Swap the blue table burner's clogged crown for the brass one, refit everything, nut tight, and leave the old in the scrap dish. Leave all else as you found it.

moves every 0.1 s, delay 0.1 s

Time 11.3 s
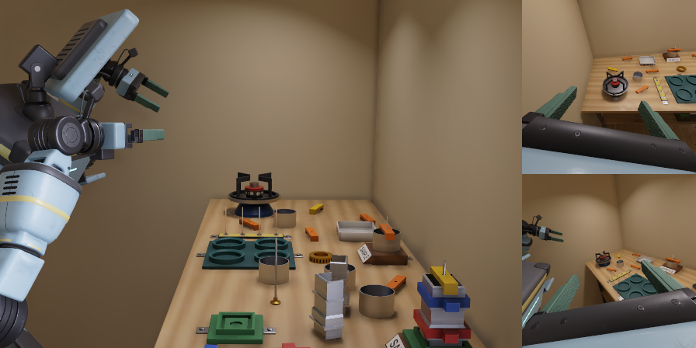C510 R438537572548507587588496452110e394598485 L430532727586550508492529405110e342567742

hold
R500497500 L500498500e496495498
R499491500e498490498 L499492500e487486495
R499484500e496481497 L499484500e482477493
R499477500500500499500e496475496 L499477500500500499500e483470494
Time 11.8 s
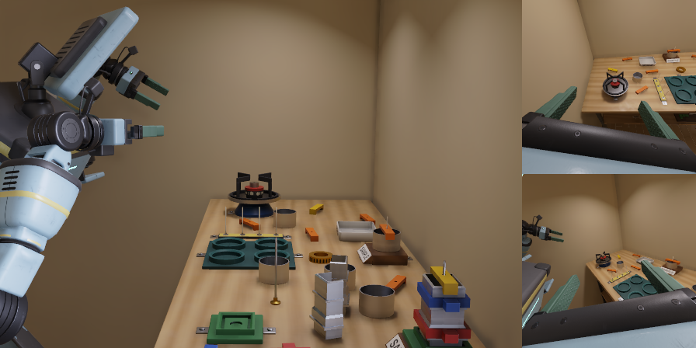C510 R438534572548507587588496452110e394596485 L429529727586550508492529405110e340564741

R500473500e499471497 L499473500e487467495
R500475500e499473498 L499475500e490470497
R499480500e496478499 L500480500e492476498
R499480500e496479500 L500480500e493476499
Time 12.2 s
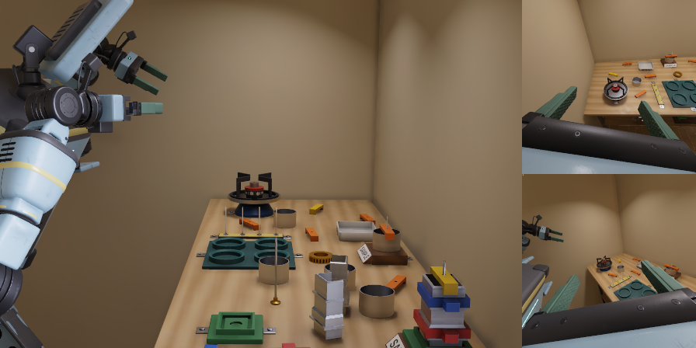C510 R438523572548507588588495452110e393582483 L429518727586550508492529405110e333548739

R500479500e495478500 L500479500e493475499
R500479500e494477500 L500479500e492474499
R500479500e493476499 L500479500e492474499
R501481500e493477499 L500480500e492473499
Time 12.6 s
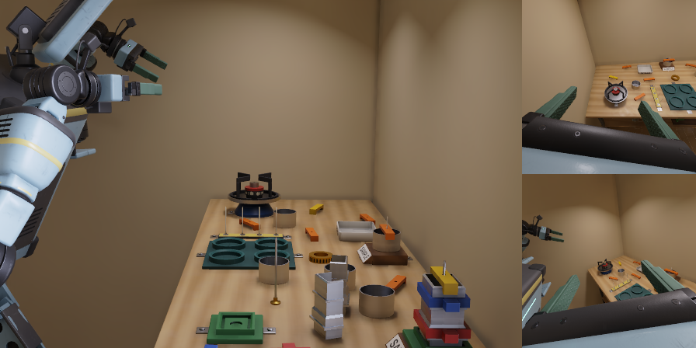C510 R437514572548506588588495452110e392575483 L429509727586550508492529405110e331540739

R501484500e491480500 L501483500e491473499
R502490499e486484500 L502489500e489475499
R502497499500500501500 L502496499500500501500e491483498
Le496492498
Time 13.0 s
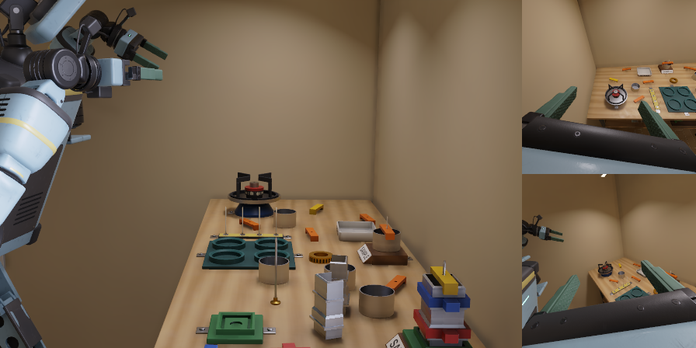C510 R438508572548507588588495452110e386565483 L429503727586550508492529405110e326527738

R501502500 L501501500
hold
hold
hold
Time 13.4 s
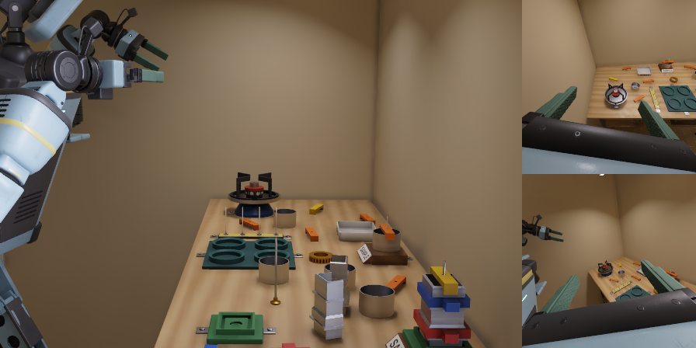C510 R438509572548507588588496452110e386566483 L430504727586551508492529405110e326526738

B507496500
B520488500
B533480500
B543474500
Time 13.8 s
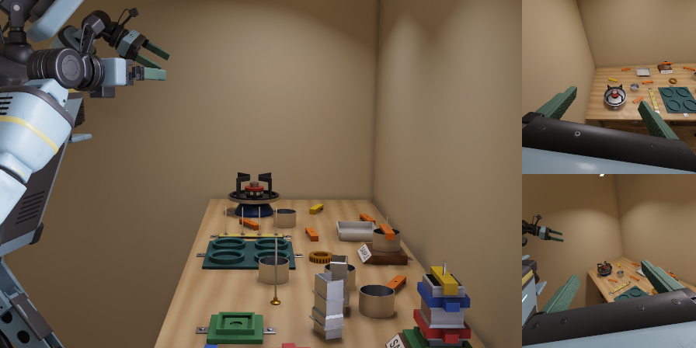C510 R443509567548507588588495452110e393566477 L435504722586550508492529405110e332527732

B548471500
B548471500
B543474500
B533480500
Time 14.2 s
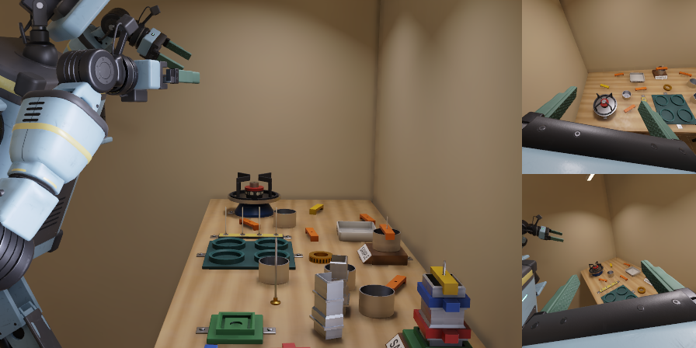C510 R460509551548507588588496452110e406566465 L451504706586551508492529405110e345526720

B522487500
B508495500
hold
hold
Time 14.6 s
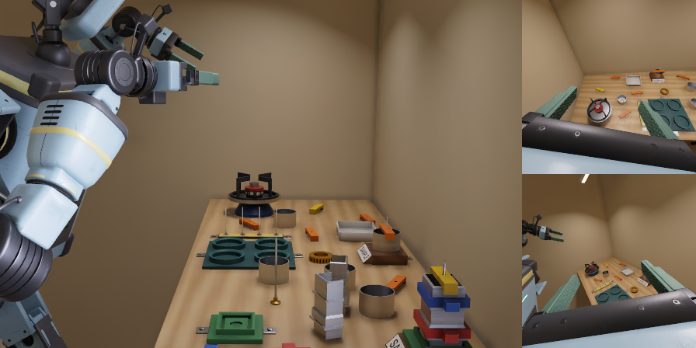C510 R466509545548507588588496453110e414566456 L457504700586551508492529405110e354526711

hold
hold
hold
hold
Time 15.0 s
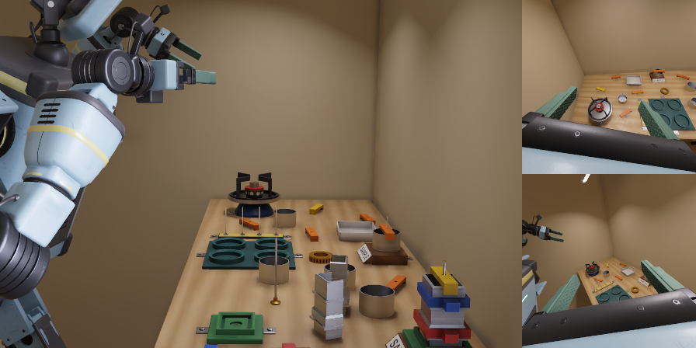C510 R466509545548507588588496452110e414566457 L457504700586551508492529405110e353526711

hold
hold
hold
L511510506498496500493e511506507
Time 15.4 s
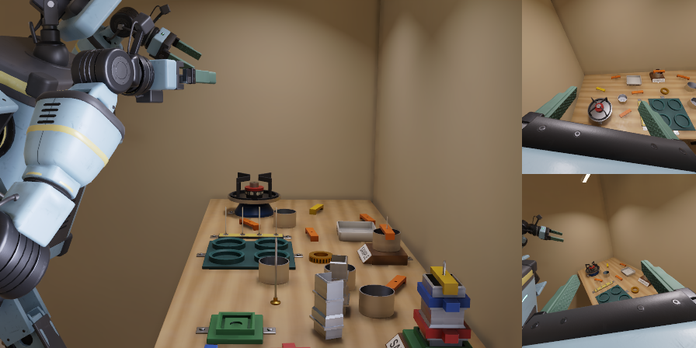C510 R466509545548507588588496452110e414566457 L457504700586550508492529405110e354526711

L522520513496492500483e521511513
L533528518495488501500e521504513
L537533520494486501490e517494509
L537538520494485501500e516491508
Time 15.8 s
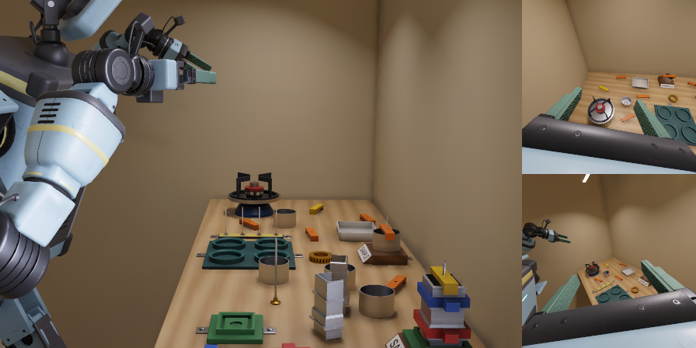C510 R466509545548507588588496452110e414566457 L467513706584552517505523403086e360529715

L534541519494485501489e517492508
L530546518494485501500e518494508
L525549516494484500490e518496507
L520552513494484500500e519499507
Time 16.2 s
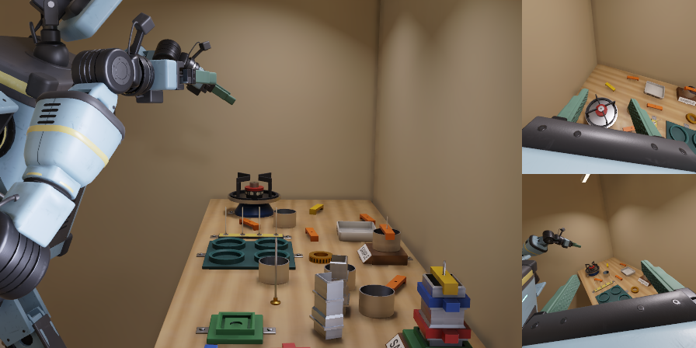C510 R466509545548507588588496452110e414566457 L482534715577555531529514405062e369525719

L516555510494485501490e521501507
L511555508494485501500e521504507
L508557507493484501489
L505558505493484501500
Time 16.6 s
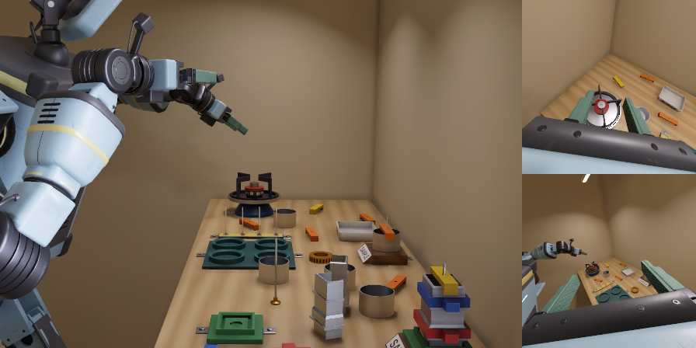C510 R466509545548507588588496452110e414566457 L487554718569559541546507412045e376526722

L503556504494485501495
L501545502495488501500
L500534501496491500500
L499519501e508505501
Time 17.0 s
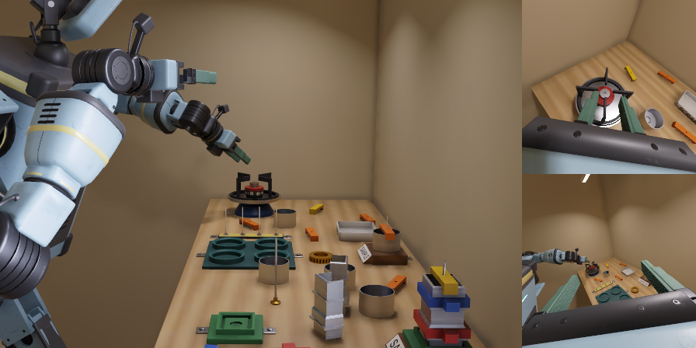C510 R466509545548507588588496452110e414566457 L489576719560564549563501422036e386528724

hold
hold
hold
L507507506500498501500
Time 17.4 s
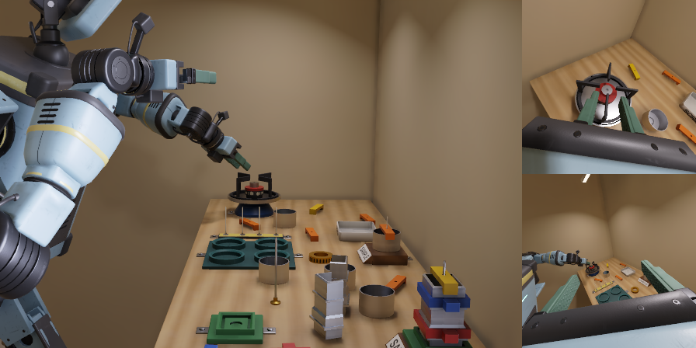C510 R466509545548507588588496452110e414566457 L488579720559564550565500424036e388529724

L513515511500496500500
L513524510500495500500
L507527506500496500500
L502522503500498500500
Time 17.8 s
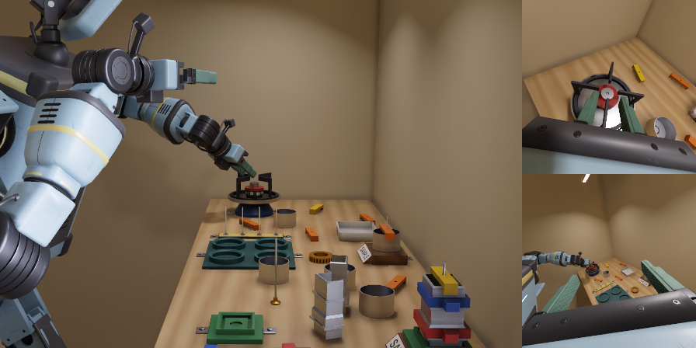C510 R466509545548507588588496452110e414566457 L493586723555564553569500428036e394530725

L500515501500499500500
L500508500
hold
hold
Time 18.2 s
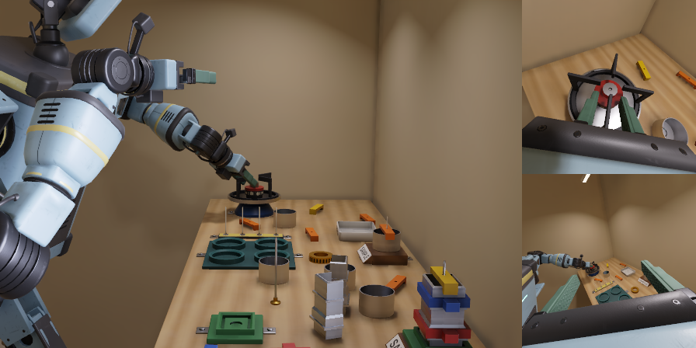C510 R466509545548507588588496452110e414566457 L493592724555564554570500429036e398530725

L500500500500500500464
hold
hold
hold
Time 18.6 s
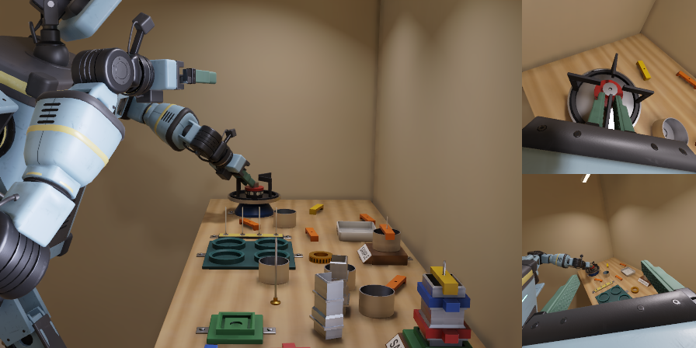C510 R466509545548507588588496452110e414566457 L493592724555564554570500429009e398530725

hold
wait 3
L500486499500501500500
L503471498500502500500
L513460494500506500500e494502500
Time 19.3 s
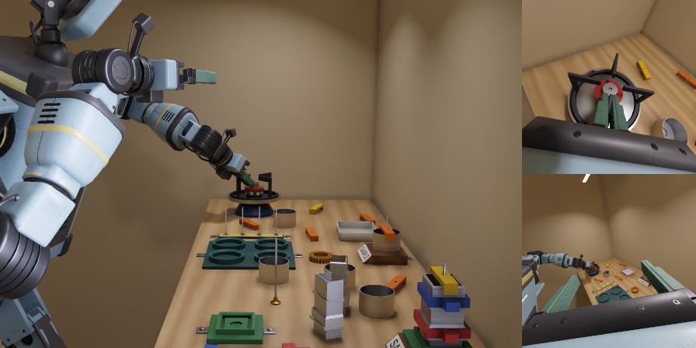C510 R466509545548507588588496452110e414566457 L493589724555565553569500428005e396529725

L524460488500509499500
L537469482500511499500
L545480478501511499500
L549490476501511499500
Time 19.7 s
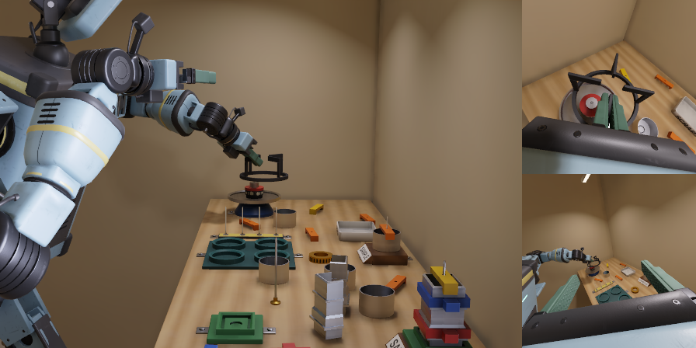C510 R465509545548507588588496452110e414566457 L505575718561565545559500419005e404530725

L550497475500511499500
L549504475500511500500
L547510477500511500500
L544520478500511499500
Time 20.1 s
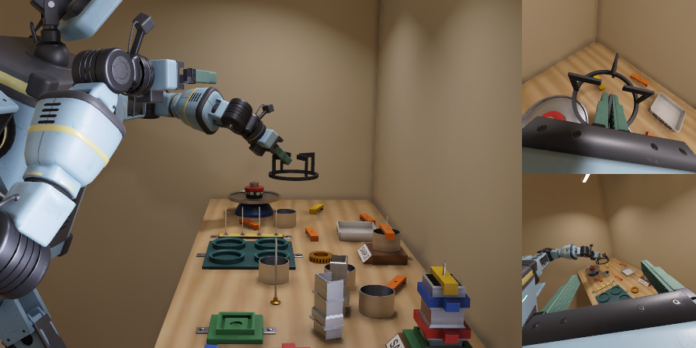C510 R466509545548507588588496452110e414566457 L524574708567565536547500412005e418531723

L538530481500510499500
L529541485501511499500
L520546489501511499500
L511547493500510500500
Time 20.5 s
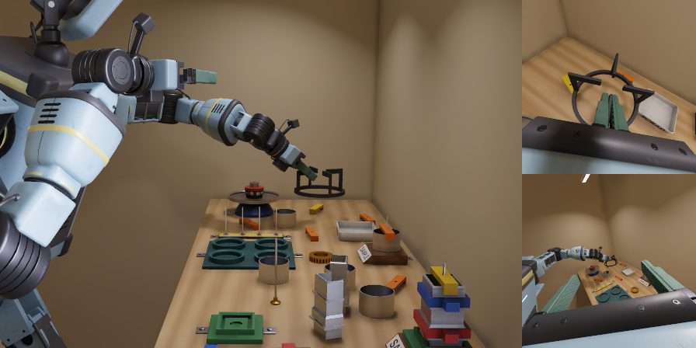C510 R466509545548507588588496452110e414566457 L541589700573564523530500405005e434535718

L505542496500508500500e510506495
L501530498500505500500
L500517500
L498508500
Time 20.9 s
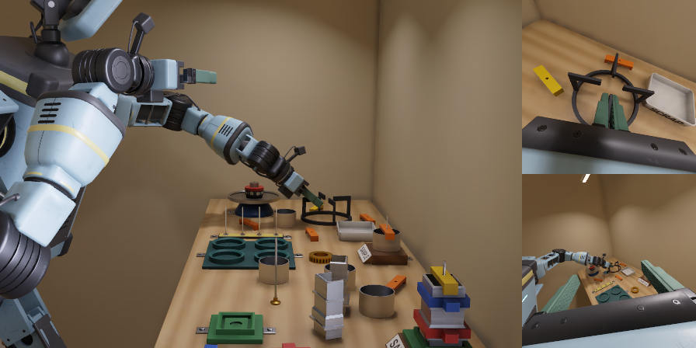C510 R466509545548507588588496452110e414566457 L544604698575565515520500402005e438537716

hold
hold
hold
L500502501500500500519
L500501501
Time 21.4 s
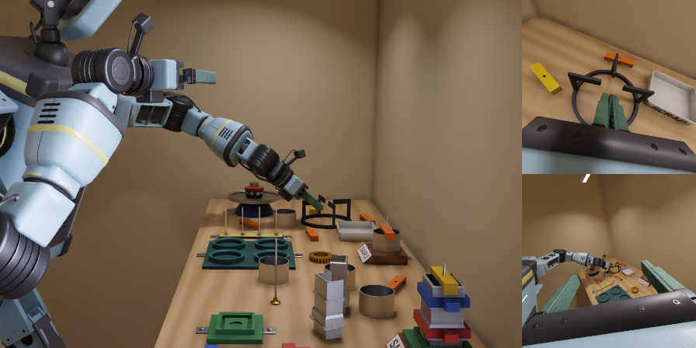C510 R466509545548507588588496452110e414566457 L544605698575564516520500402005e438537716

L500500501
L500496500
L499485500501501500500
L499474501503503502503
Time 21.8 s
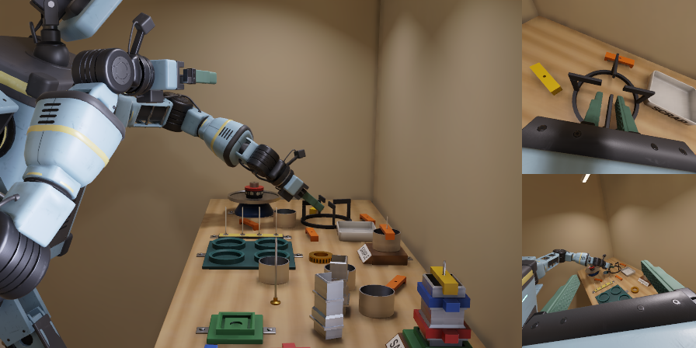C510 R466509545548507588588496452110e414566457 L544604698575565516520500402024e437537716

L497473502510510507500
L494478503517518512500
L492481504520522514503
L488483506521525514500
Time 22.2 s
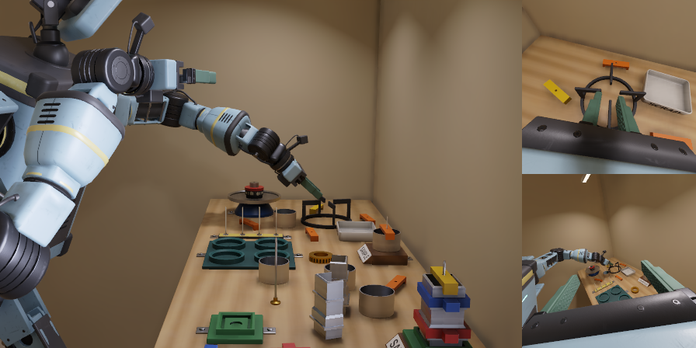C510 R466509545548507588588496452110e414566457 L542593699569571514501519402030e434534718

L484485510521527515500
L481486512521528516500
L478489514521531516500
L476492515520534516500
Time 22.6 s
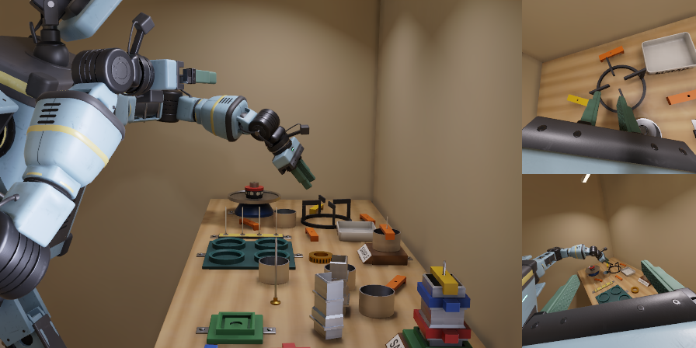C510 R466509545548507588588496452110e414566457 L536587702559580512464540416030e431532719

L474495516519536517505
L474497516518537517500
L473498517517539517507
L472499518515541516500
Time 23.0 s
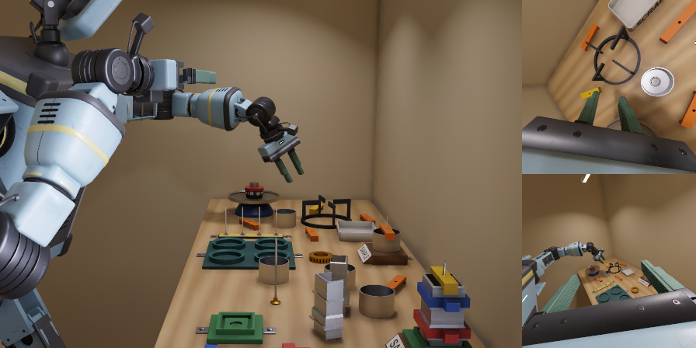C510 R466509545548507588588496452110e414566457 L524585710542590508416542466038e425531721

L471500518513542516500
L471500518511543516500
L470500519509545516505
L470500519507546515500
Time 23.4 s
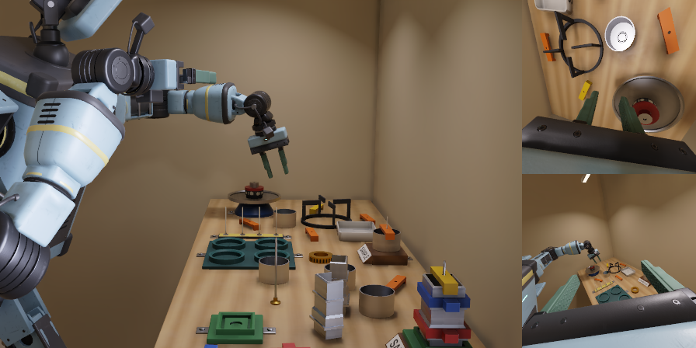C510 R466509545548507588588496452110e414566457 L511584718524597504407521530042e421530723

L469500519505547515500
L472500517503542514500e497502501
L478500514501535511500e498503500
L486499509500523507500e499502501
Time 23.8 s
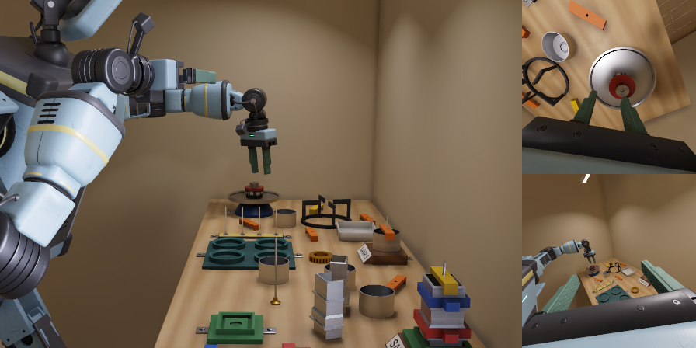C510 R466509545548507588588496452110e415566456 L499584725504600501442502581043e419531723

L494499503499510503500
hold
hold
hold
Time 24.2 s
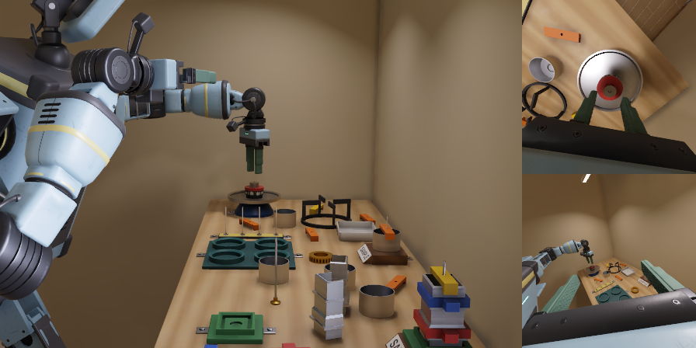C510 R466509545548507588588496452110e415566457 L496584727500600499454501589043e419531723

L500506501501505500500
L500513502501510500500
L500517501500513500500
L500518500500513500500
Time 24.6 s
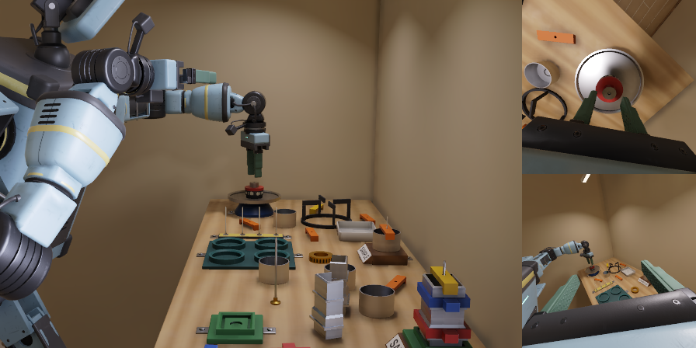C510 R466509545548507588588496452110e415566457 L496588727500600500463500593043e419531723

L500517500500509500500
L500513500
L500507500
L500503500
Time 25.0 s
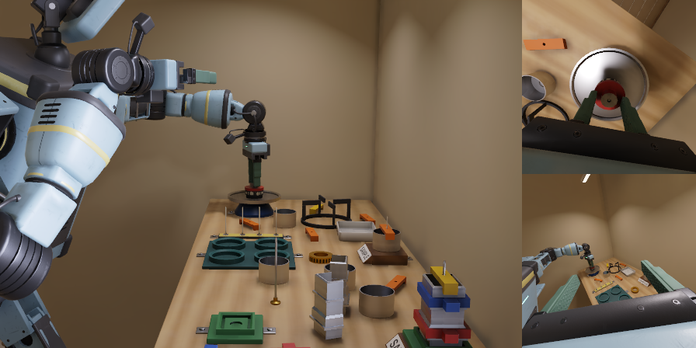C510 R466509545548507588588496452110e415566457 L496594727500600500473500596043e420531723

hold
L500500500500500500460
L500500500500500500460
L500500500500500500466
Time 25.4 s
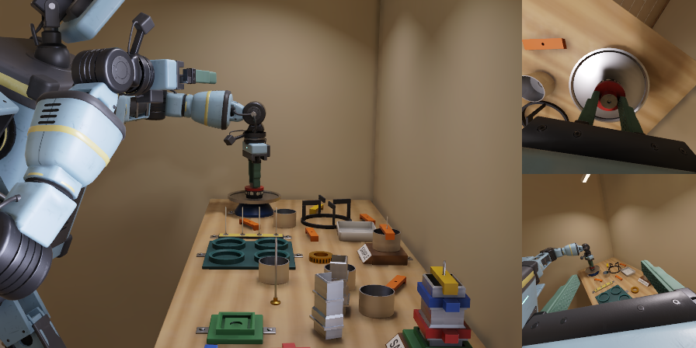C510 R466509545548507588588496452110e415566457 L496594727500600500473500596027e420531723

hold
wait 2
L500500500500491500500
L500500500500482500500
L500500500500477500500
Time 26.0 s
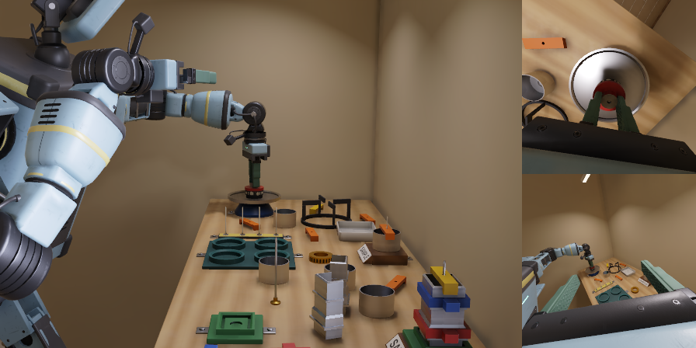C510 R466509545548507588588496452110e415566457 L496594727500600500466500594026e420531723

L500500500500476500500
L500500500500476500500
L500500500499476500500
L500500500499477500500
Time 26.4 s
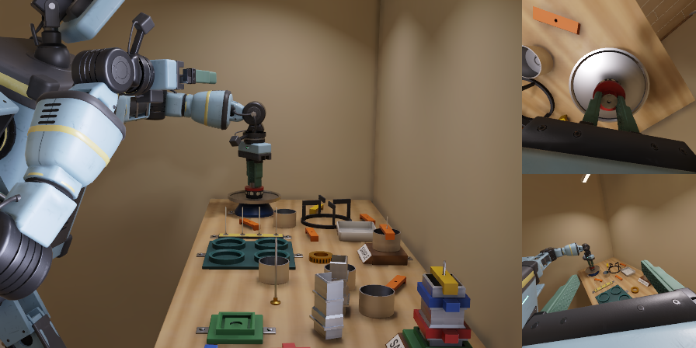C510 R466509545548507588588496452110e415566457 L496594727500600500436500577026e420531723

L500500500500477500500
L500500500500478500500
L500500500499476500500
L500500500499465500500
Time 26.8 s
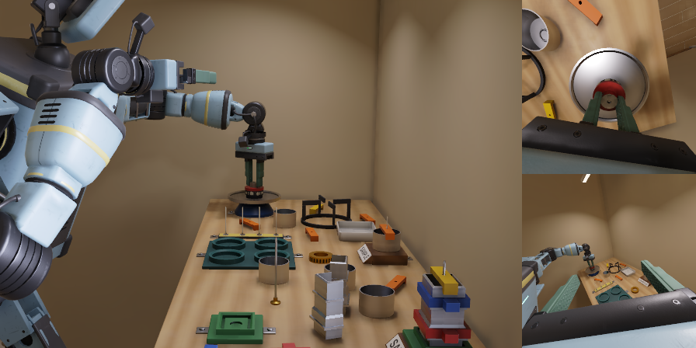C510 R466509545548507588588496452110e415566457 L496594727500600500414500551026e420531723

L500500500500453500500
L500500500500448500500
L501500500499447500500
L501500500499447500500
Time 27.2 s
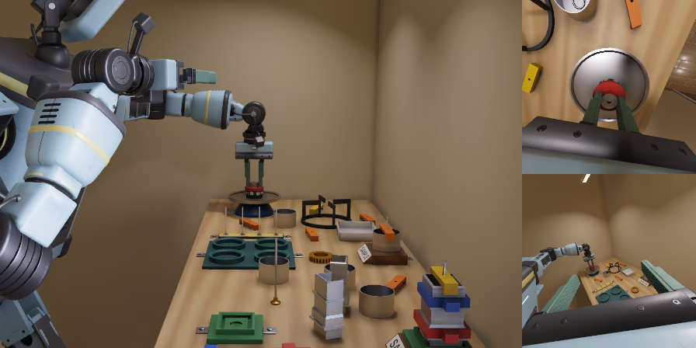C510 R466509545548507588588496452110e415566457 L496594727500600500401500487026e420531723

L501500500500446500500
L501500500500447500500
L501500500500446500500e499503500
L501500500499446500500
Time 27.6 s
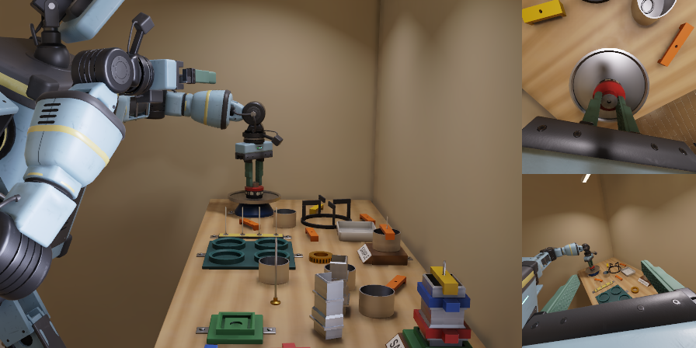C510 R465509545548507588588496452110e415566457 L496594727500600500432500426026e420531723

L501500500499447500500
L502500500499446500500
L502500500500446500500
L502500501500447500500
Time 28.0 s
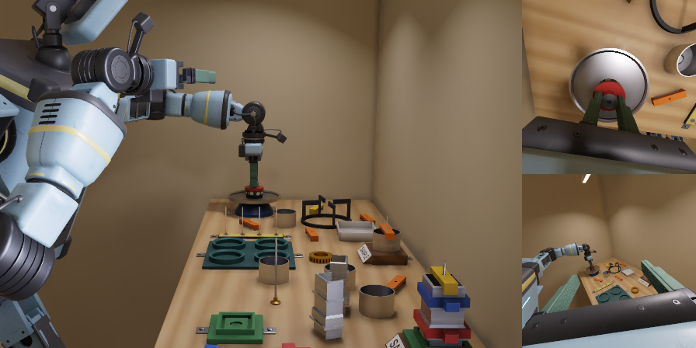C510 R465509545548507588588496452110e416566456 L496594727499600500505500400026e420531723

L502500501499446499500
L501500501500446499500
L501500501500447500500
L501500501500447500500
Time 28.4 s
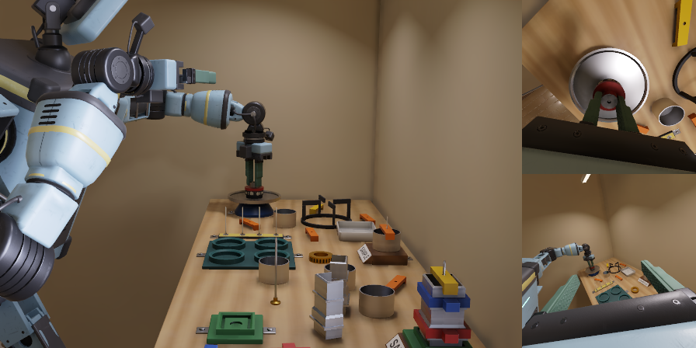C510 R466509545548507588588496452110e415566456 L496594727500600500574500433026e420531723

L501500501500446500500
Re499500500 L501500501500446500500e499503500
L501500501500446500500
L501500501499446500500
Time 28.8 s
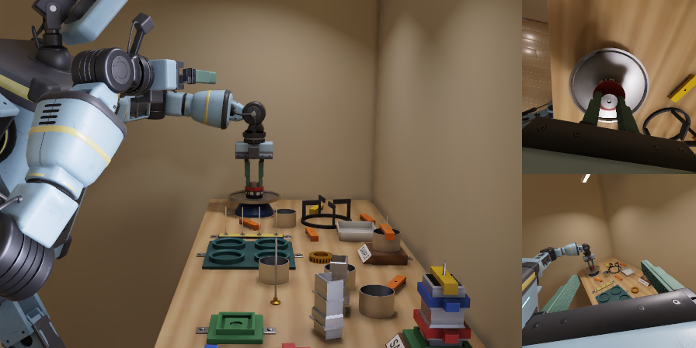C510 R466509545548507588588496452110e415566456 L496594727500600500599500515026e420531723

L500500501499447500500
L500500501500447500500
L500500501500450500500
L500500501500468500500
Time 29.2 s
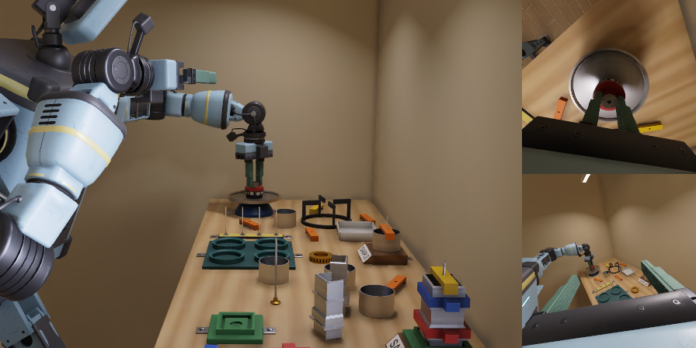C510 R466509545548507588588496452110e415566456 L496594727500600500559500581026e420531723

hold
L500500501500498500500
hold
hold
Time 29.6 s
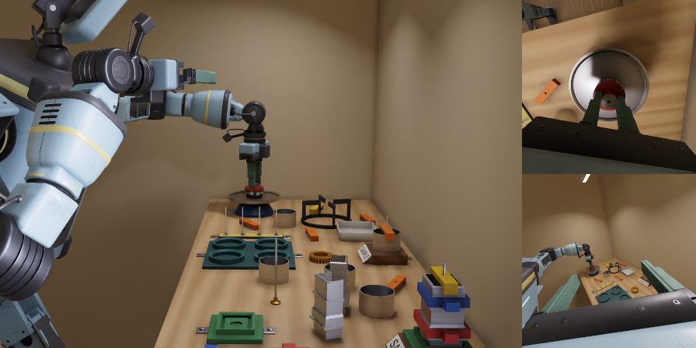C510 R466509545548507588588496452110e415566456 L496594727500600500543500590026e420531723

L500500501500504500510
L500500501500511500500
L500500500500529500500
L500500499500547500500
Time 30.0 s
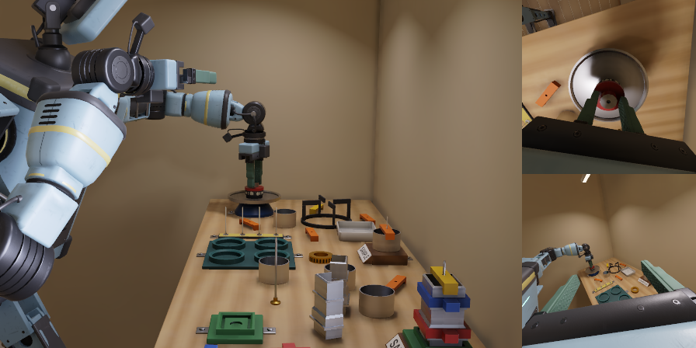C510 R466509545548507588588496452110e415566456 L496594727500600500553500585036e420531723

L500500499500555500500
L500501500501557500500
L500501500501557500500
L500500500500556500500
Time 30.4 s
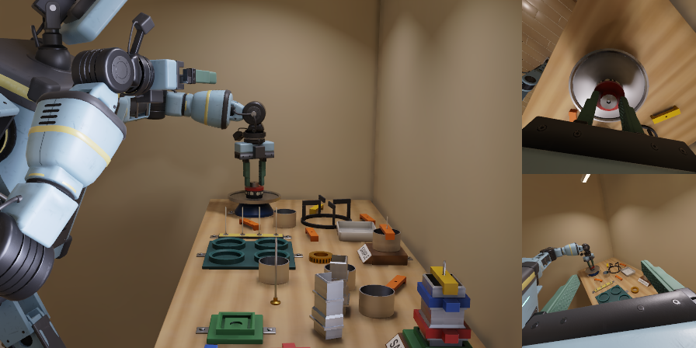C510 R466509545548507588588496452110e415566456 L496594727500600500598500520036e420531723

L500500500500556500500
L500500500500556499500
L500500500501557499500
L499500501501557500500
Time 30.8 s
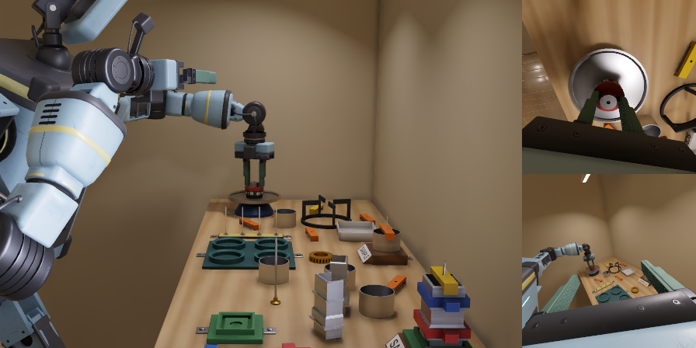C510 R466509545548507588588496452110e415566456 L496594727500600500581500441036e420530723

L500500500501556500500
L500500500500556500500
L500500500500557500500e500503501
L500500500500556500500
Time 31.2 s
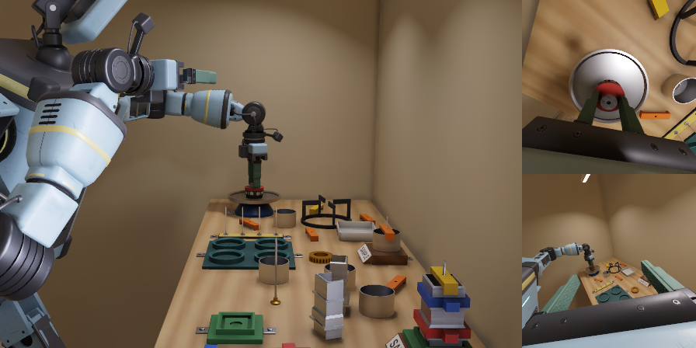C510 R466509545548507588588496452110e415566456 L496594727500600500521500402036e420530723

L500500500501557500500
L500499500501557499500
L500500500500557500500
L500500500500557500500
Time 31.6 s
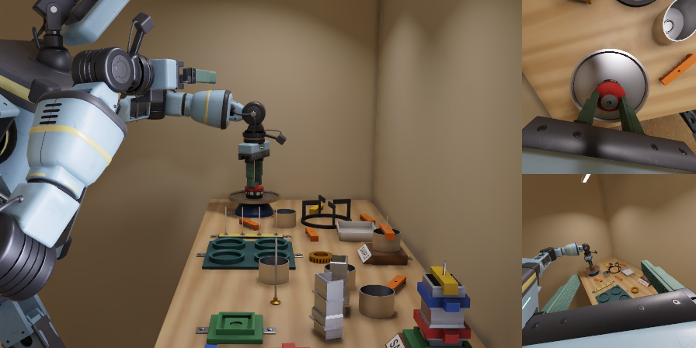C510 R466509545548507588588496452110e416566456 L496594727500600500442501418036e420531723

L500501500500556500500
L500500500501557500500
L500500500501556500500
L500500500500557500500
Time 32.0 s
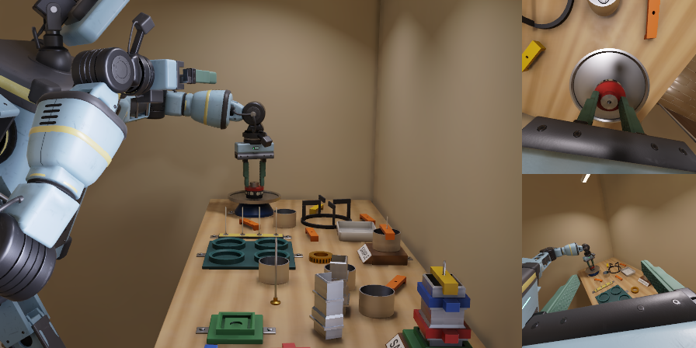C510 R466509545548507588588496452110e416566456 L496594727500600500400500499036e420530723

L500500500500557500500
Re499500500 L500500500500557500500e500504500
L500500500501556500500
L501499500501550499464
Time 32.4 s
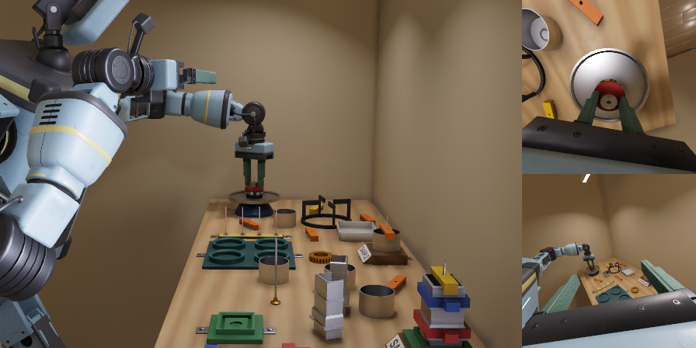C510 R466509545548507588588496452110e416566456 L496594727500600500431500573036e420531723

L500501500500511500500
L500500500499469500500
L500500500499447500500
L500500500499444500500
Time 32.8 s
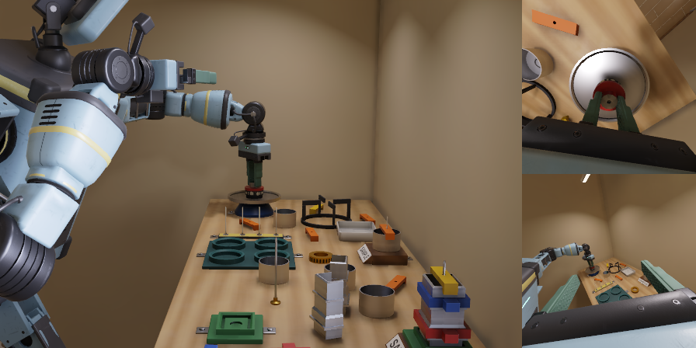C510 R466509545548507588588496452110e416566456 L496594727500600500437500578026e420531723

L500500500499444500500
L500500500499443500500
L500500500499443500500
L500500500499443500500
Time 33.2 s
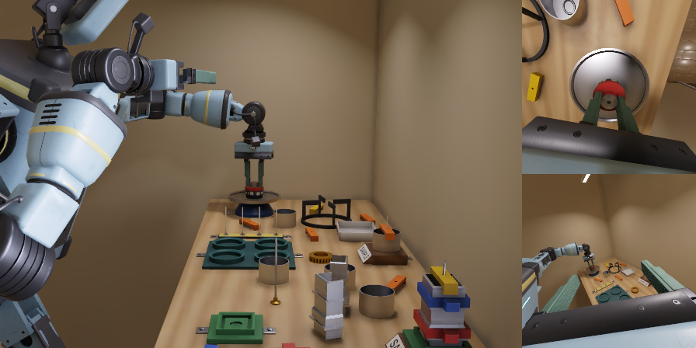C510 R466509545548507588588496452110e416566456 L496594727500600500400500507026e420531723

L501500500500443500500
L501500500500443500500
L501500500500443500500
Re499500500 L501500500499443500500e499503500
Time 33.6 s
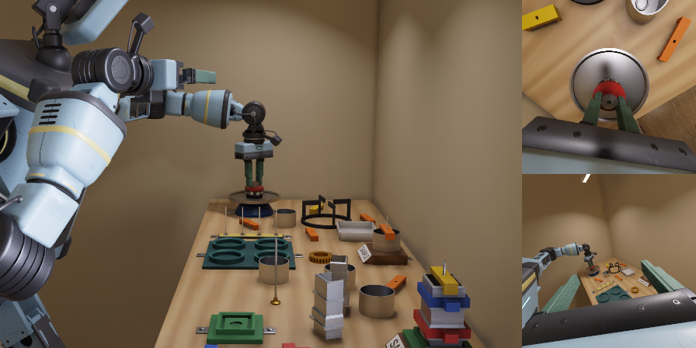C510 R465509545548507588588496452110e416566456 L496594727500600500428500431026e420530723

L501500500499444500500
L501500500500444500500
L501500500500442500500
L501500500500443500500
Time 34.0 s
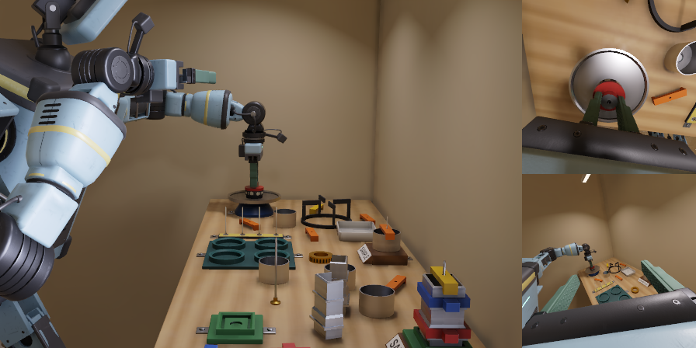C510 R465509545548507588588496452110e415566456 L496594727499600500513500401026e420531723

L501500501500443500500
L501500501499444500500
L501500501499444500500
L501500501500444500500
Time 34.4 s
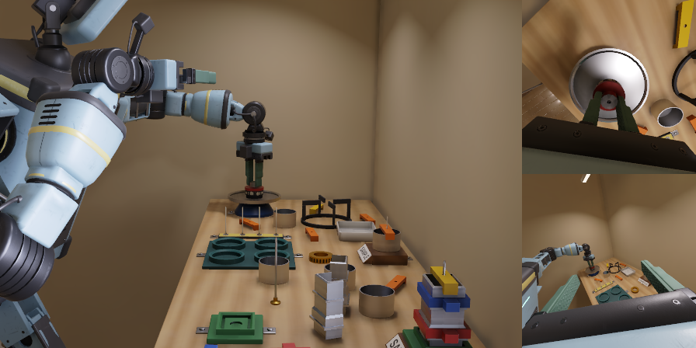C510 R466509545548507588588496452110e415566456 L496594727499600500583500444026e420531723

L501500501500443499500
L501500501500443499500
L501500501500443500500
Re500500501 L500500501500443500500e499503500
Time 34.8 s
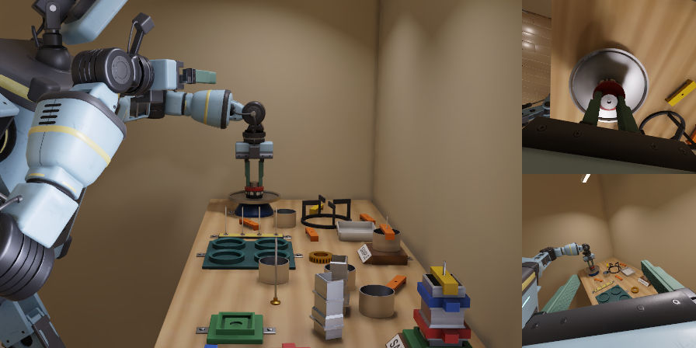C510 R466509545548507588588496452110e415566456 L496594727500600500599500513026e420530723

L500500501500443500500
L500500501499447500500
L500500501499467500500
L500500501500486500500
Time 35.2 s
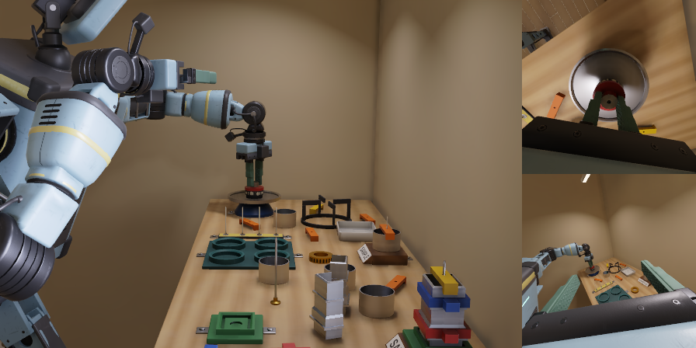C510 R466509545548507588588496452110e415566457 L496594727500600500559500580026e420531723

hold
hold
L500500501500504500510
L500500501500512500500
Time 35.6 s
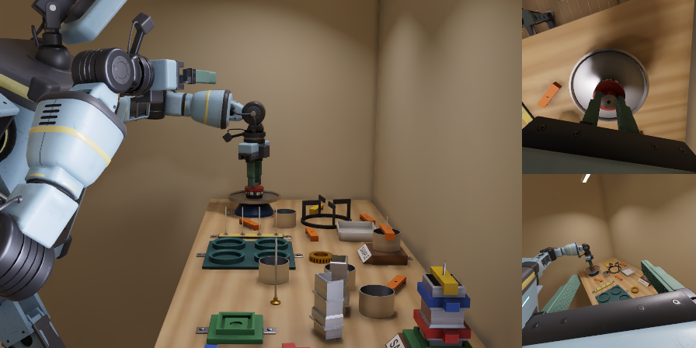C510 R466509545548507588588496452110e415566457 L496594727500600500549500587026e420531723

L500500500500529500500
L500500499501546500500
L500500499501555500500
L500500500501557500500
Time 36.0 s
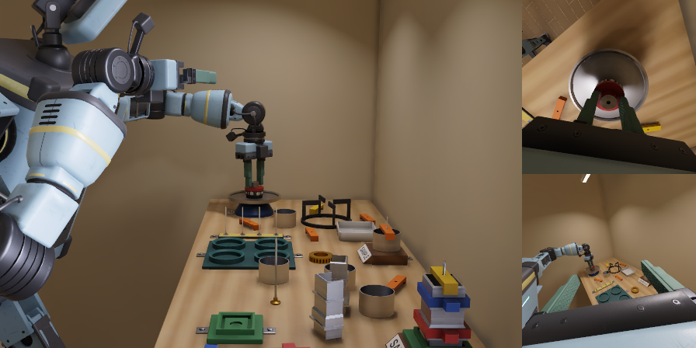C510 R466509545548507588588496452110e415566457 L496594727500600500579500561036e420531723

L500500500500557500500
L500500500500556500500
L500500500500557500500
L500500500501557500500
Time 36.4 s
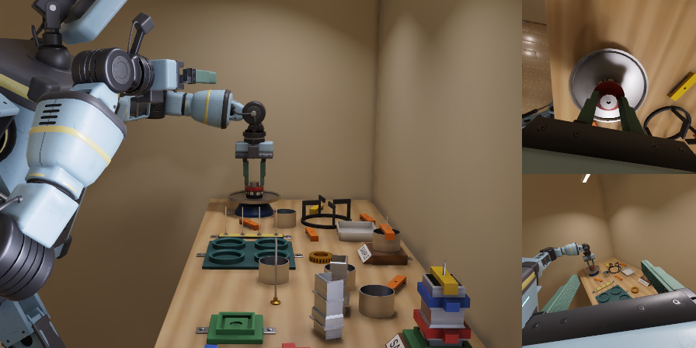C510 R466509545548507588588496452110e415566457 L496594727500600500596500472036e420530723

L500500500501556499500
L500500500500556499500e499502501
L499500500500557500500
L500500500501556500500
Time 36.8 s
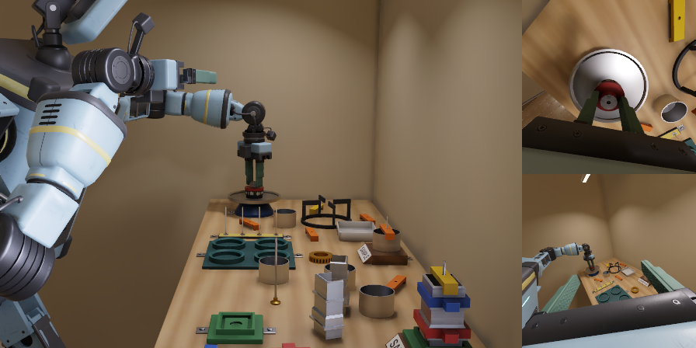C510 R466509545548507588588496452110e416567457 L496594727500600500553500415036e420530723

L500499500501557500500
L500500500500556500500
L500501500500556500500
L500500500500557499500
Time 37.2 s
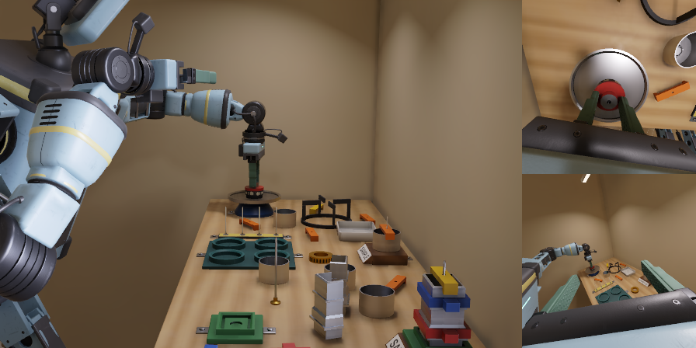C510 R466509545548507588588496452110e416567457 L496594727500600500463500407036e420530723

L500500500500556500500
L500500500501557500500
Re499500500 L500500500501557500500e500503500
L500500500500557500500
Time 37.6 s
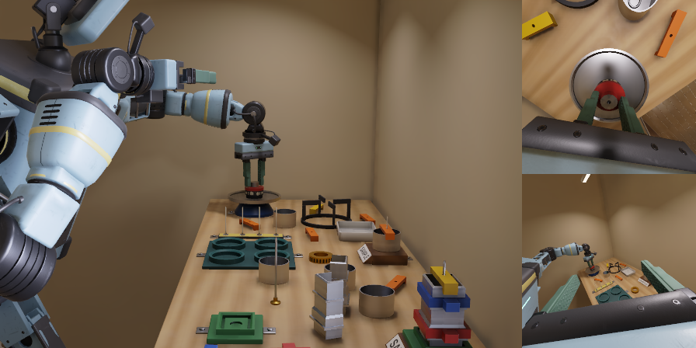C510 R466509545548507588588496452110e416567457 L496594727500600500411500455036e420530723

L501500500500556500500
L500501500501557500500
L500500500501556499500
L500500500500556500500
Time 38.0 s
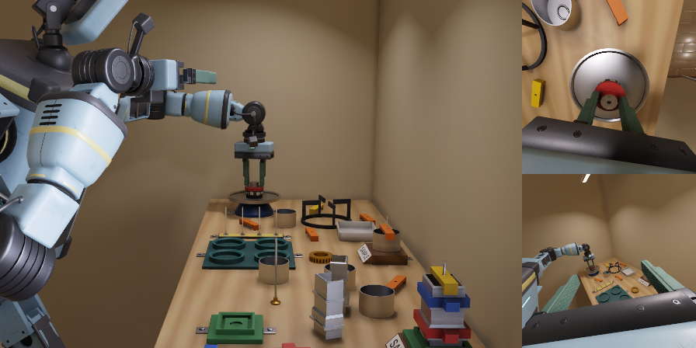C510 R466509545548507588588496452110e416567457 L496594727500600500411500545036e419531723

L500500500500557500500
L500500500500549500464
L500499500500510500500
L500500500500469500500
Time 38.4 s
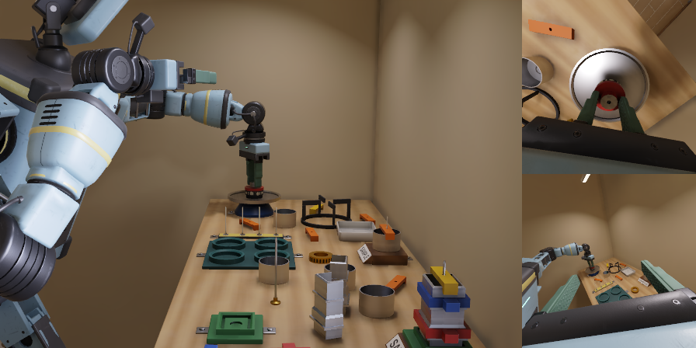C510 R466509545548507588588496452110e416567457 L496594727500600500462500593028e420530723

L500500500500448500500
L500500500499443500500
Re499500500 L500500500499443500500e500503500
L500500500499443500500
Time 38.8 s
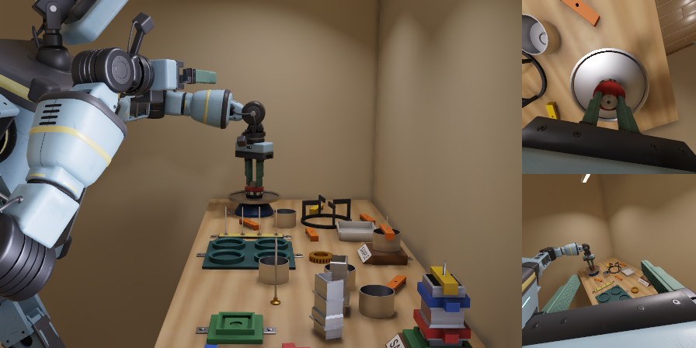C510 R466509545548507588588496452110e416566457 L496594727500600500410500543027e419531723

L500500500499443500500
L500500500499443500500
L500500500499443500500
L500500500499444500500
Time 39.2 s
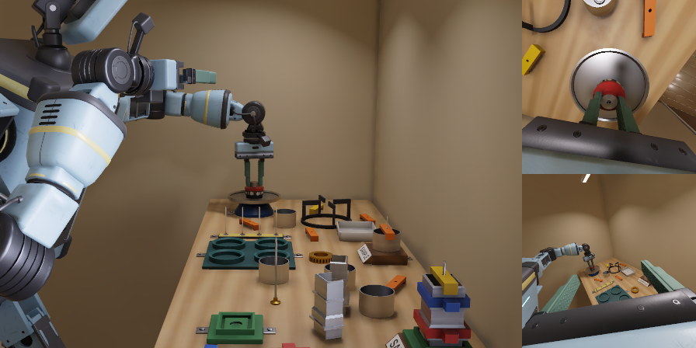C510 R466509545548507588588496452110e415566457 L496594727500600500407500463027e419531723

L500500500499443500500
L500500500499443500500
L500500500499443500500
L501500500499443500500
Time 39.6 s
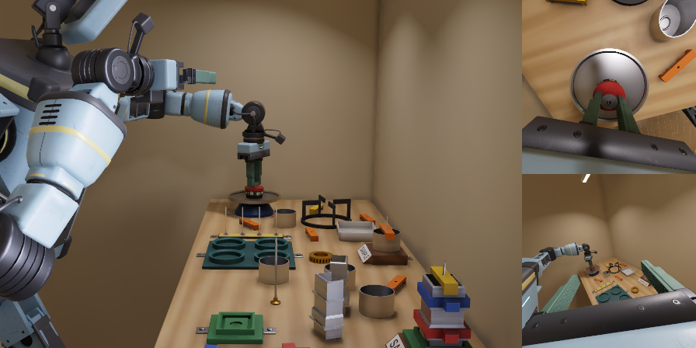C510 R466509545548507588588496452110e415566457 L496594727500600500465500406027e419530723

L501500500499442500500
Re500499500 L501500500499443500500e501504500
L500500500499444500500
L501500500499444500500
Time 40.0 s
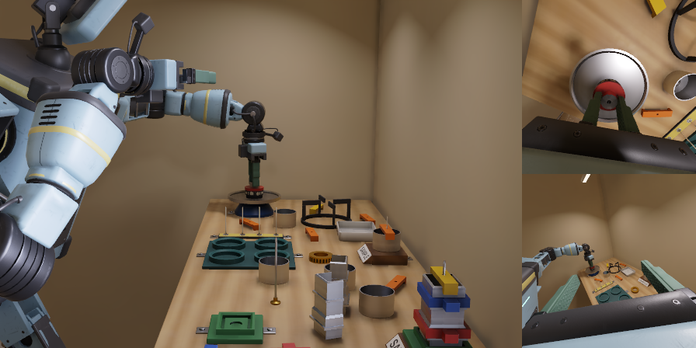C510 R466509545548507588588496452110e415566457 L496594727500600501547501412027e419531723

L500500500499444500500
L500500500499443500500
L500500501499443500500
L500500501499444499500
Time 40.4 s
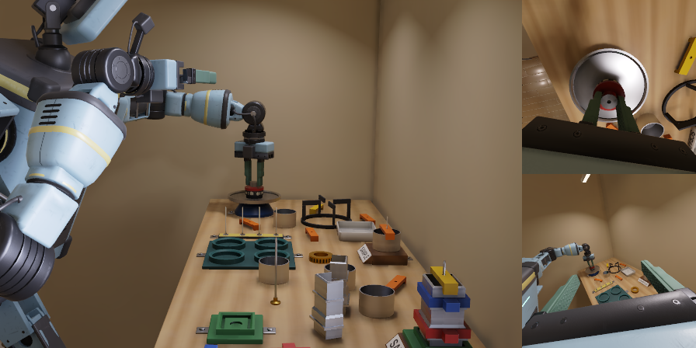C510 R466509545548507588588496452110e415566457 L496594727499600501594501466027e420531723

L500500501499444499500
L500500501499443500500
L500500501499443500500
L500500501500447500500
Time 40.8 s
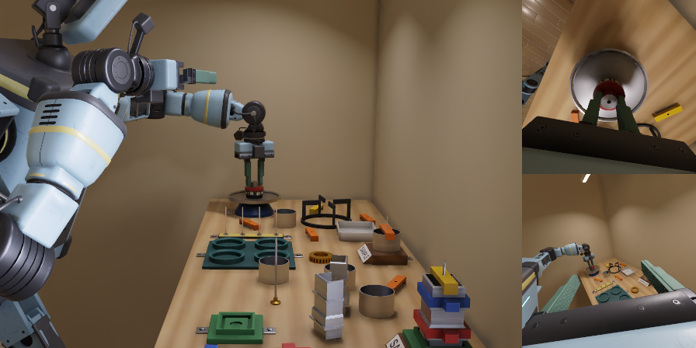C510 R466509545548507588588496452110e415566457 L496594727500600500584500555027e420530723

L500500501500467500500
L500500500500488500500
hold
hold
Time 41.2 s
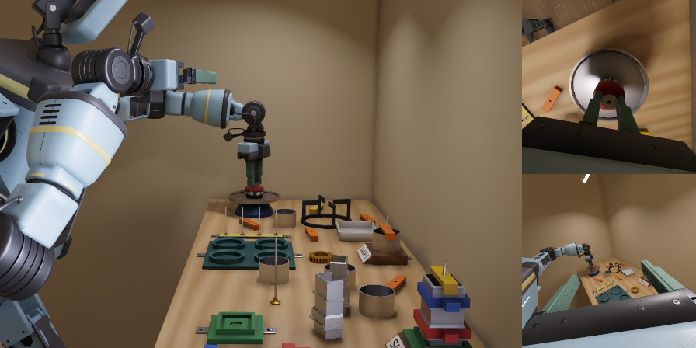C510 R466509545548507588588496452110e415566457 L496594727500600500555500583027e420530723

L500500500500504500510
L500500501500511500509
L500500500500528500500
L500500500500546500500
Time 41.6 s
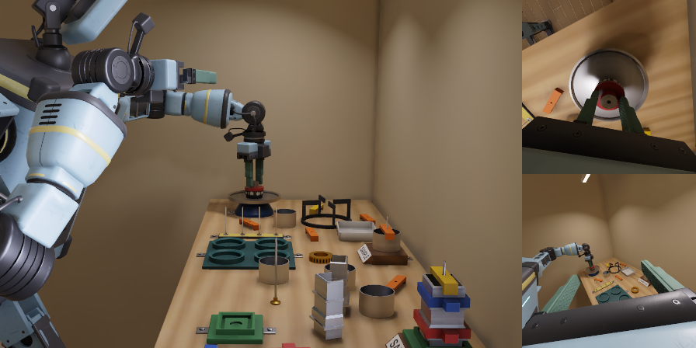C510 R466509545548507588588496452110e415566457 L496594727500600500565500576036e420530723

L500500500501554500500e500503501
L500500500501556500500
L500500500500556500500
L500499500500556500500
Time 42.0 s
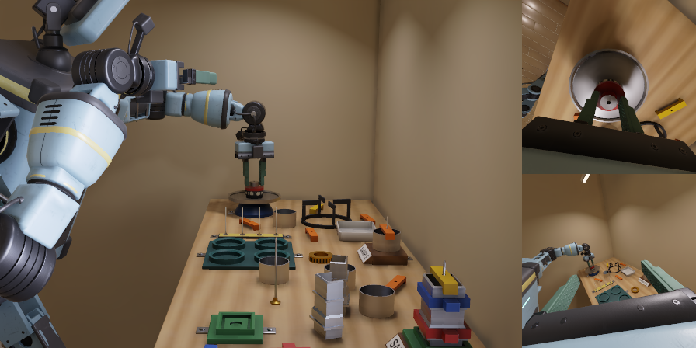C510 R466509545548507588588496452110e416567457 L496594727500600500598500518036e420531723

L500500500501556499500
L500500499501556499500
L499500500500555500500
L500500500500556500500
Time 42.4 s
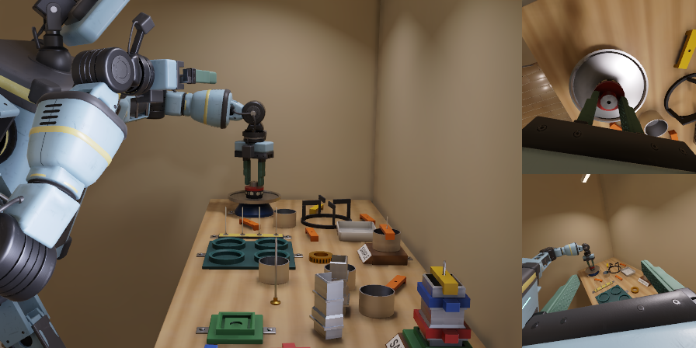C510 R466509545548507588588496452110e416567457 L496594727500600500574500432036e420530723

L500500500500556500500
L500500500501556500500
L500500500501557500500
Re499500500 L500500500500556500500e499503500
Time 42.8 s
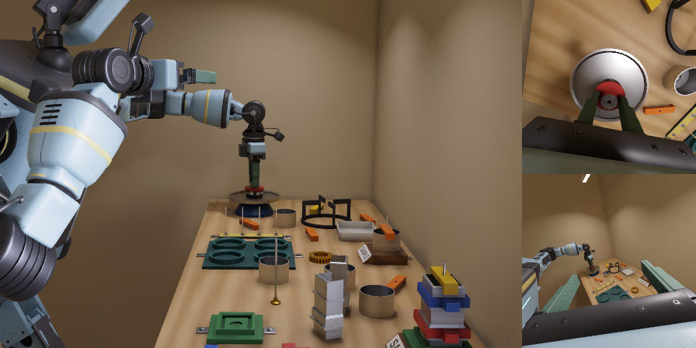C510 R466509545548507588588496452110e416567457 L496594727500600500500500400036e420530723

L500500500500556500500
L501500500500556499500
L500501500501556500500
L500500500501555500500
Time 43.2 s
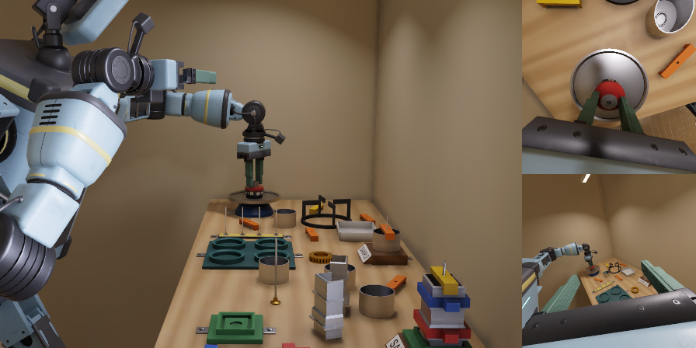C510 R466509545548507588588496452110e416567457 L496594727500600500427500432036e420531723

L500500500500556500500
L500500500500556500500
L500500500500556500500
L500500500500556500500
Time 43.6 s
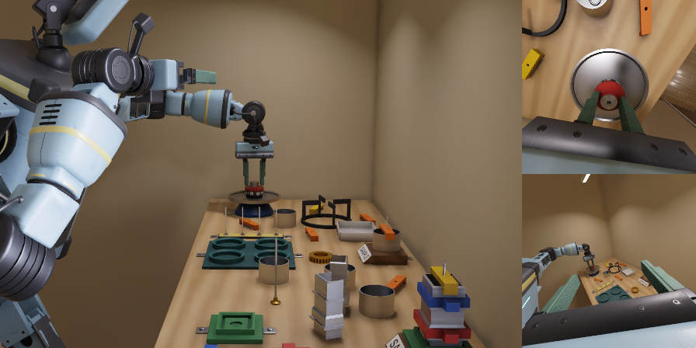C510 R466509545548507588588496452110e416567457 L496594727500600500400500497036e420530723

L500500500500555500500
L500500500501556499500
Re499500500 L500500500501556499500e499503500
L500500500501548500464
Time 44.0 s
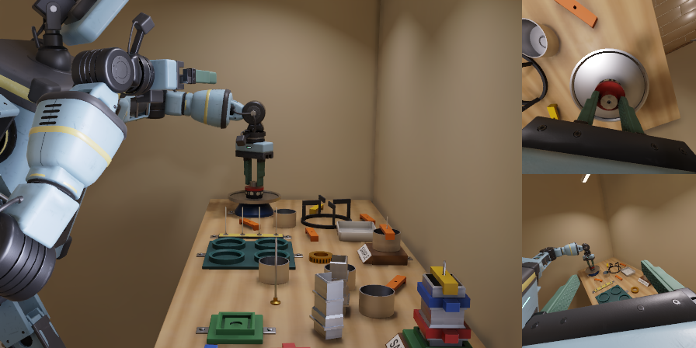C510 R466509545548507588588496452110e416566457 L496594727500600500430500572036e419530723

L501499500500510500500
L499501500499468501500
L499501500499448501500
L500501500499443500500
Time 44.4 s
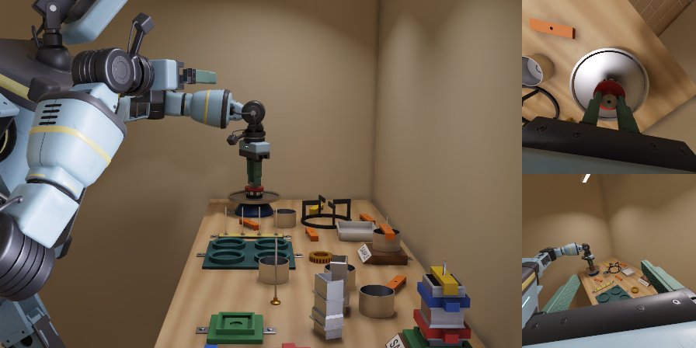C510 R466509545548507588588496452110e416566457 L496594727500600500436500577027e420531723

L500501500499443500500
L500501500499443500500
L500501500499444500500
L500501500499444500500
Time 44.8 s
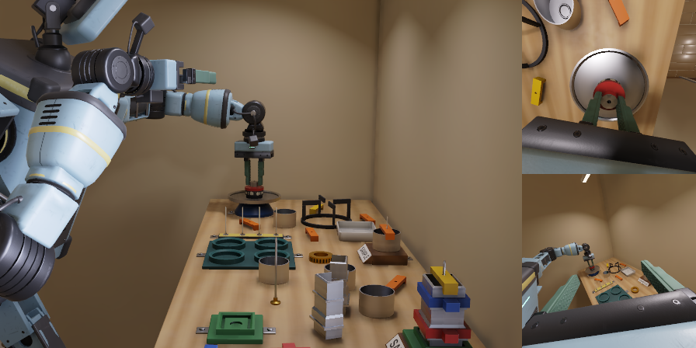C510 R466509545548507588588496452110e416566457 L496594727500600500401500514027e420531723

L500501500499443500500
L500501500499443500500
L500501500499444500500
Re500500501 L500500500499443500500e499503500
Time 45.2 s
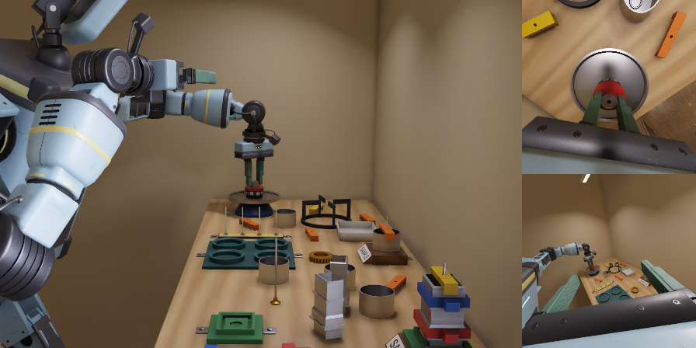C510 R466509545548507588588496452110e416566457 L496594727500600500430500429027e420530723

L500500500499443500500
L500500500499444500500
L500500500499443500500
L500500500499443500500
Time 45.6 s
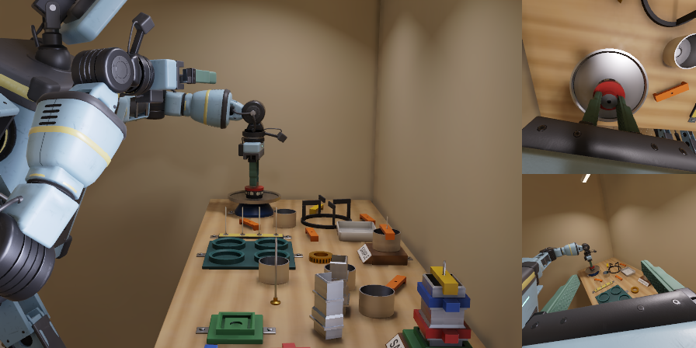C510 R466509545548507588588496452110e415567457 L496594727500600501506501400027e419531723

L500500500499443500500
L500500500499443500500
L500500500499444500500
L500500500499444500500
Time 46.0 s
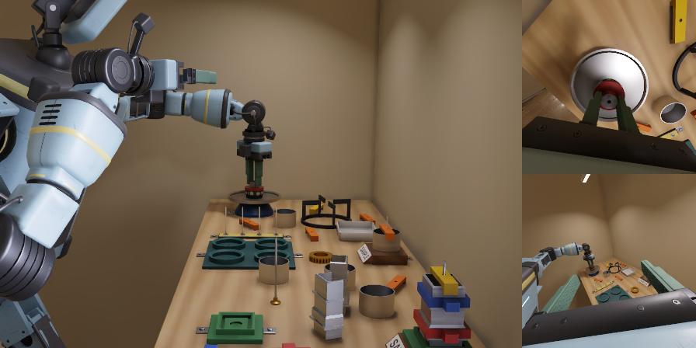C510 R466509545548507588588496452110e415567457 L496594727500600501578501437027e420530723

L500500500499443499500
L500500501499443499500
L500500501499443500500
L500500501499443500500e499502501
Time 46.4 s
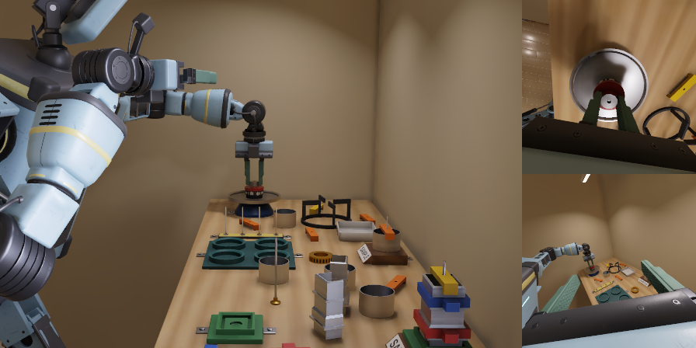C510 R466509545548507588588496452110e415567457 L496593727500600500599500516027e420530723

L500500501500443500500
L500500501500447500500
L500500500500467500500
L500500500500487500500
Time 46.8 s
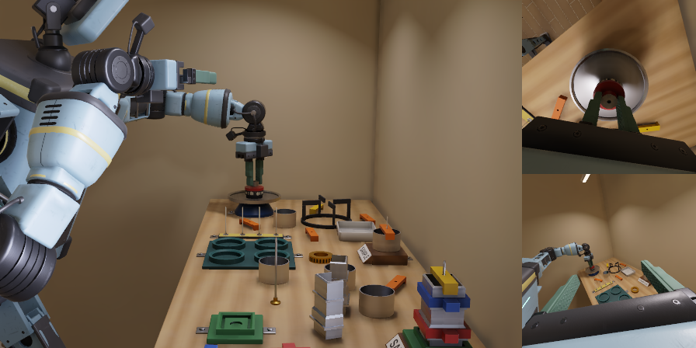C510 R466509545548507588588496452110e416567457 L496593727500600500560500580027e420530723

hold
hold
L499500500500504500510
L499500500500511500509
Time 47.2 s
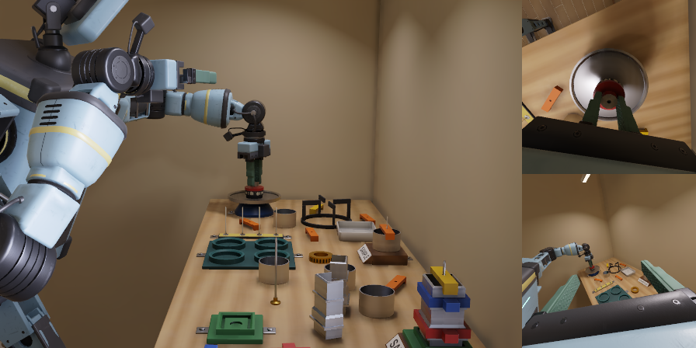C510 R466509545548507588588496452110e416567457 L496593727500600500556500583027e420530723

L500500500500528500500
L501500500500545500500
L500501500500552500500
L500501500500554500500
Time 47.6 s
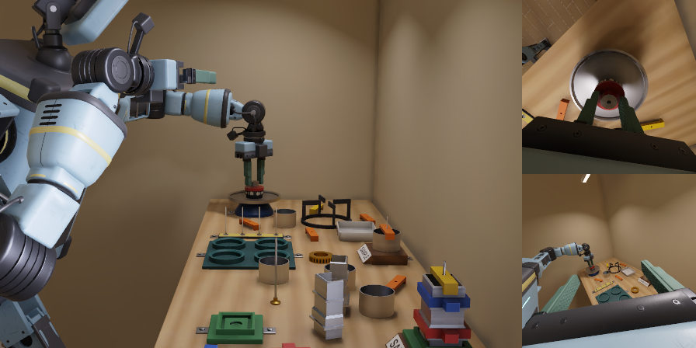C510 R466509545548507588588496452110e416567457 L496593727500600500583500556036e420530723

L500501500501554499500
L500501500501554499500
Re499500500 L499500500501554500500e500504500
L500499500500554500500
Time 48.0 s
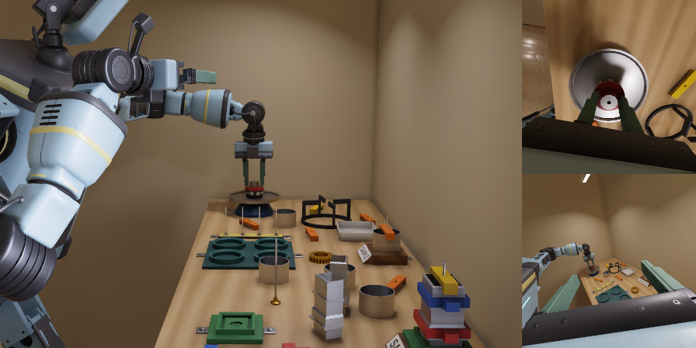C510 R466509545548507588588496452110e416567457 L496594727500600500598500480036e419530723

L501499500500556500500
L499501500501555500500
L500500500501554500500
L500500500500555500500
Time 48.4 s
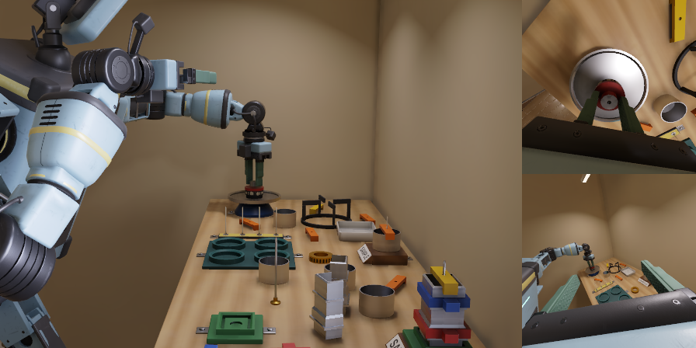C510 R466509545548507588588496452110e416567457 L496594727500600500554500416036e419531723

L500500500500554500500
L500500500500554500500
L500500500501554499500
L500500500501553499500
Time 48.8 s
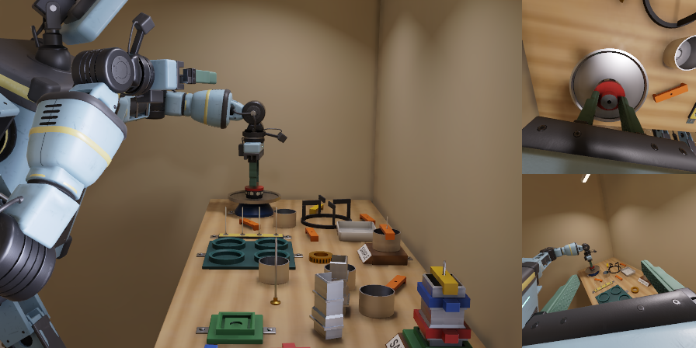C510 R466509545548507588588496452110e416567457 L496594727500600500477500403036e420531723

L500500500500553500500
L500500500500555500500
L500500500501555500500
L500500500501555500500
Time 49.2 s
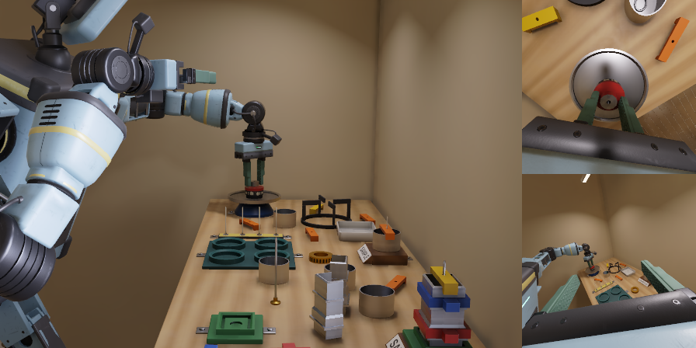C510 R466509545548507588588496452110e416567457 L496594727500600500415500448036e419530723

L500500500500554500500e501503501
L500500500500554500500
L500500500501554500500
L500500500501554500500
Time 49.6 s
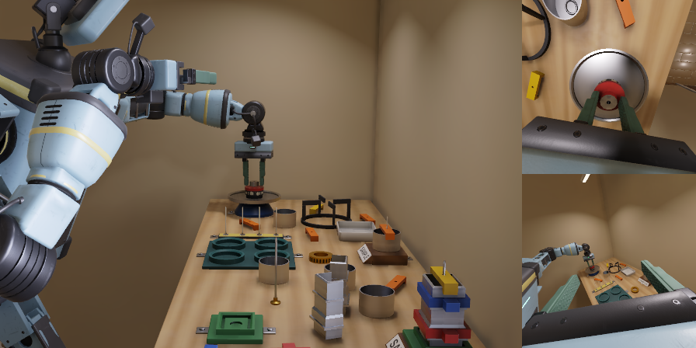C510 R466509545548507588588496452110e416567457 L496594727500600500403500525036e419531723

L500500500500554500500
L500500500500547500464
L500500500500511500500
L500500500500471500500
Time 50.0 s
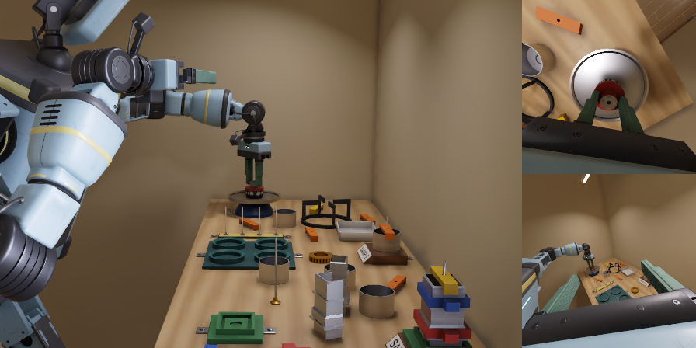C510 R466509545548507588588496452110e416567457 L496594727500600500449500586028e419530723

L500500500500451500500
L500500500499446500500
L500500500499446500500
Re499500500 L500500501499446500500e500503500
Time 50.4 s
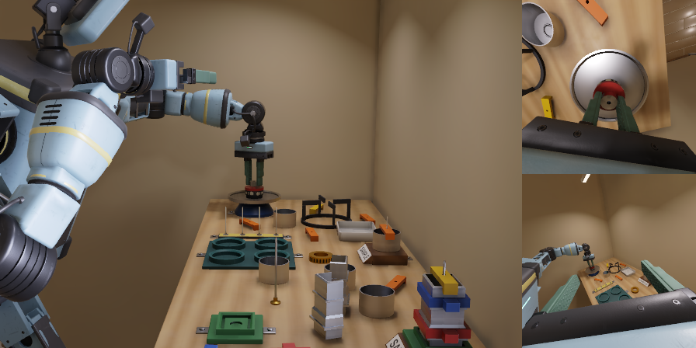C510 R466509545548507588588496452110e416567457 L496594727500600500406500533027e419530723

L500500501499447500500
L500500501500447500500
L500500501500446500500
L500500501499447500500
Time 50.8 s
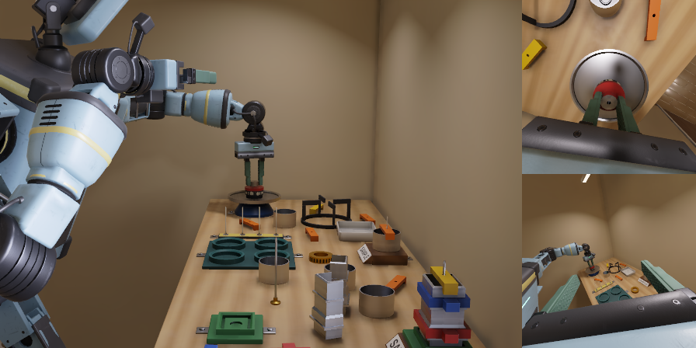C510 R466509545548507588588496452110e416567457 L496594727500600500410500457027e420531723

L499500501499447500500
L499500500500447500500
L499500500500447501500
L499500500499446501500
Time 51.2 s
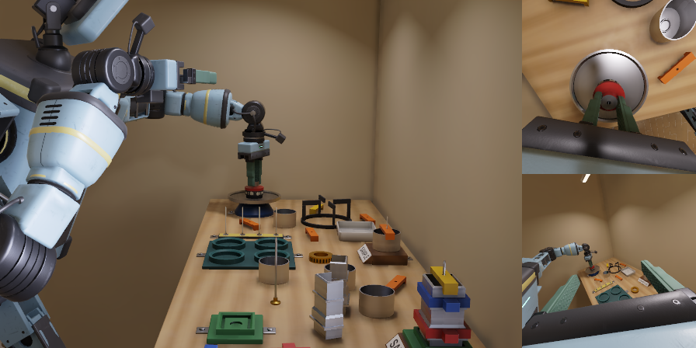C510 R466509545548507588588496452110e416567457 L496594727500600500466500406027e419530723

L499500500499447501500
L499500500499447500500
L499500500499447500500
Re499500500 L499500500499447500500e500504500
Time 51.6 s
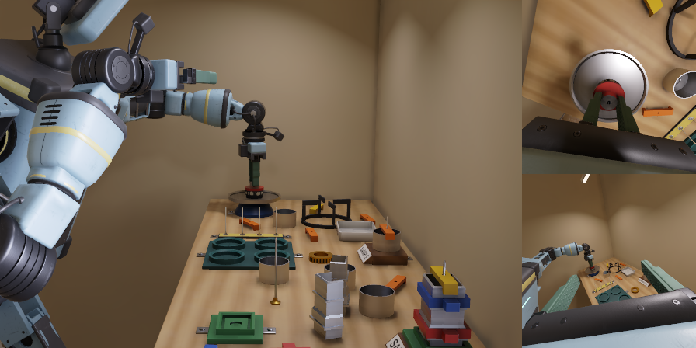C510 R466509545548507588588496452110e416567457 L496594727500600501543500410027e419530723

L499500500499447501500
L500500500498445500500
L499499500499446500500
L500498500499447500500
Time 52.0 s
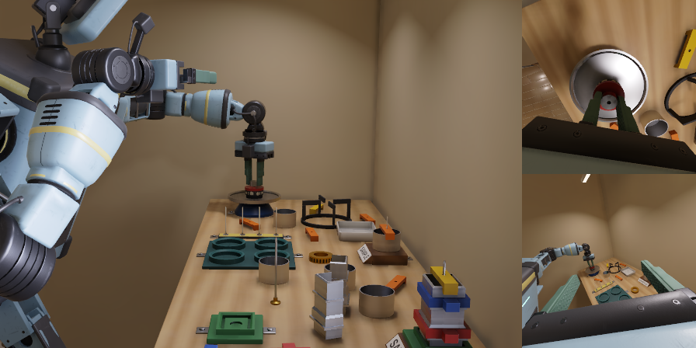C510 R466509545548507588588496452110e416567457 L496594727500600500594500467027e419531723

L500498500499447500500
L500498499499447500500
L500498500500447500500
L500497500500447500500
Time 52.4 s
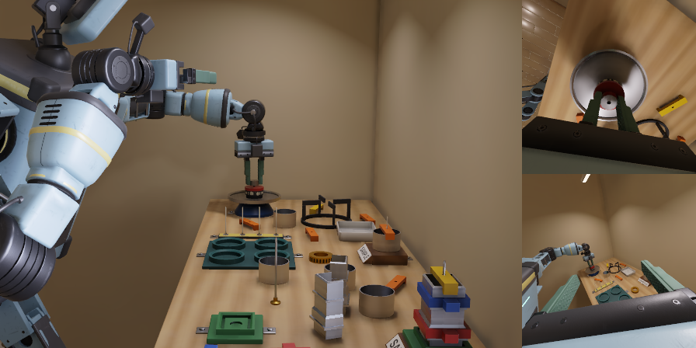C510 R466509545548507588588496452110e416567457 L496593727500600500594500533027e419530723

L500498500499447500500
L500498500499451500500
L500499500500469500500
L500499500500488500500
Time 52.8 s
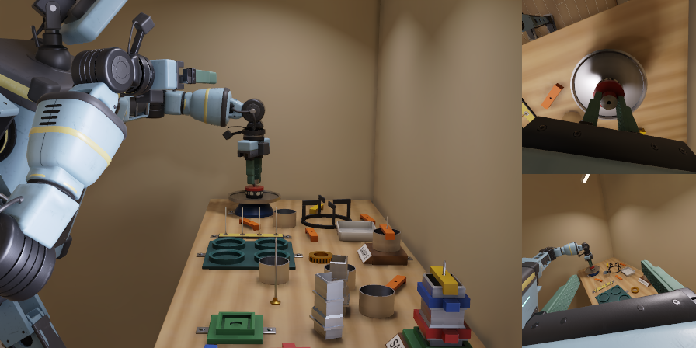C510 R466509545548507588588496452110e416567457 L496592727500600500545500589027e419530723

hold
L500500500
L500499499500502500500
L500490496500511501500
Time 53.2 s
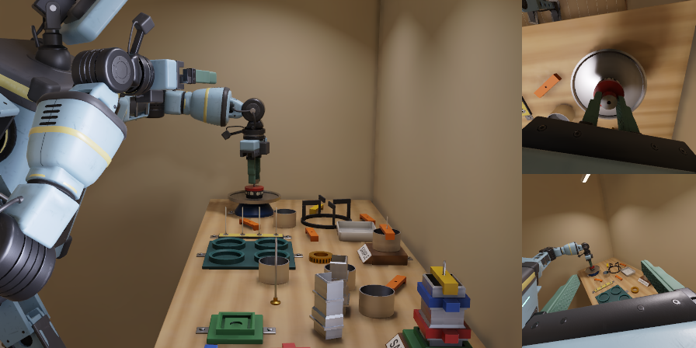C510 R466509545548507588588496452110e416567457 L496592727501600500535500594027e419530723

L500481490500522500500
L500482479500537500500
L499491471501548500500e500502501
L500509473501554500500e502504501
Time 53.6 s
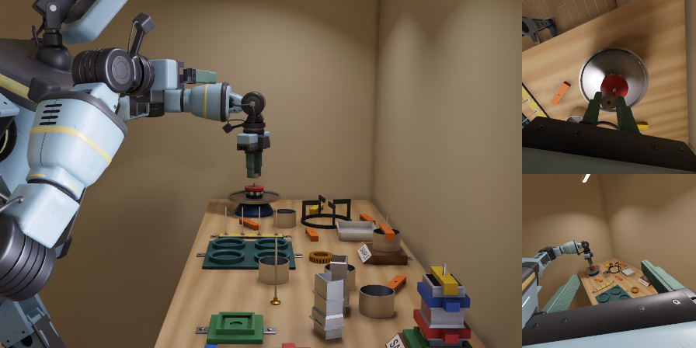C510 R466509545548507588588496452110e416567457 L496586721500600500570500572027e419530723

L501526482500553500500e503504500
L501535491500545500500
L500536497500533500500
L499526499500519500500
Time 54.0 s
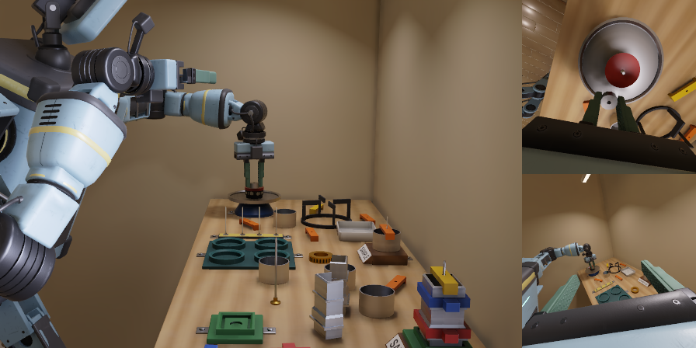C510 R466509545548507588588496452110e416567457 L496597714500600500600500509027e421531723

L499516500
L500508500
hold
hold
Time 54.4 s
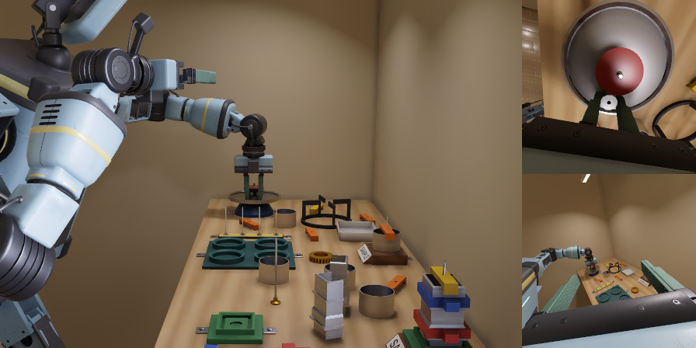C510 R466509545548507588588496452110e416567457 L496603714500600500600500499027e421532723

hold
L500500500500500499511
hold
L501499500
L501496501500500500503
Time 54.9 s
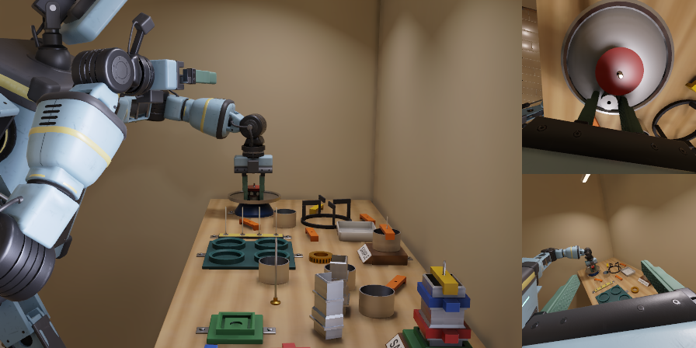C510 R466509545548507588588496452110e416567457 L496603714500600500600500498038e421532723

L501488501502502498500
L501481502506506495506
L501478502510511492500
L502479503514515490507
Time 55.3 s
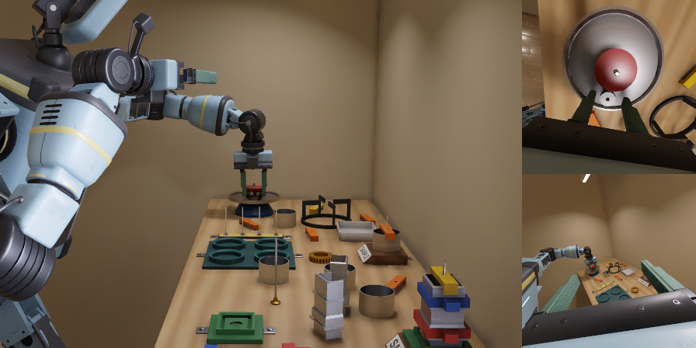C510 R466509545548507588588496452110e416567457 L496598715504600504600496494047e419531723

L503479504516517489500
L502479505517518489506e479495503
L501478506518517490500
L500478507519516491507
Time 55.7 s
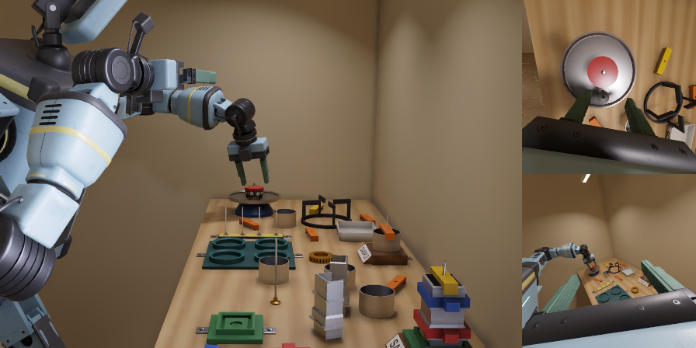C510 R466509545548507588588496452110e416567457 L497589716522595522594485468060e411528724

L497482509520516492500
L495486511521515492506
L492495514521514493500
L492503514521512494503
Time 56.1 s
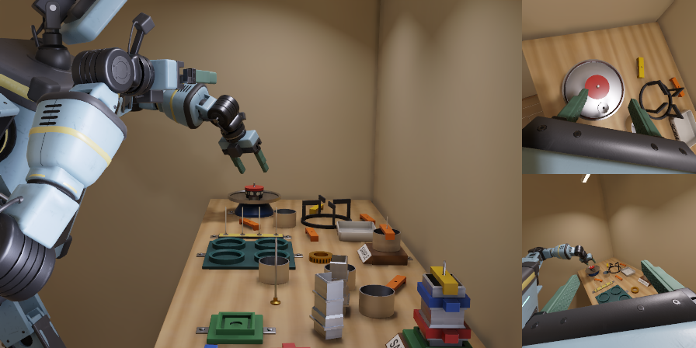C510 R466509545548507588588496452110e416567457 L496581720541581541581487443073e402524725

L494507510518510496500
L497507505513507497500
L499504502508504499500
L500502501
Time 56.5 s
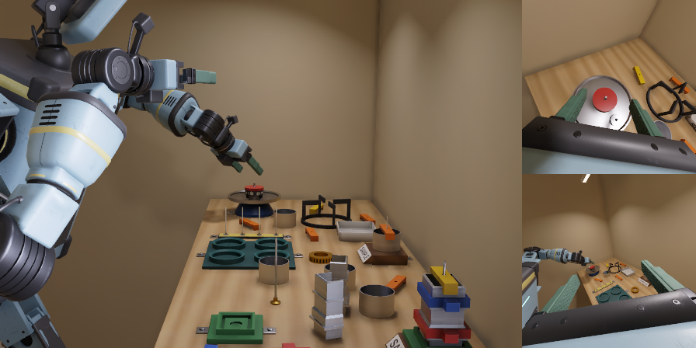C510 R466509545548507588588496452110e416567457 L494584724554565553570499429076e397521724

L501500500500500500500
hold
L501501501
L506506507
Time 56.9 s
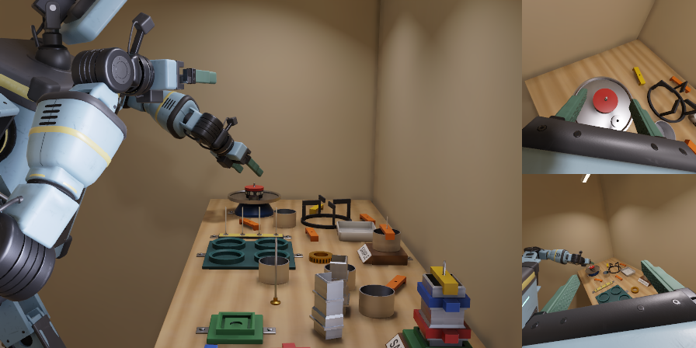C510 R466509545548507588588496452110e416567457 L494584724555564554570500429076e398522724

L510513511
L510520510e511509501
L506523507
L503519503
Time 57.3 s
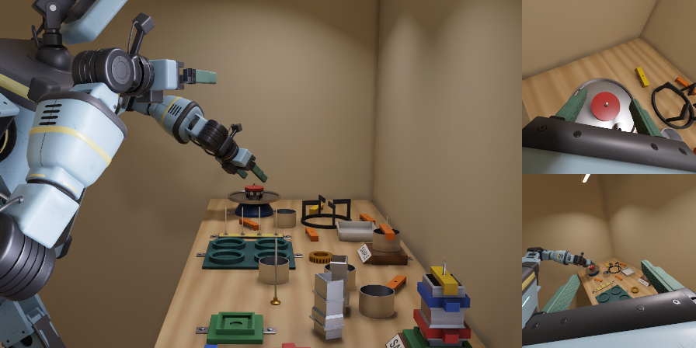C510 R466509545548507588588496452110e416567457 L498591728555564554570500429076e402524725

L500513501
L500506500
hold
L500500500
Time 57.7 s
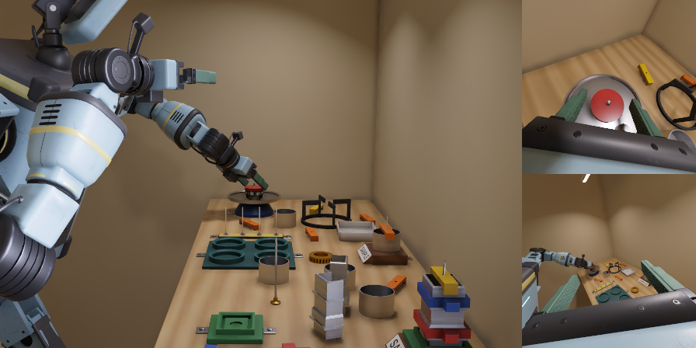C510 R466509545548507588588496452110e416567457 L498595729555564554570500429076e403525725

L500500500500500500468
hold
hold
hold
hold
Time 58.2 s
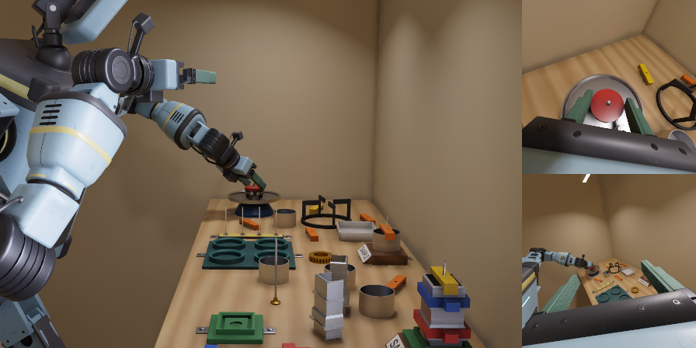C510 R466509545548507588588496452110e416567457 L498595729555564554570500429057e404525725

hold
L500491500
L499481501
L497472505500502500500
L494470512500503500500
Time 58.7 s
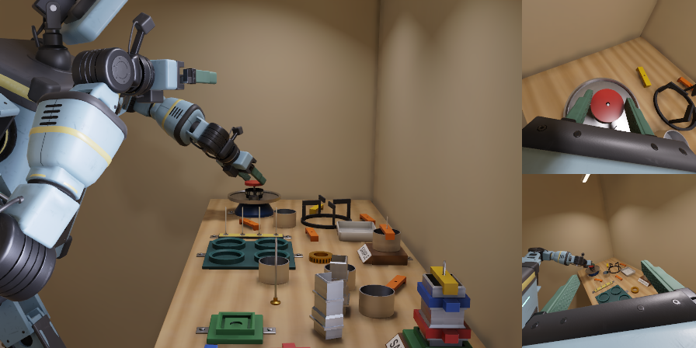C510 R466509545548507588588496452110e416567457 L497588729555565553569500428057e400523725

L487479526500504500500
L481493538500505500500
L479507543500506499500
L479515543501506499500e479496496
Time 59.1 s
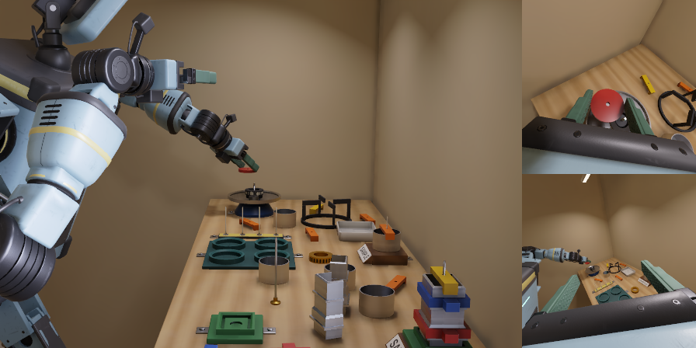C510 R466509545548507588588496452110e416567457 L490584744559565549564500423057e388517723

L481523539501505500500e487502498
L483530535500505500500
L486538528500505500500
L489542522500505500500e497527503
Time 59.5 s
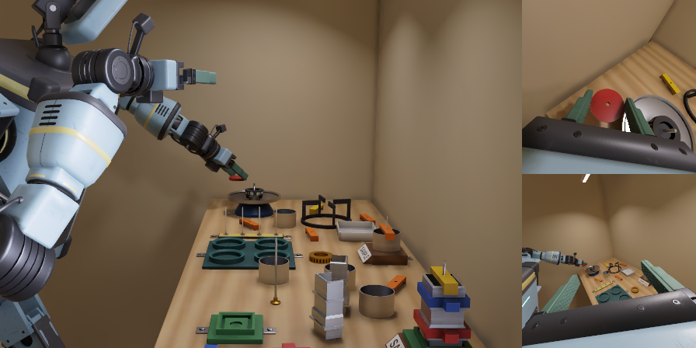C510 R466509545548507588588496452110e416567457 L484594758562564545558500419057e384518722

L494542513500505500500e497537503
L497538506500504500500e499537502
L499527501e498528500
L500516500e501517500
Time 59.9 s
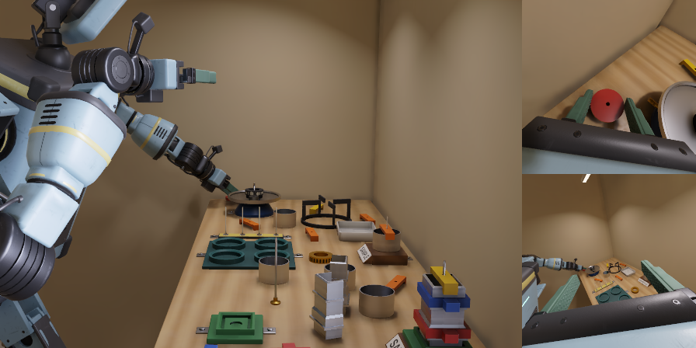C510 R466509545548507588588496452110e415566457 L482612762565564540553500415057e383535723

L500507500e501506500
Le501501500
hold
hold
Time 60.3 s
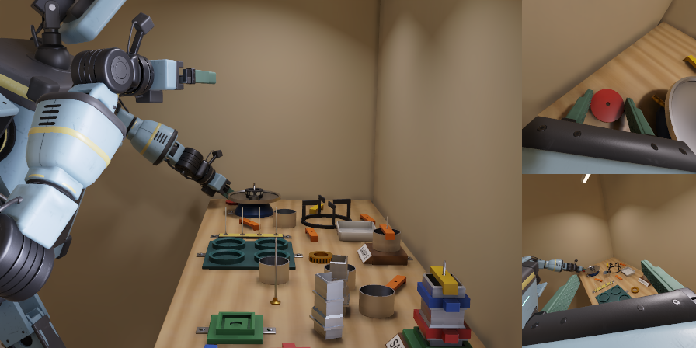C510 R466509545548507588588496452110e416567457 L482613762565564541553500415057e383536723

L499502500500500501513
L499501500e499501500
Le496502499
L500496500
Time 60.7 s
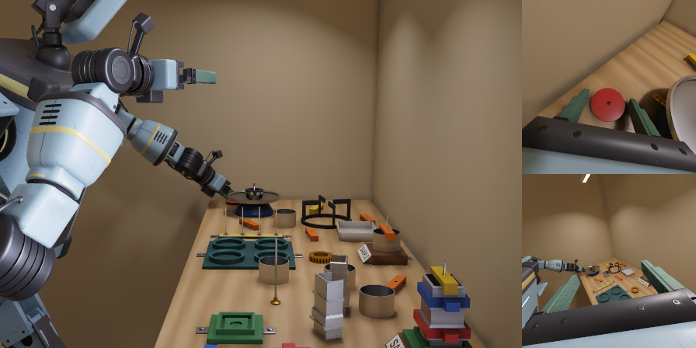C510 R466509545548507588588496452110e415567457 L482614762565564541553500415070e383537723

L500486500
L500472499500498500500
L500460497500496500500
L501453494500496500503
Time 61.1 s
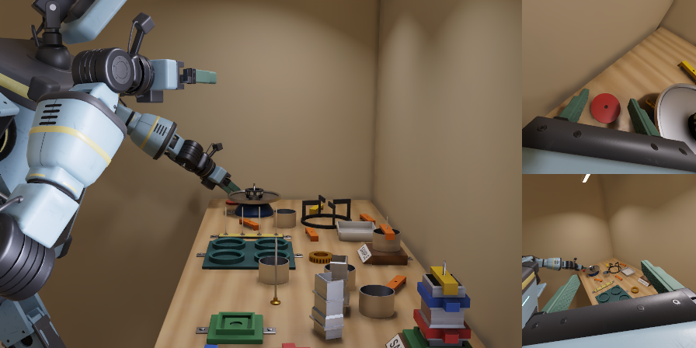C510 R466509545548507588588496452110e415567457 L481606762564564542555500416070e382533723

L504452489500496500500
L507455482500495500500
L510464472500495500500
L512475463500495500500
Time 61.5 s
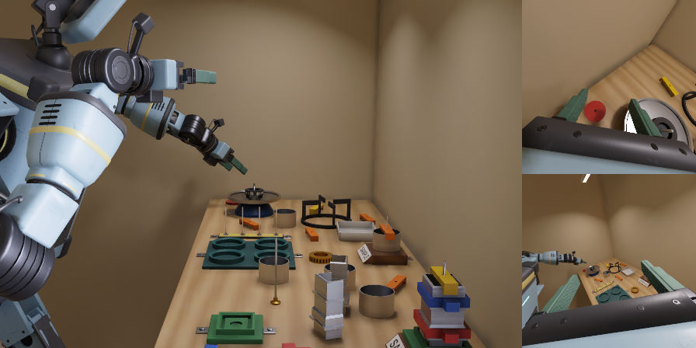C510 R466509545548507588588496452110e415567457 L483586756561564546560500420073e378524722

L515489458500495500500
L517500455500495500503
L517506454500495500500e527513507
L515509457500495500500
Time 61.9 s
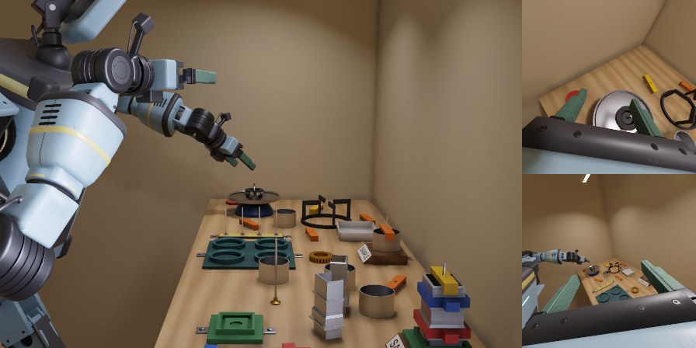C510 R466509545548507588588496452110e415566457 L490583735557564551567501425076e387527724

L512511466500496500500
L507513479500497500500
L504509490
hold
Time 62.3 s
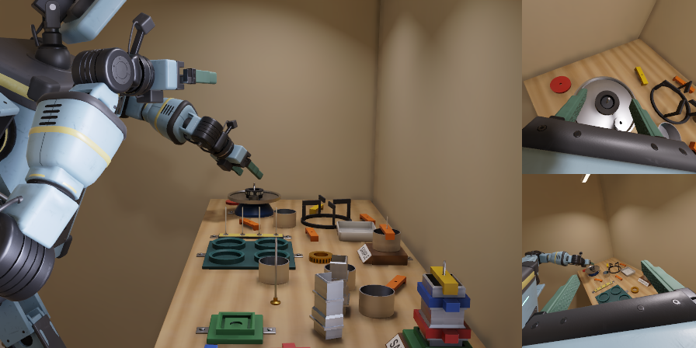C510 R466509545548507588588496452110e415566457 L494587725555564554570500429076e396529725

hold
hold
L505506506
L510514511
L510520510
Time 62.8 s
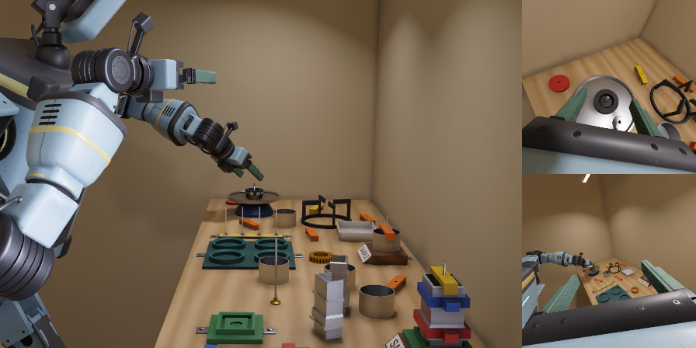C510 R465509545548507588588496452110e415566457 L495589727555564554570500429076e399530725

L506523506
L502519502
L500512500
L500506500
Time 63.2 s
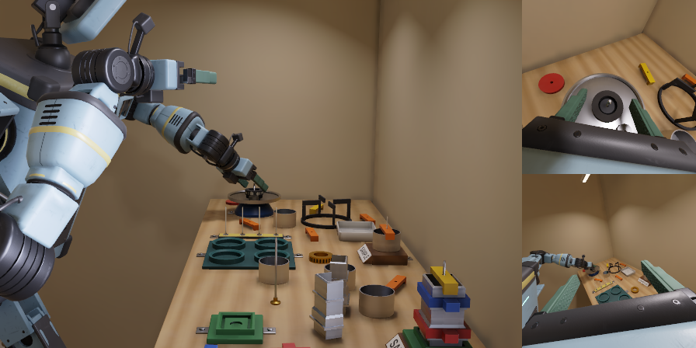C510 R466509545548507588588496452110e415566457 L498597729555564554570500429076e402530725

hold
hold
L500500500499500500470
hold
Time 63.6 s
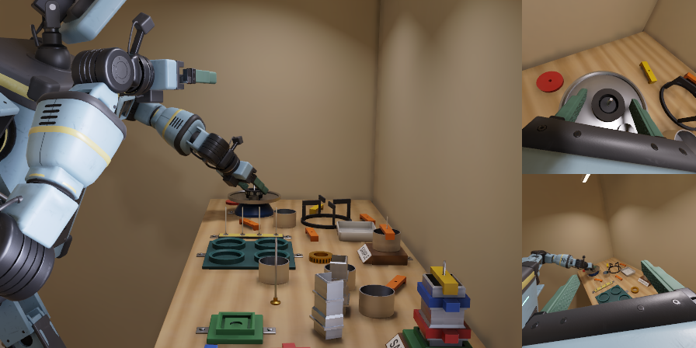C510 R466509545548507588588496452110e415566457 L498598729555564554570501429076e403530725

L500500500500500500500
L500500500
hold
hold
hold
L500500500500500500490
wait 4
L500486500
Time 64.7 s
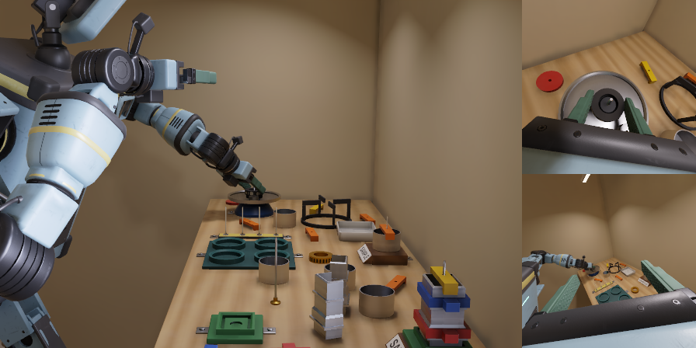C510 R466509545548507588588496452110e415566457 L498598729555564553570500429053e403530725

L501471499
L504459494500502500500e488500500
L510455487500505500500
L520464476500506500500
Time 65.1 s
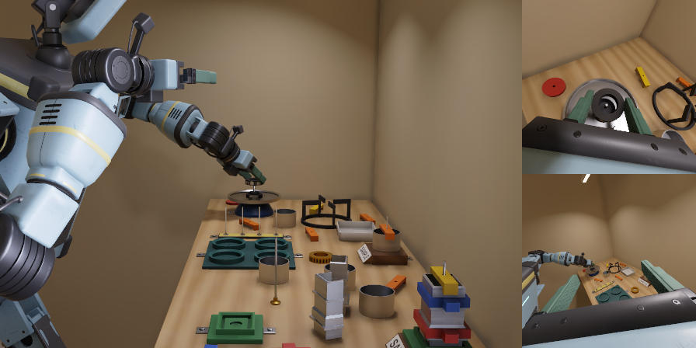C510 R466509545548507588588496452110e416567457 L499585727556565552568500427053e399530725

L530478466500506500500
L536494460500506500500
L537503458500506499500
L536509458500507499500
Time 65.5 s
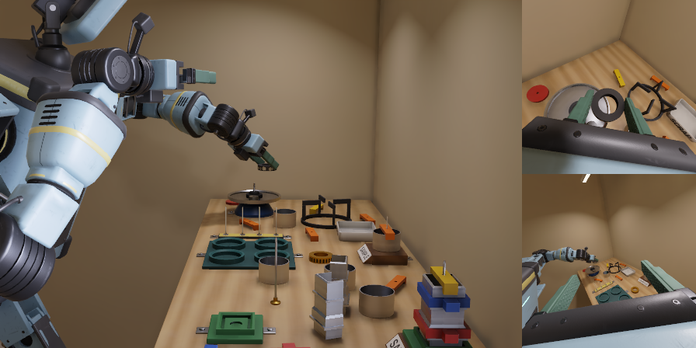C510 R466509545548507588588496452110e416567457 L510577715559565548562500422053e410531725

L534512459500507500500
L535513459500506500500
L535513459500506500500
L535513458500506500500
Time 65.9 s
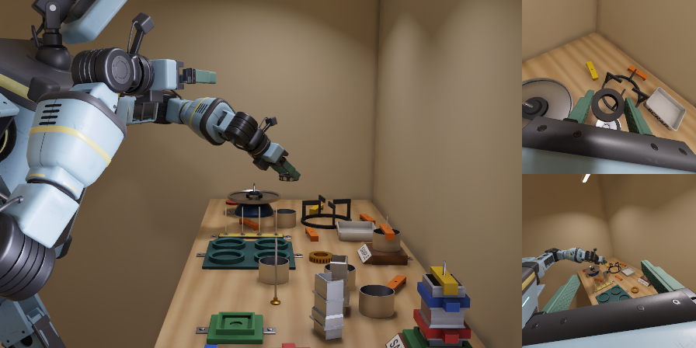C510 R466509545548507588588496452110e416567457 L527583695564565541554500416053e434535718

L534512458500507500500e540506479
L534513459500507499500
L535512460500506499500
L534514459500506500500
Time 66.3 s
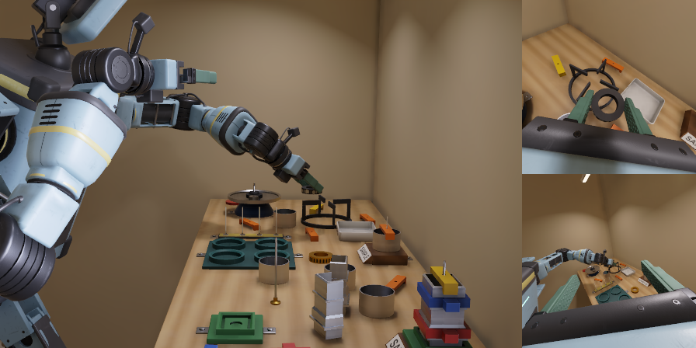C510 R466509545548507588588496452110e415567457 L542588677568564535545500411053e451539708

L532512460500506500500
L526509467500505500500
L520506476500504500500e518502481
L510503488
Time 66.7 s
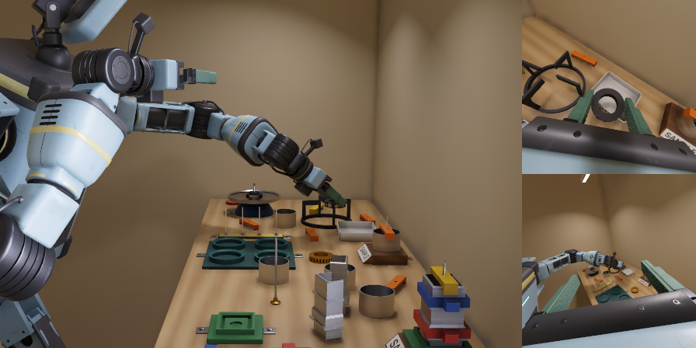C510 R466509545548507588588496452110e415567457 L553593663570564530539500408053e460542699

L503501496
hold
hold
hold
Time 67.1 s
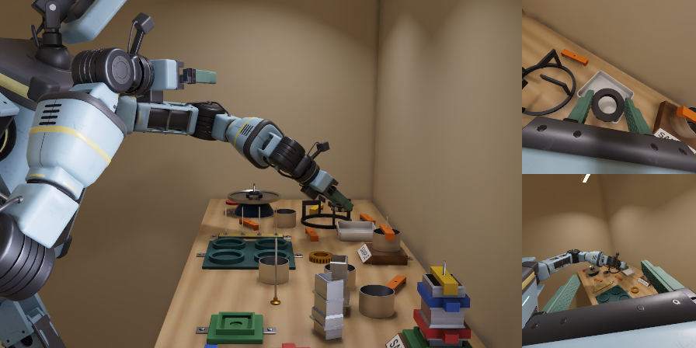C510 R466509545548507588588496452110e415567457 L556594660571564529537500407053e463542696

hold
L510510508
L519522514
L518535513
L512541509
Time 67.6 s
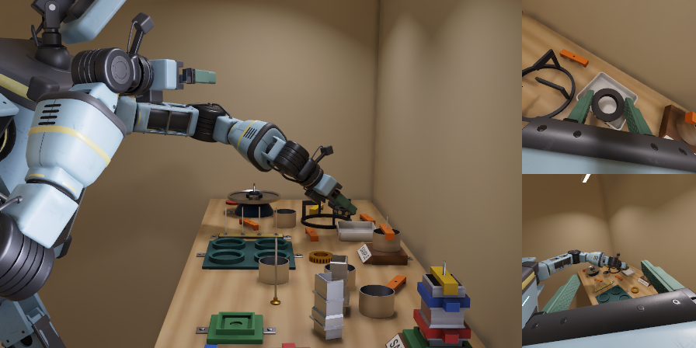C510 R466509545548507588588496452110e415567457 L561600663571565529538501407053e464545693

L505534505
L501521501
L500509499
hold
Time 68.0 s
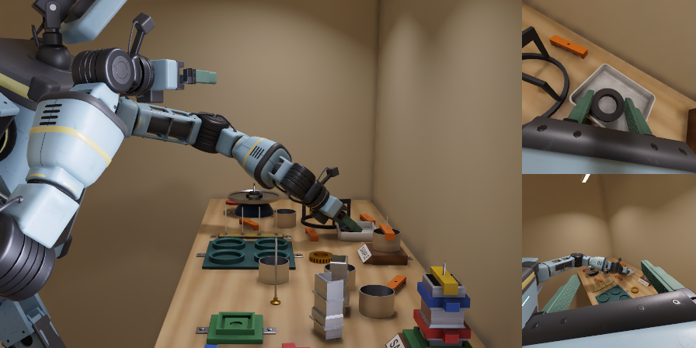C510 R465509545548507588588496452110e415566457 L563612665571564529537501407053e465550691

hold
hold
L499503499499500500512
hold
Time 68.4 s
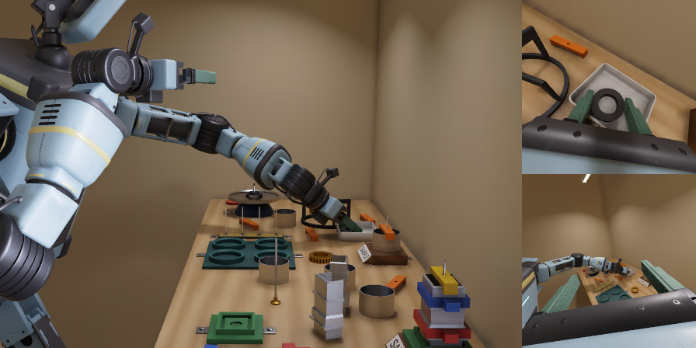C510 R465509545548507588588496452110e415567457 L563612665571564529537501407059e465550691

L500502500499500500500
L500499501
L500488501499501500500e499491505
L498476498499502500500e498485508
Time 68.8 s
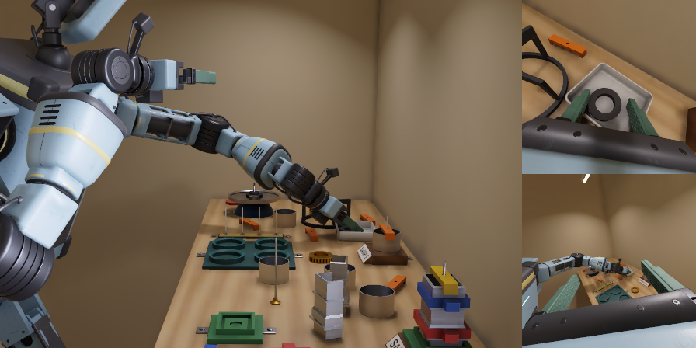C510 R466509545548507588588496452110e415567457 L563611665571564529537501407065e465550691

L490472482500506501500
L481478466500510501504
L476488456500512501500
L475495453500513502503
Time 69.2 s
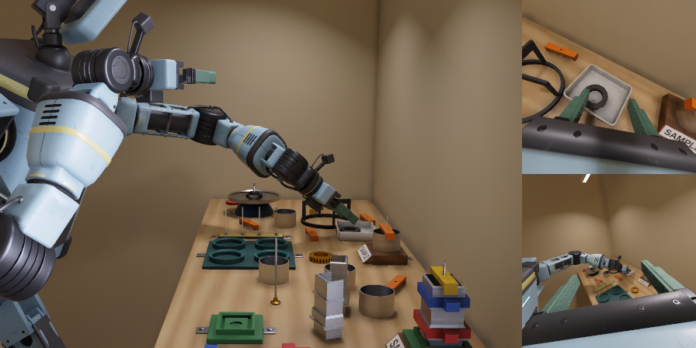C510 R466509545548507588588496452110e416567457 L556601653573565519525501403069e463545695

L475500452500513502500e503499497
L474502452499513502500e505499494
L474502452499512502500e505501493
L474502453500512502504e507503490
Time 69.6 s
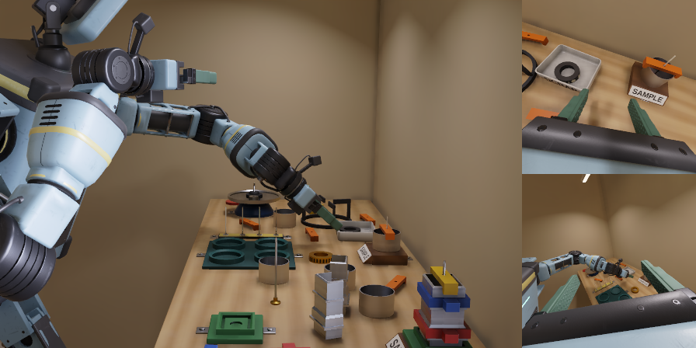C510 R466509545548507588588496452110e416566457 L545601633574567505506500400071e465545693

L474503452500513502500e508503489
L476502456500512501500e508503489
L480501463499510501500e507502489
L485501473500507501500
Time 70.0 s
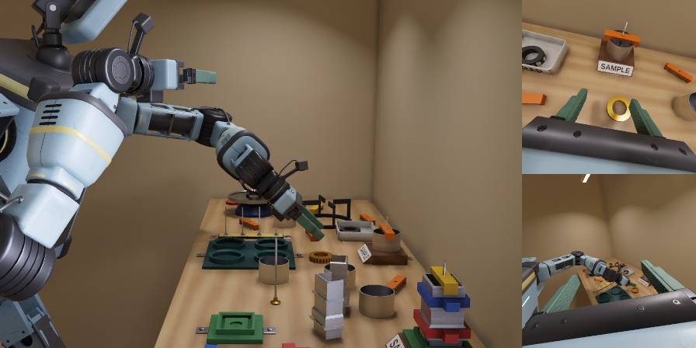C510 R466509545548507588588496452110e415567457 L535602614572569492489500401075e468546688

L492500486500504501500
L497501496
hold
hold
L509506499
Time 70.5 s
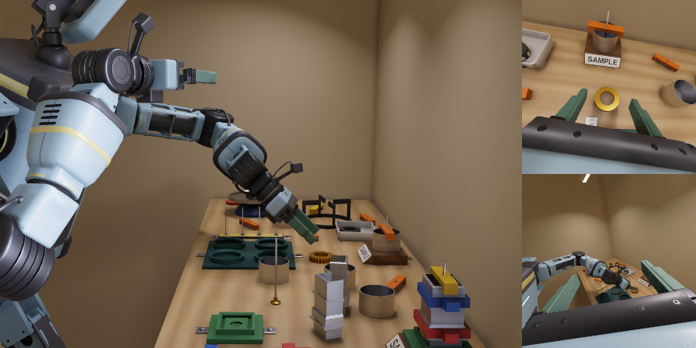C510 R466509545548507588588496452110e415567457 L533602610571569490486500401075e469546687

L516513497
L515520497
L509523499
L504519500
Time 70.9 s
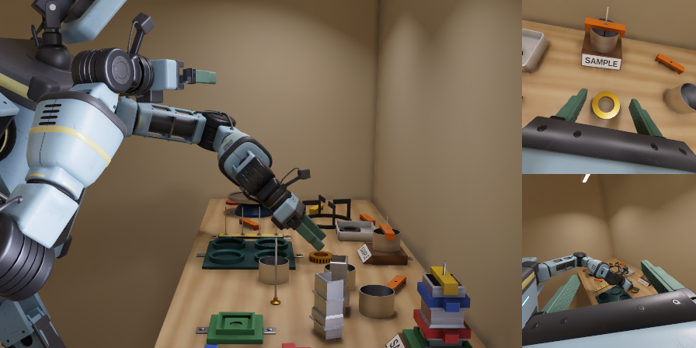C510 R466509545548507588588496452110e415567457 L538608609571570490486500401075e470550683

L501513500
L500506500
hold
hold
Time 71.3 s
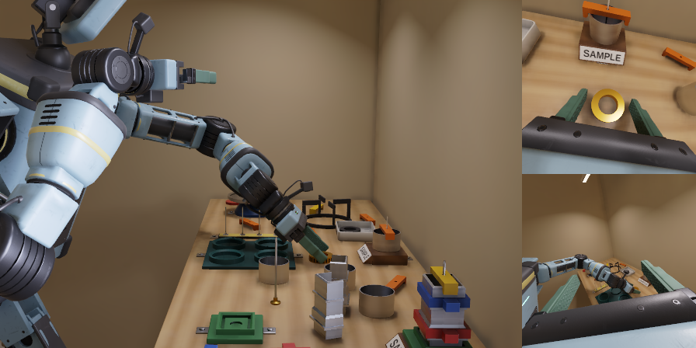C510 R466509545548507588588496452110e415566457 L538613609571569490486500401075e470552683

L500500500500500500471
hold
hold
hold
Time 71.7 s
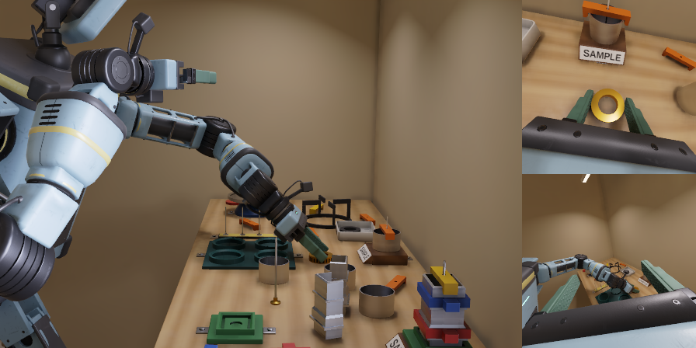C510 R466509545548507588588496452110e415567457 L538613609571569490486500401055e470552683

hold
hold
L499485501500498500500e502490502
L499468503500496500500e503483503
L499453508500493500500e501479506
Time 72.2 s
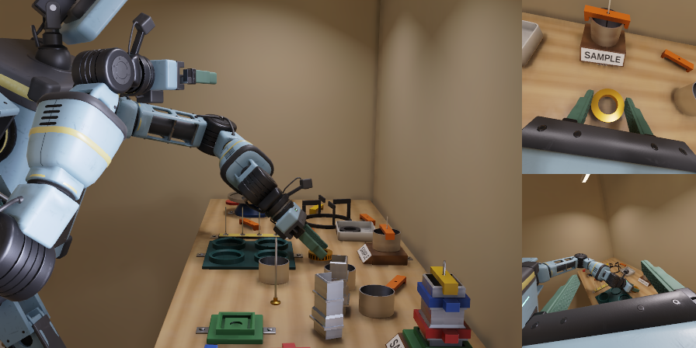C510 R466509545548507588588496452110e415567457 L538609610572569491487500401054e471551683

L496449515500490500500e498478509
L492450525500489500500e493478516
L489457534500489500500e487479524
L486469544500490500500
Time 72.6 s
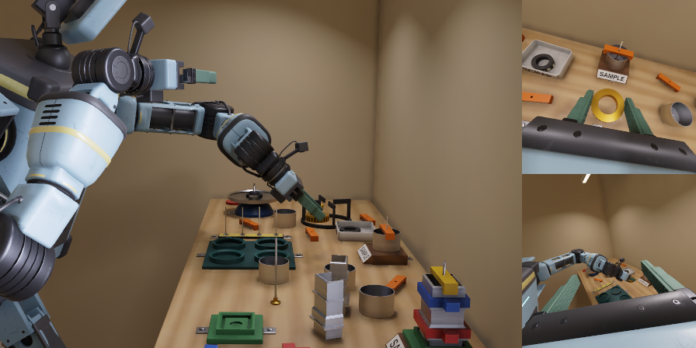C510 R466509545548507588588496452110e415567457 L535586620572569502503500400054e468539690

L483479551500489500500
L482490556500489500500
L482496557500489500500
L481500556500489500500
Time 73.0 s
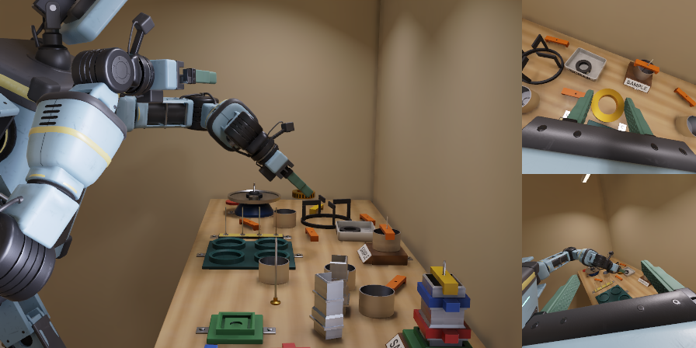C510 R466509545548507588588496452110e416567457 L528580643571569513519500402054e455537704

L481500556501489500500
L481500556501490500500
L481500555500490500500
L481500556500489500500
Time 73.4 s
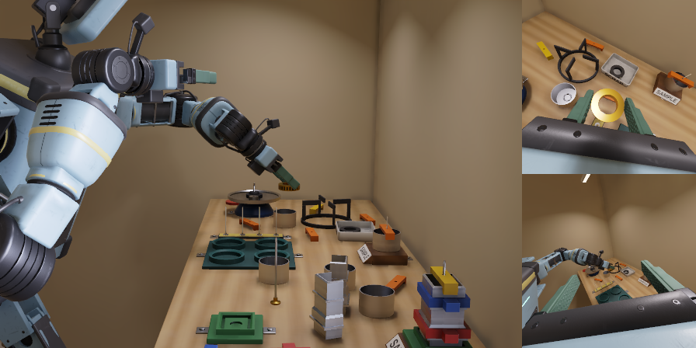C510 R466509545548507588588496452110e416567457 L520580667568569524534500406054e438535716

L481500555500489500500
L480500556500489500500
L481500555500490500500
L481500556501489500500e460496510
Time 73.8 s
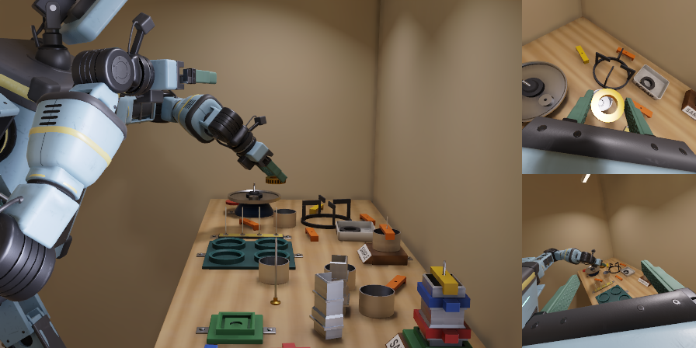C510 R466509545548507588588496452110e416567457 L512581690563569534548500412054e420532723

Re499498498 L480500557501489500500e461498507
L480500556500489500500e462498505
L481499554500490500500e466496503
L481506552500490501500e473497501
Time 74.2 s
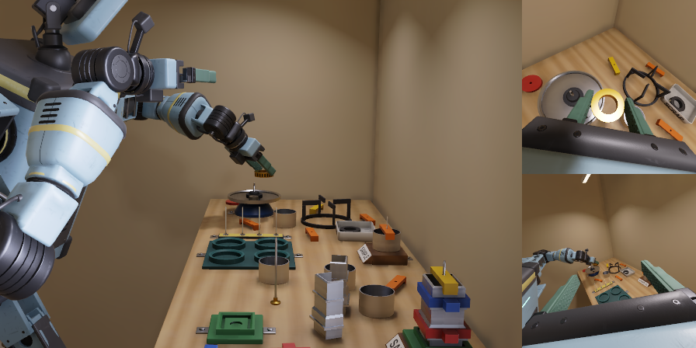C510 R466509545548507588588496452110e415566456 L504581712558569543560500420054e408531725

L483509548500490500500e478498500
L488515532500493500500
L494516515500496500500
L498510505
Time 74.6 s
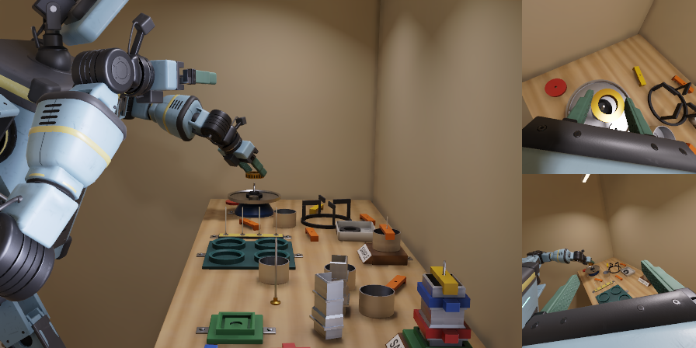C510 R466509545548507588588496452110e415566456 L498586728552570549569500428054e398531725

hold
hold
hold
Re493498501 L500510499e506495501
L500521498
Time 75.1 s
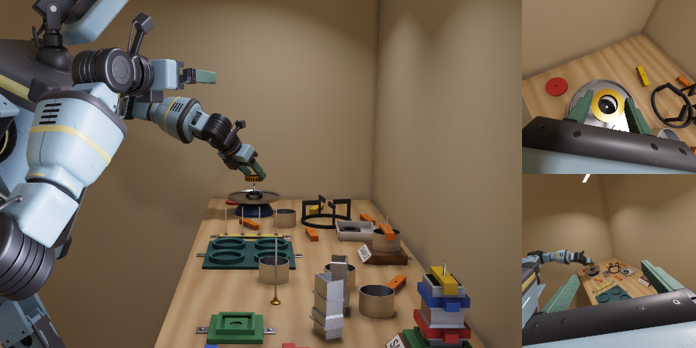C510 R466509545548507588588496452110e415566457 L498588729551570550570500428054e399530725

L501524499
L500523499
L500513500
L499507500
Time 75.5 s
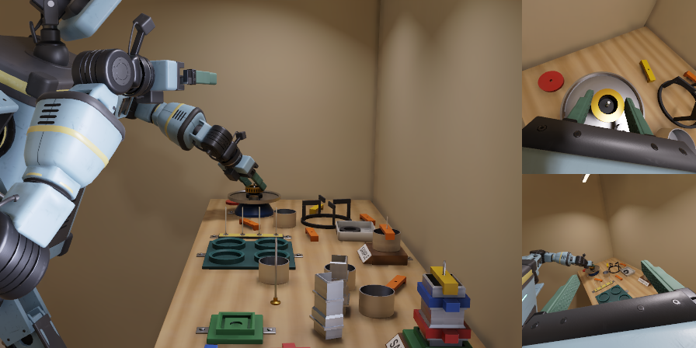C510 R466509545548507588588496452110e414566457 L498597729551570550570500428054e403530725

L500503500
hold
hold
L500502500500500500515
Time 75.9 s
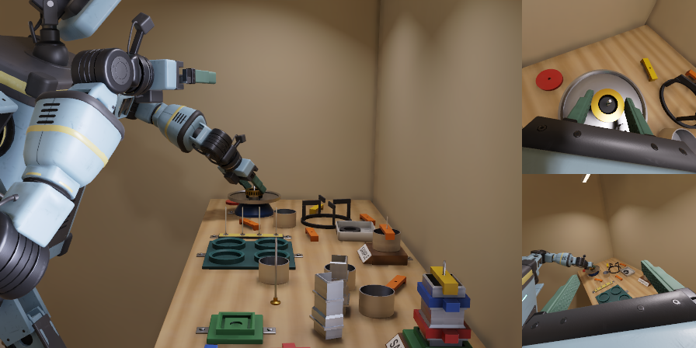C510 R466509545548507588588496452110e414566457 L498598729552569550570500428054e403530725

L500501500
L500500500
L500496500
L499485500
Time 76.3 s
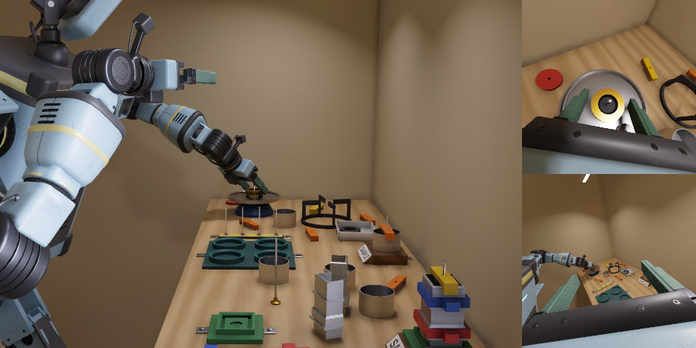C510 R466509545548507588588496452110e414566457 L498598729552569550570500428069e403530725

L498474503500502500500
L491469513501504499500
L483472524501505498503
L477486533501506498500e460495495
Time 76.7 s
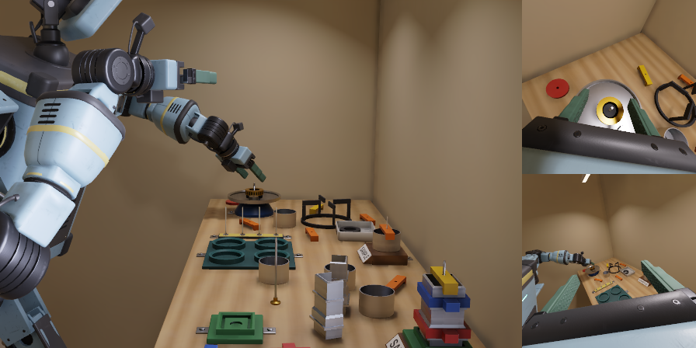C510 R466509545548507588588496452110e414566457 L494586734555568548566500425072e392527725

L474501538502506499500e462496494
L473512539502506499500
L474518538501506498503
L476525535501506498500
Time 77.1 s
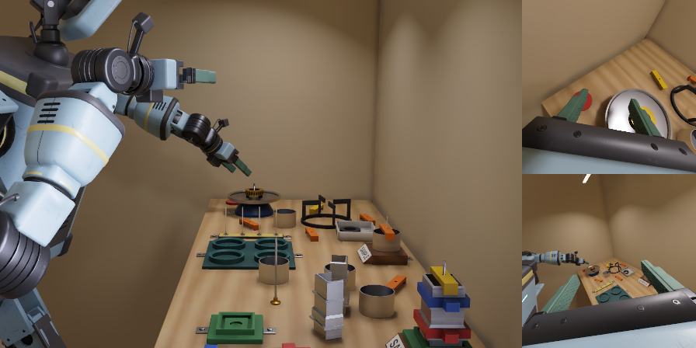C510 R466509545548507588588496452110e414566457 L483590750561566544559500419075e378525722

L480528529501506499500
L487528519501505499500
L494524510501504499500
L498514503
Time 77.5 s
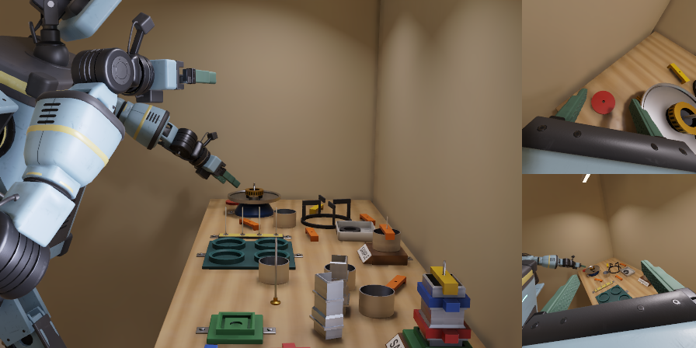C510 R466509545548507588588496452110e414566457 L477601759565564540553500415075e376528722

hold
hold
hold
L507506505
L513513509
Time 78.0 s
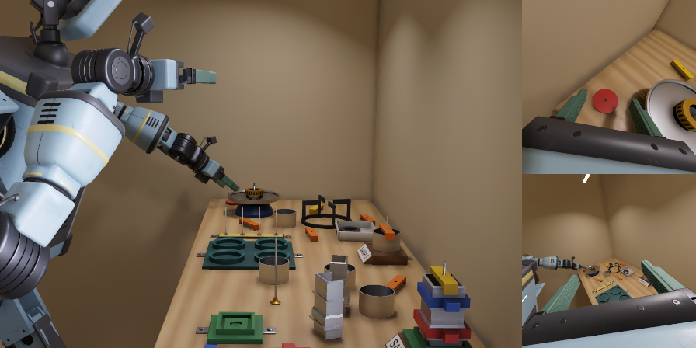C510 R466509545548507588588496452110e414566457 L477602759565564540552500415075e376529722

L513520507
L507523504
L502519502
L500512501
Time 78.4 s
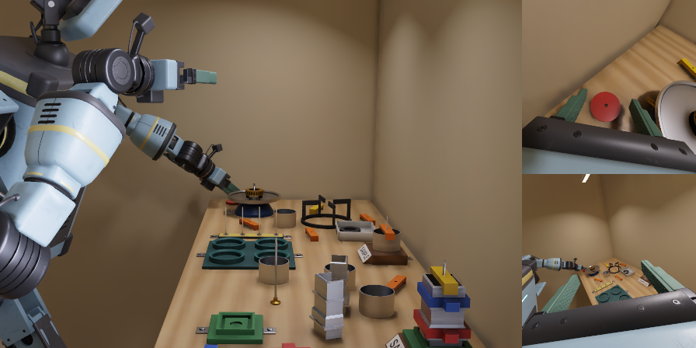C510 R466509545548507588588496452110e414566457 L482610762565564540552500415075e382534723

L500506500
hold
hold
L499500500500500500468
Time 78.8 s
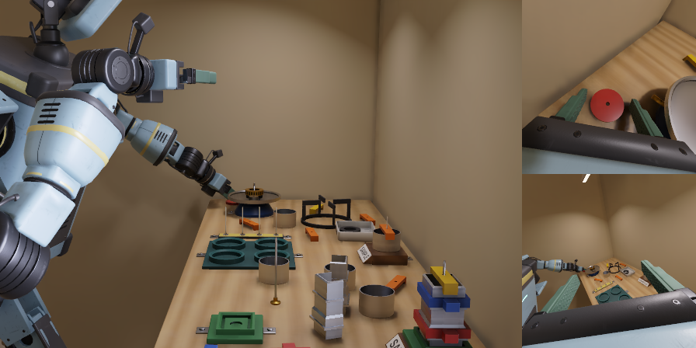C510 R466509545548507588588496452110e414566457 L482613762565564540552500415075e383537723

hold
L500501500
hold
hold
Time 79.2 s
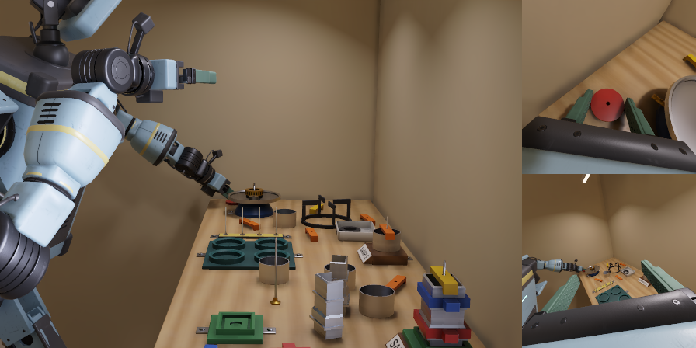C510 R466509545548507588588496452110e414566457 L482613762565564540552500415057e382537723

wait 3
L501487499500499500500
L502472497500497500500
L505460489500495500500
L509457480500494500500
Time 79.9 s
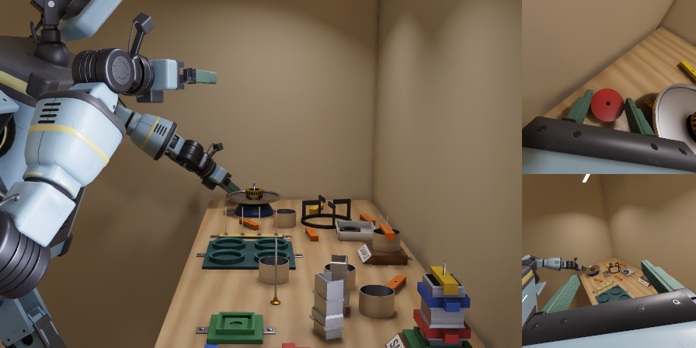C510 R466509545548507588588496452110e414566457 L482606761564564542555500416057e381534723

L514461470500494500500
L518469464500494500500
L521475459500494500500
L521481456500494500500e524508504
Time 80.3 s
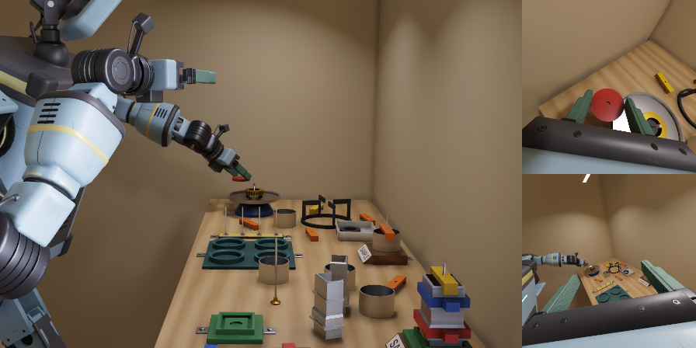C510 R466509545548507588588496452110e414566457 L490589745559565548563500422057e384531724

L521487457500494500500
L519492461500494500500
L513502473500496500500
L507511486500498500500
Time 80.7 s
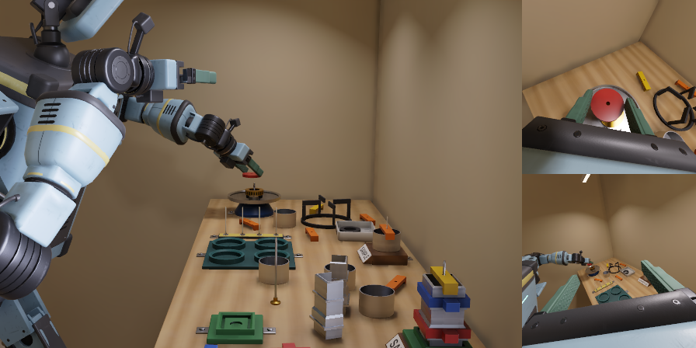C510 R466509545548507588588496452110e414566457 L497586729555564553569501428057e396533725

L502510496
hold
hold
hold
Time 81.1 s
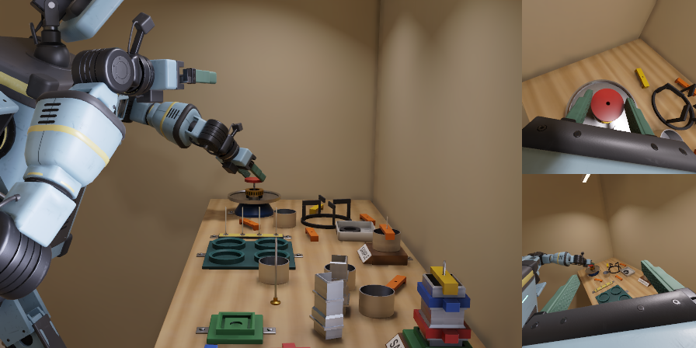C510 R466509545548507588588496452110e414566457 L497588728555564553570500428057e398533725

hold
L500501499
L500502499
L500503499
L500504500
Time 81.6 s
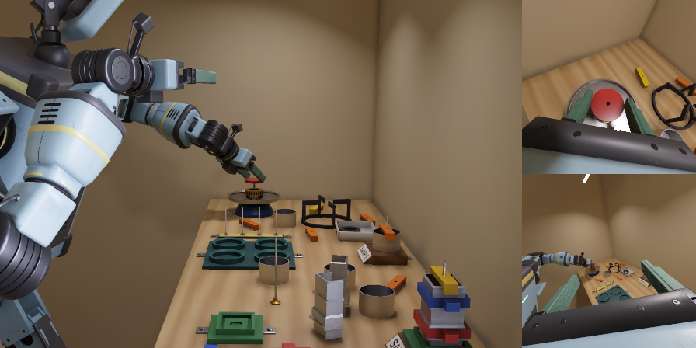C510 R466509545548507588588496452110e414566457 L497589728555564553570500428057e398533725

L500505500
L500506500
L500505500500499500500
L500505500
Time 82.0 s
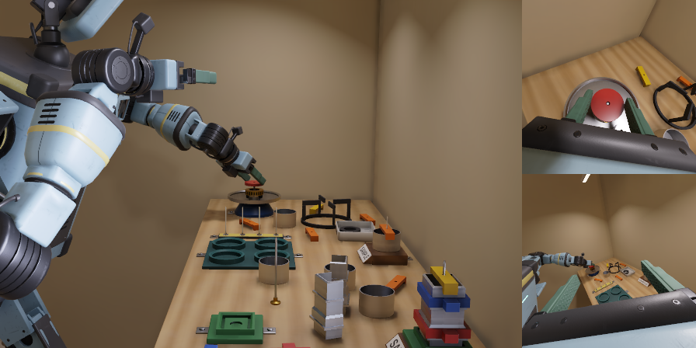C510 R466509545548507588588496452110e414566457 L498591728555564554570500428057e399533725

L500505500
L500505500
L500505500
L500506500
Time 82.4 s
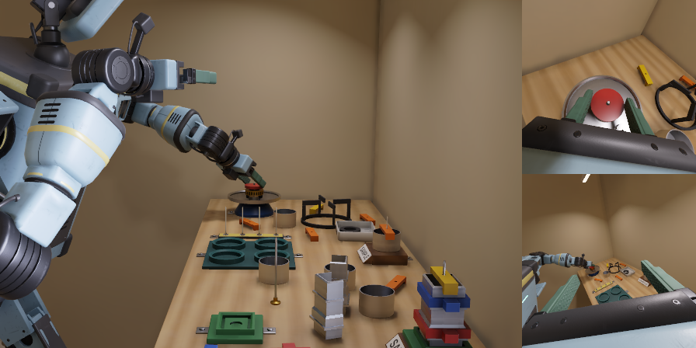C510 R466509545548507588588496452110e414566457 L498593728554564554570500429057e400533725

L500506500
L500505500
hold
L500500500500500500500
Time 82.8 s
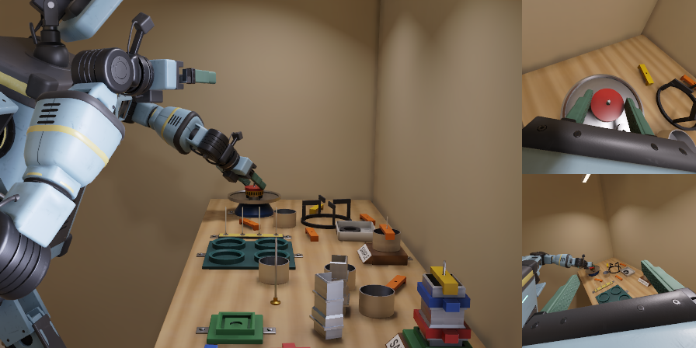C510 R465509545548507588588496452110e414566457 L498595728555564554570500429057e401533725

hold
hold
hold
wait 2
L500500500499500500513
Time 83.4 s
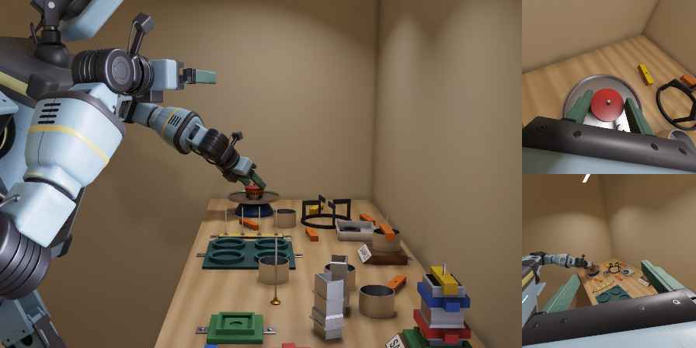C510 R466509545548507588588496452110e414566457 L498595728555564554570500429057e400533725

L500499500
L500498500
L499497500499500500500
L499494499495498501500
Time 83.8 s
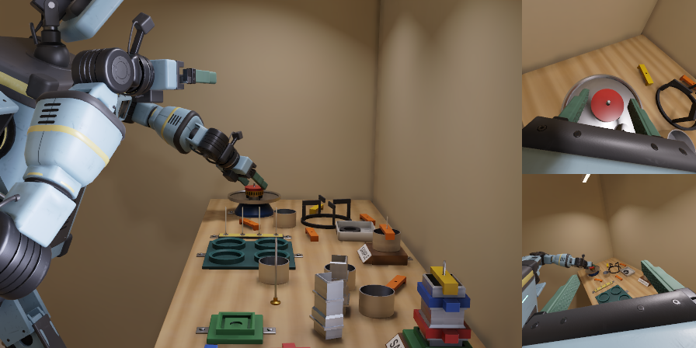C510 R466509545548507588588496452110e414566457 L498594728555564554570500429070e400533725

L499490498490495502494
L499491496485491504500
L499494494480488505495
L500497490479487506500
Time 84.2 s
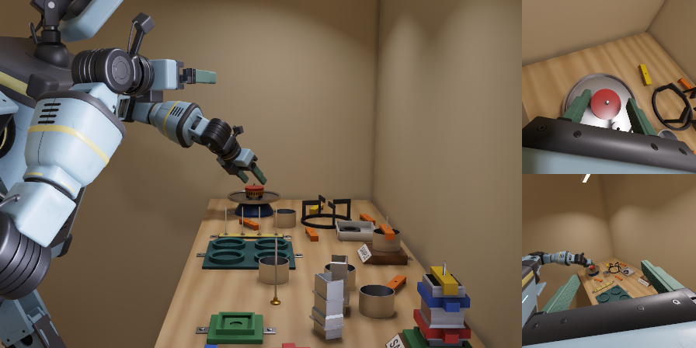C510 R466509545548507588588496452110e414566457 L497591727547575547577491437059e400532725

L500498488479486507496
L499500487479485508500
L499502487480484508496
L499504487481484509500
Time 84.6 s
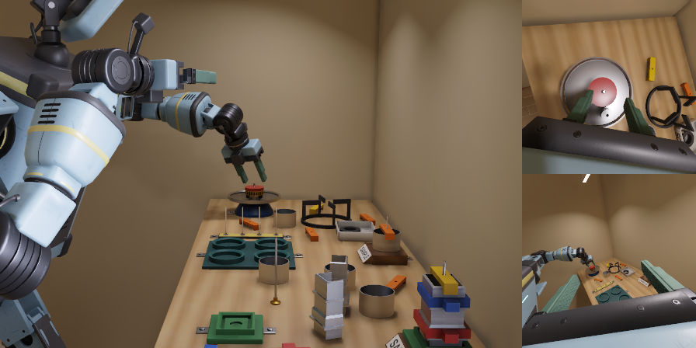C510 R466509545548507588588496452110e414566457 L497590723532589532588484456055e405532725

L500504486482484510495
L500503486483483511500
L499503487485484511500
L499503490488486510500
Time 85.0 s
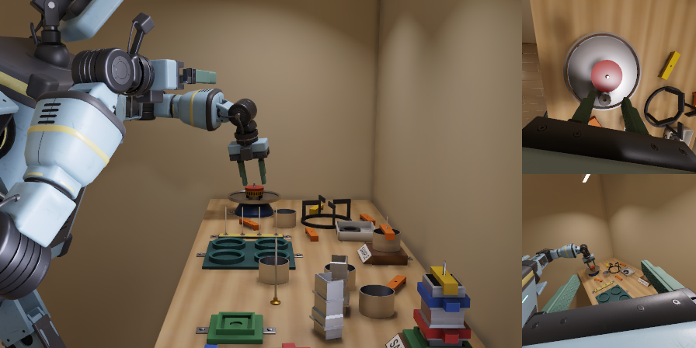C510 R466509545548507588588496452110e414566457 L497592717513598512598489483046e414532724

L499503493491490508500
L500501496495495504500
L500500498498498502497
L500500500500500500497
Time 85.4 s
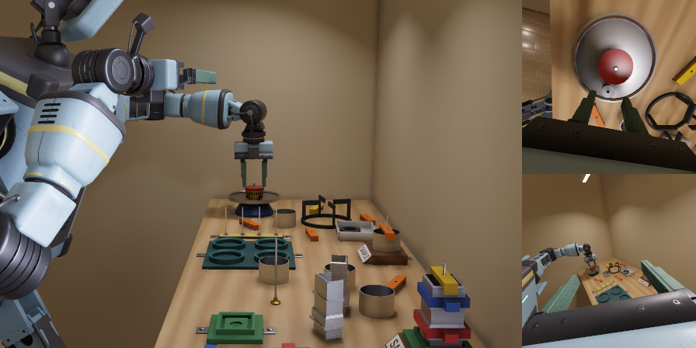C510 R466509545548507588588496452110e414566457 L496592714500600499600500499044e420532723

hold
L499500501500500500500
hold
L500500500
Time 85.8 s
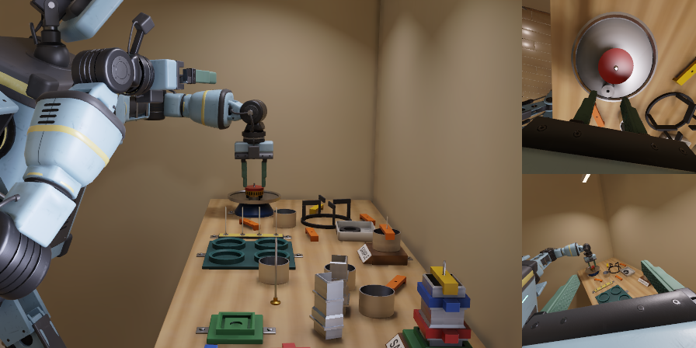C510 R466509545548507588588496452110e414566457 L496592714500600499600500499043e419532723

hold
hold
L500514500
L499526499
L499526499
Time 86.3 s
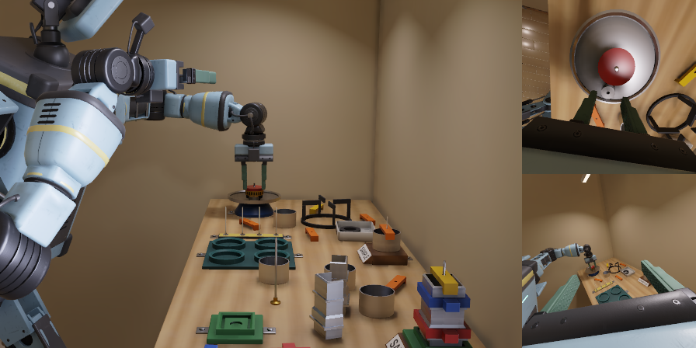C510 R466509545548507588588496452110e414566457 L496598714500600499600500499043e420532723

L500517500
L500508500
hold
hold
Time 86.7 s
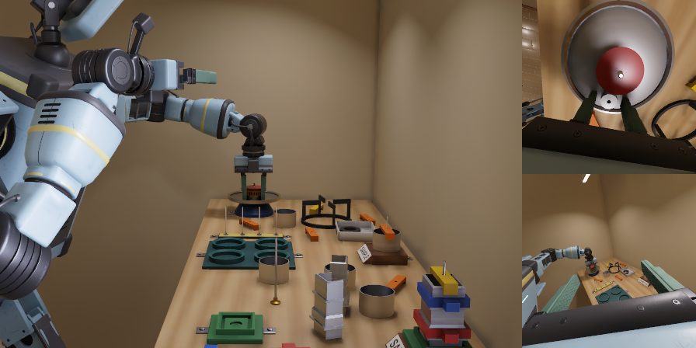C510 R466509545548507588588496452110e414566457 L496602714500600499600500499043e421532723

L500500500500500500460
L500501500500500500460
L500501500500500500464
hold
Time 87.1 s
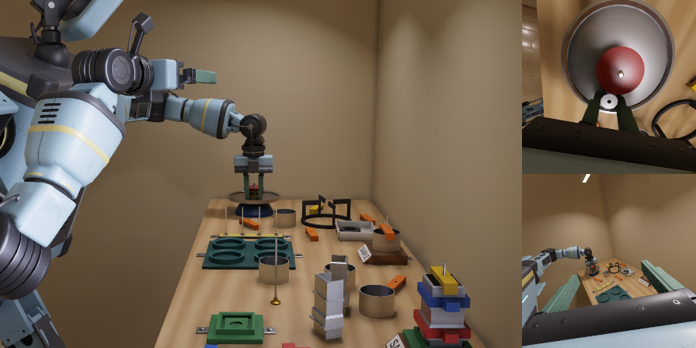C510 R466509545548507588588496452110e414566457 L496603714500600499600500499027e421532723

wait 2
L500488500
L500476500500496500500
L500470503500480500500
L500471506500462500500
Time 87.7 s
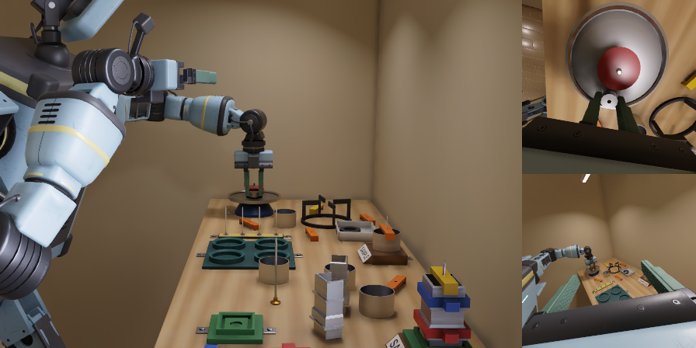C510 R466509545548507588588496452110e414566457 L496598714500600499600500501027e420532723

L500477514500453500500
L501485521499452500500e499501500
L501495525499454500500e500502500
L501502524500457500500e501502500
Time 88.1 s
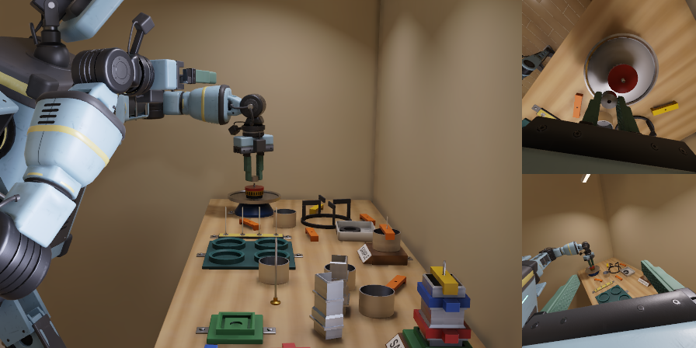C510 R466509545548507588588496452110e415566457 L496588720501600499575500566027e419532723

L501506517500467500500e501500500
L501509509500478500500e502500500
L501506503500490500500e501500500
Le500500500
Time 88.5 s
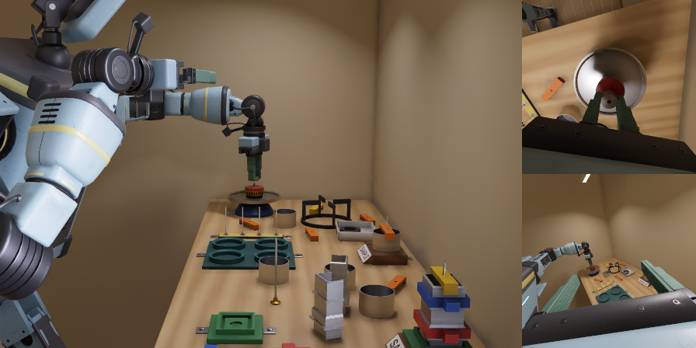C510 R466509545548507588588496452110e415566457 L497590727501600500540500591027e419532723

hold
hold
L499500500
L499501501
L499502501
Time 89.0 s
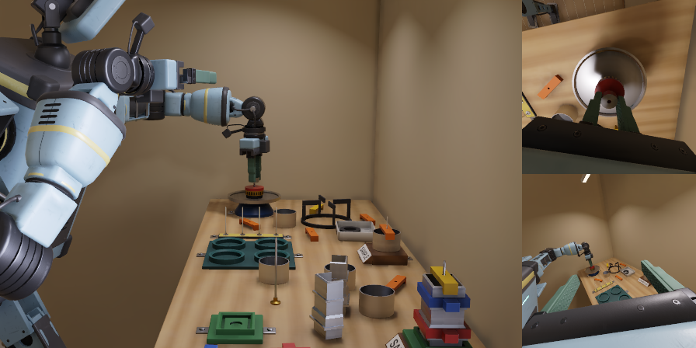C510 R466509545548507588588496452110e415566457 L496591727501600500540500592027e419532723

L499504500
L500504500
L500504500
L500504500
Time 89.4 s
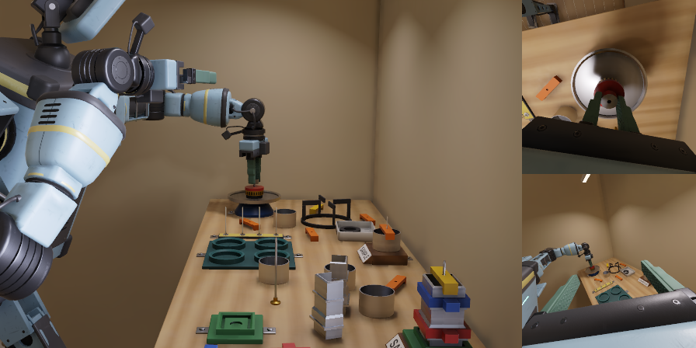C510 R466509545548507588588496452110e415566457 L496592727501600500540500592027e419532723

L500504500
L500504500
L500505500
hold
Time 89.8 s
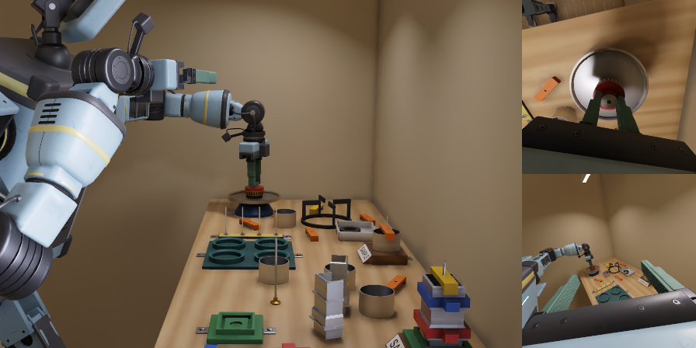C510 R466509545548507588588496452110e415566457 L496594727501600500540500592026e419532723

L500500500
hold
hold
hold
hold
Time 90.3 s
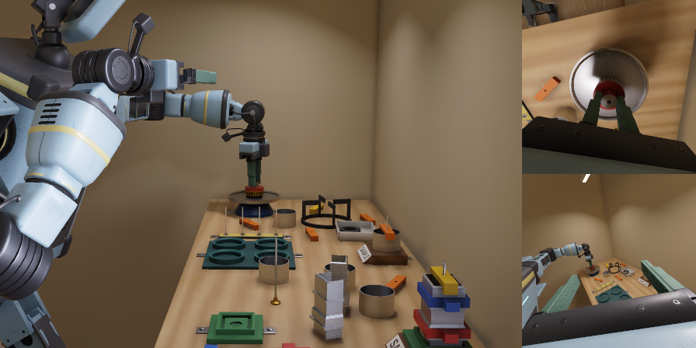C510 R466509545548507588588496452110e415566457 L496594727501600500540500592026e419532723

hold
L500500500500503500500
L500500500501522500500
L500500500501542500500
L500500500501552500500
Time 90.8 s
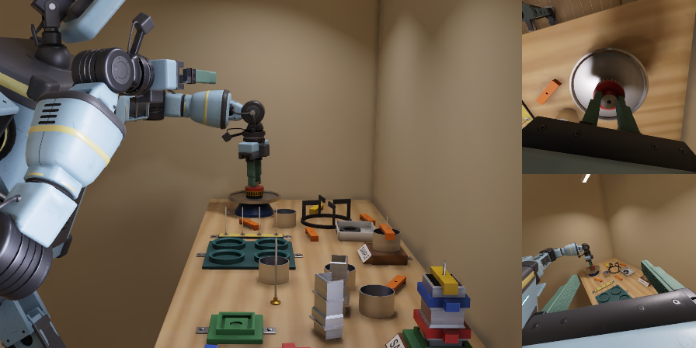C510 R466509545548507588588496452110e415566457 L496594727501600500559500581026e419532723

L500500500502554500500
L500500500502554499500
L500500500502554499500
L500500500502554499500
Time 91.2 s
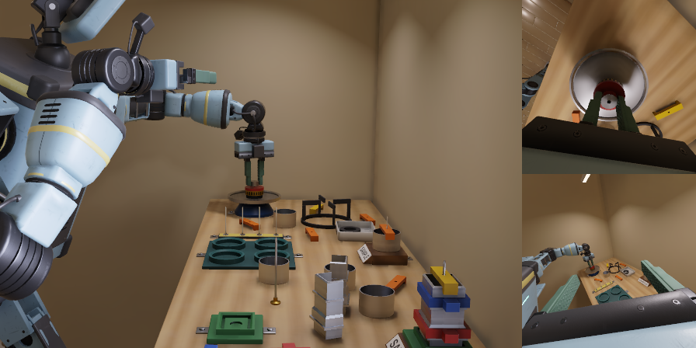C510 R466509545548507588588496452110e415566457 L496594727500600500599500515026e419531723

L501500500501555499500
L501500500501554499500
L501500500501555499500
L501501500501554499500
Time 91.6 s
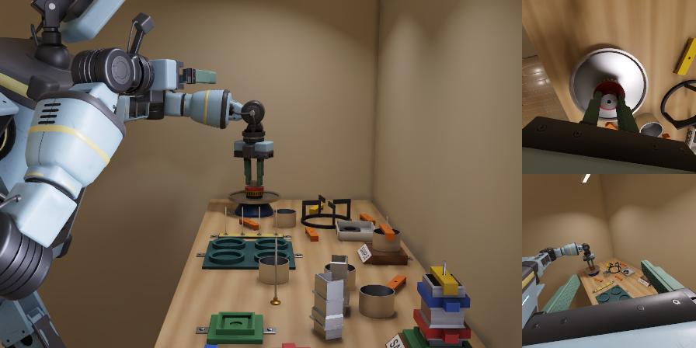C510 R466509545548507588588496452110e415566457 L496594727501600501585500448026e419531723

Re500499500 L501501500501554499500e500504500
L501501500501554499500
L501501500501555500500
L501501500501555500500
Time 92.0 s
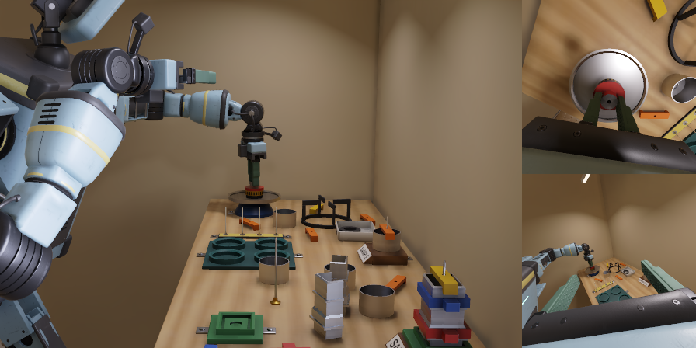C510 R465509545548507588588496452110e415566456 L496594727502600500512500401026e418532723

L501501499502554500500
L501501499502554499500
L501500499501555499500
L501500499501554499500
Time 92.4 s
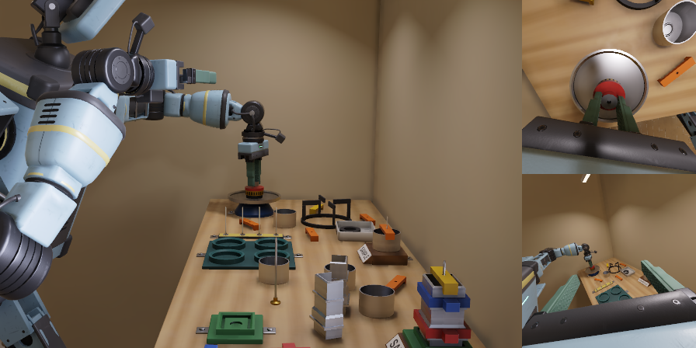C510 R466509545548507588588496452110e415566456 L496594727501600500437500422026e419531723

L501500499502554499500
L501500499502554499500
L501500499502555499500
L501500499501554499500
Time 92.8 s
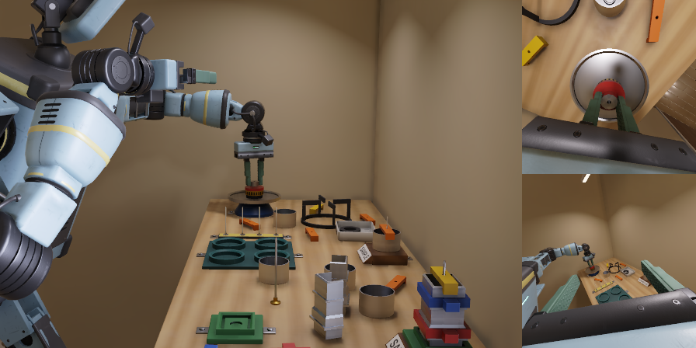C510 R466509545548507588588496452110e415566456 L496594727501600500400501490026e419531723

L500501499501555499500e500502501
L500501499501555499500
L500501499501554499500
L500501499501554500500
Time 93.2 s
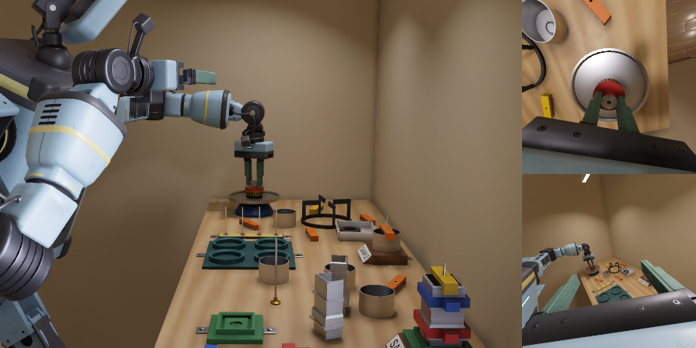C510 R466509545548507588588496452110e415566456 L496594727501600500418501557026e419532723

L500501499501550500500
L500501499501532500500
L500500499500512500500
hold
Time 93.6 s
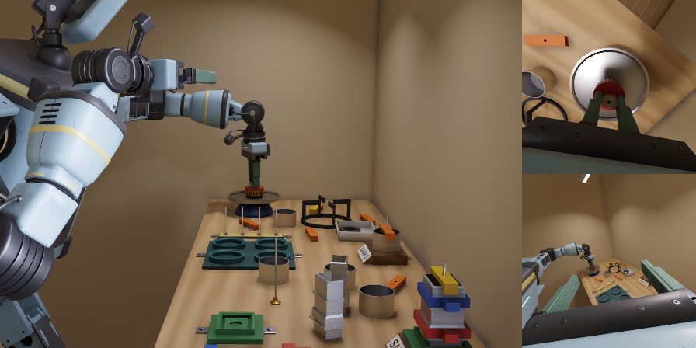C510 R466509545548507588588496452110e415566456 L496594727501600500472500596026e419531723

L500500499500500500500
L500501499500500501510
L500501499500496501500
L500500500500489500500
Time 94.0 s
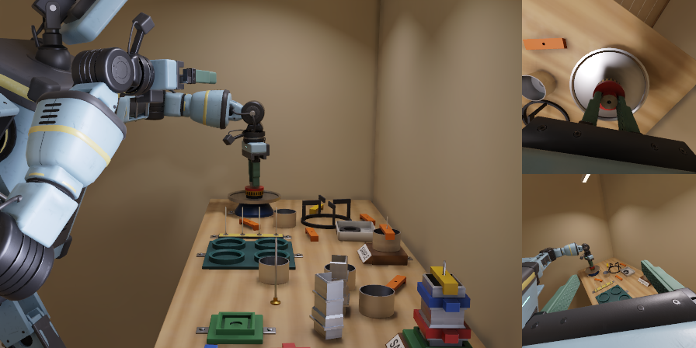C510 R466509545548507588588496452110e415566456 L496594727501600500473500596036e419531723

L500500501499471500500
L499500501499454500500
L500500500499445500500
L500499500499444500500
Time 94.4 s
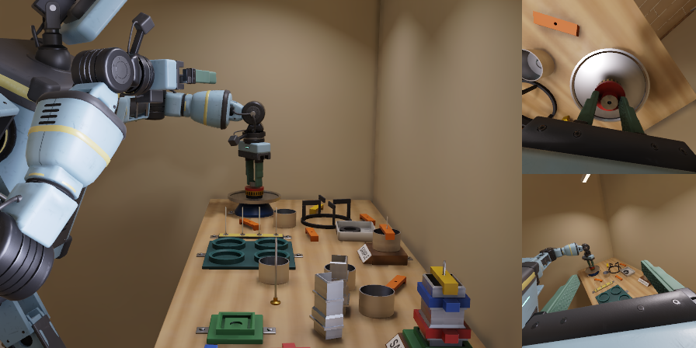C510 R466509545548507588588496452110e415566456 L496594727501600500438501578036e419531723

L500499500499443500500
L499500500499443500500
L500500500499444500500
L500500500499444500500
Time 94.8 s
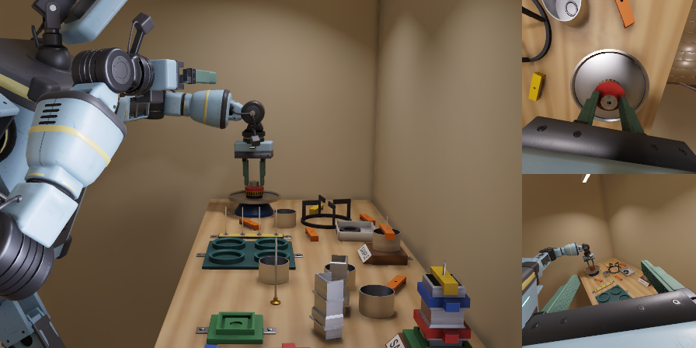C510 R466509545548507588588496452110e415566456 L496594727501600500400501496036e419531723

L500500500499443500500
L500500500499444500500
L500500500498444500500e500503501
L500500500499443500500
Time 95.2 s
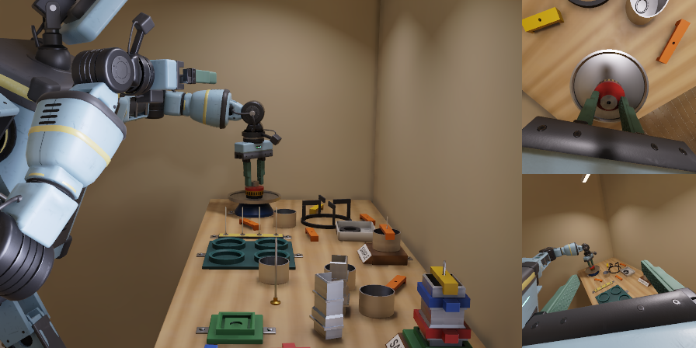C510 R466509545548507588588496452110e415566456 L496594727501600500428501431036e419530723

L500500500499443500500
L500499500499444500500
L500500501499443500500
L500500501499443500500
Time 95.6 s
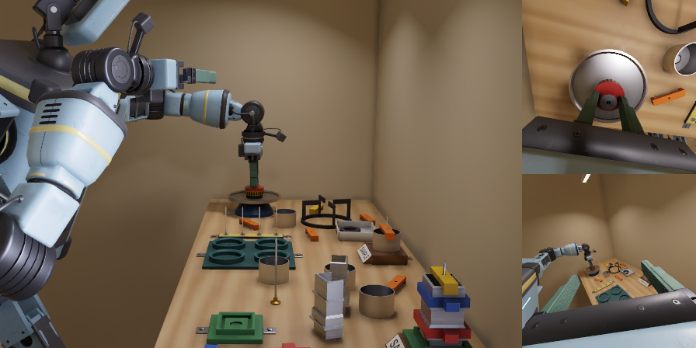C510 R466509545548507588588496452110e416566456 L496594727502600500513500401036e419531723

L500500500499443500500
L500500500499444500500
L500500500499443500500
L500500500498443500500
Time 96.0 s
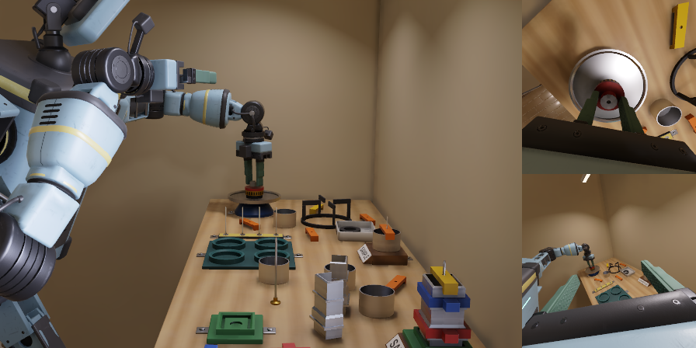C510 R466509545548507588588496452110e416566456 L496594727502600501576499435036e419530723

Re499500500 L500500500498443500500e500504500
L500500500499443501500
L500500499499444501500
L499501500499444501500
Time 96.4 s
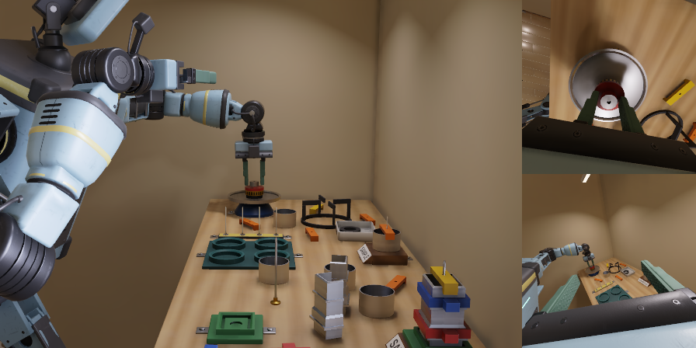C510 R466509545548507588588496452110e416566456 L496594727501600500597499523036e419531723

L500500500499443500500
L500500500499450500464
L500500500500490500500
L500500500501532500500
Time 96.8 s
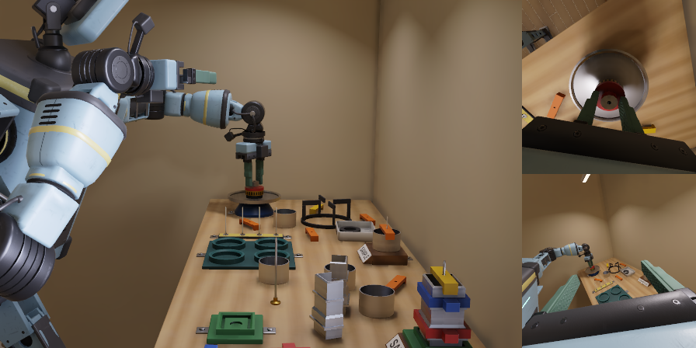C510 R466509545548507588588496452110e416566456 L496594727501600500558499581028e419531723

L500500500501552500500
L500500500501556499500
L500500500501557499500
L500500500502557499500
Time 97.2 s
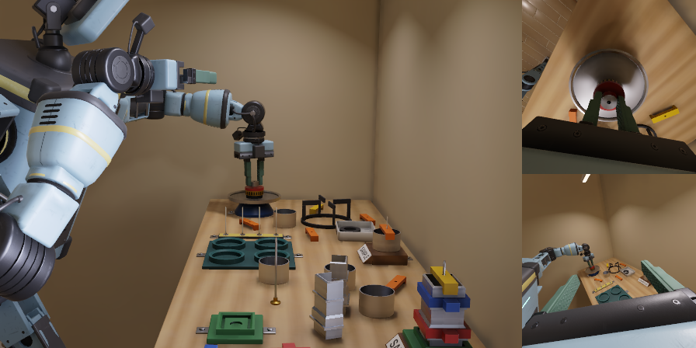C510 R466509545548507588588496452110e416566456 L496594727501600500598499520026e419531723

L500500500502556499500
Re499500500 L500500500501557499500e499503500
L500500500501557499500
L500500500501557499500
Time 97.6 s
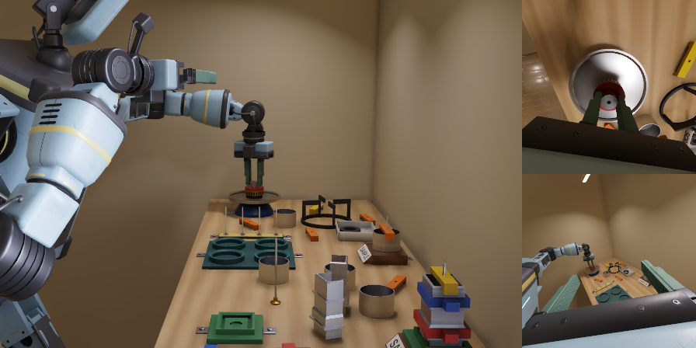C510 R466509545548507588588496452110e415566456 L496594727501600500581499441026e419531723

L500500500501557499500
L500500500501556500500
L500500500501556500500
L500500500501557500500
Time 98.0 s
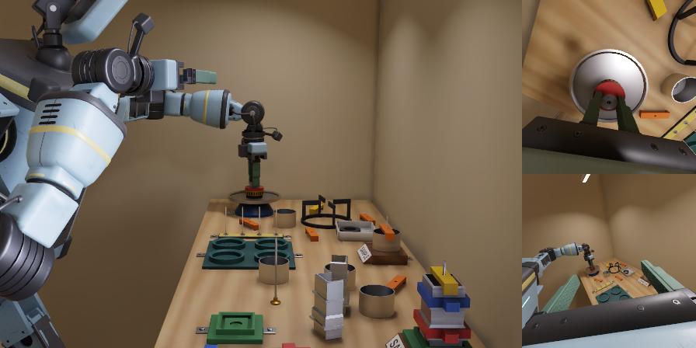C510 R466509545548507588588496452110e415566456 L496594727501600500511500401026e419531723

L500501500501556499500
L500501500501557499500
L500501500502556500500
L500500500502557500500
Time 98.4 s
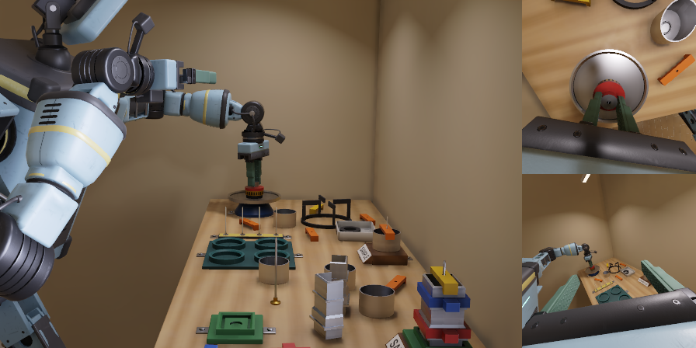C510 R466509545548507588588496452110e415566456 L496594727501600499434500425026e419530723

Re500500501 L500500500502557499500e499503500
L500501500501556499500
L500500500501556499500
L500501500502556499500
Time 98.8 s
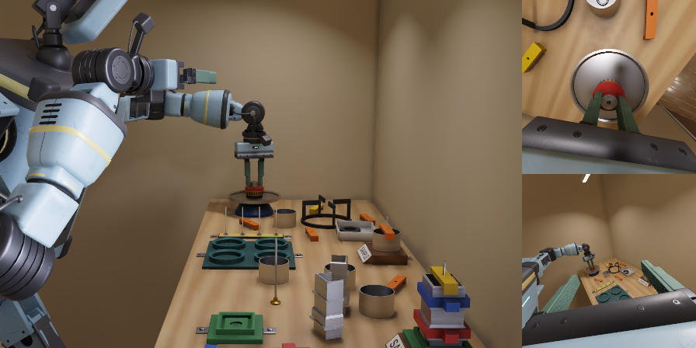C510 R466509545548507588588496452110e415566457 L496594727500600499400500499026e419531723

L500501500502557499500
L500501500501558499500
L500501500501557499500
L500501500501553499500
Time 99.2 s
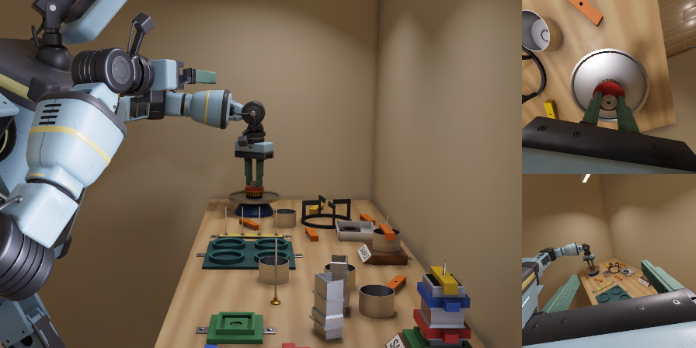C510 R466509545548507588588496452110e415566457 L496594727500600500425500566026e419531723

L500501500500533500500
L500501500500512500500
hold
hold
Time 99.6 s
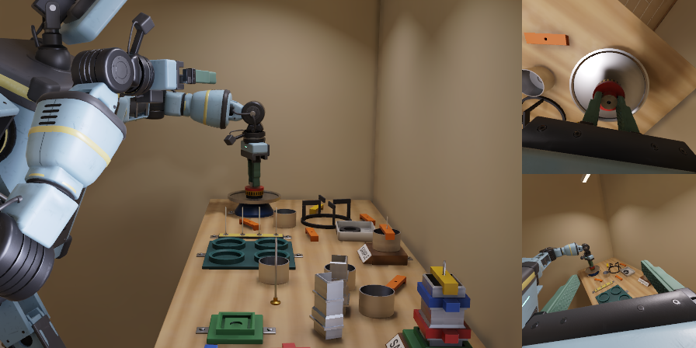C510 R466509545548507588588496452110e415566457 L496594727501600500466500594026e419531723

L500500500500496500510
L500500500500489500500
L500500500499471500500
L500500500499453500500
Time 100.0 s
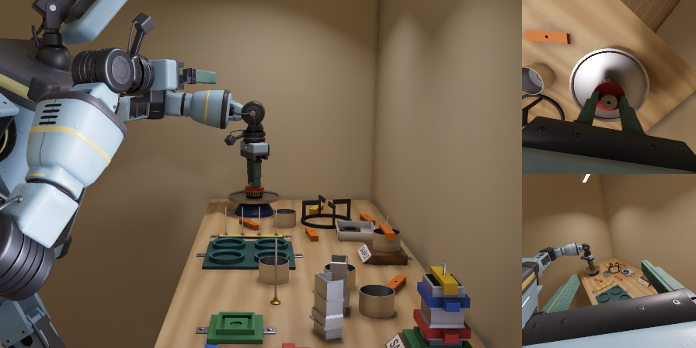C510 R466509545548507588588496452110e415566457 L496594727501600500456500590036e419531723

L500500500499445500500
L500499500499443500500e499502501
L500499500499444500500
L500499500499443500500
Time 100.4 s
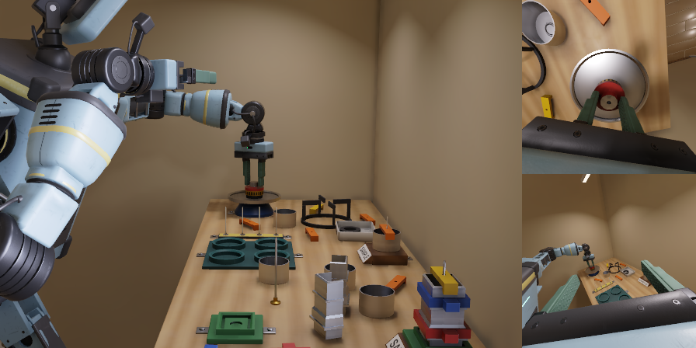C510 R466509545548507588588496452110e416566457 L496594727501600500408501540036e419531723

L500499500499443500500
L500501500499443500500
L500500500499443500500
L500500500499444500500
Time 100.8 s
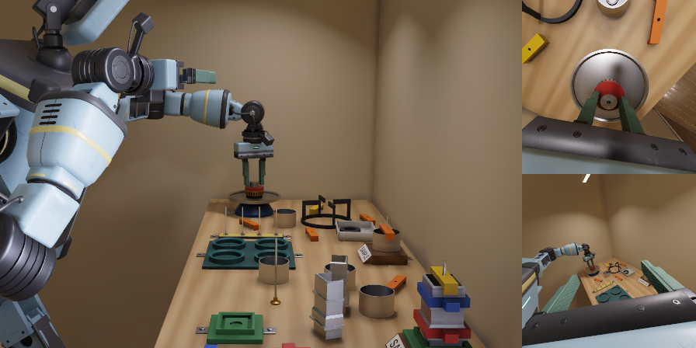C510 R466509545548507588588496452110e416566457 L496594727501600500414501449036e419530723

L500500500499444500500
Re499500500 L500500500499443500500e500503500
L500500500499443500500
L501500500499443500500
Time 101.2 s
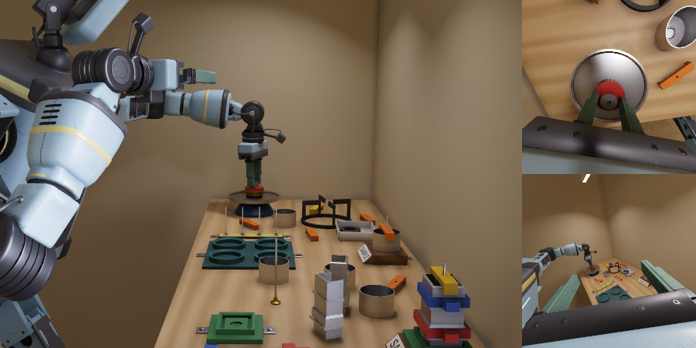C510 R466509545548507588588496452110e416566457 L496594727501600500469501405036e419531723

L500501500499443500500
L500500500499444500500
L499500500498444500500
L500500500498444500500
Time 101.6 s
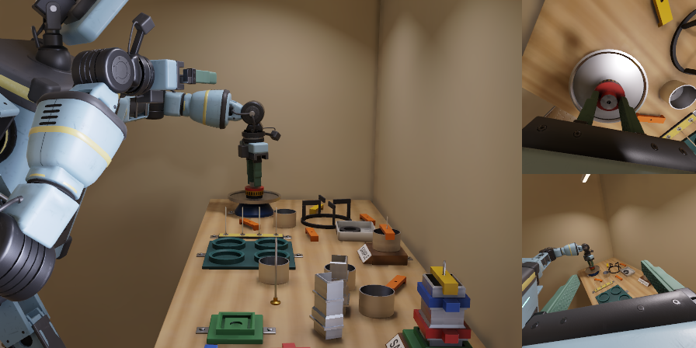C510 R466509545548507588588496452110e416566457 L496594727501600500558499419036e419531723

L500500500499444500500
L500500500499443501500
L500500500499443501500
Re499500500 L500500500499444500500e500503500
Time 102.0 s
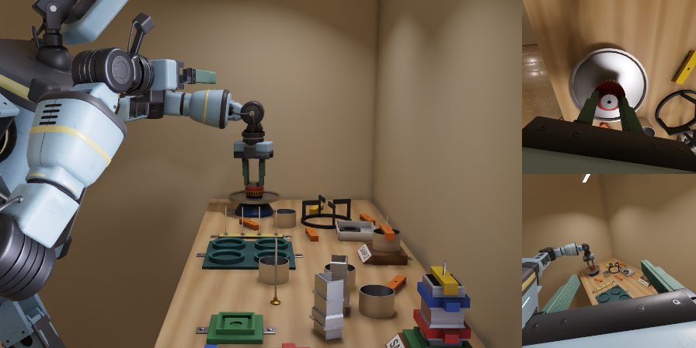C510 R466509545548507588588496452110e416566457 L496594727501600500599499489036e419530723

L500500500499443500500
L500499500499444500500
L499501500499443501500
L500500500499451500464
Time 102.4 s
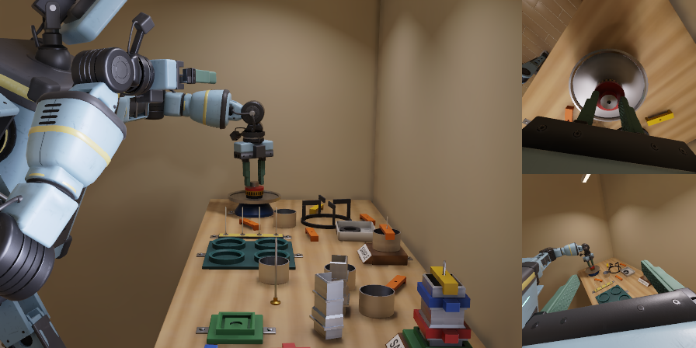C510 R466509545548507588588496452110e415566457 L496594727501600500575499566036e419531723

L501500500500489500500
L500500500500532500500
L500500500501553500500
L500500500501557500500
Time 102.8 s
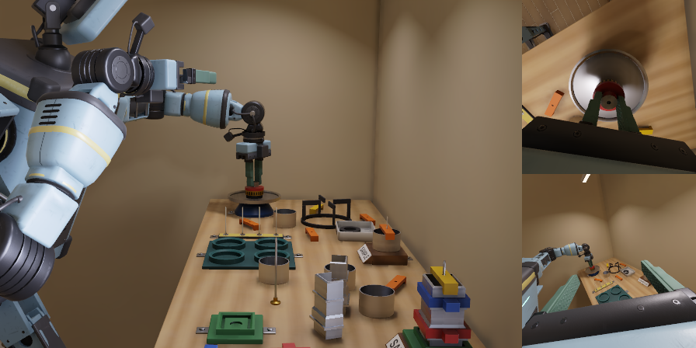C510 R466509545548507588588496452110e415566457 L496594727501600500570499572027e419531723

L500500500501557500500
L500500500501557499500
L500500500502557499500e498502502
L500500500502556499500
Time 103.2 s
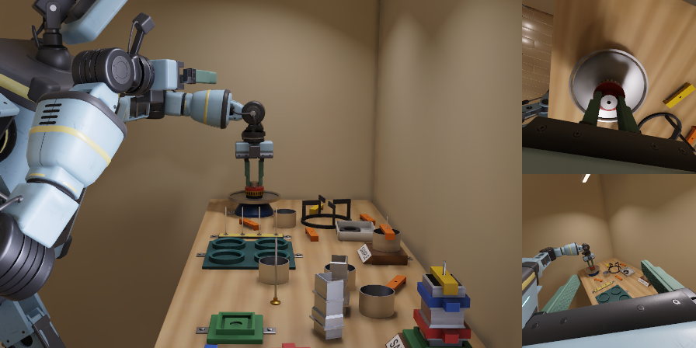C510 R466509545548507588588496452110e415566457 L496594727500600499600500496027e419530723

L500500500501557499500
L500500500501557499500
L500500500501557499500
L499500500501556499500
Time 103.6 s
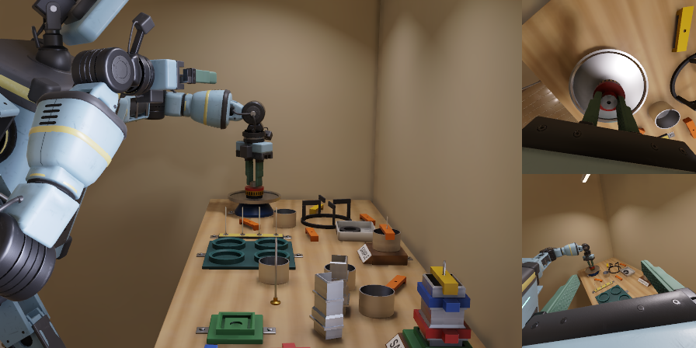C510 R466509545548507588588496452110e416566457 L496594727501600500564500423027e419531723

L499500500501557499500
L499500500501557500500
L499500500501557500500
Re499500500 L499500500502557500500e500503500
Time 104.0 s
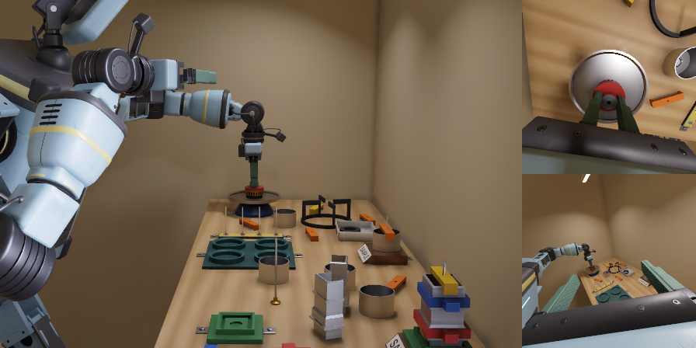C510 R466509545548507588588496452110e416566457 L496594727502600499477500403027e419530723

L499500500502557500500
L499500500502557500500
L499500500502556500500
L499500500502557499500
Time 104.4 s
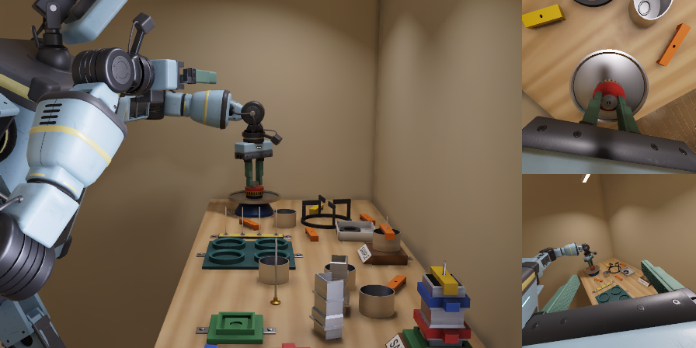C510 R466509545548507588588496452110e415566457 L496594727501600499418500443027e419531723

L500500500502557499500
L500500500501556499500
L500500500501557499500
L500500500501557499500
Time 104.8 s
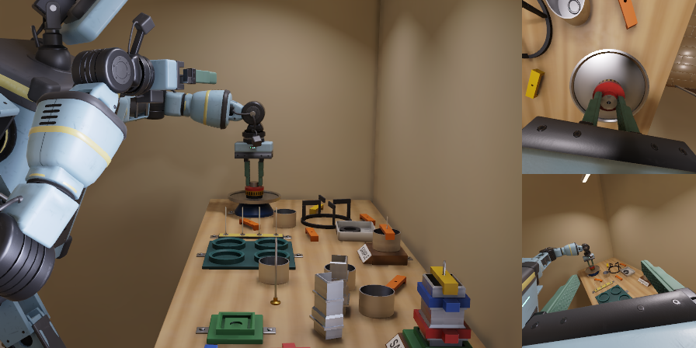C510 R466509545548507588588496452110e415566457 L496594727500600499403501523027e419531723

L500500500501557499500
L500500500501553499500
L500500500501534499500
hold
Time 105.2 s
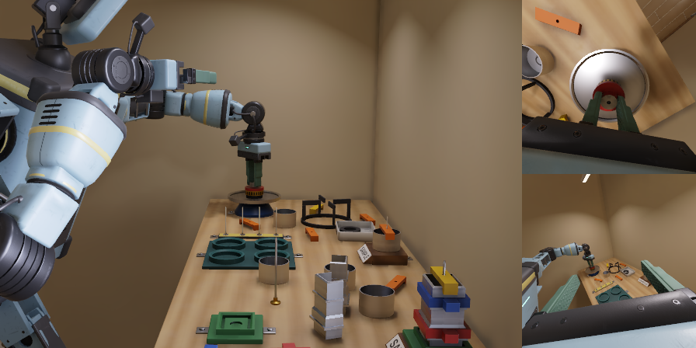C510 R466509545548507588588496452110e415566457 L496594727500600500449501586027e419530723

L500500500500502500500
hold
hold
L500500500500496500510
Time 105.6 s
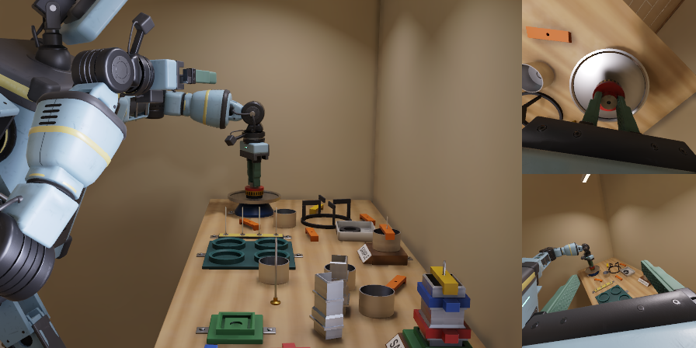C510 R466509545548507588588496452110e415566457 L496594727501600500460500591026e419530723

L500500500500489500500
L500500500499472500500
L500500500499454500500
L500500500499445500500
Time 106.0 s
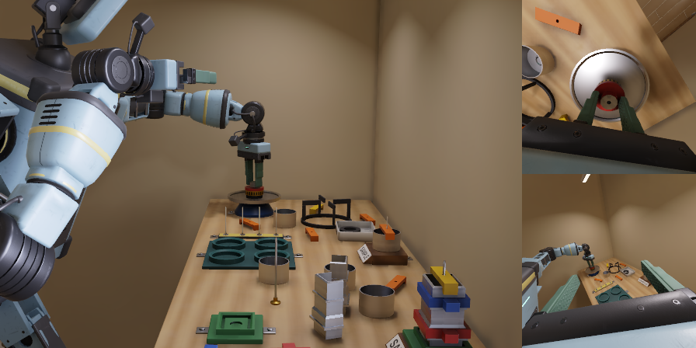C510 R466509545548507588588496452110e415566457 L496594727501600500427501569036e419530723

L500500500499444500500
L500500500499444500500
L500500500499443500500
L500500500499443500500
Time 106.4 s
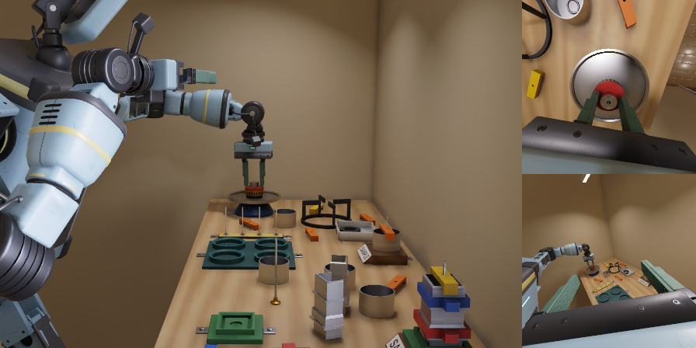C510 R466509545548507588588496452110e415566457 L496594727501600500400501493036e419530723

L500500500498443500500
L500500500498444500500
L500500500499443500500
L500500500499443500500e499502501
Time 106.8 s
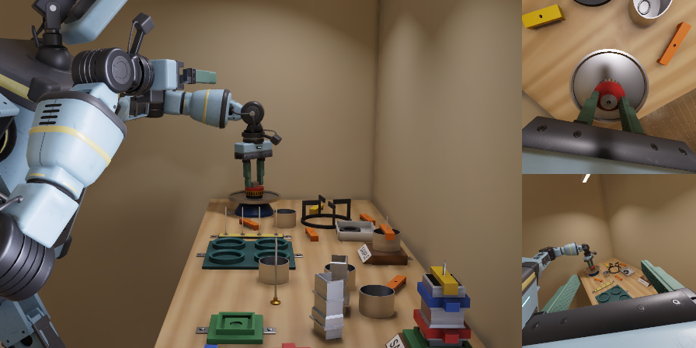C510 R466509545548507588588496452110e415566457 L496594727501600500438501421036e419529723

L500500500499443500500
L500500500499444500500
L500500501499444501500
L500500500499443501500
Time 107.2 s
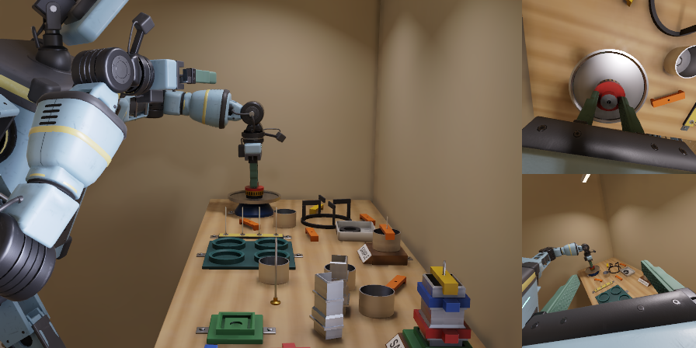C510 R466509545548507588588496452110e416566457 L496594727501600500517500401036e419530723

L500500500499444500500
L500500500499443500500
L499500500499444500500
L500500500499444500500e500502501
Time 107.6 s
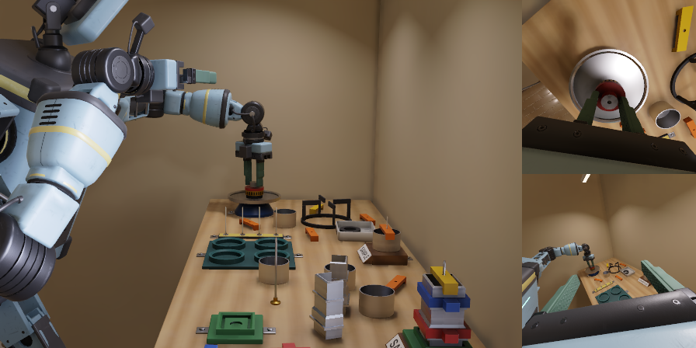C510 R466509545548507588588496452110e416566457 L496594727501600500578499438036e419529723

L500500500499443500500
L500500500499443500500
L500500500499444500500
L500500500499444500500
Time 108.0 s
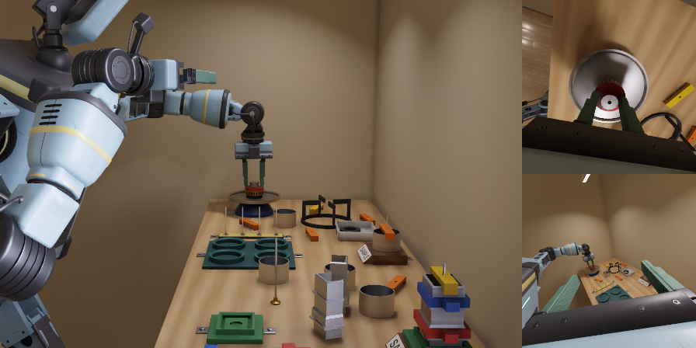C510 R466509545548507588588496452110e416566457 L496594727501600500599499516036e419530723

L500500500498444500500
L500500500498443500500
L500500500499450501463
L500500500500490501500
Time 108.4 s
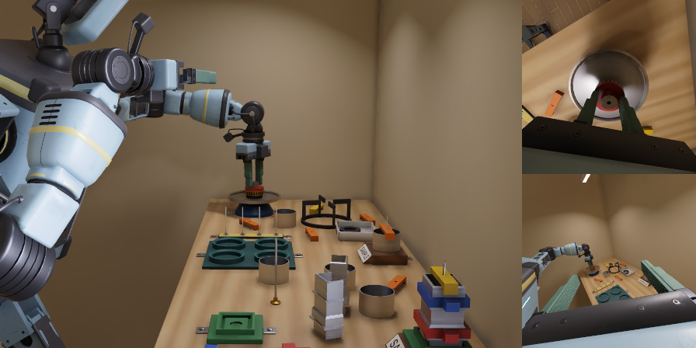C510 R466509545548507588588496452110e416566457 L496594727501600500548500587031e419529723

L500500500501532500500e500503501
L500500500501553499500
L500500500501557499500
L500500500502557499500
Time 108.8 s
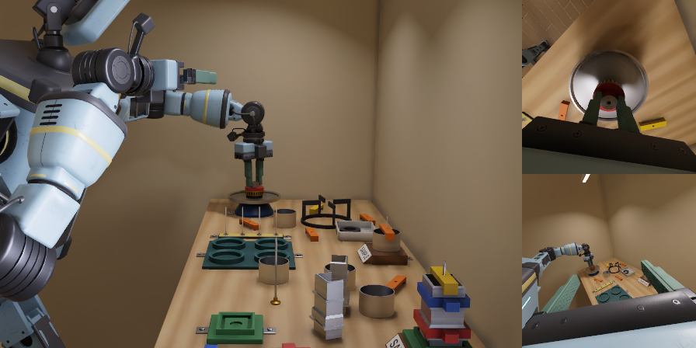C510 R466509545548507588588496452110e416567457 L496594727501600499590500544027e419530723

L500500499502557499500
L500500499502557499500
L500500499501557499500
L499500499501556499500
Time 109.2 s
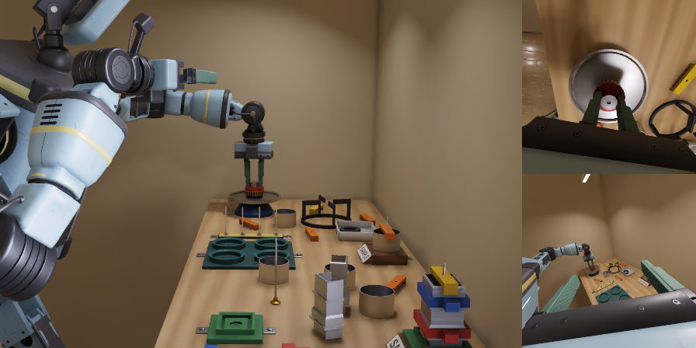C510 R466509545548507588588496452110e416567457 L496594727501600500593499463027e419530723

L499500499501557499500
L499500499501557499500
L499500500501556500500e499502501
L499501500501557500500
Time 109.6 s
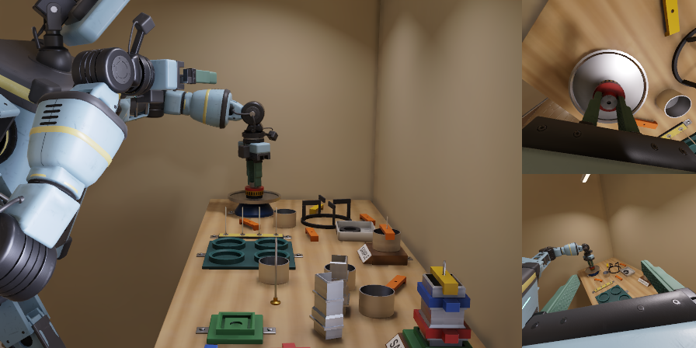C510 R466509545548507588588496452110e416567457 L496594727502600500535499406027e419530723

L499501500501557500500
L499501500502557500500
L499501500502557500500
L499500500502556500500
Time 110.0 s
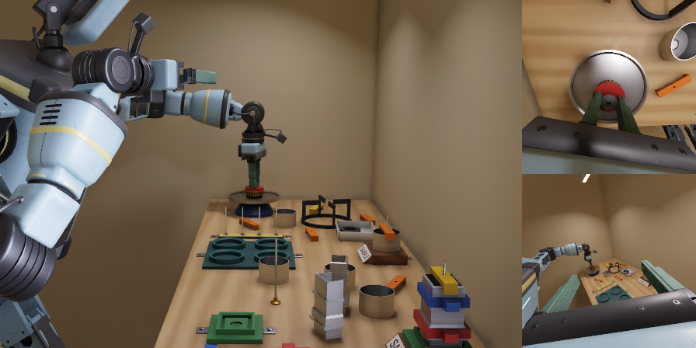C510 R466509545548507588588496452110e416567457 L496594727501600499463500407027e419530723

L499500501502557500500
L499500501502556499500
L499500501502557499500e498502501
L499500501502557499500
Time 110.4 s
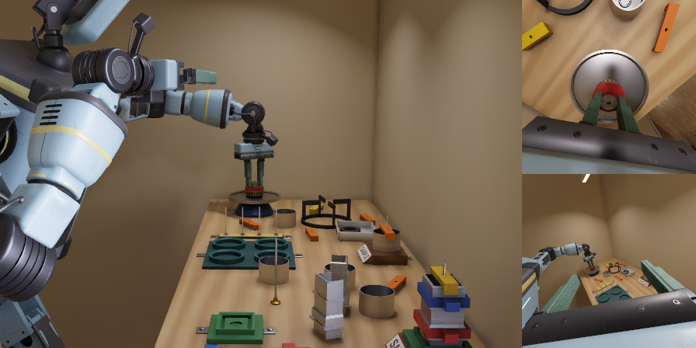C510 R466509545548507588588496452110e416567457 L496594727501600499407500464027e419530723

L499500501502557499500
L499500501501557499500
L500500501501557499500
L500500501501556499500
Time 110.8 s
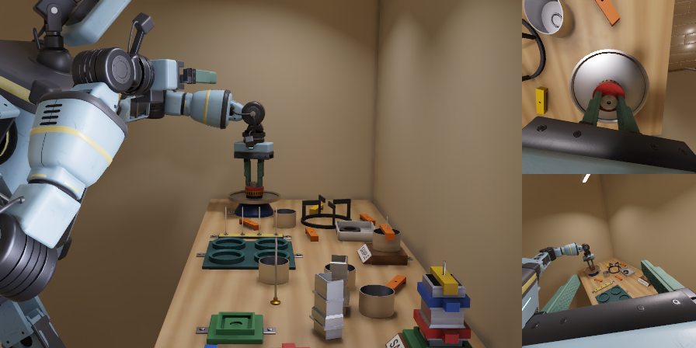C510 R466509545548507588588496452110e416567457 L496594727500600499416501555027e419530723

L500500501501552499500
L500500501501533499500
L500500501501513499500
hold
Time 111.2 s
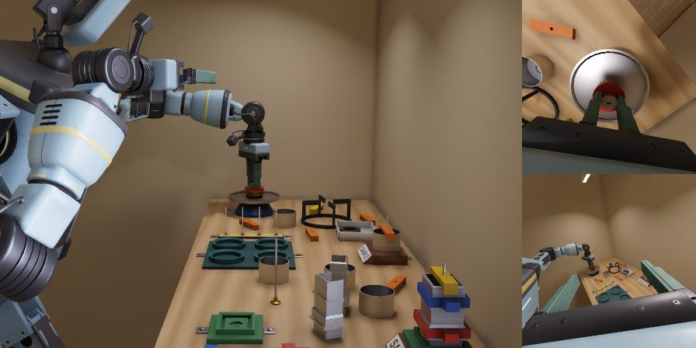C510 R466509545548507588588496452110e416567457 L496594727501600500453501589027e419530723

hold
L500500501500496500510
L500500501500489500509
L500501500500472500500
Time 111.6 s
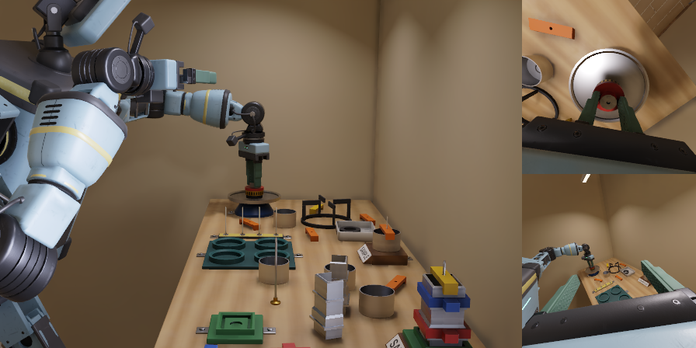C510 R466509545548507588588496452110e416567457 L496594727501600500450501587037e419530723

L500500499499456500500
L500500499499448500500
L500500500499446500500
L500500500499446500500
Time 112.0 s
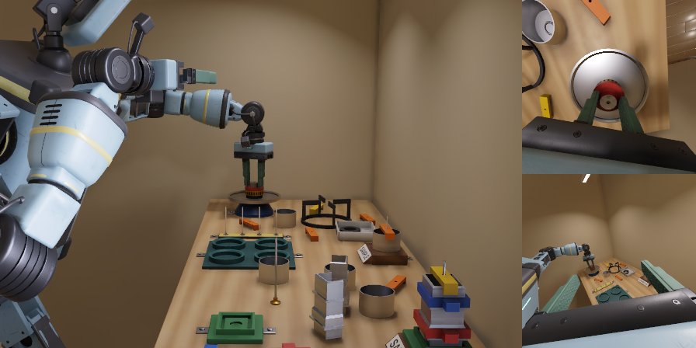C510 R466509545548507588588496452110e416567457 L496595727501600500408501539036e419529723

L500500500499446500500
L500500500499445500500
L500500500499446500500
L500500500499446500500
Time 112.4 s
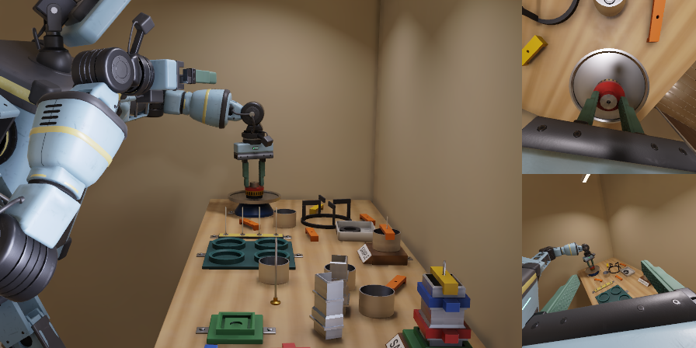C510 R466509545548507588588496452110e416567457 L496594727501600500412501453036e419529723

L500500500499446500500
L500500500499447500500e500503501
L500500500499446500500
L501500500499446500500
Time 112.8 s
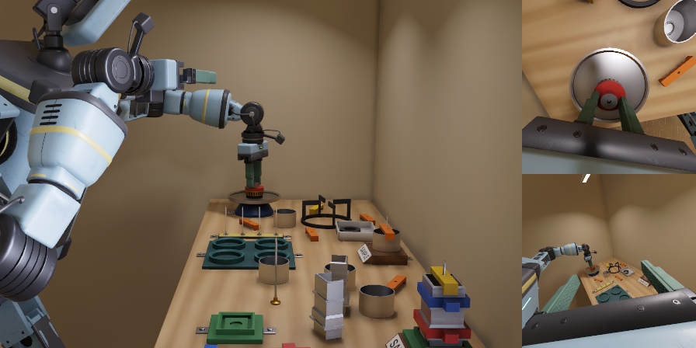C510 R466509545548507588588496452110e416567457 L496594727502600500472500404036e419529723

L500500500499446501500
L500500499499447500500
L500500500499446500500
L499500500499446500500
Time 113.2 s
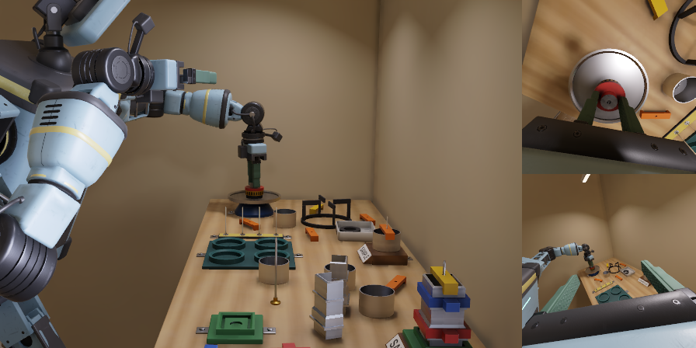C510 R466509545548507588588496452110e416567457 L496595727501600500540500408036e419529723

L500500500499445500500
L500500500499445500500
L500500500499446500500
L500500500499446500500e500504501
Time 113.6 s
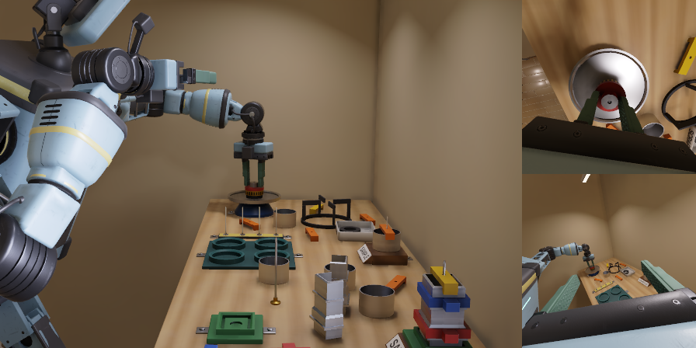C510 R466509545548507588588496452110e416567457 L496595727501600500594499465036e419529723

L500500500499447500500
L500500500499447500500
L500500500498445500500
L500500500498446500500
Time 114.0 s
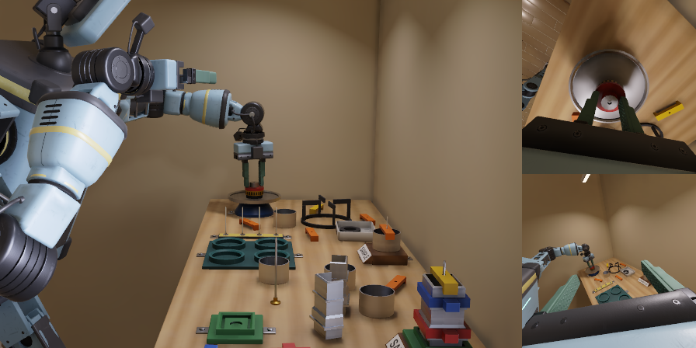C510 R466509545548507588588496452110e416567457 L496594727501600500586499551036e419529723

L500500500499453501464
L500500500500490501500
L500500500501530500500
L500500500501550499500
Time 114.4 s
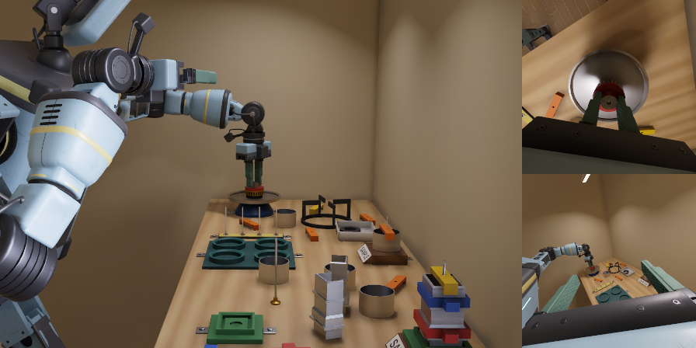C510 R466509545548507588588496452110e416567457 L496594727501600500570499572027e419529723

L500500500501555500500
L500500500501556500500
L499500499501554499500
L499500499502554499500
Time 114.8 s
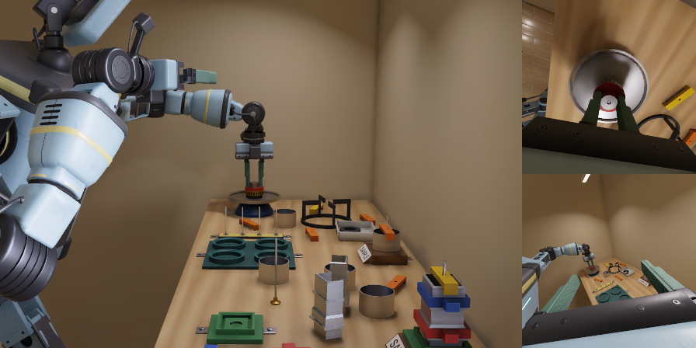C510 R466509545548507588588496452110e416567457 L496594727500600500600500491027e419529723

L499500499502555499500
L499500499501555499500e498502501
L499500499500554499500
L499500500500555500500
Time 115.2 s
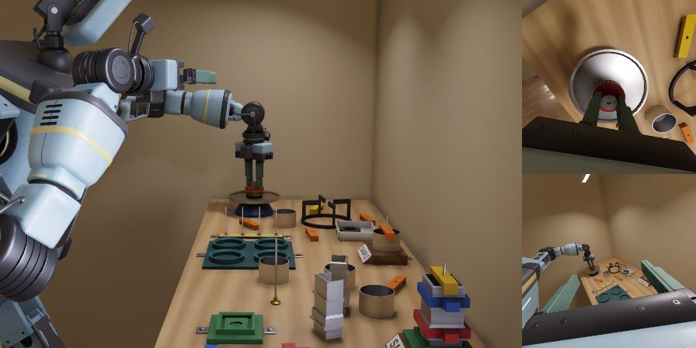C510 R466509545548507588588496452110e416567457 L496595727501600500570500429027e419529723

L499500500501555500500
L499500500501555499500
L498500500501554499500
L498500500501555500500
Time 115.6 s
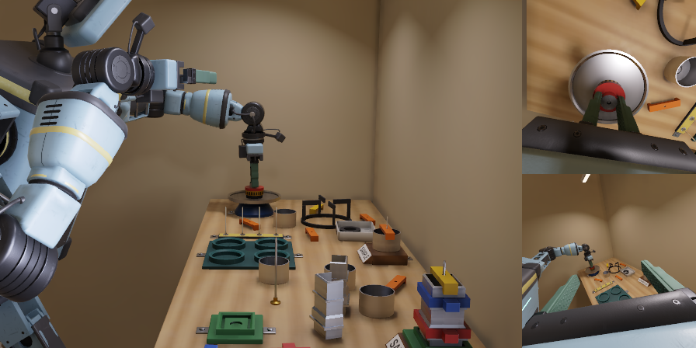C510 R466509545548507588588496452110e416567457 L496595727502600500498500400027e419529723

L498500500502555500500
L498500500502555500500
L499500500502554500500
L499500501502554500500
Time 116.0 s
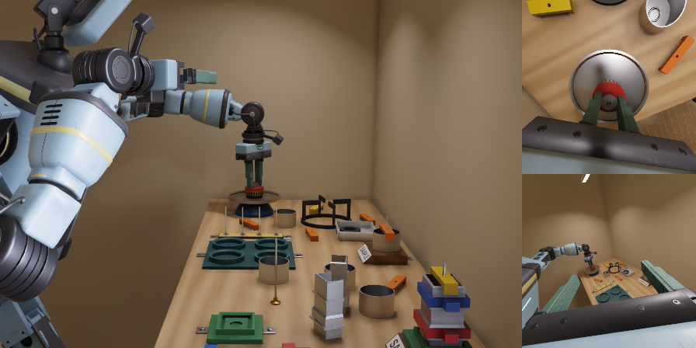C510 R466509545548507588588496452110e416567457 L496595727501600499420500440027e419529723

L499500501502551500500e499503501
L499500500501533500500
hold
L499500499500504499500
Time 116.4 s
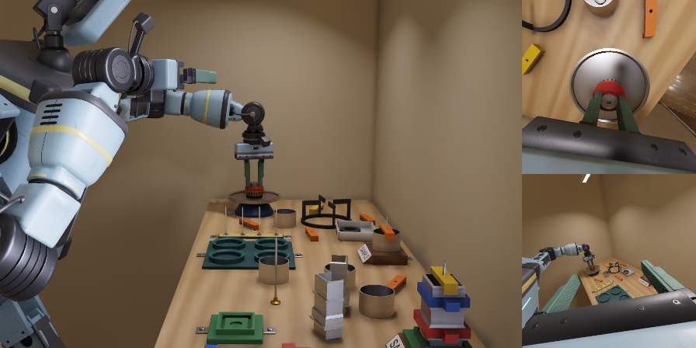C510 R466509545548507588588496452110e416567457 L496595727501600499402501482026e419530723

hold
hold
L499500499501519500500
L499500499501536500500
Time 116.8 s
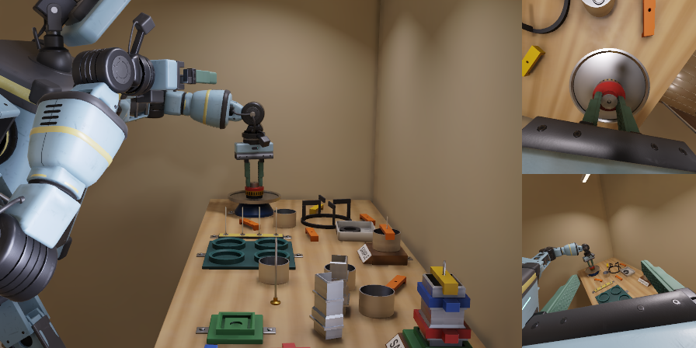C510 R466509545548507588588496452110e416567457 L496595727501600500400501492027e419530723

L499500499501544500500
L499500500501542500500
L499500500500526500500
hold
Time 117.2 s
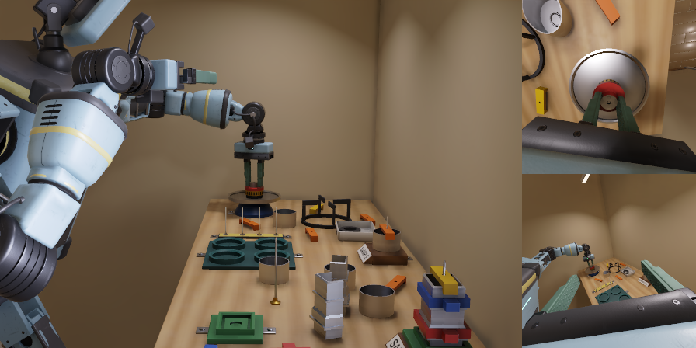C510 R466509545548507588588496452110e416567457 L496595727500600500410500543027e419530723

L499500500500503499500
hold
hold
L499500500500501500511
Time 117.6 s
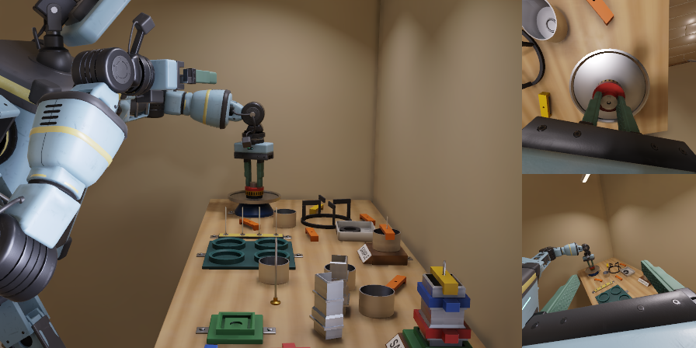C510 R466509545548507588588496452110e416567457 L496595727501600500411501545027e419529723

L499499500
L500498500
L501496500500499499500
L504487498500492496500
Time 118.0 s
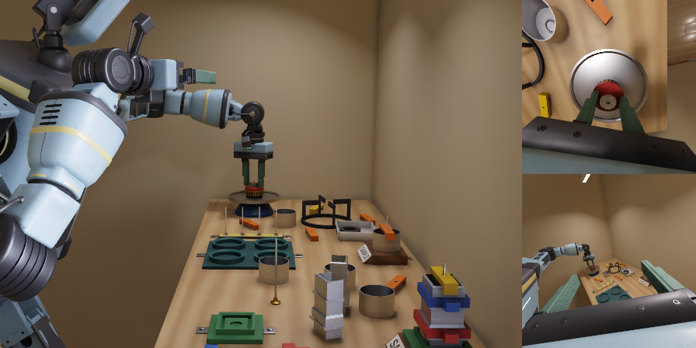C510 R466509545548507588588496452110e416567457 L496594727501600500411501546038e419529723

L508478495500482493500
L518480488499470489500
L527488481498461485500
L531496478495458483500
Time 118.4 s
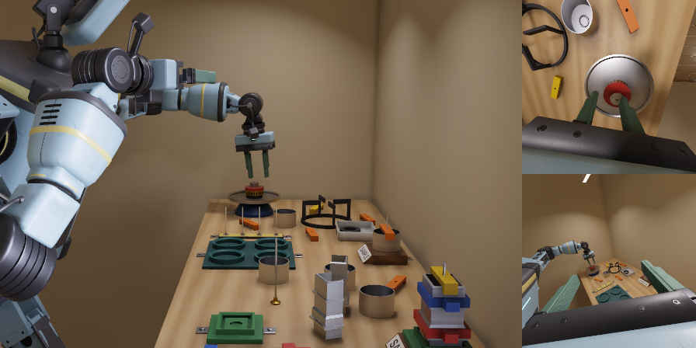C510 R465509545548507588588496452110e416567457 L501587723513599502402513515038e417528723

L531500478493458482500
L530502478491459482500
L529503479489462482500
L528503479487464482500
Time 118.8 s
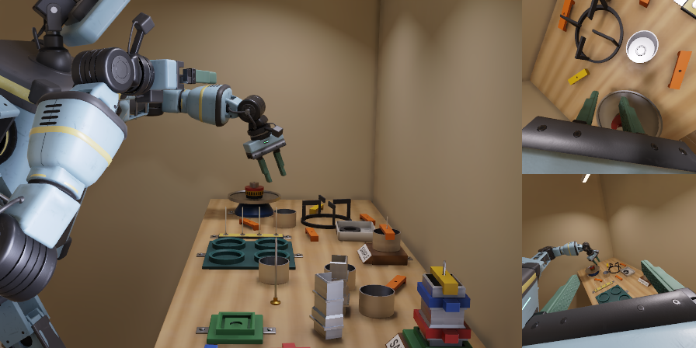C510 R466509545548507588588496452110e416567457 L516587713539592508422537449038e419529723

L528503480485465482500
L527502480483466482500
L527502480482468482500
L525504481481470482500
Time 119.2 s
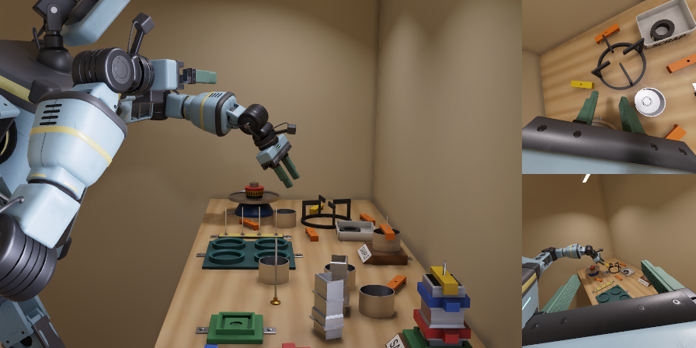C510 R466509545548507588588496452110e416567457 L528588704557581511467535412038e424532722

L524507482480471482500
L522508484480473482497
L517512488481477483497
L511515493482481486500
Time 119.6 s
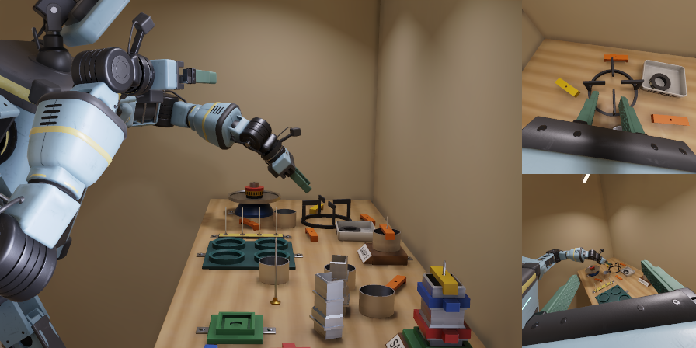C510 R466509545548507588588496452110e416567457 L537592697571568515510511401035e429537720

L506510496489489491500
hold
L500500500499499499500
hold
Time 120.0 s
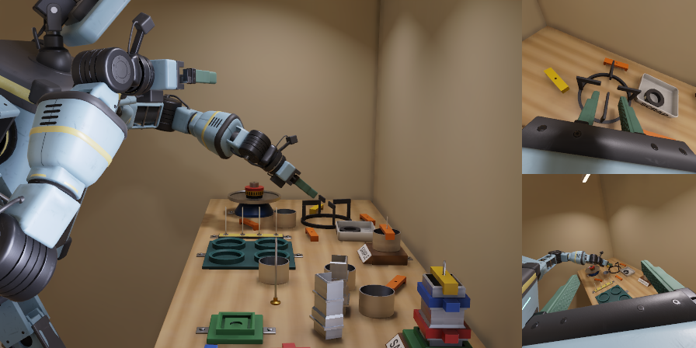C510 R466509545548507588588496452110e416567457 L538594696575564515520500402035e430538720

hold
hold
Re492497501 L510511503e509503495
L519522505
L516526504
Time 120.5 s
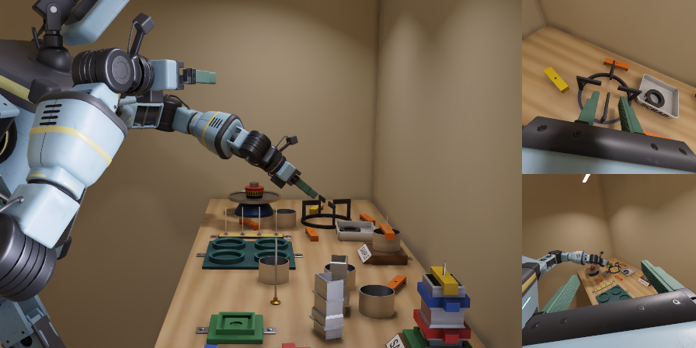C510 R465508545548507588588495452110e414565457 L541597697576564515521499402035e433540718

L505526501
L500510500
hold
hold
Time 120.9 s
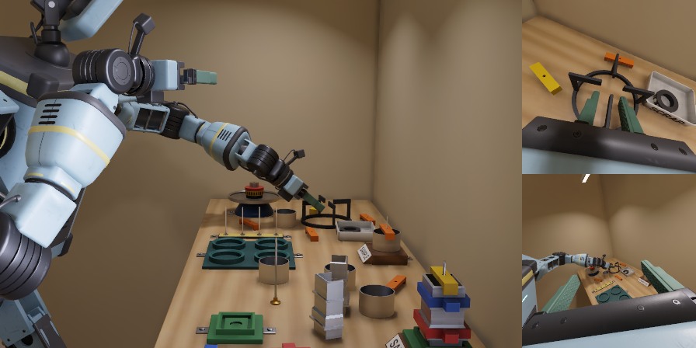C510 R466509545548507588588496452110e414566457 L544605698575564515521499402035e435543717

L500500500500500501465
hold
L501500501
hold
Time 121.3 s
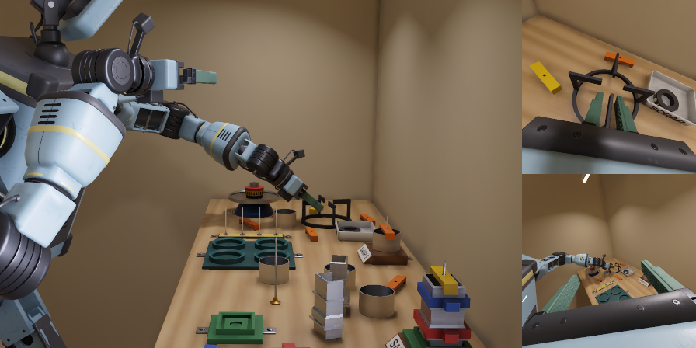C510 R466509545548507588588496452110e414566457 L543605698575564515521499402015e435543717

L500500500
hold
hold
hold
L499486501500498499500
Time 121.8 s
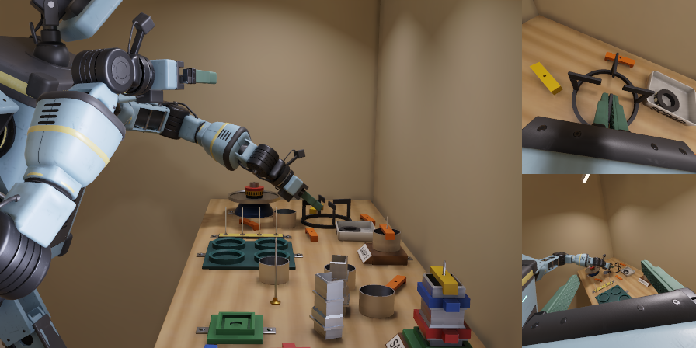C510 R466509545548507588588496452110e414566457 L544605698575564516521500402005e435543716

L497472502500496499500
L490458506500493499500
L480455510500490500500
L470458516500488500500
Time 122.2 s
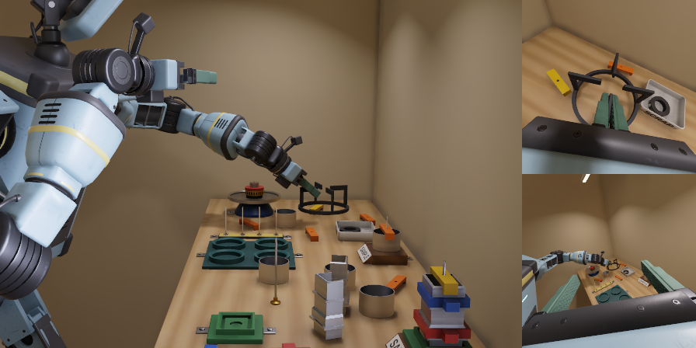C510 R466509545548507588588496452110e414566457 L539590700573564523531500405005e431537719

L463466519500488499500
L458473522500488499500
L455480522500489500500
L452485524500488500500e463474505
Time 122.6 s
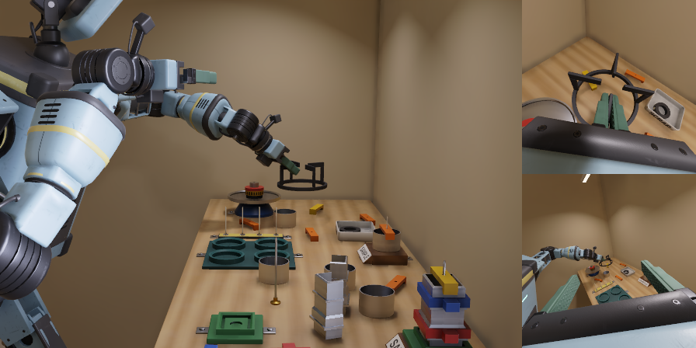C510 R466509545548507588588496453110e414566457 L524579708569564534545499411005e421528722

L451489524501488500500
L451495524501488500500
L453502524500488500500
L460516521500488500500
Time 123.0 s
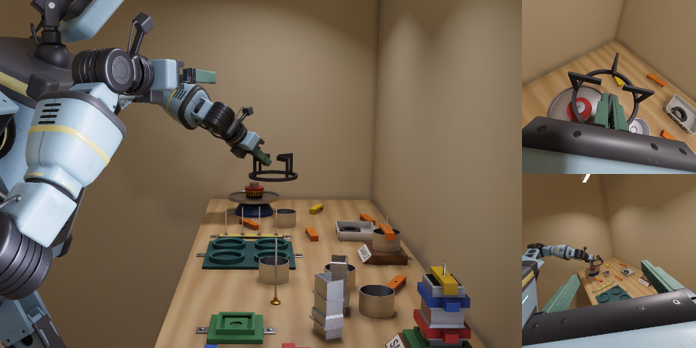C510 R466509545548507588588496452110e415566457 L504576718561564546560500420005e405517724

L470526515500490500500
L484527508500493500500
L494520504
L499511500
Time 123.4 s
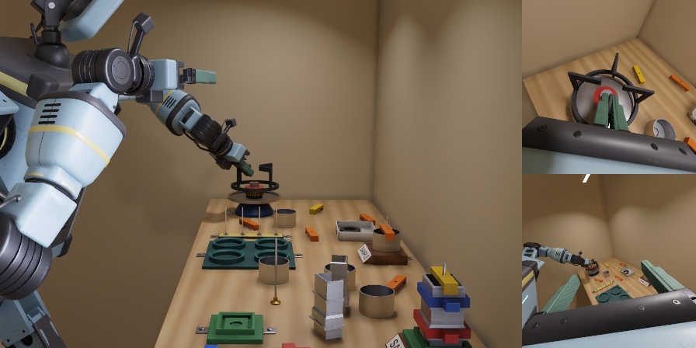C510 R466509545548507588588496452110e414566457 L493586724555564553570499428005e400514723

L499503499501499500500
hold
hold
L501506501
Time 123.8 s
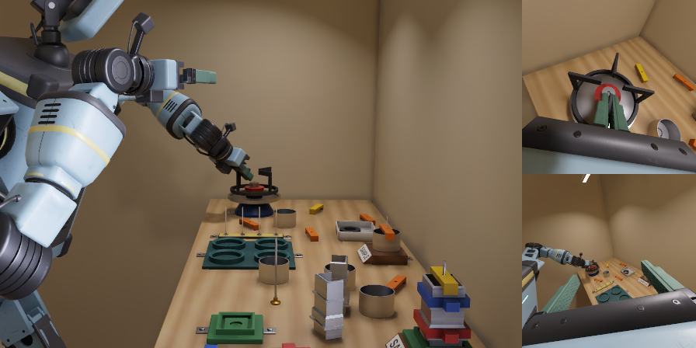C510 R466509545548507588588496452110e414566457 L493588724554564554570500429005e402515724

L501513501500500499500
L501513500
L500507499
L499503499
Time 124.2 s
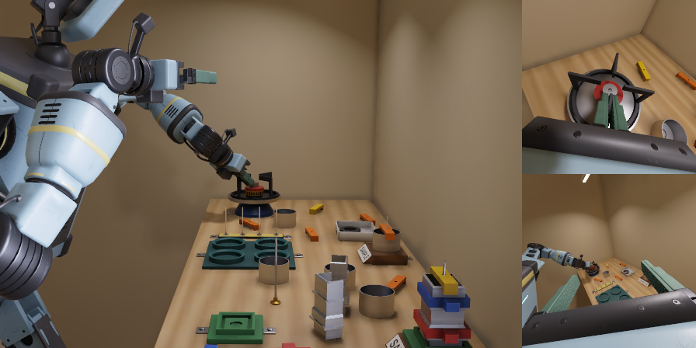C510 R466509545548507588588496452110e414566457 L493592724555564554570500429005e404517724

hold
hold
hold
L500501500500500500519
hold
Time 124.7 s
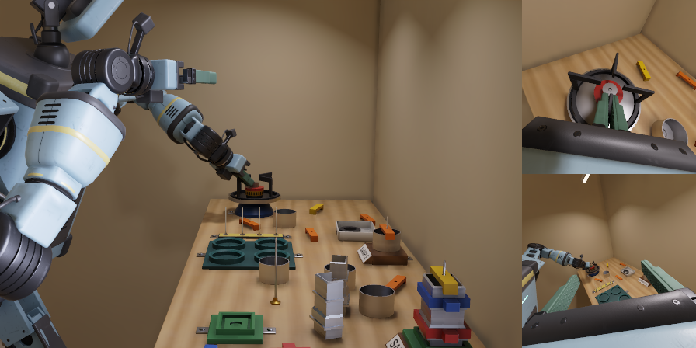C510 R466509545548507588588496452110e414566457 L493592724555564554570500429005e404517724

L500499500
L500496500500500500506
L500483500
L499468499500500500527
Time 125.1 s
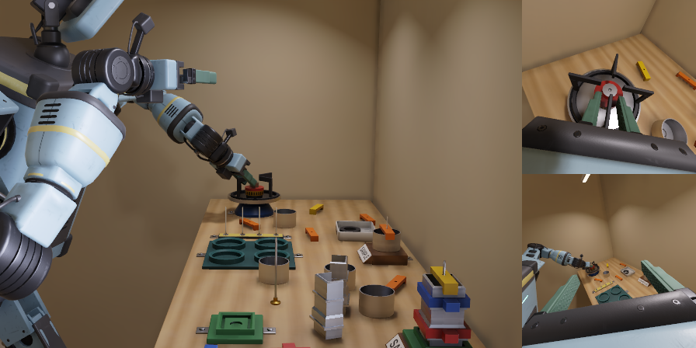C510 R466509545548507588588496452110e414566457 L493589724554564554570500429028e403516724

L496455496
L492451493500500500528
L488459488e478490497
L486475487e482494498
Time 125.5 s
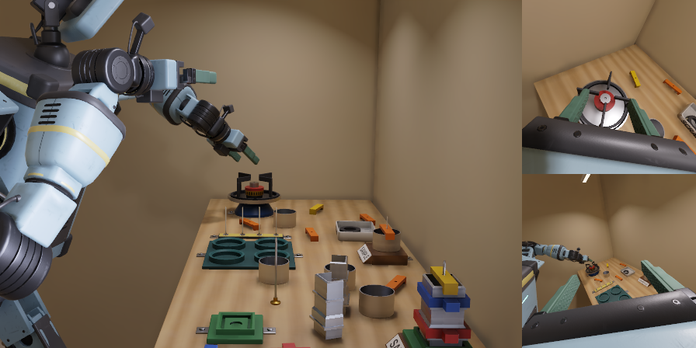C510 R466509545548507588588496452110e415566457 L491572722555564554570500429070e396510723

L491489491e492495498
L498497497e498497499
hold
hold
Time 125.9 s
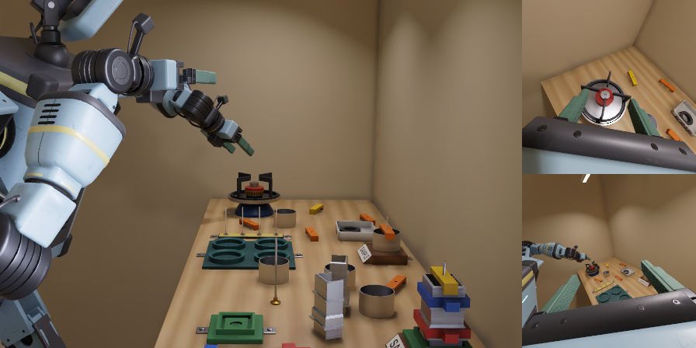C510 R466509545548507588588496452110e414566457 L488568719555564554570500429070e392508722

hold
hold
L500500500
hold
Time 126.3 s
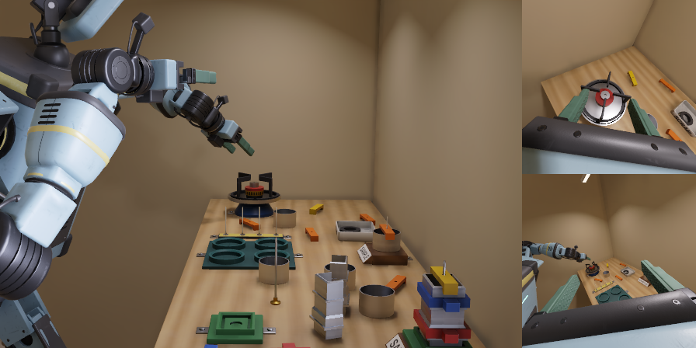C510 R466509545548507588588496452110e414566457 L488568719555564554570500429070e392508722

hold
hold
hold
hold
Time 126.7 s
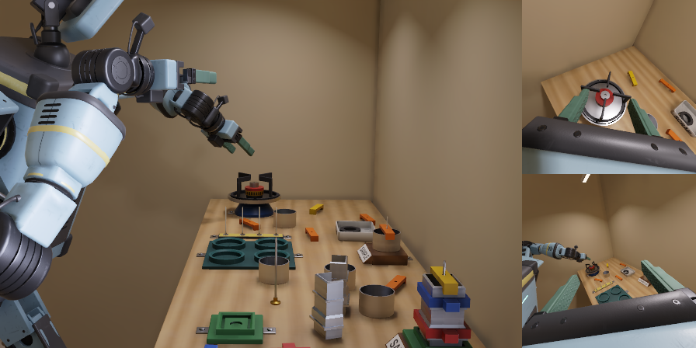C510 R466509545548507588588496452110e414566457 L488568719555564554570500429070e392508722

done
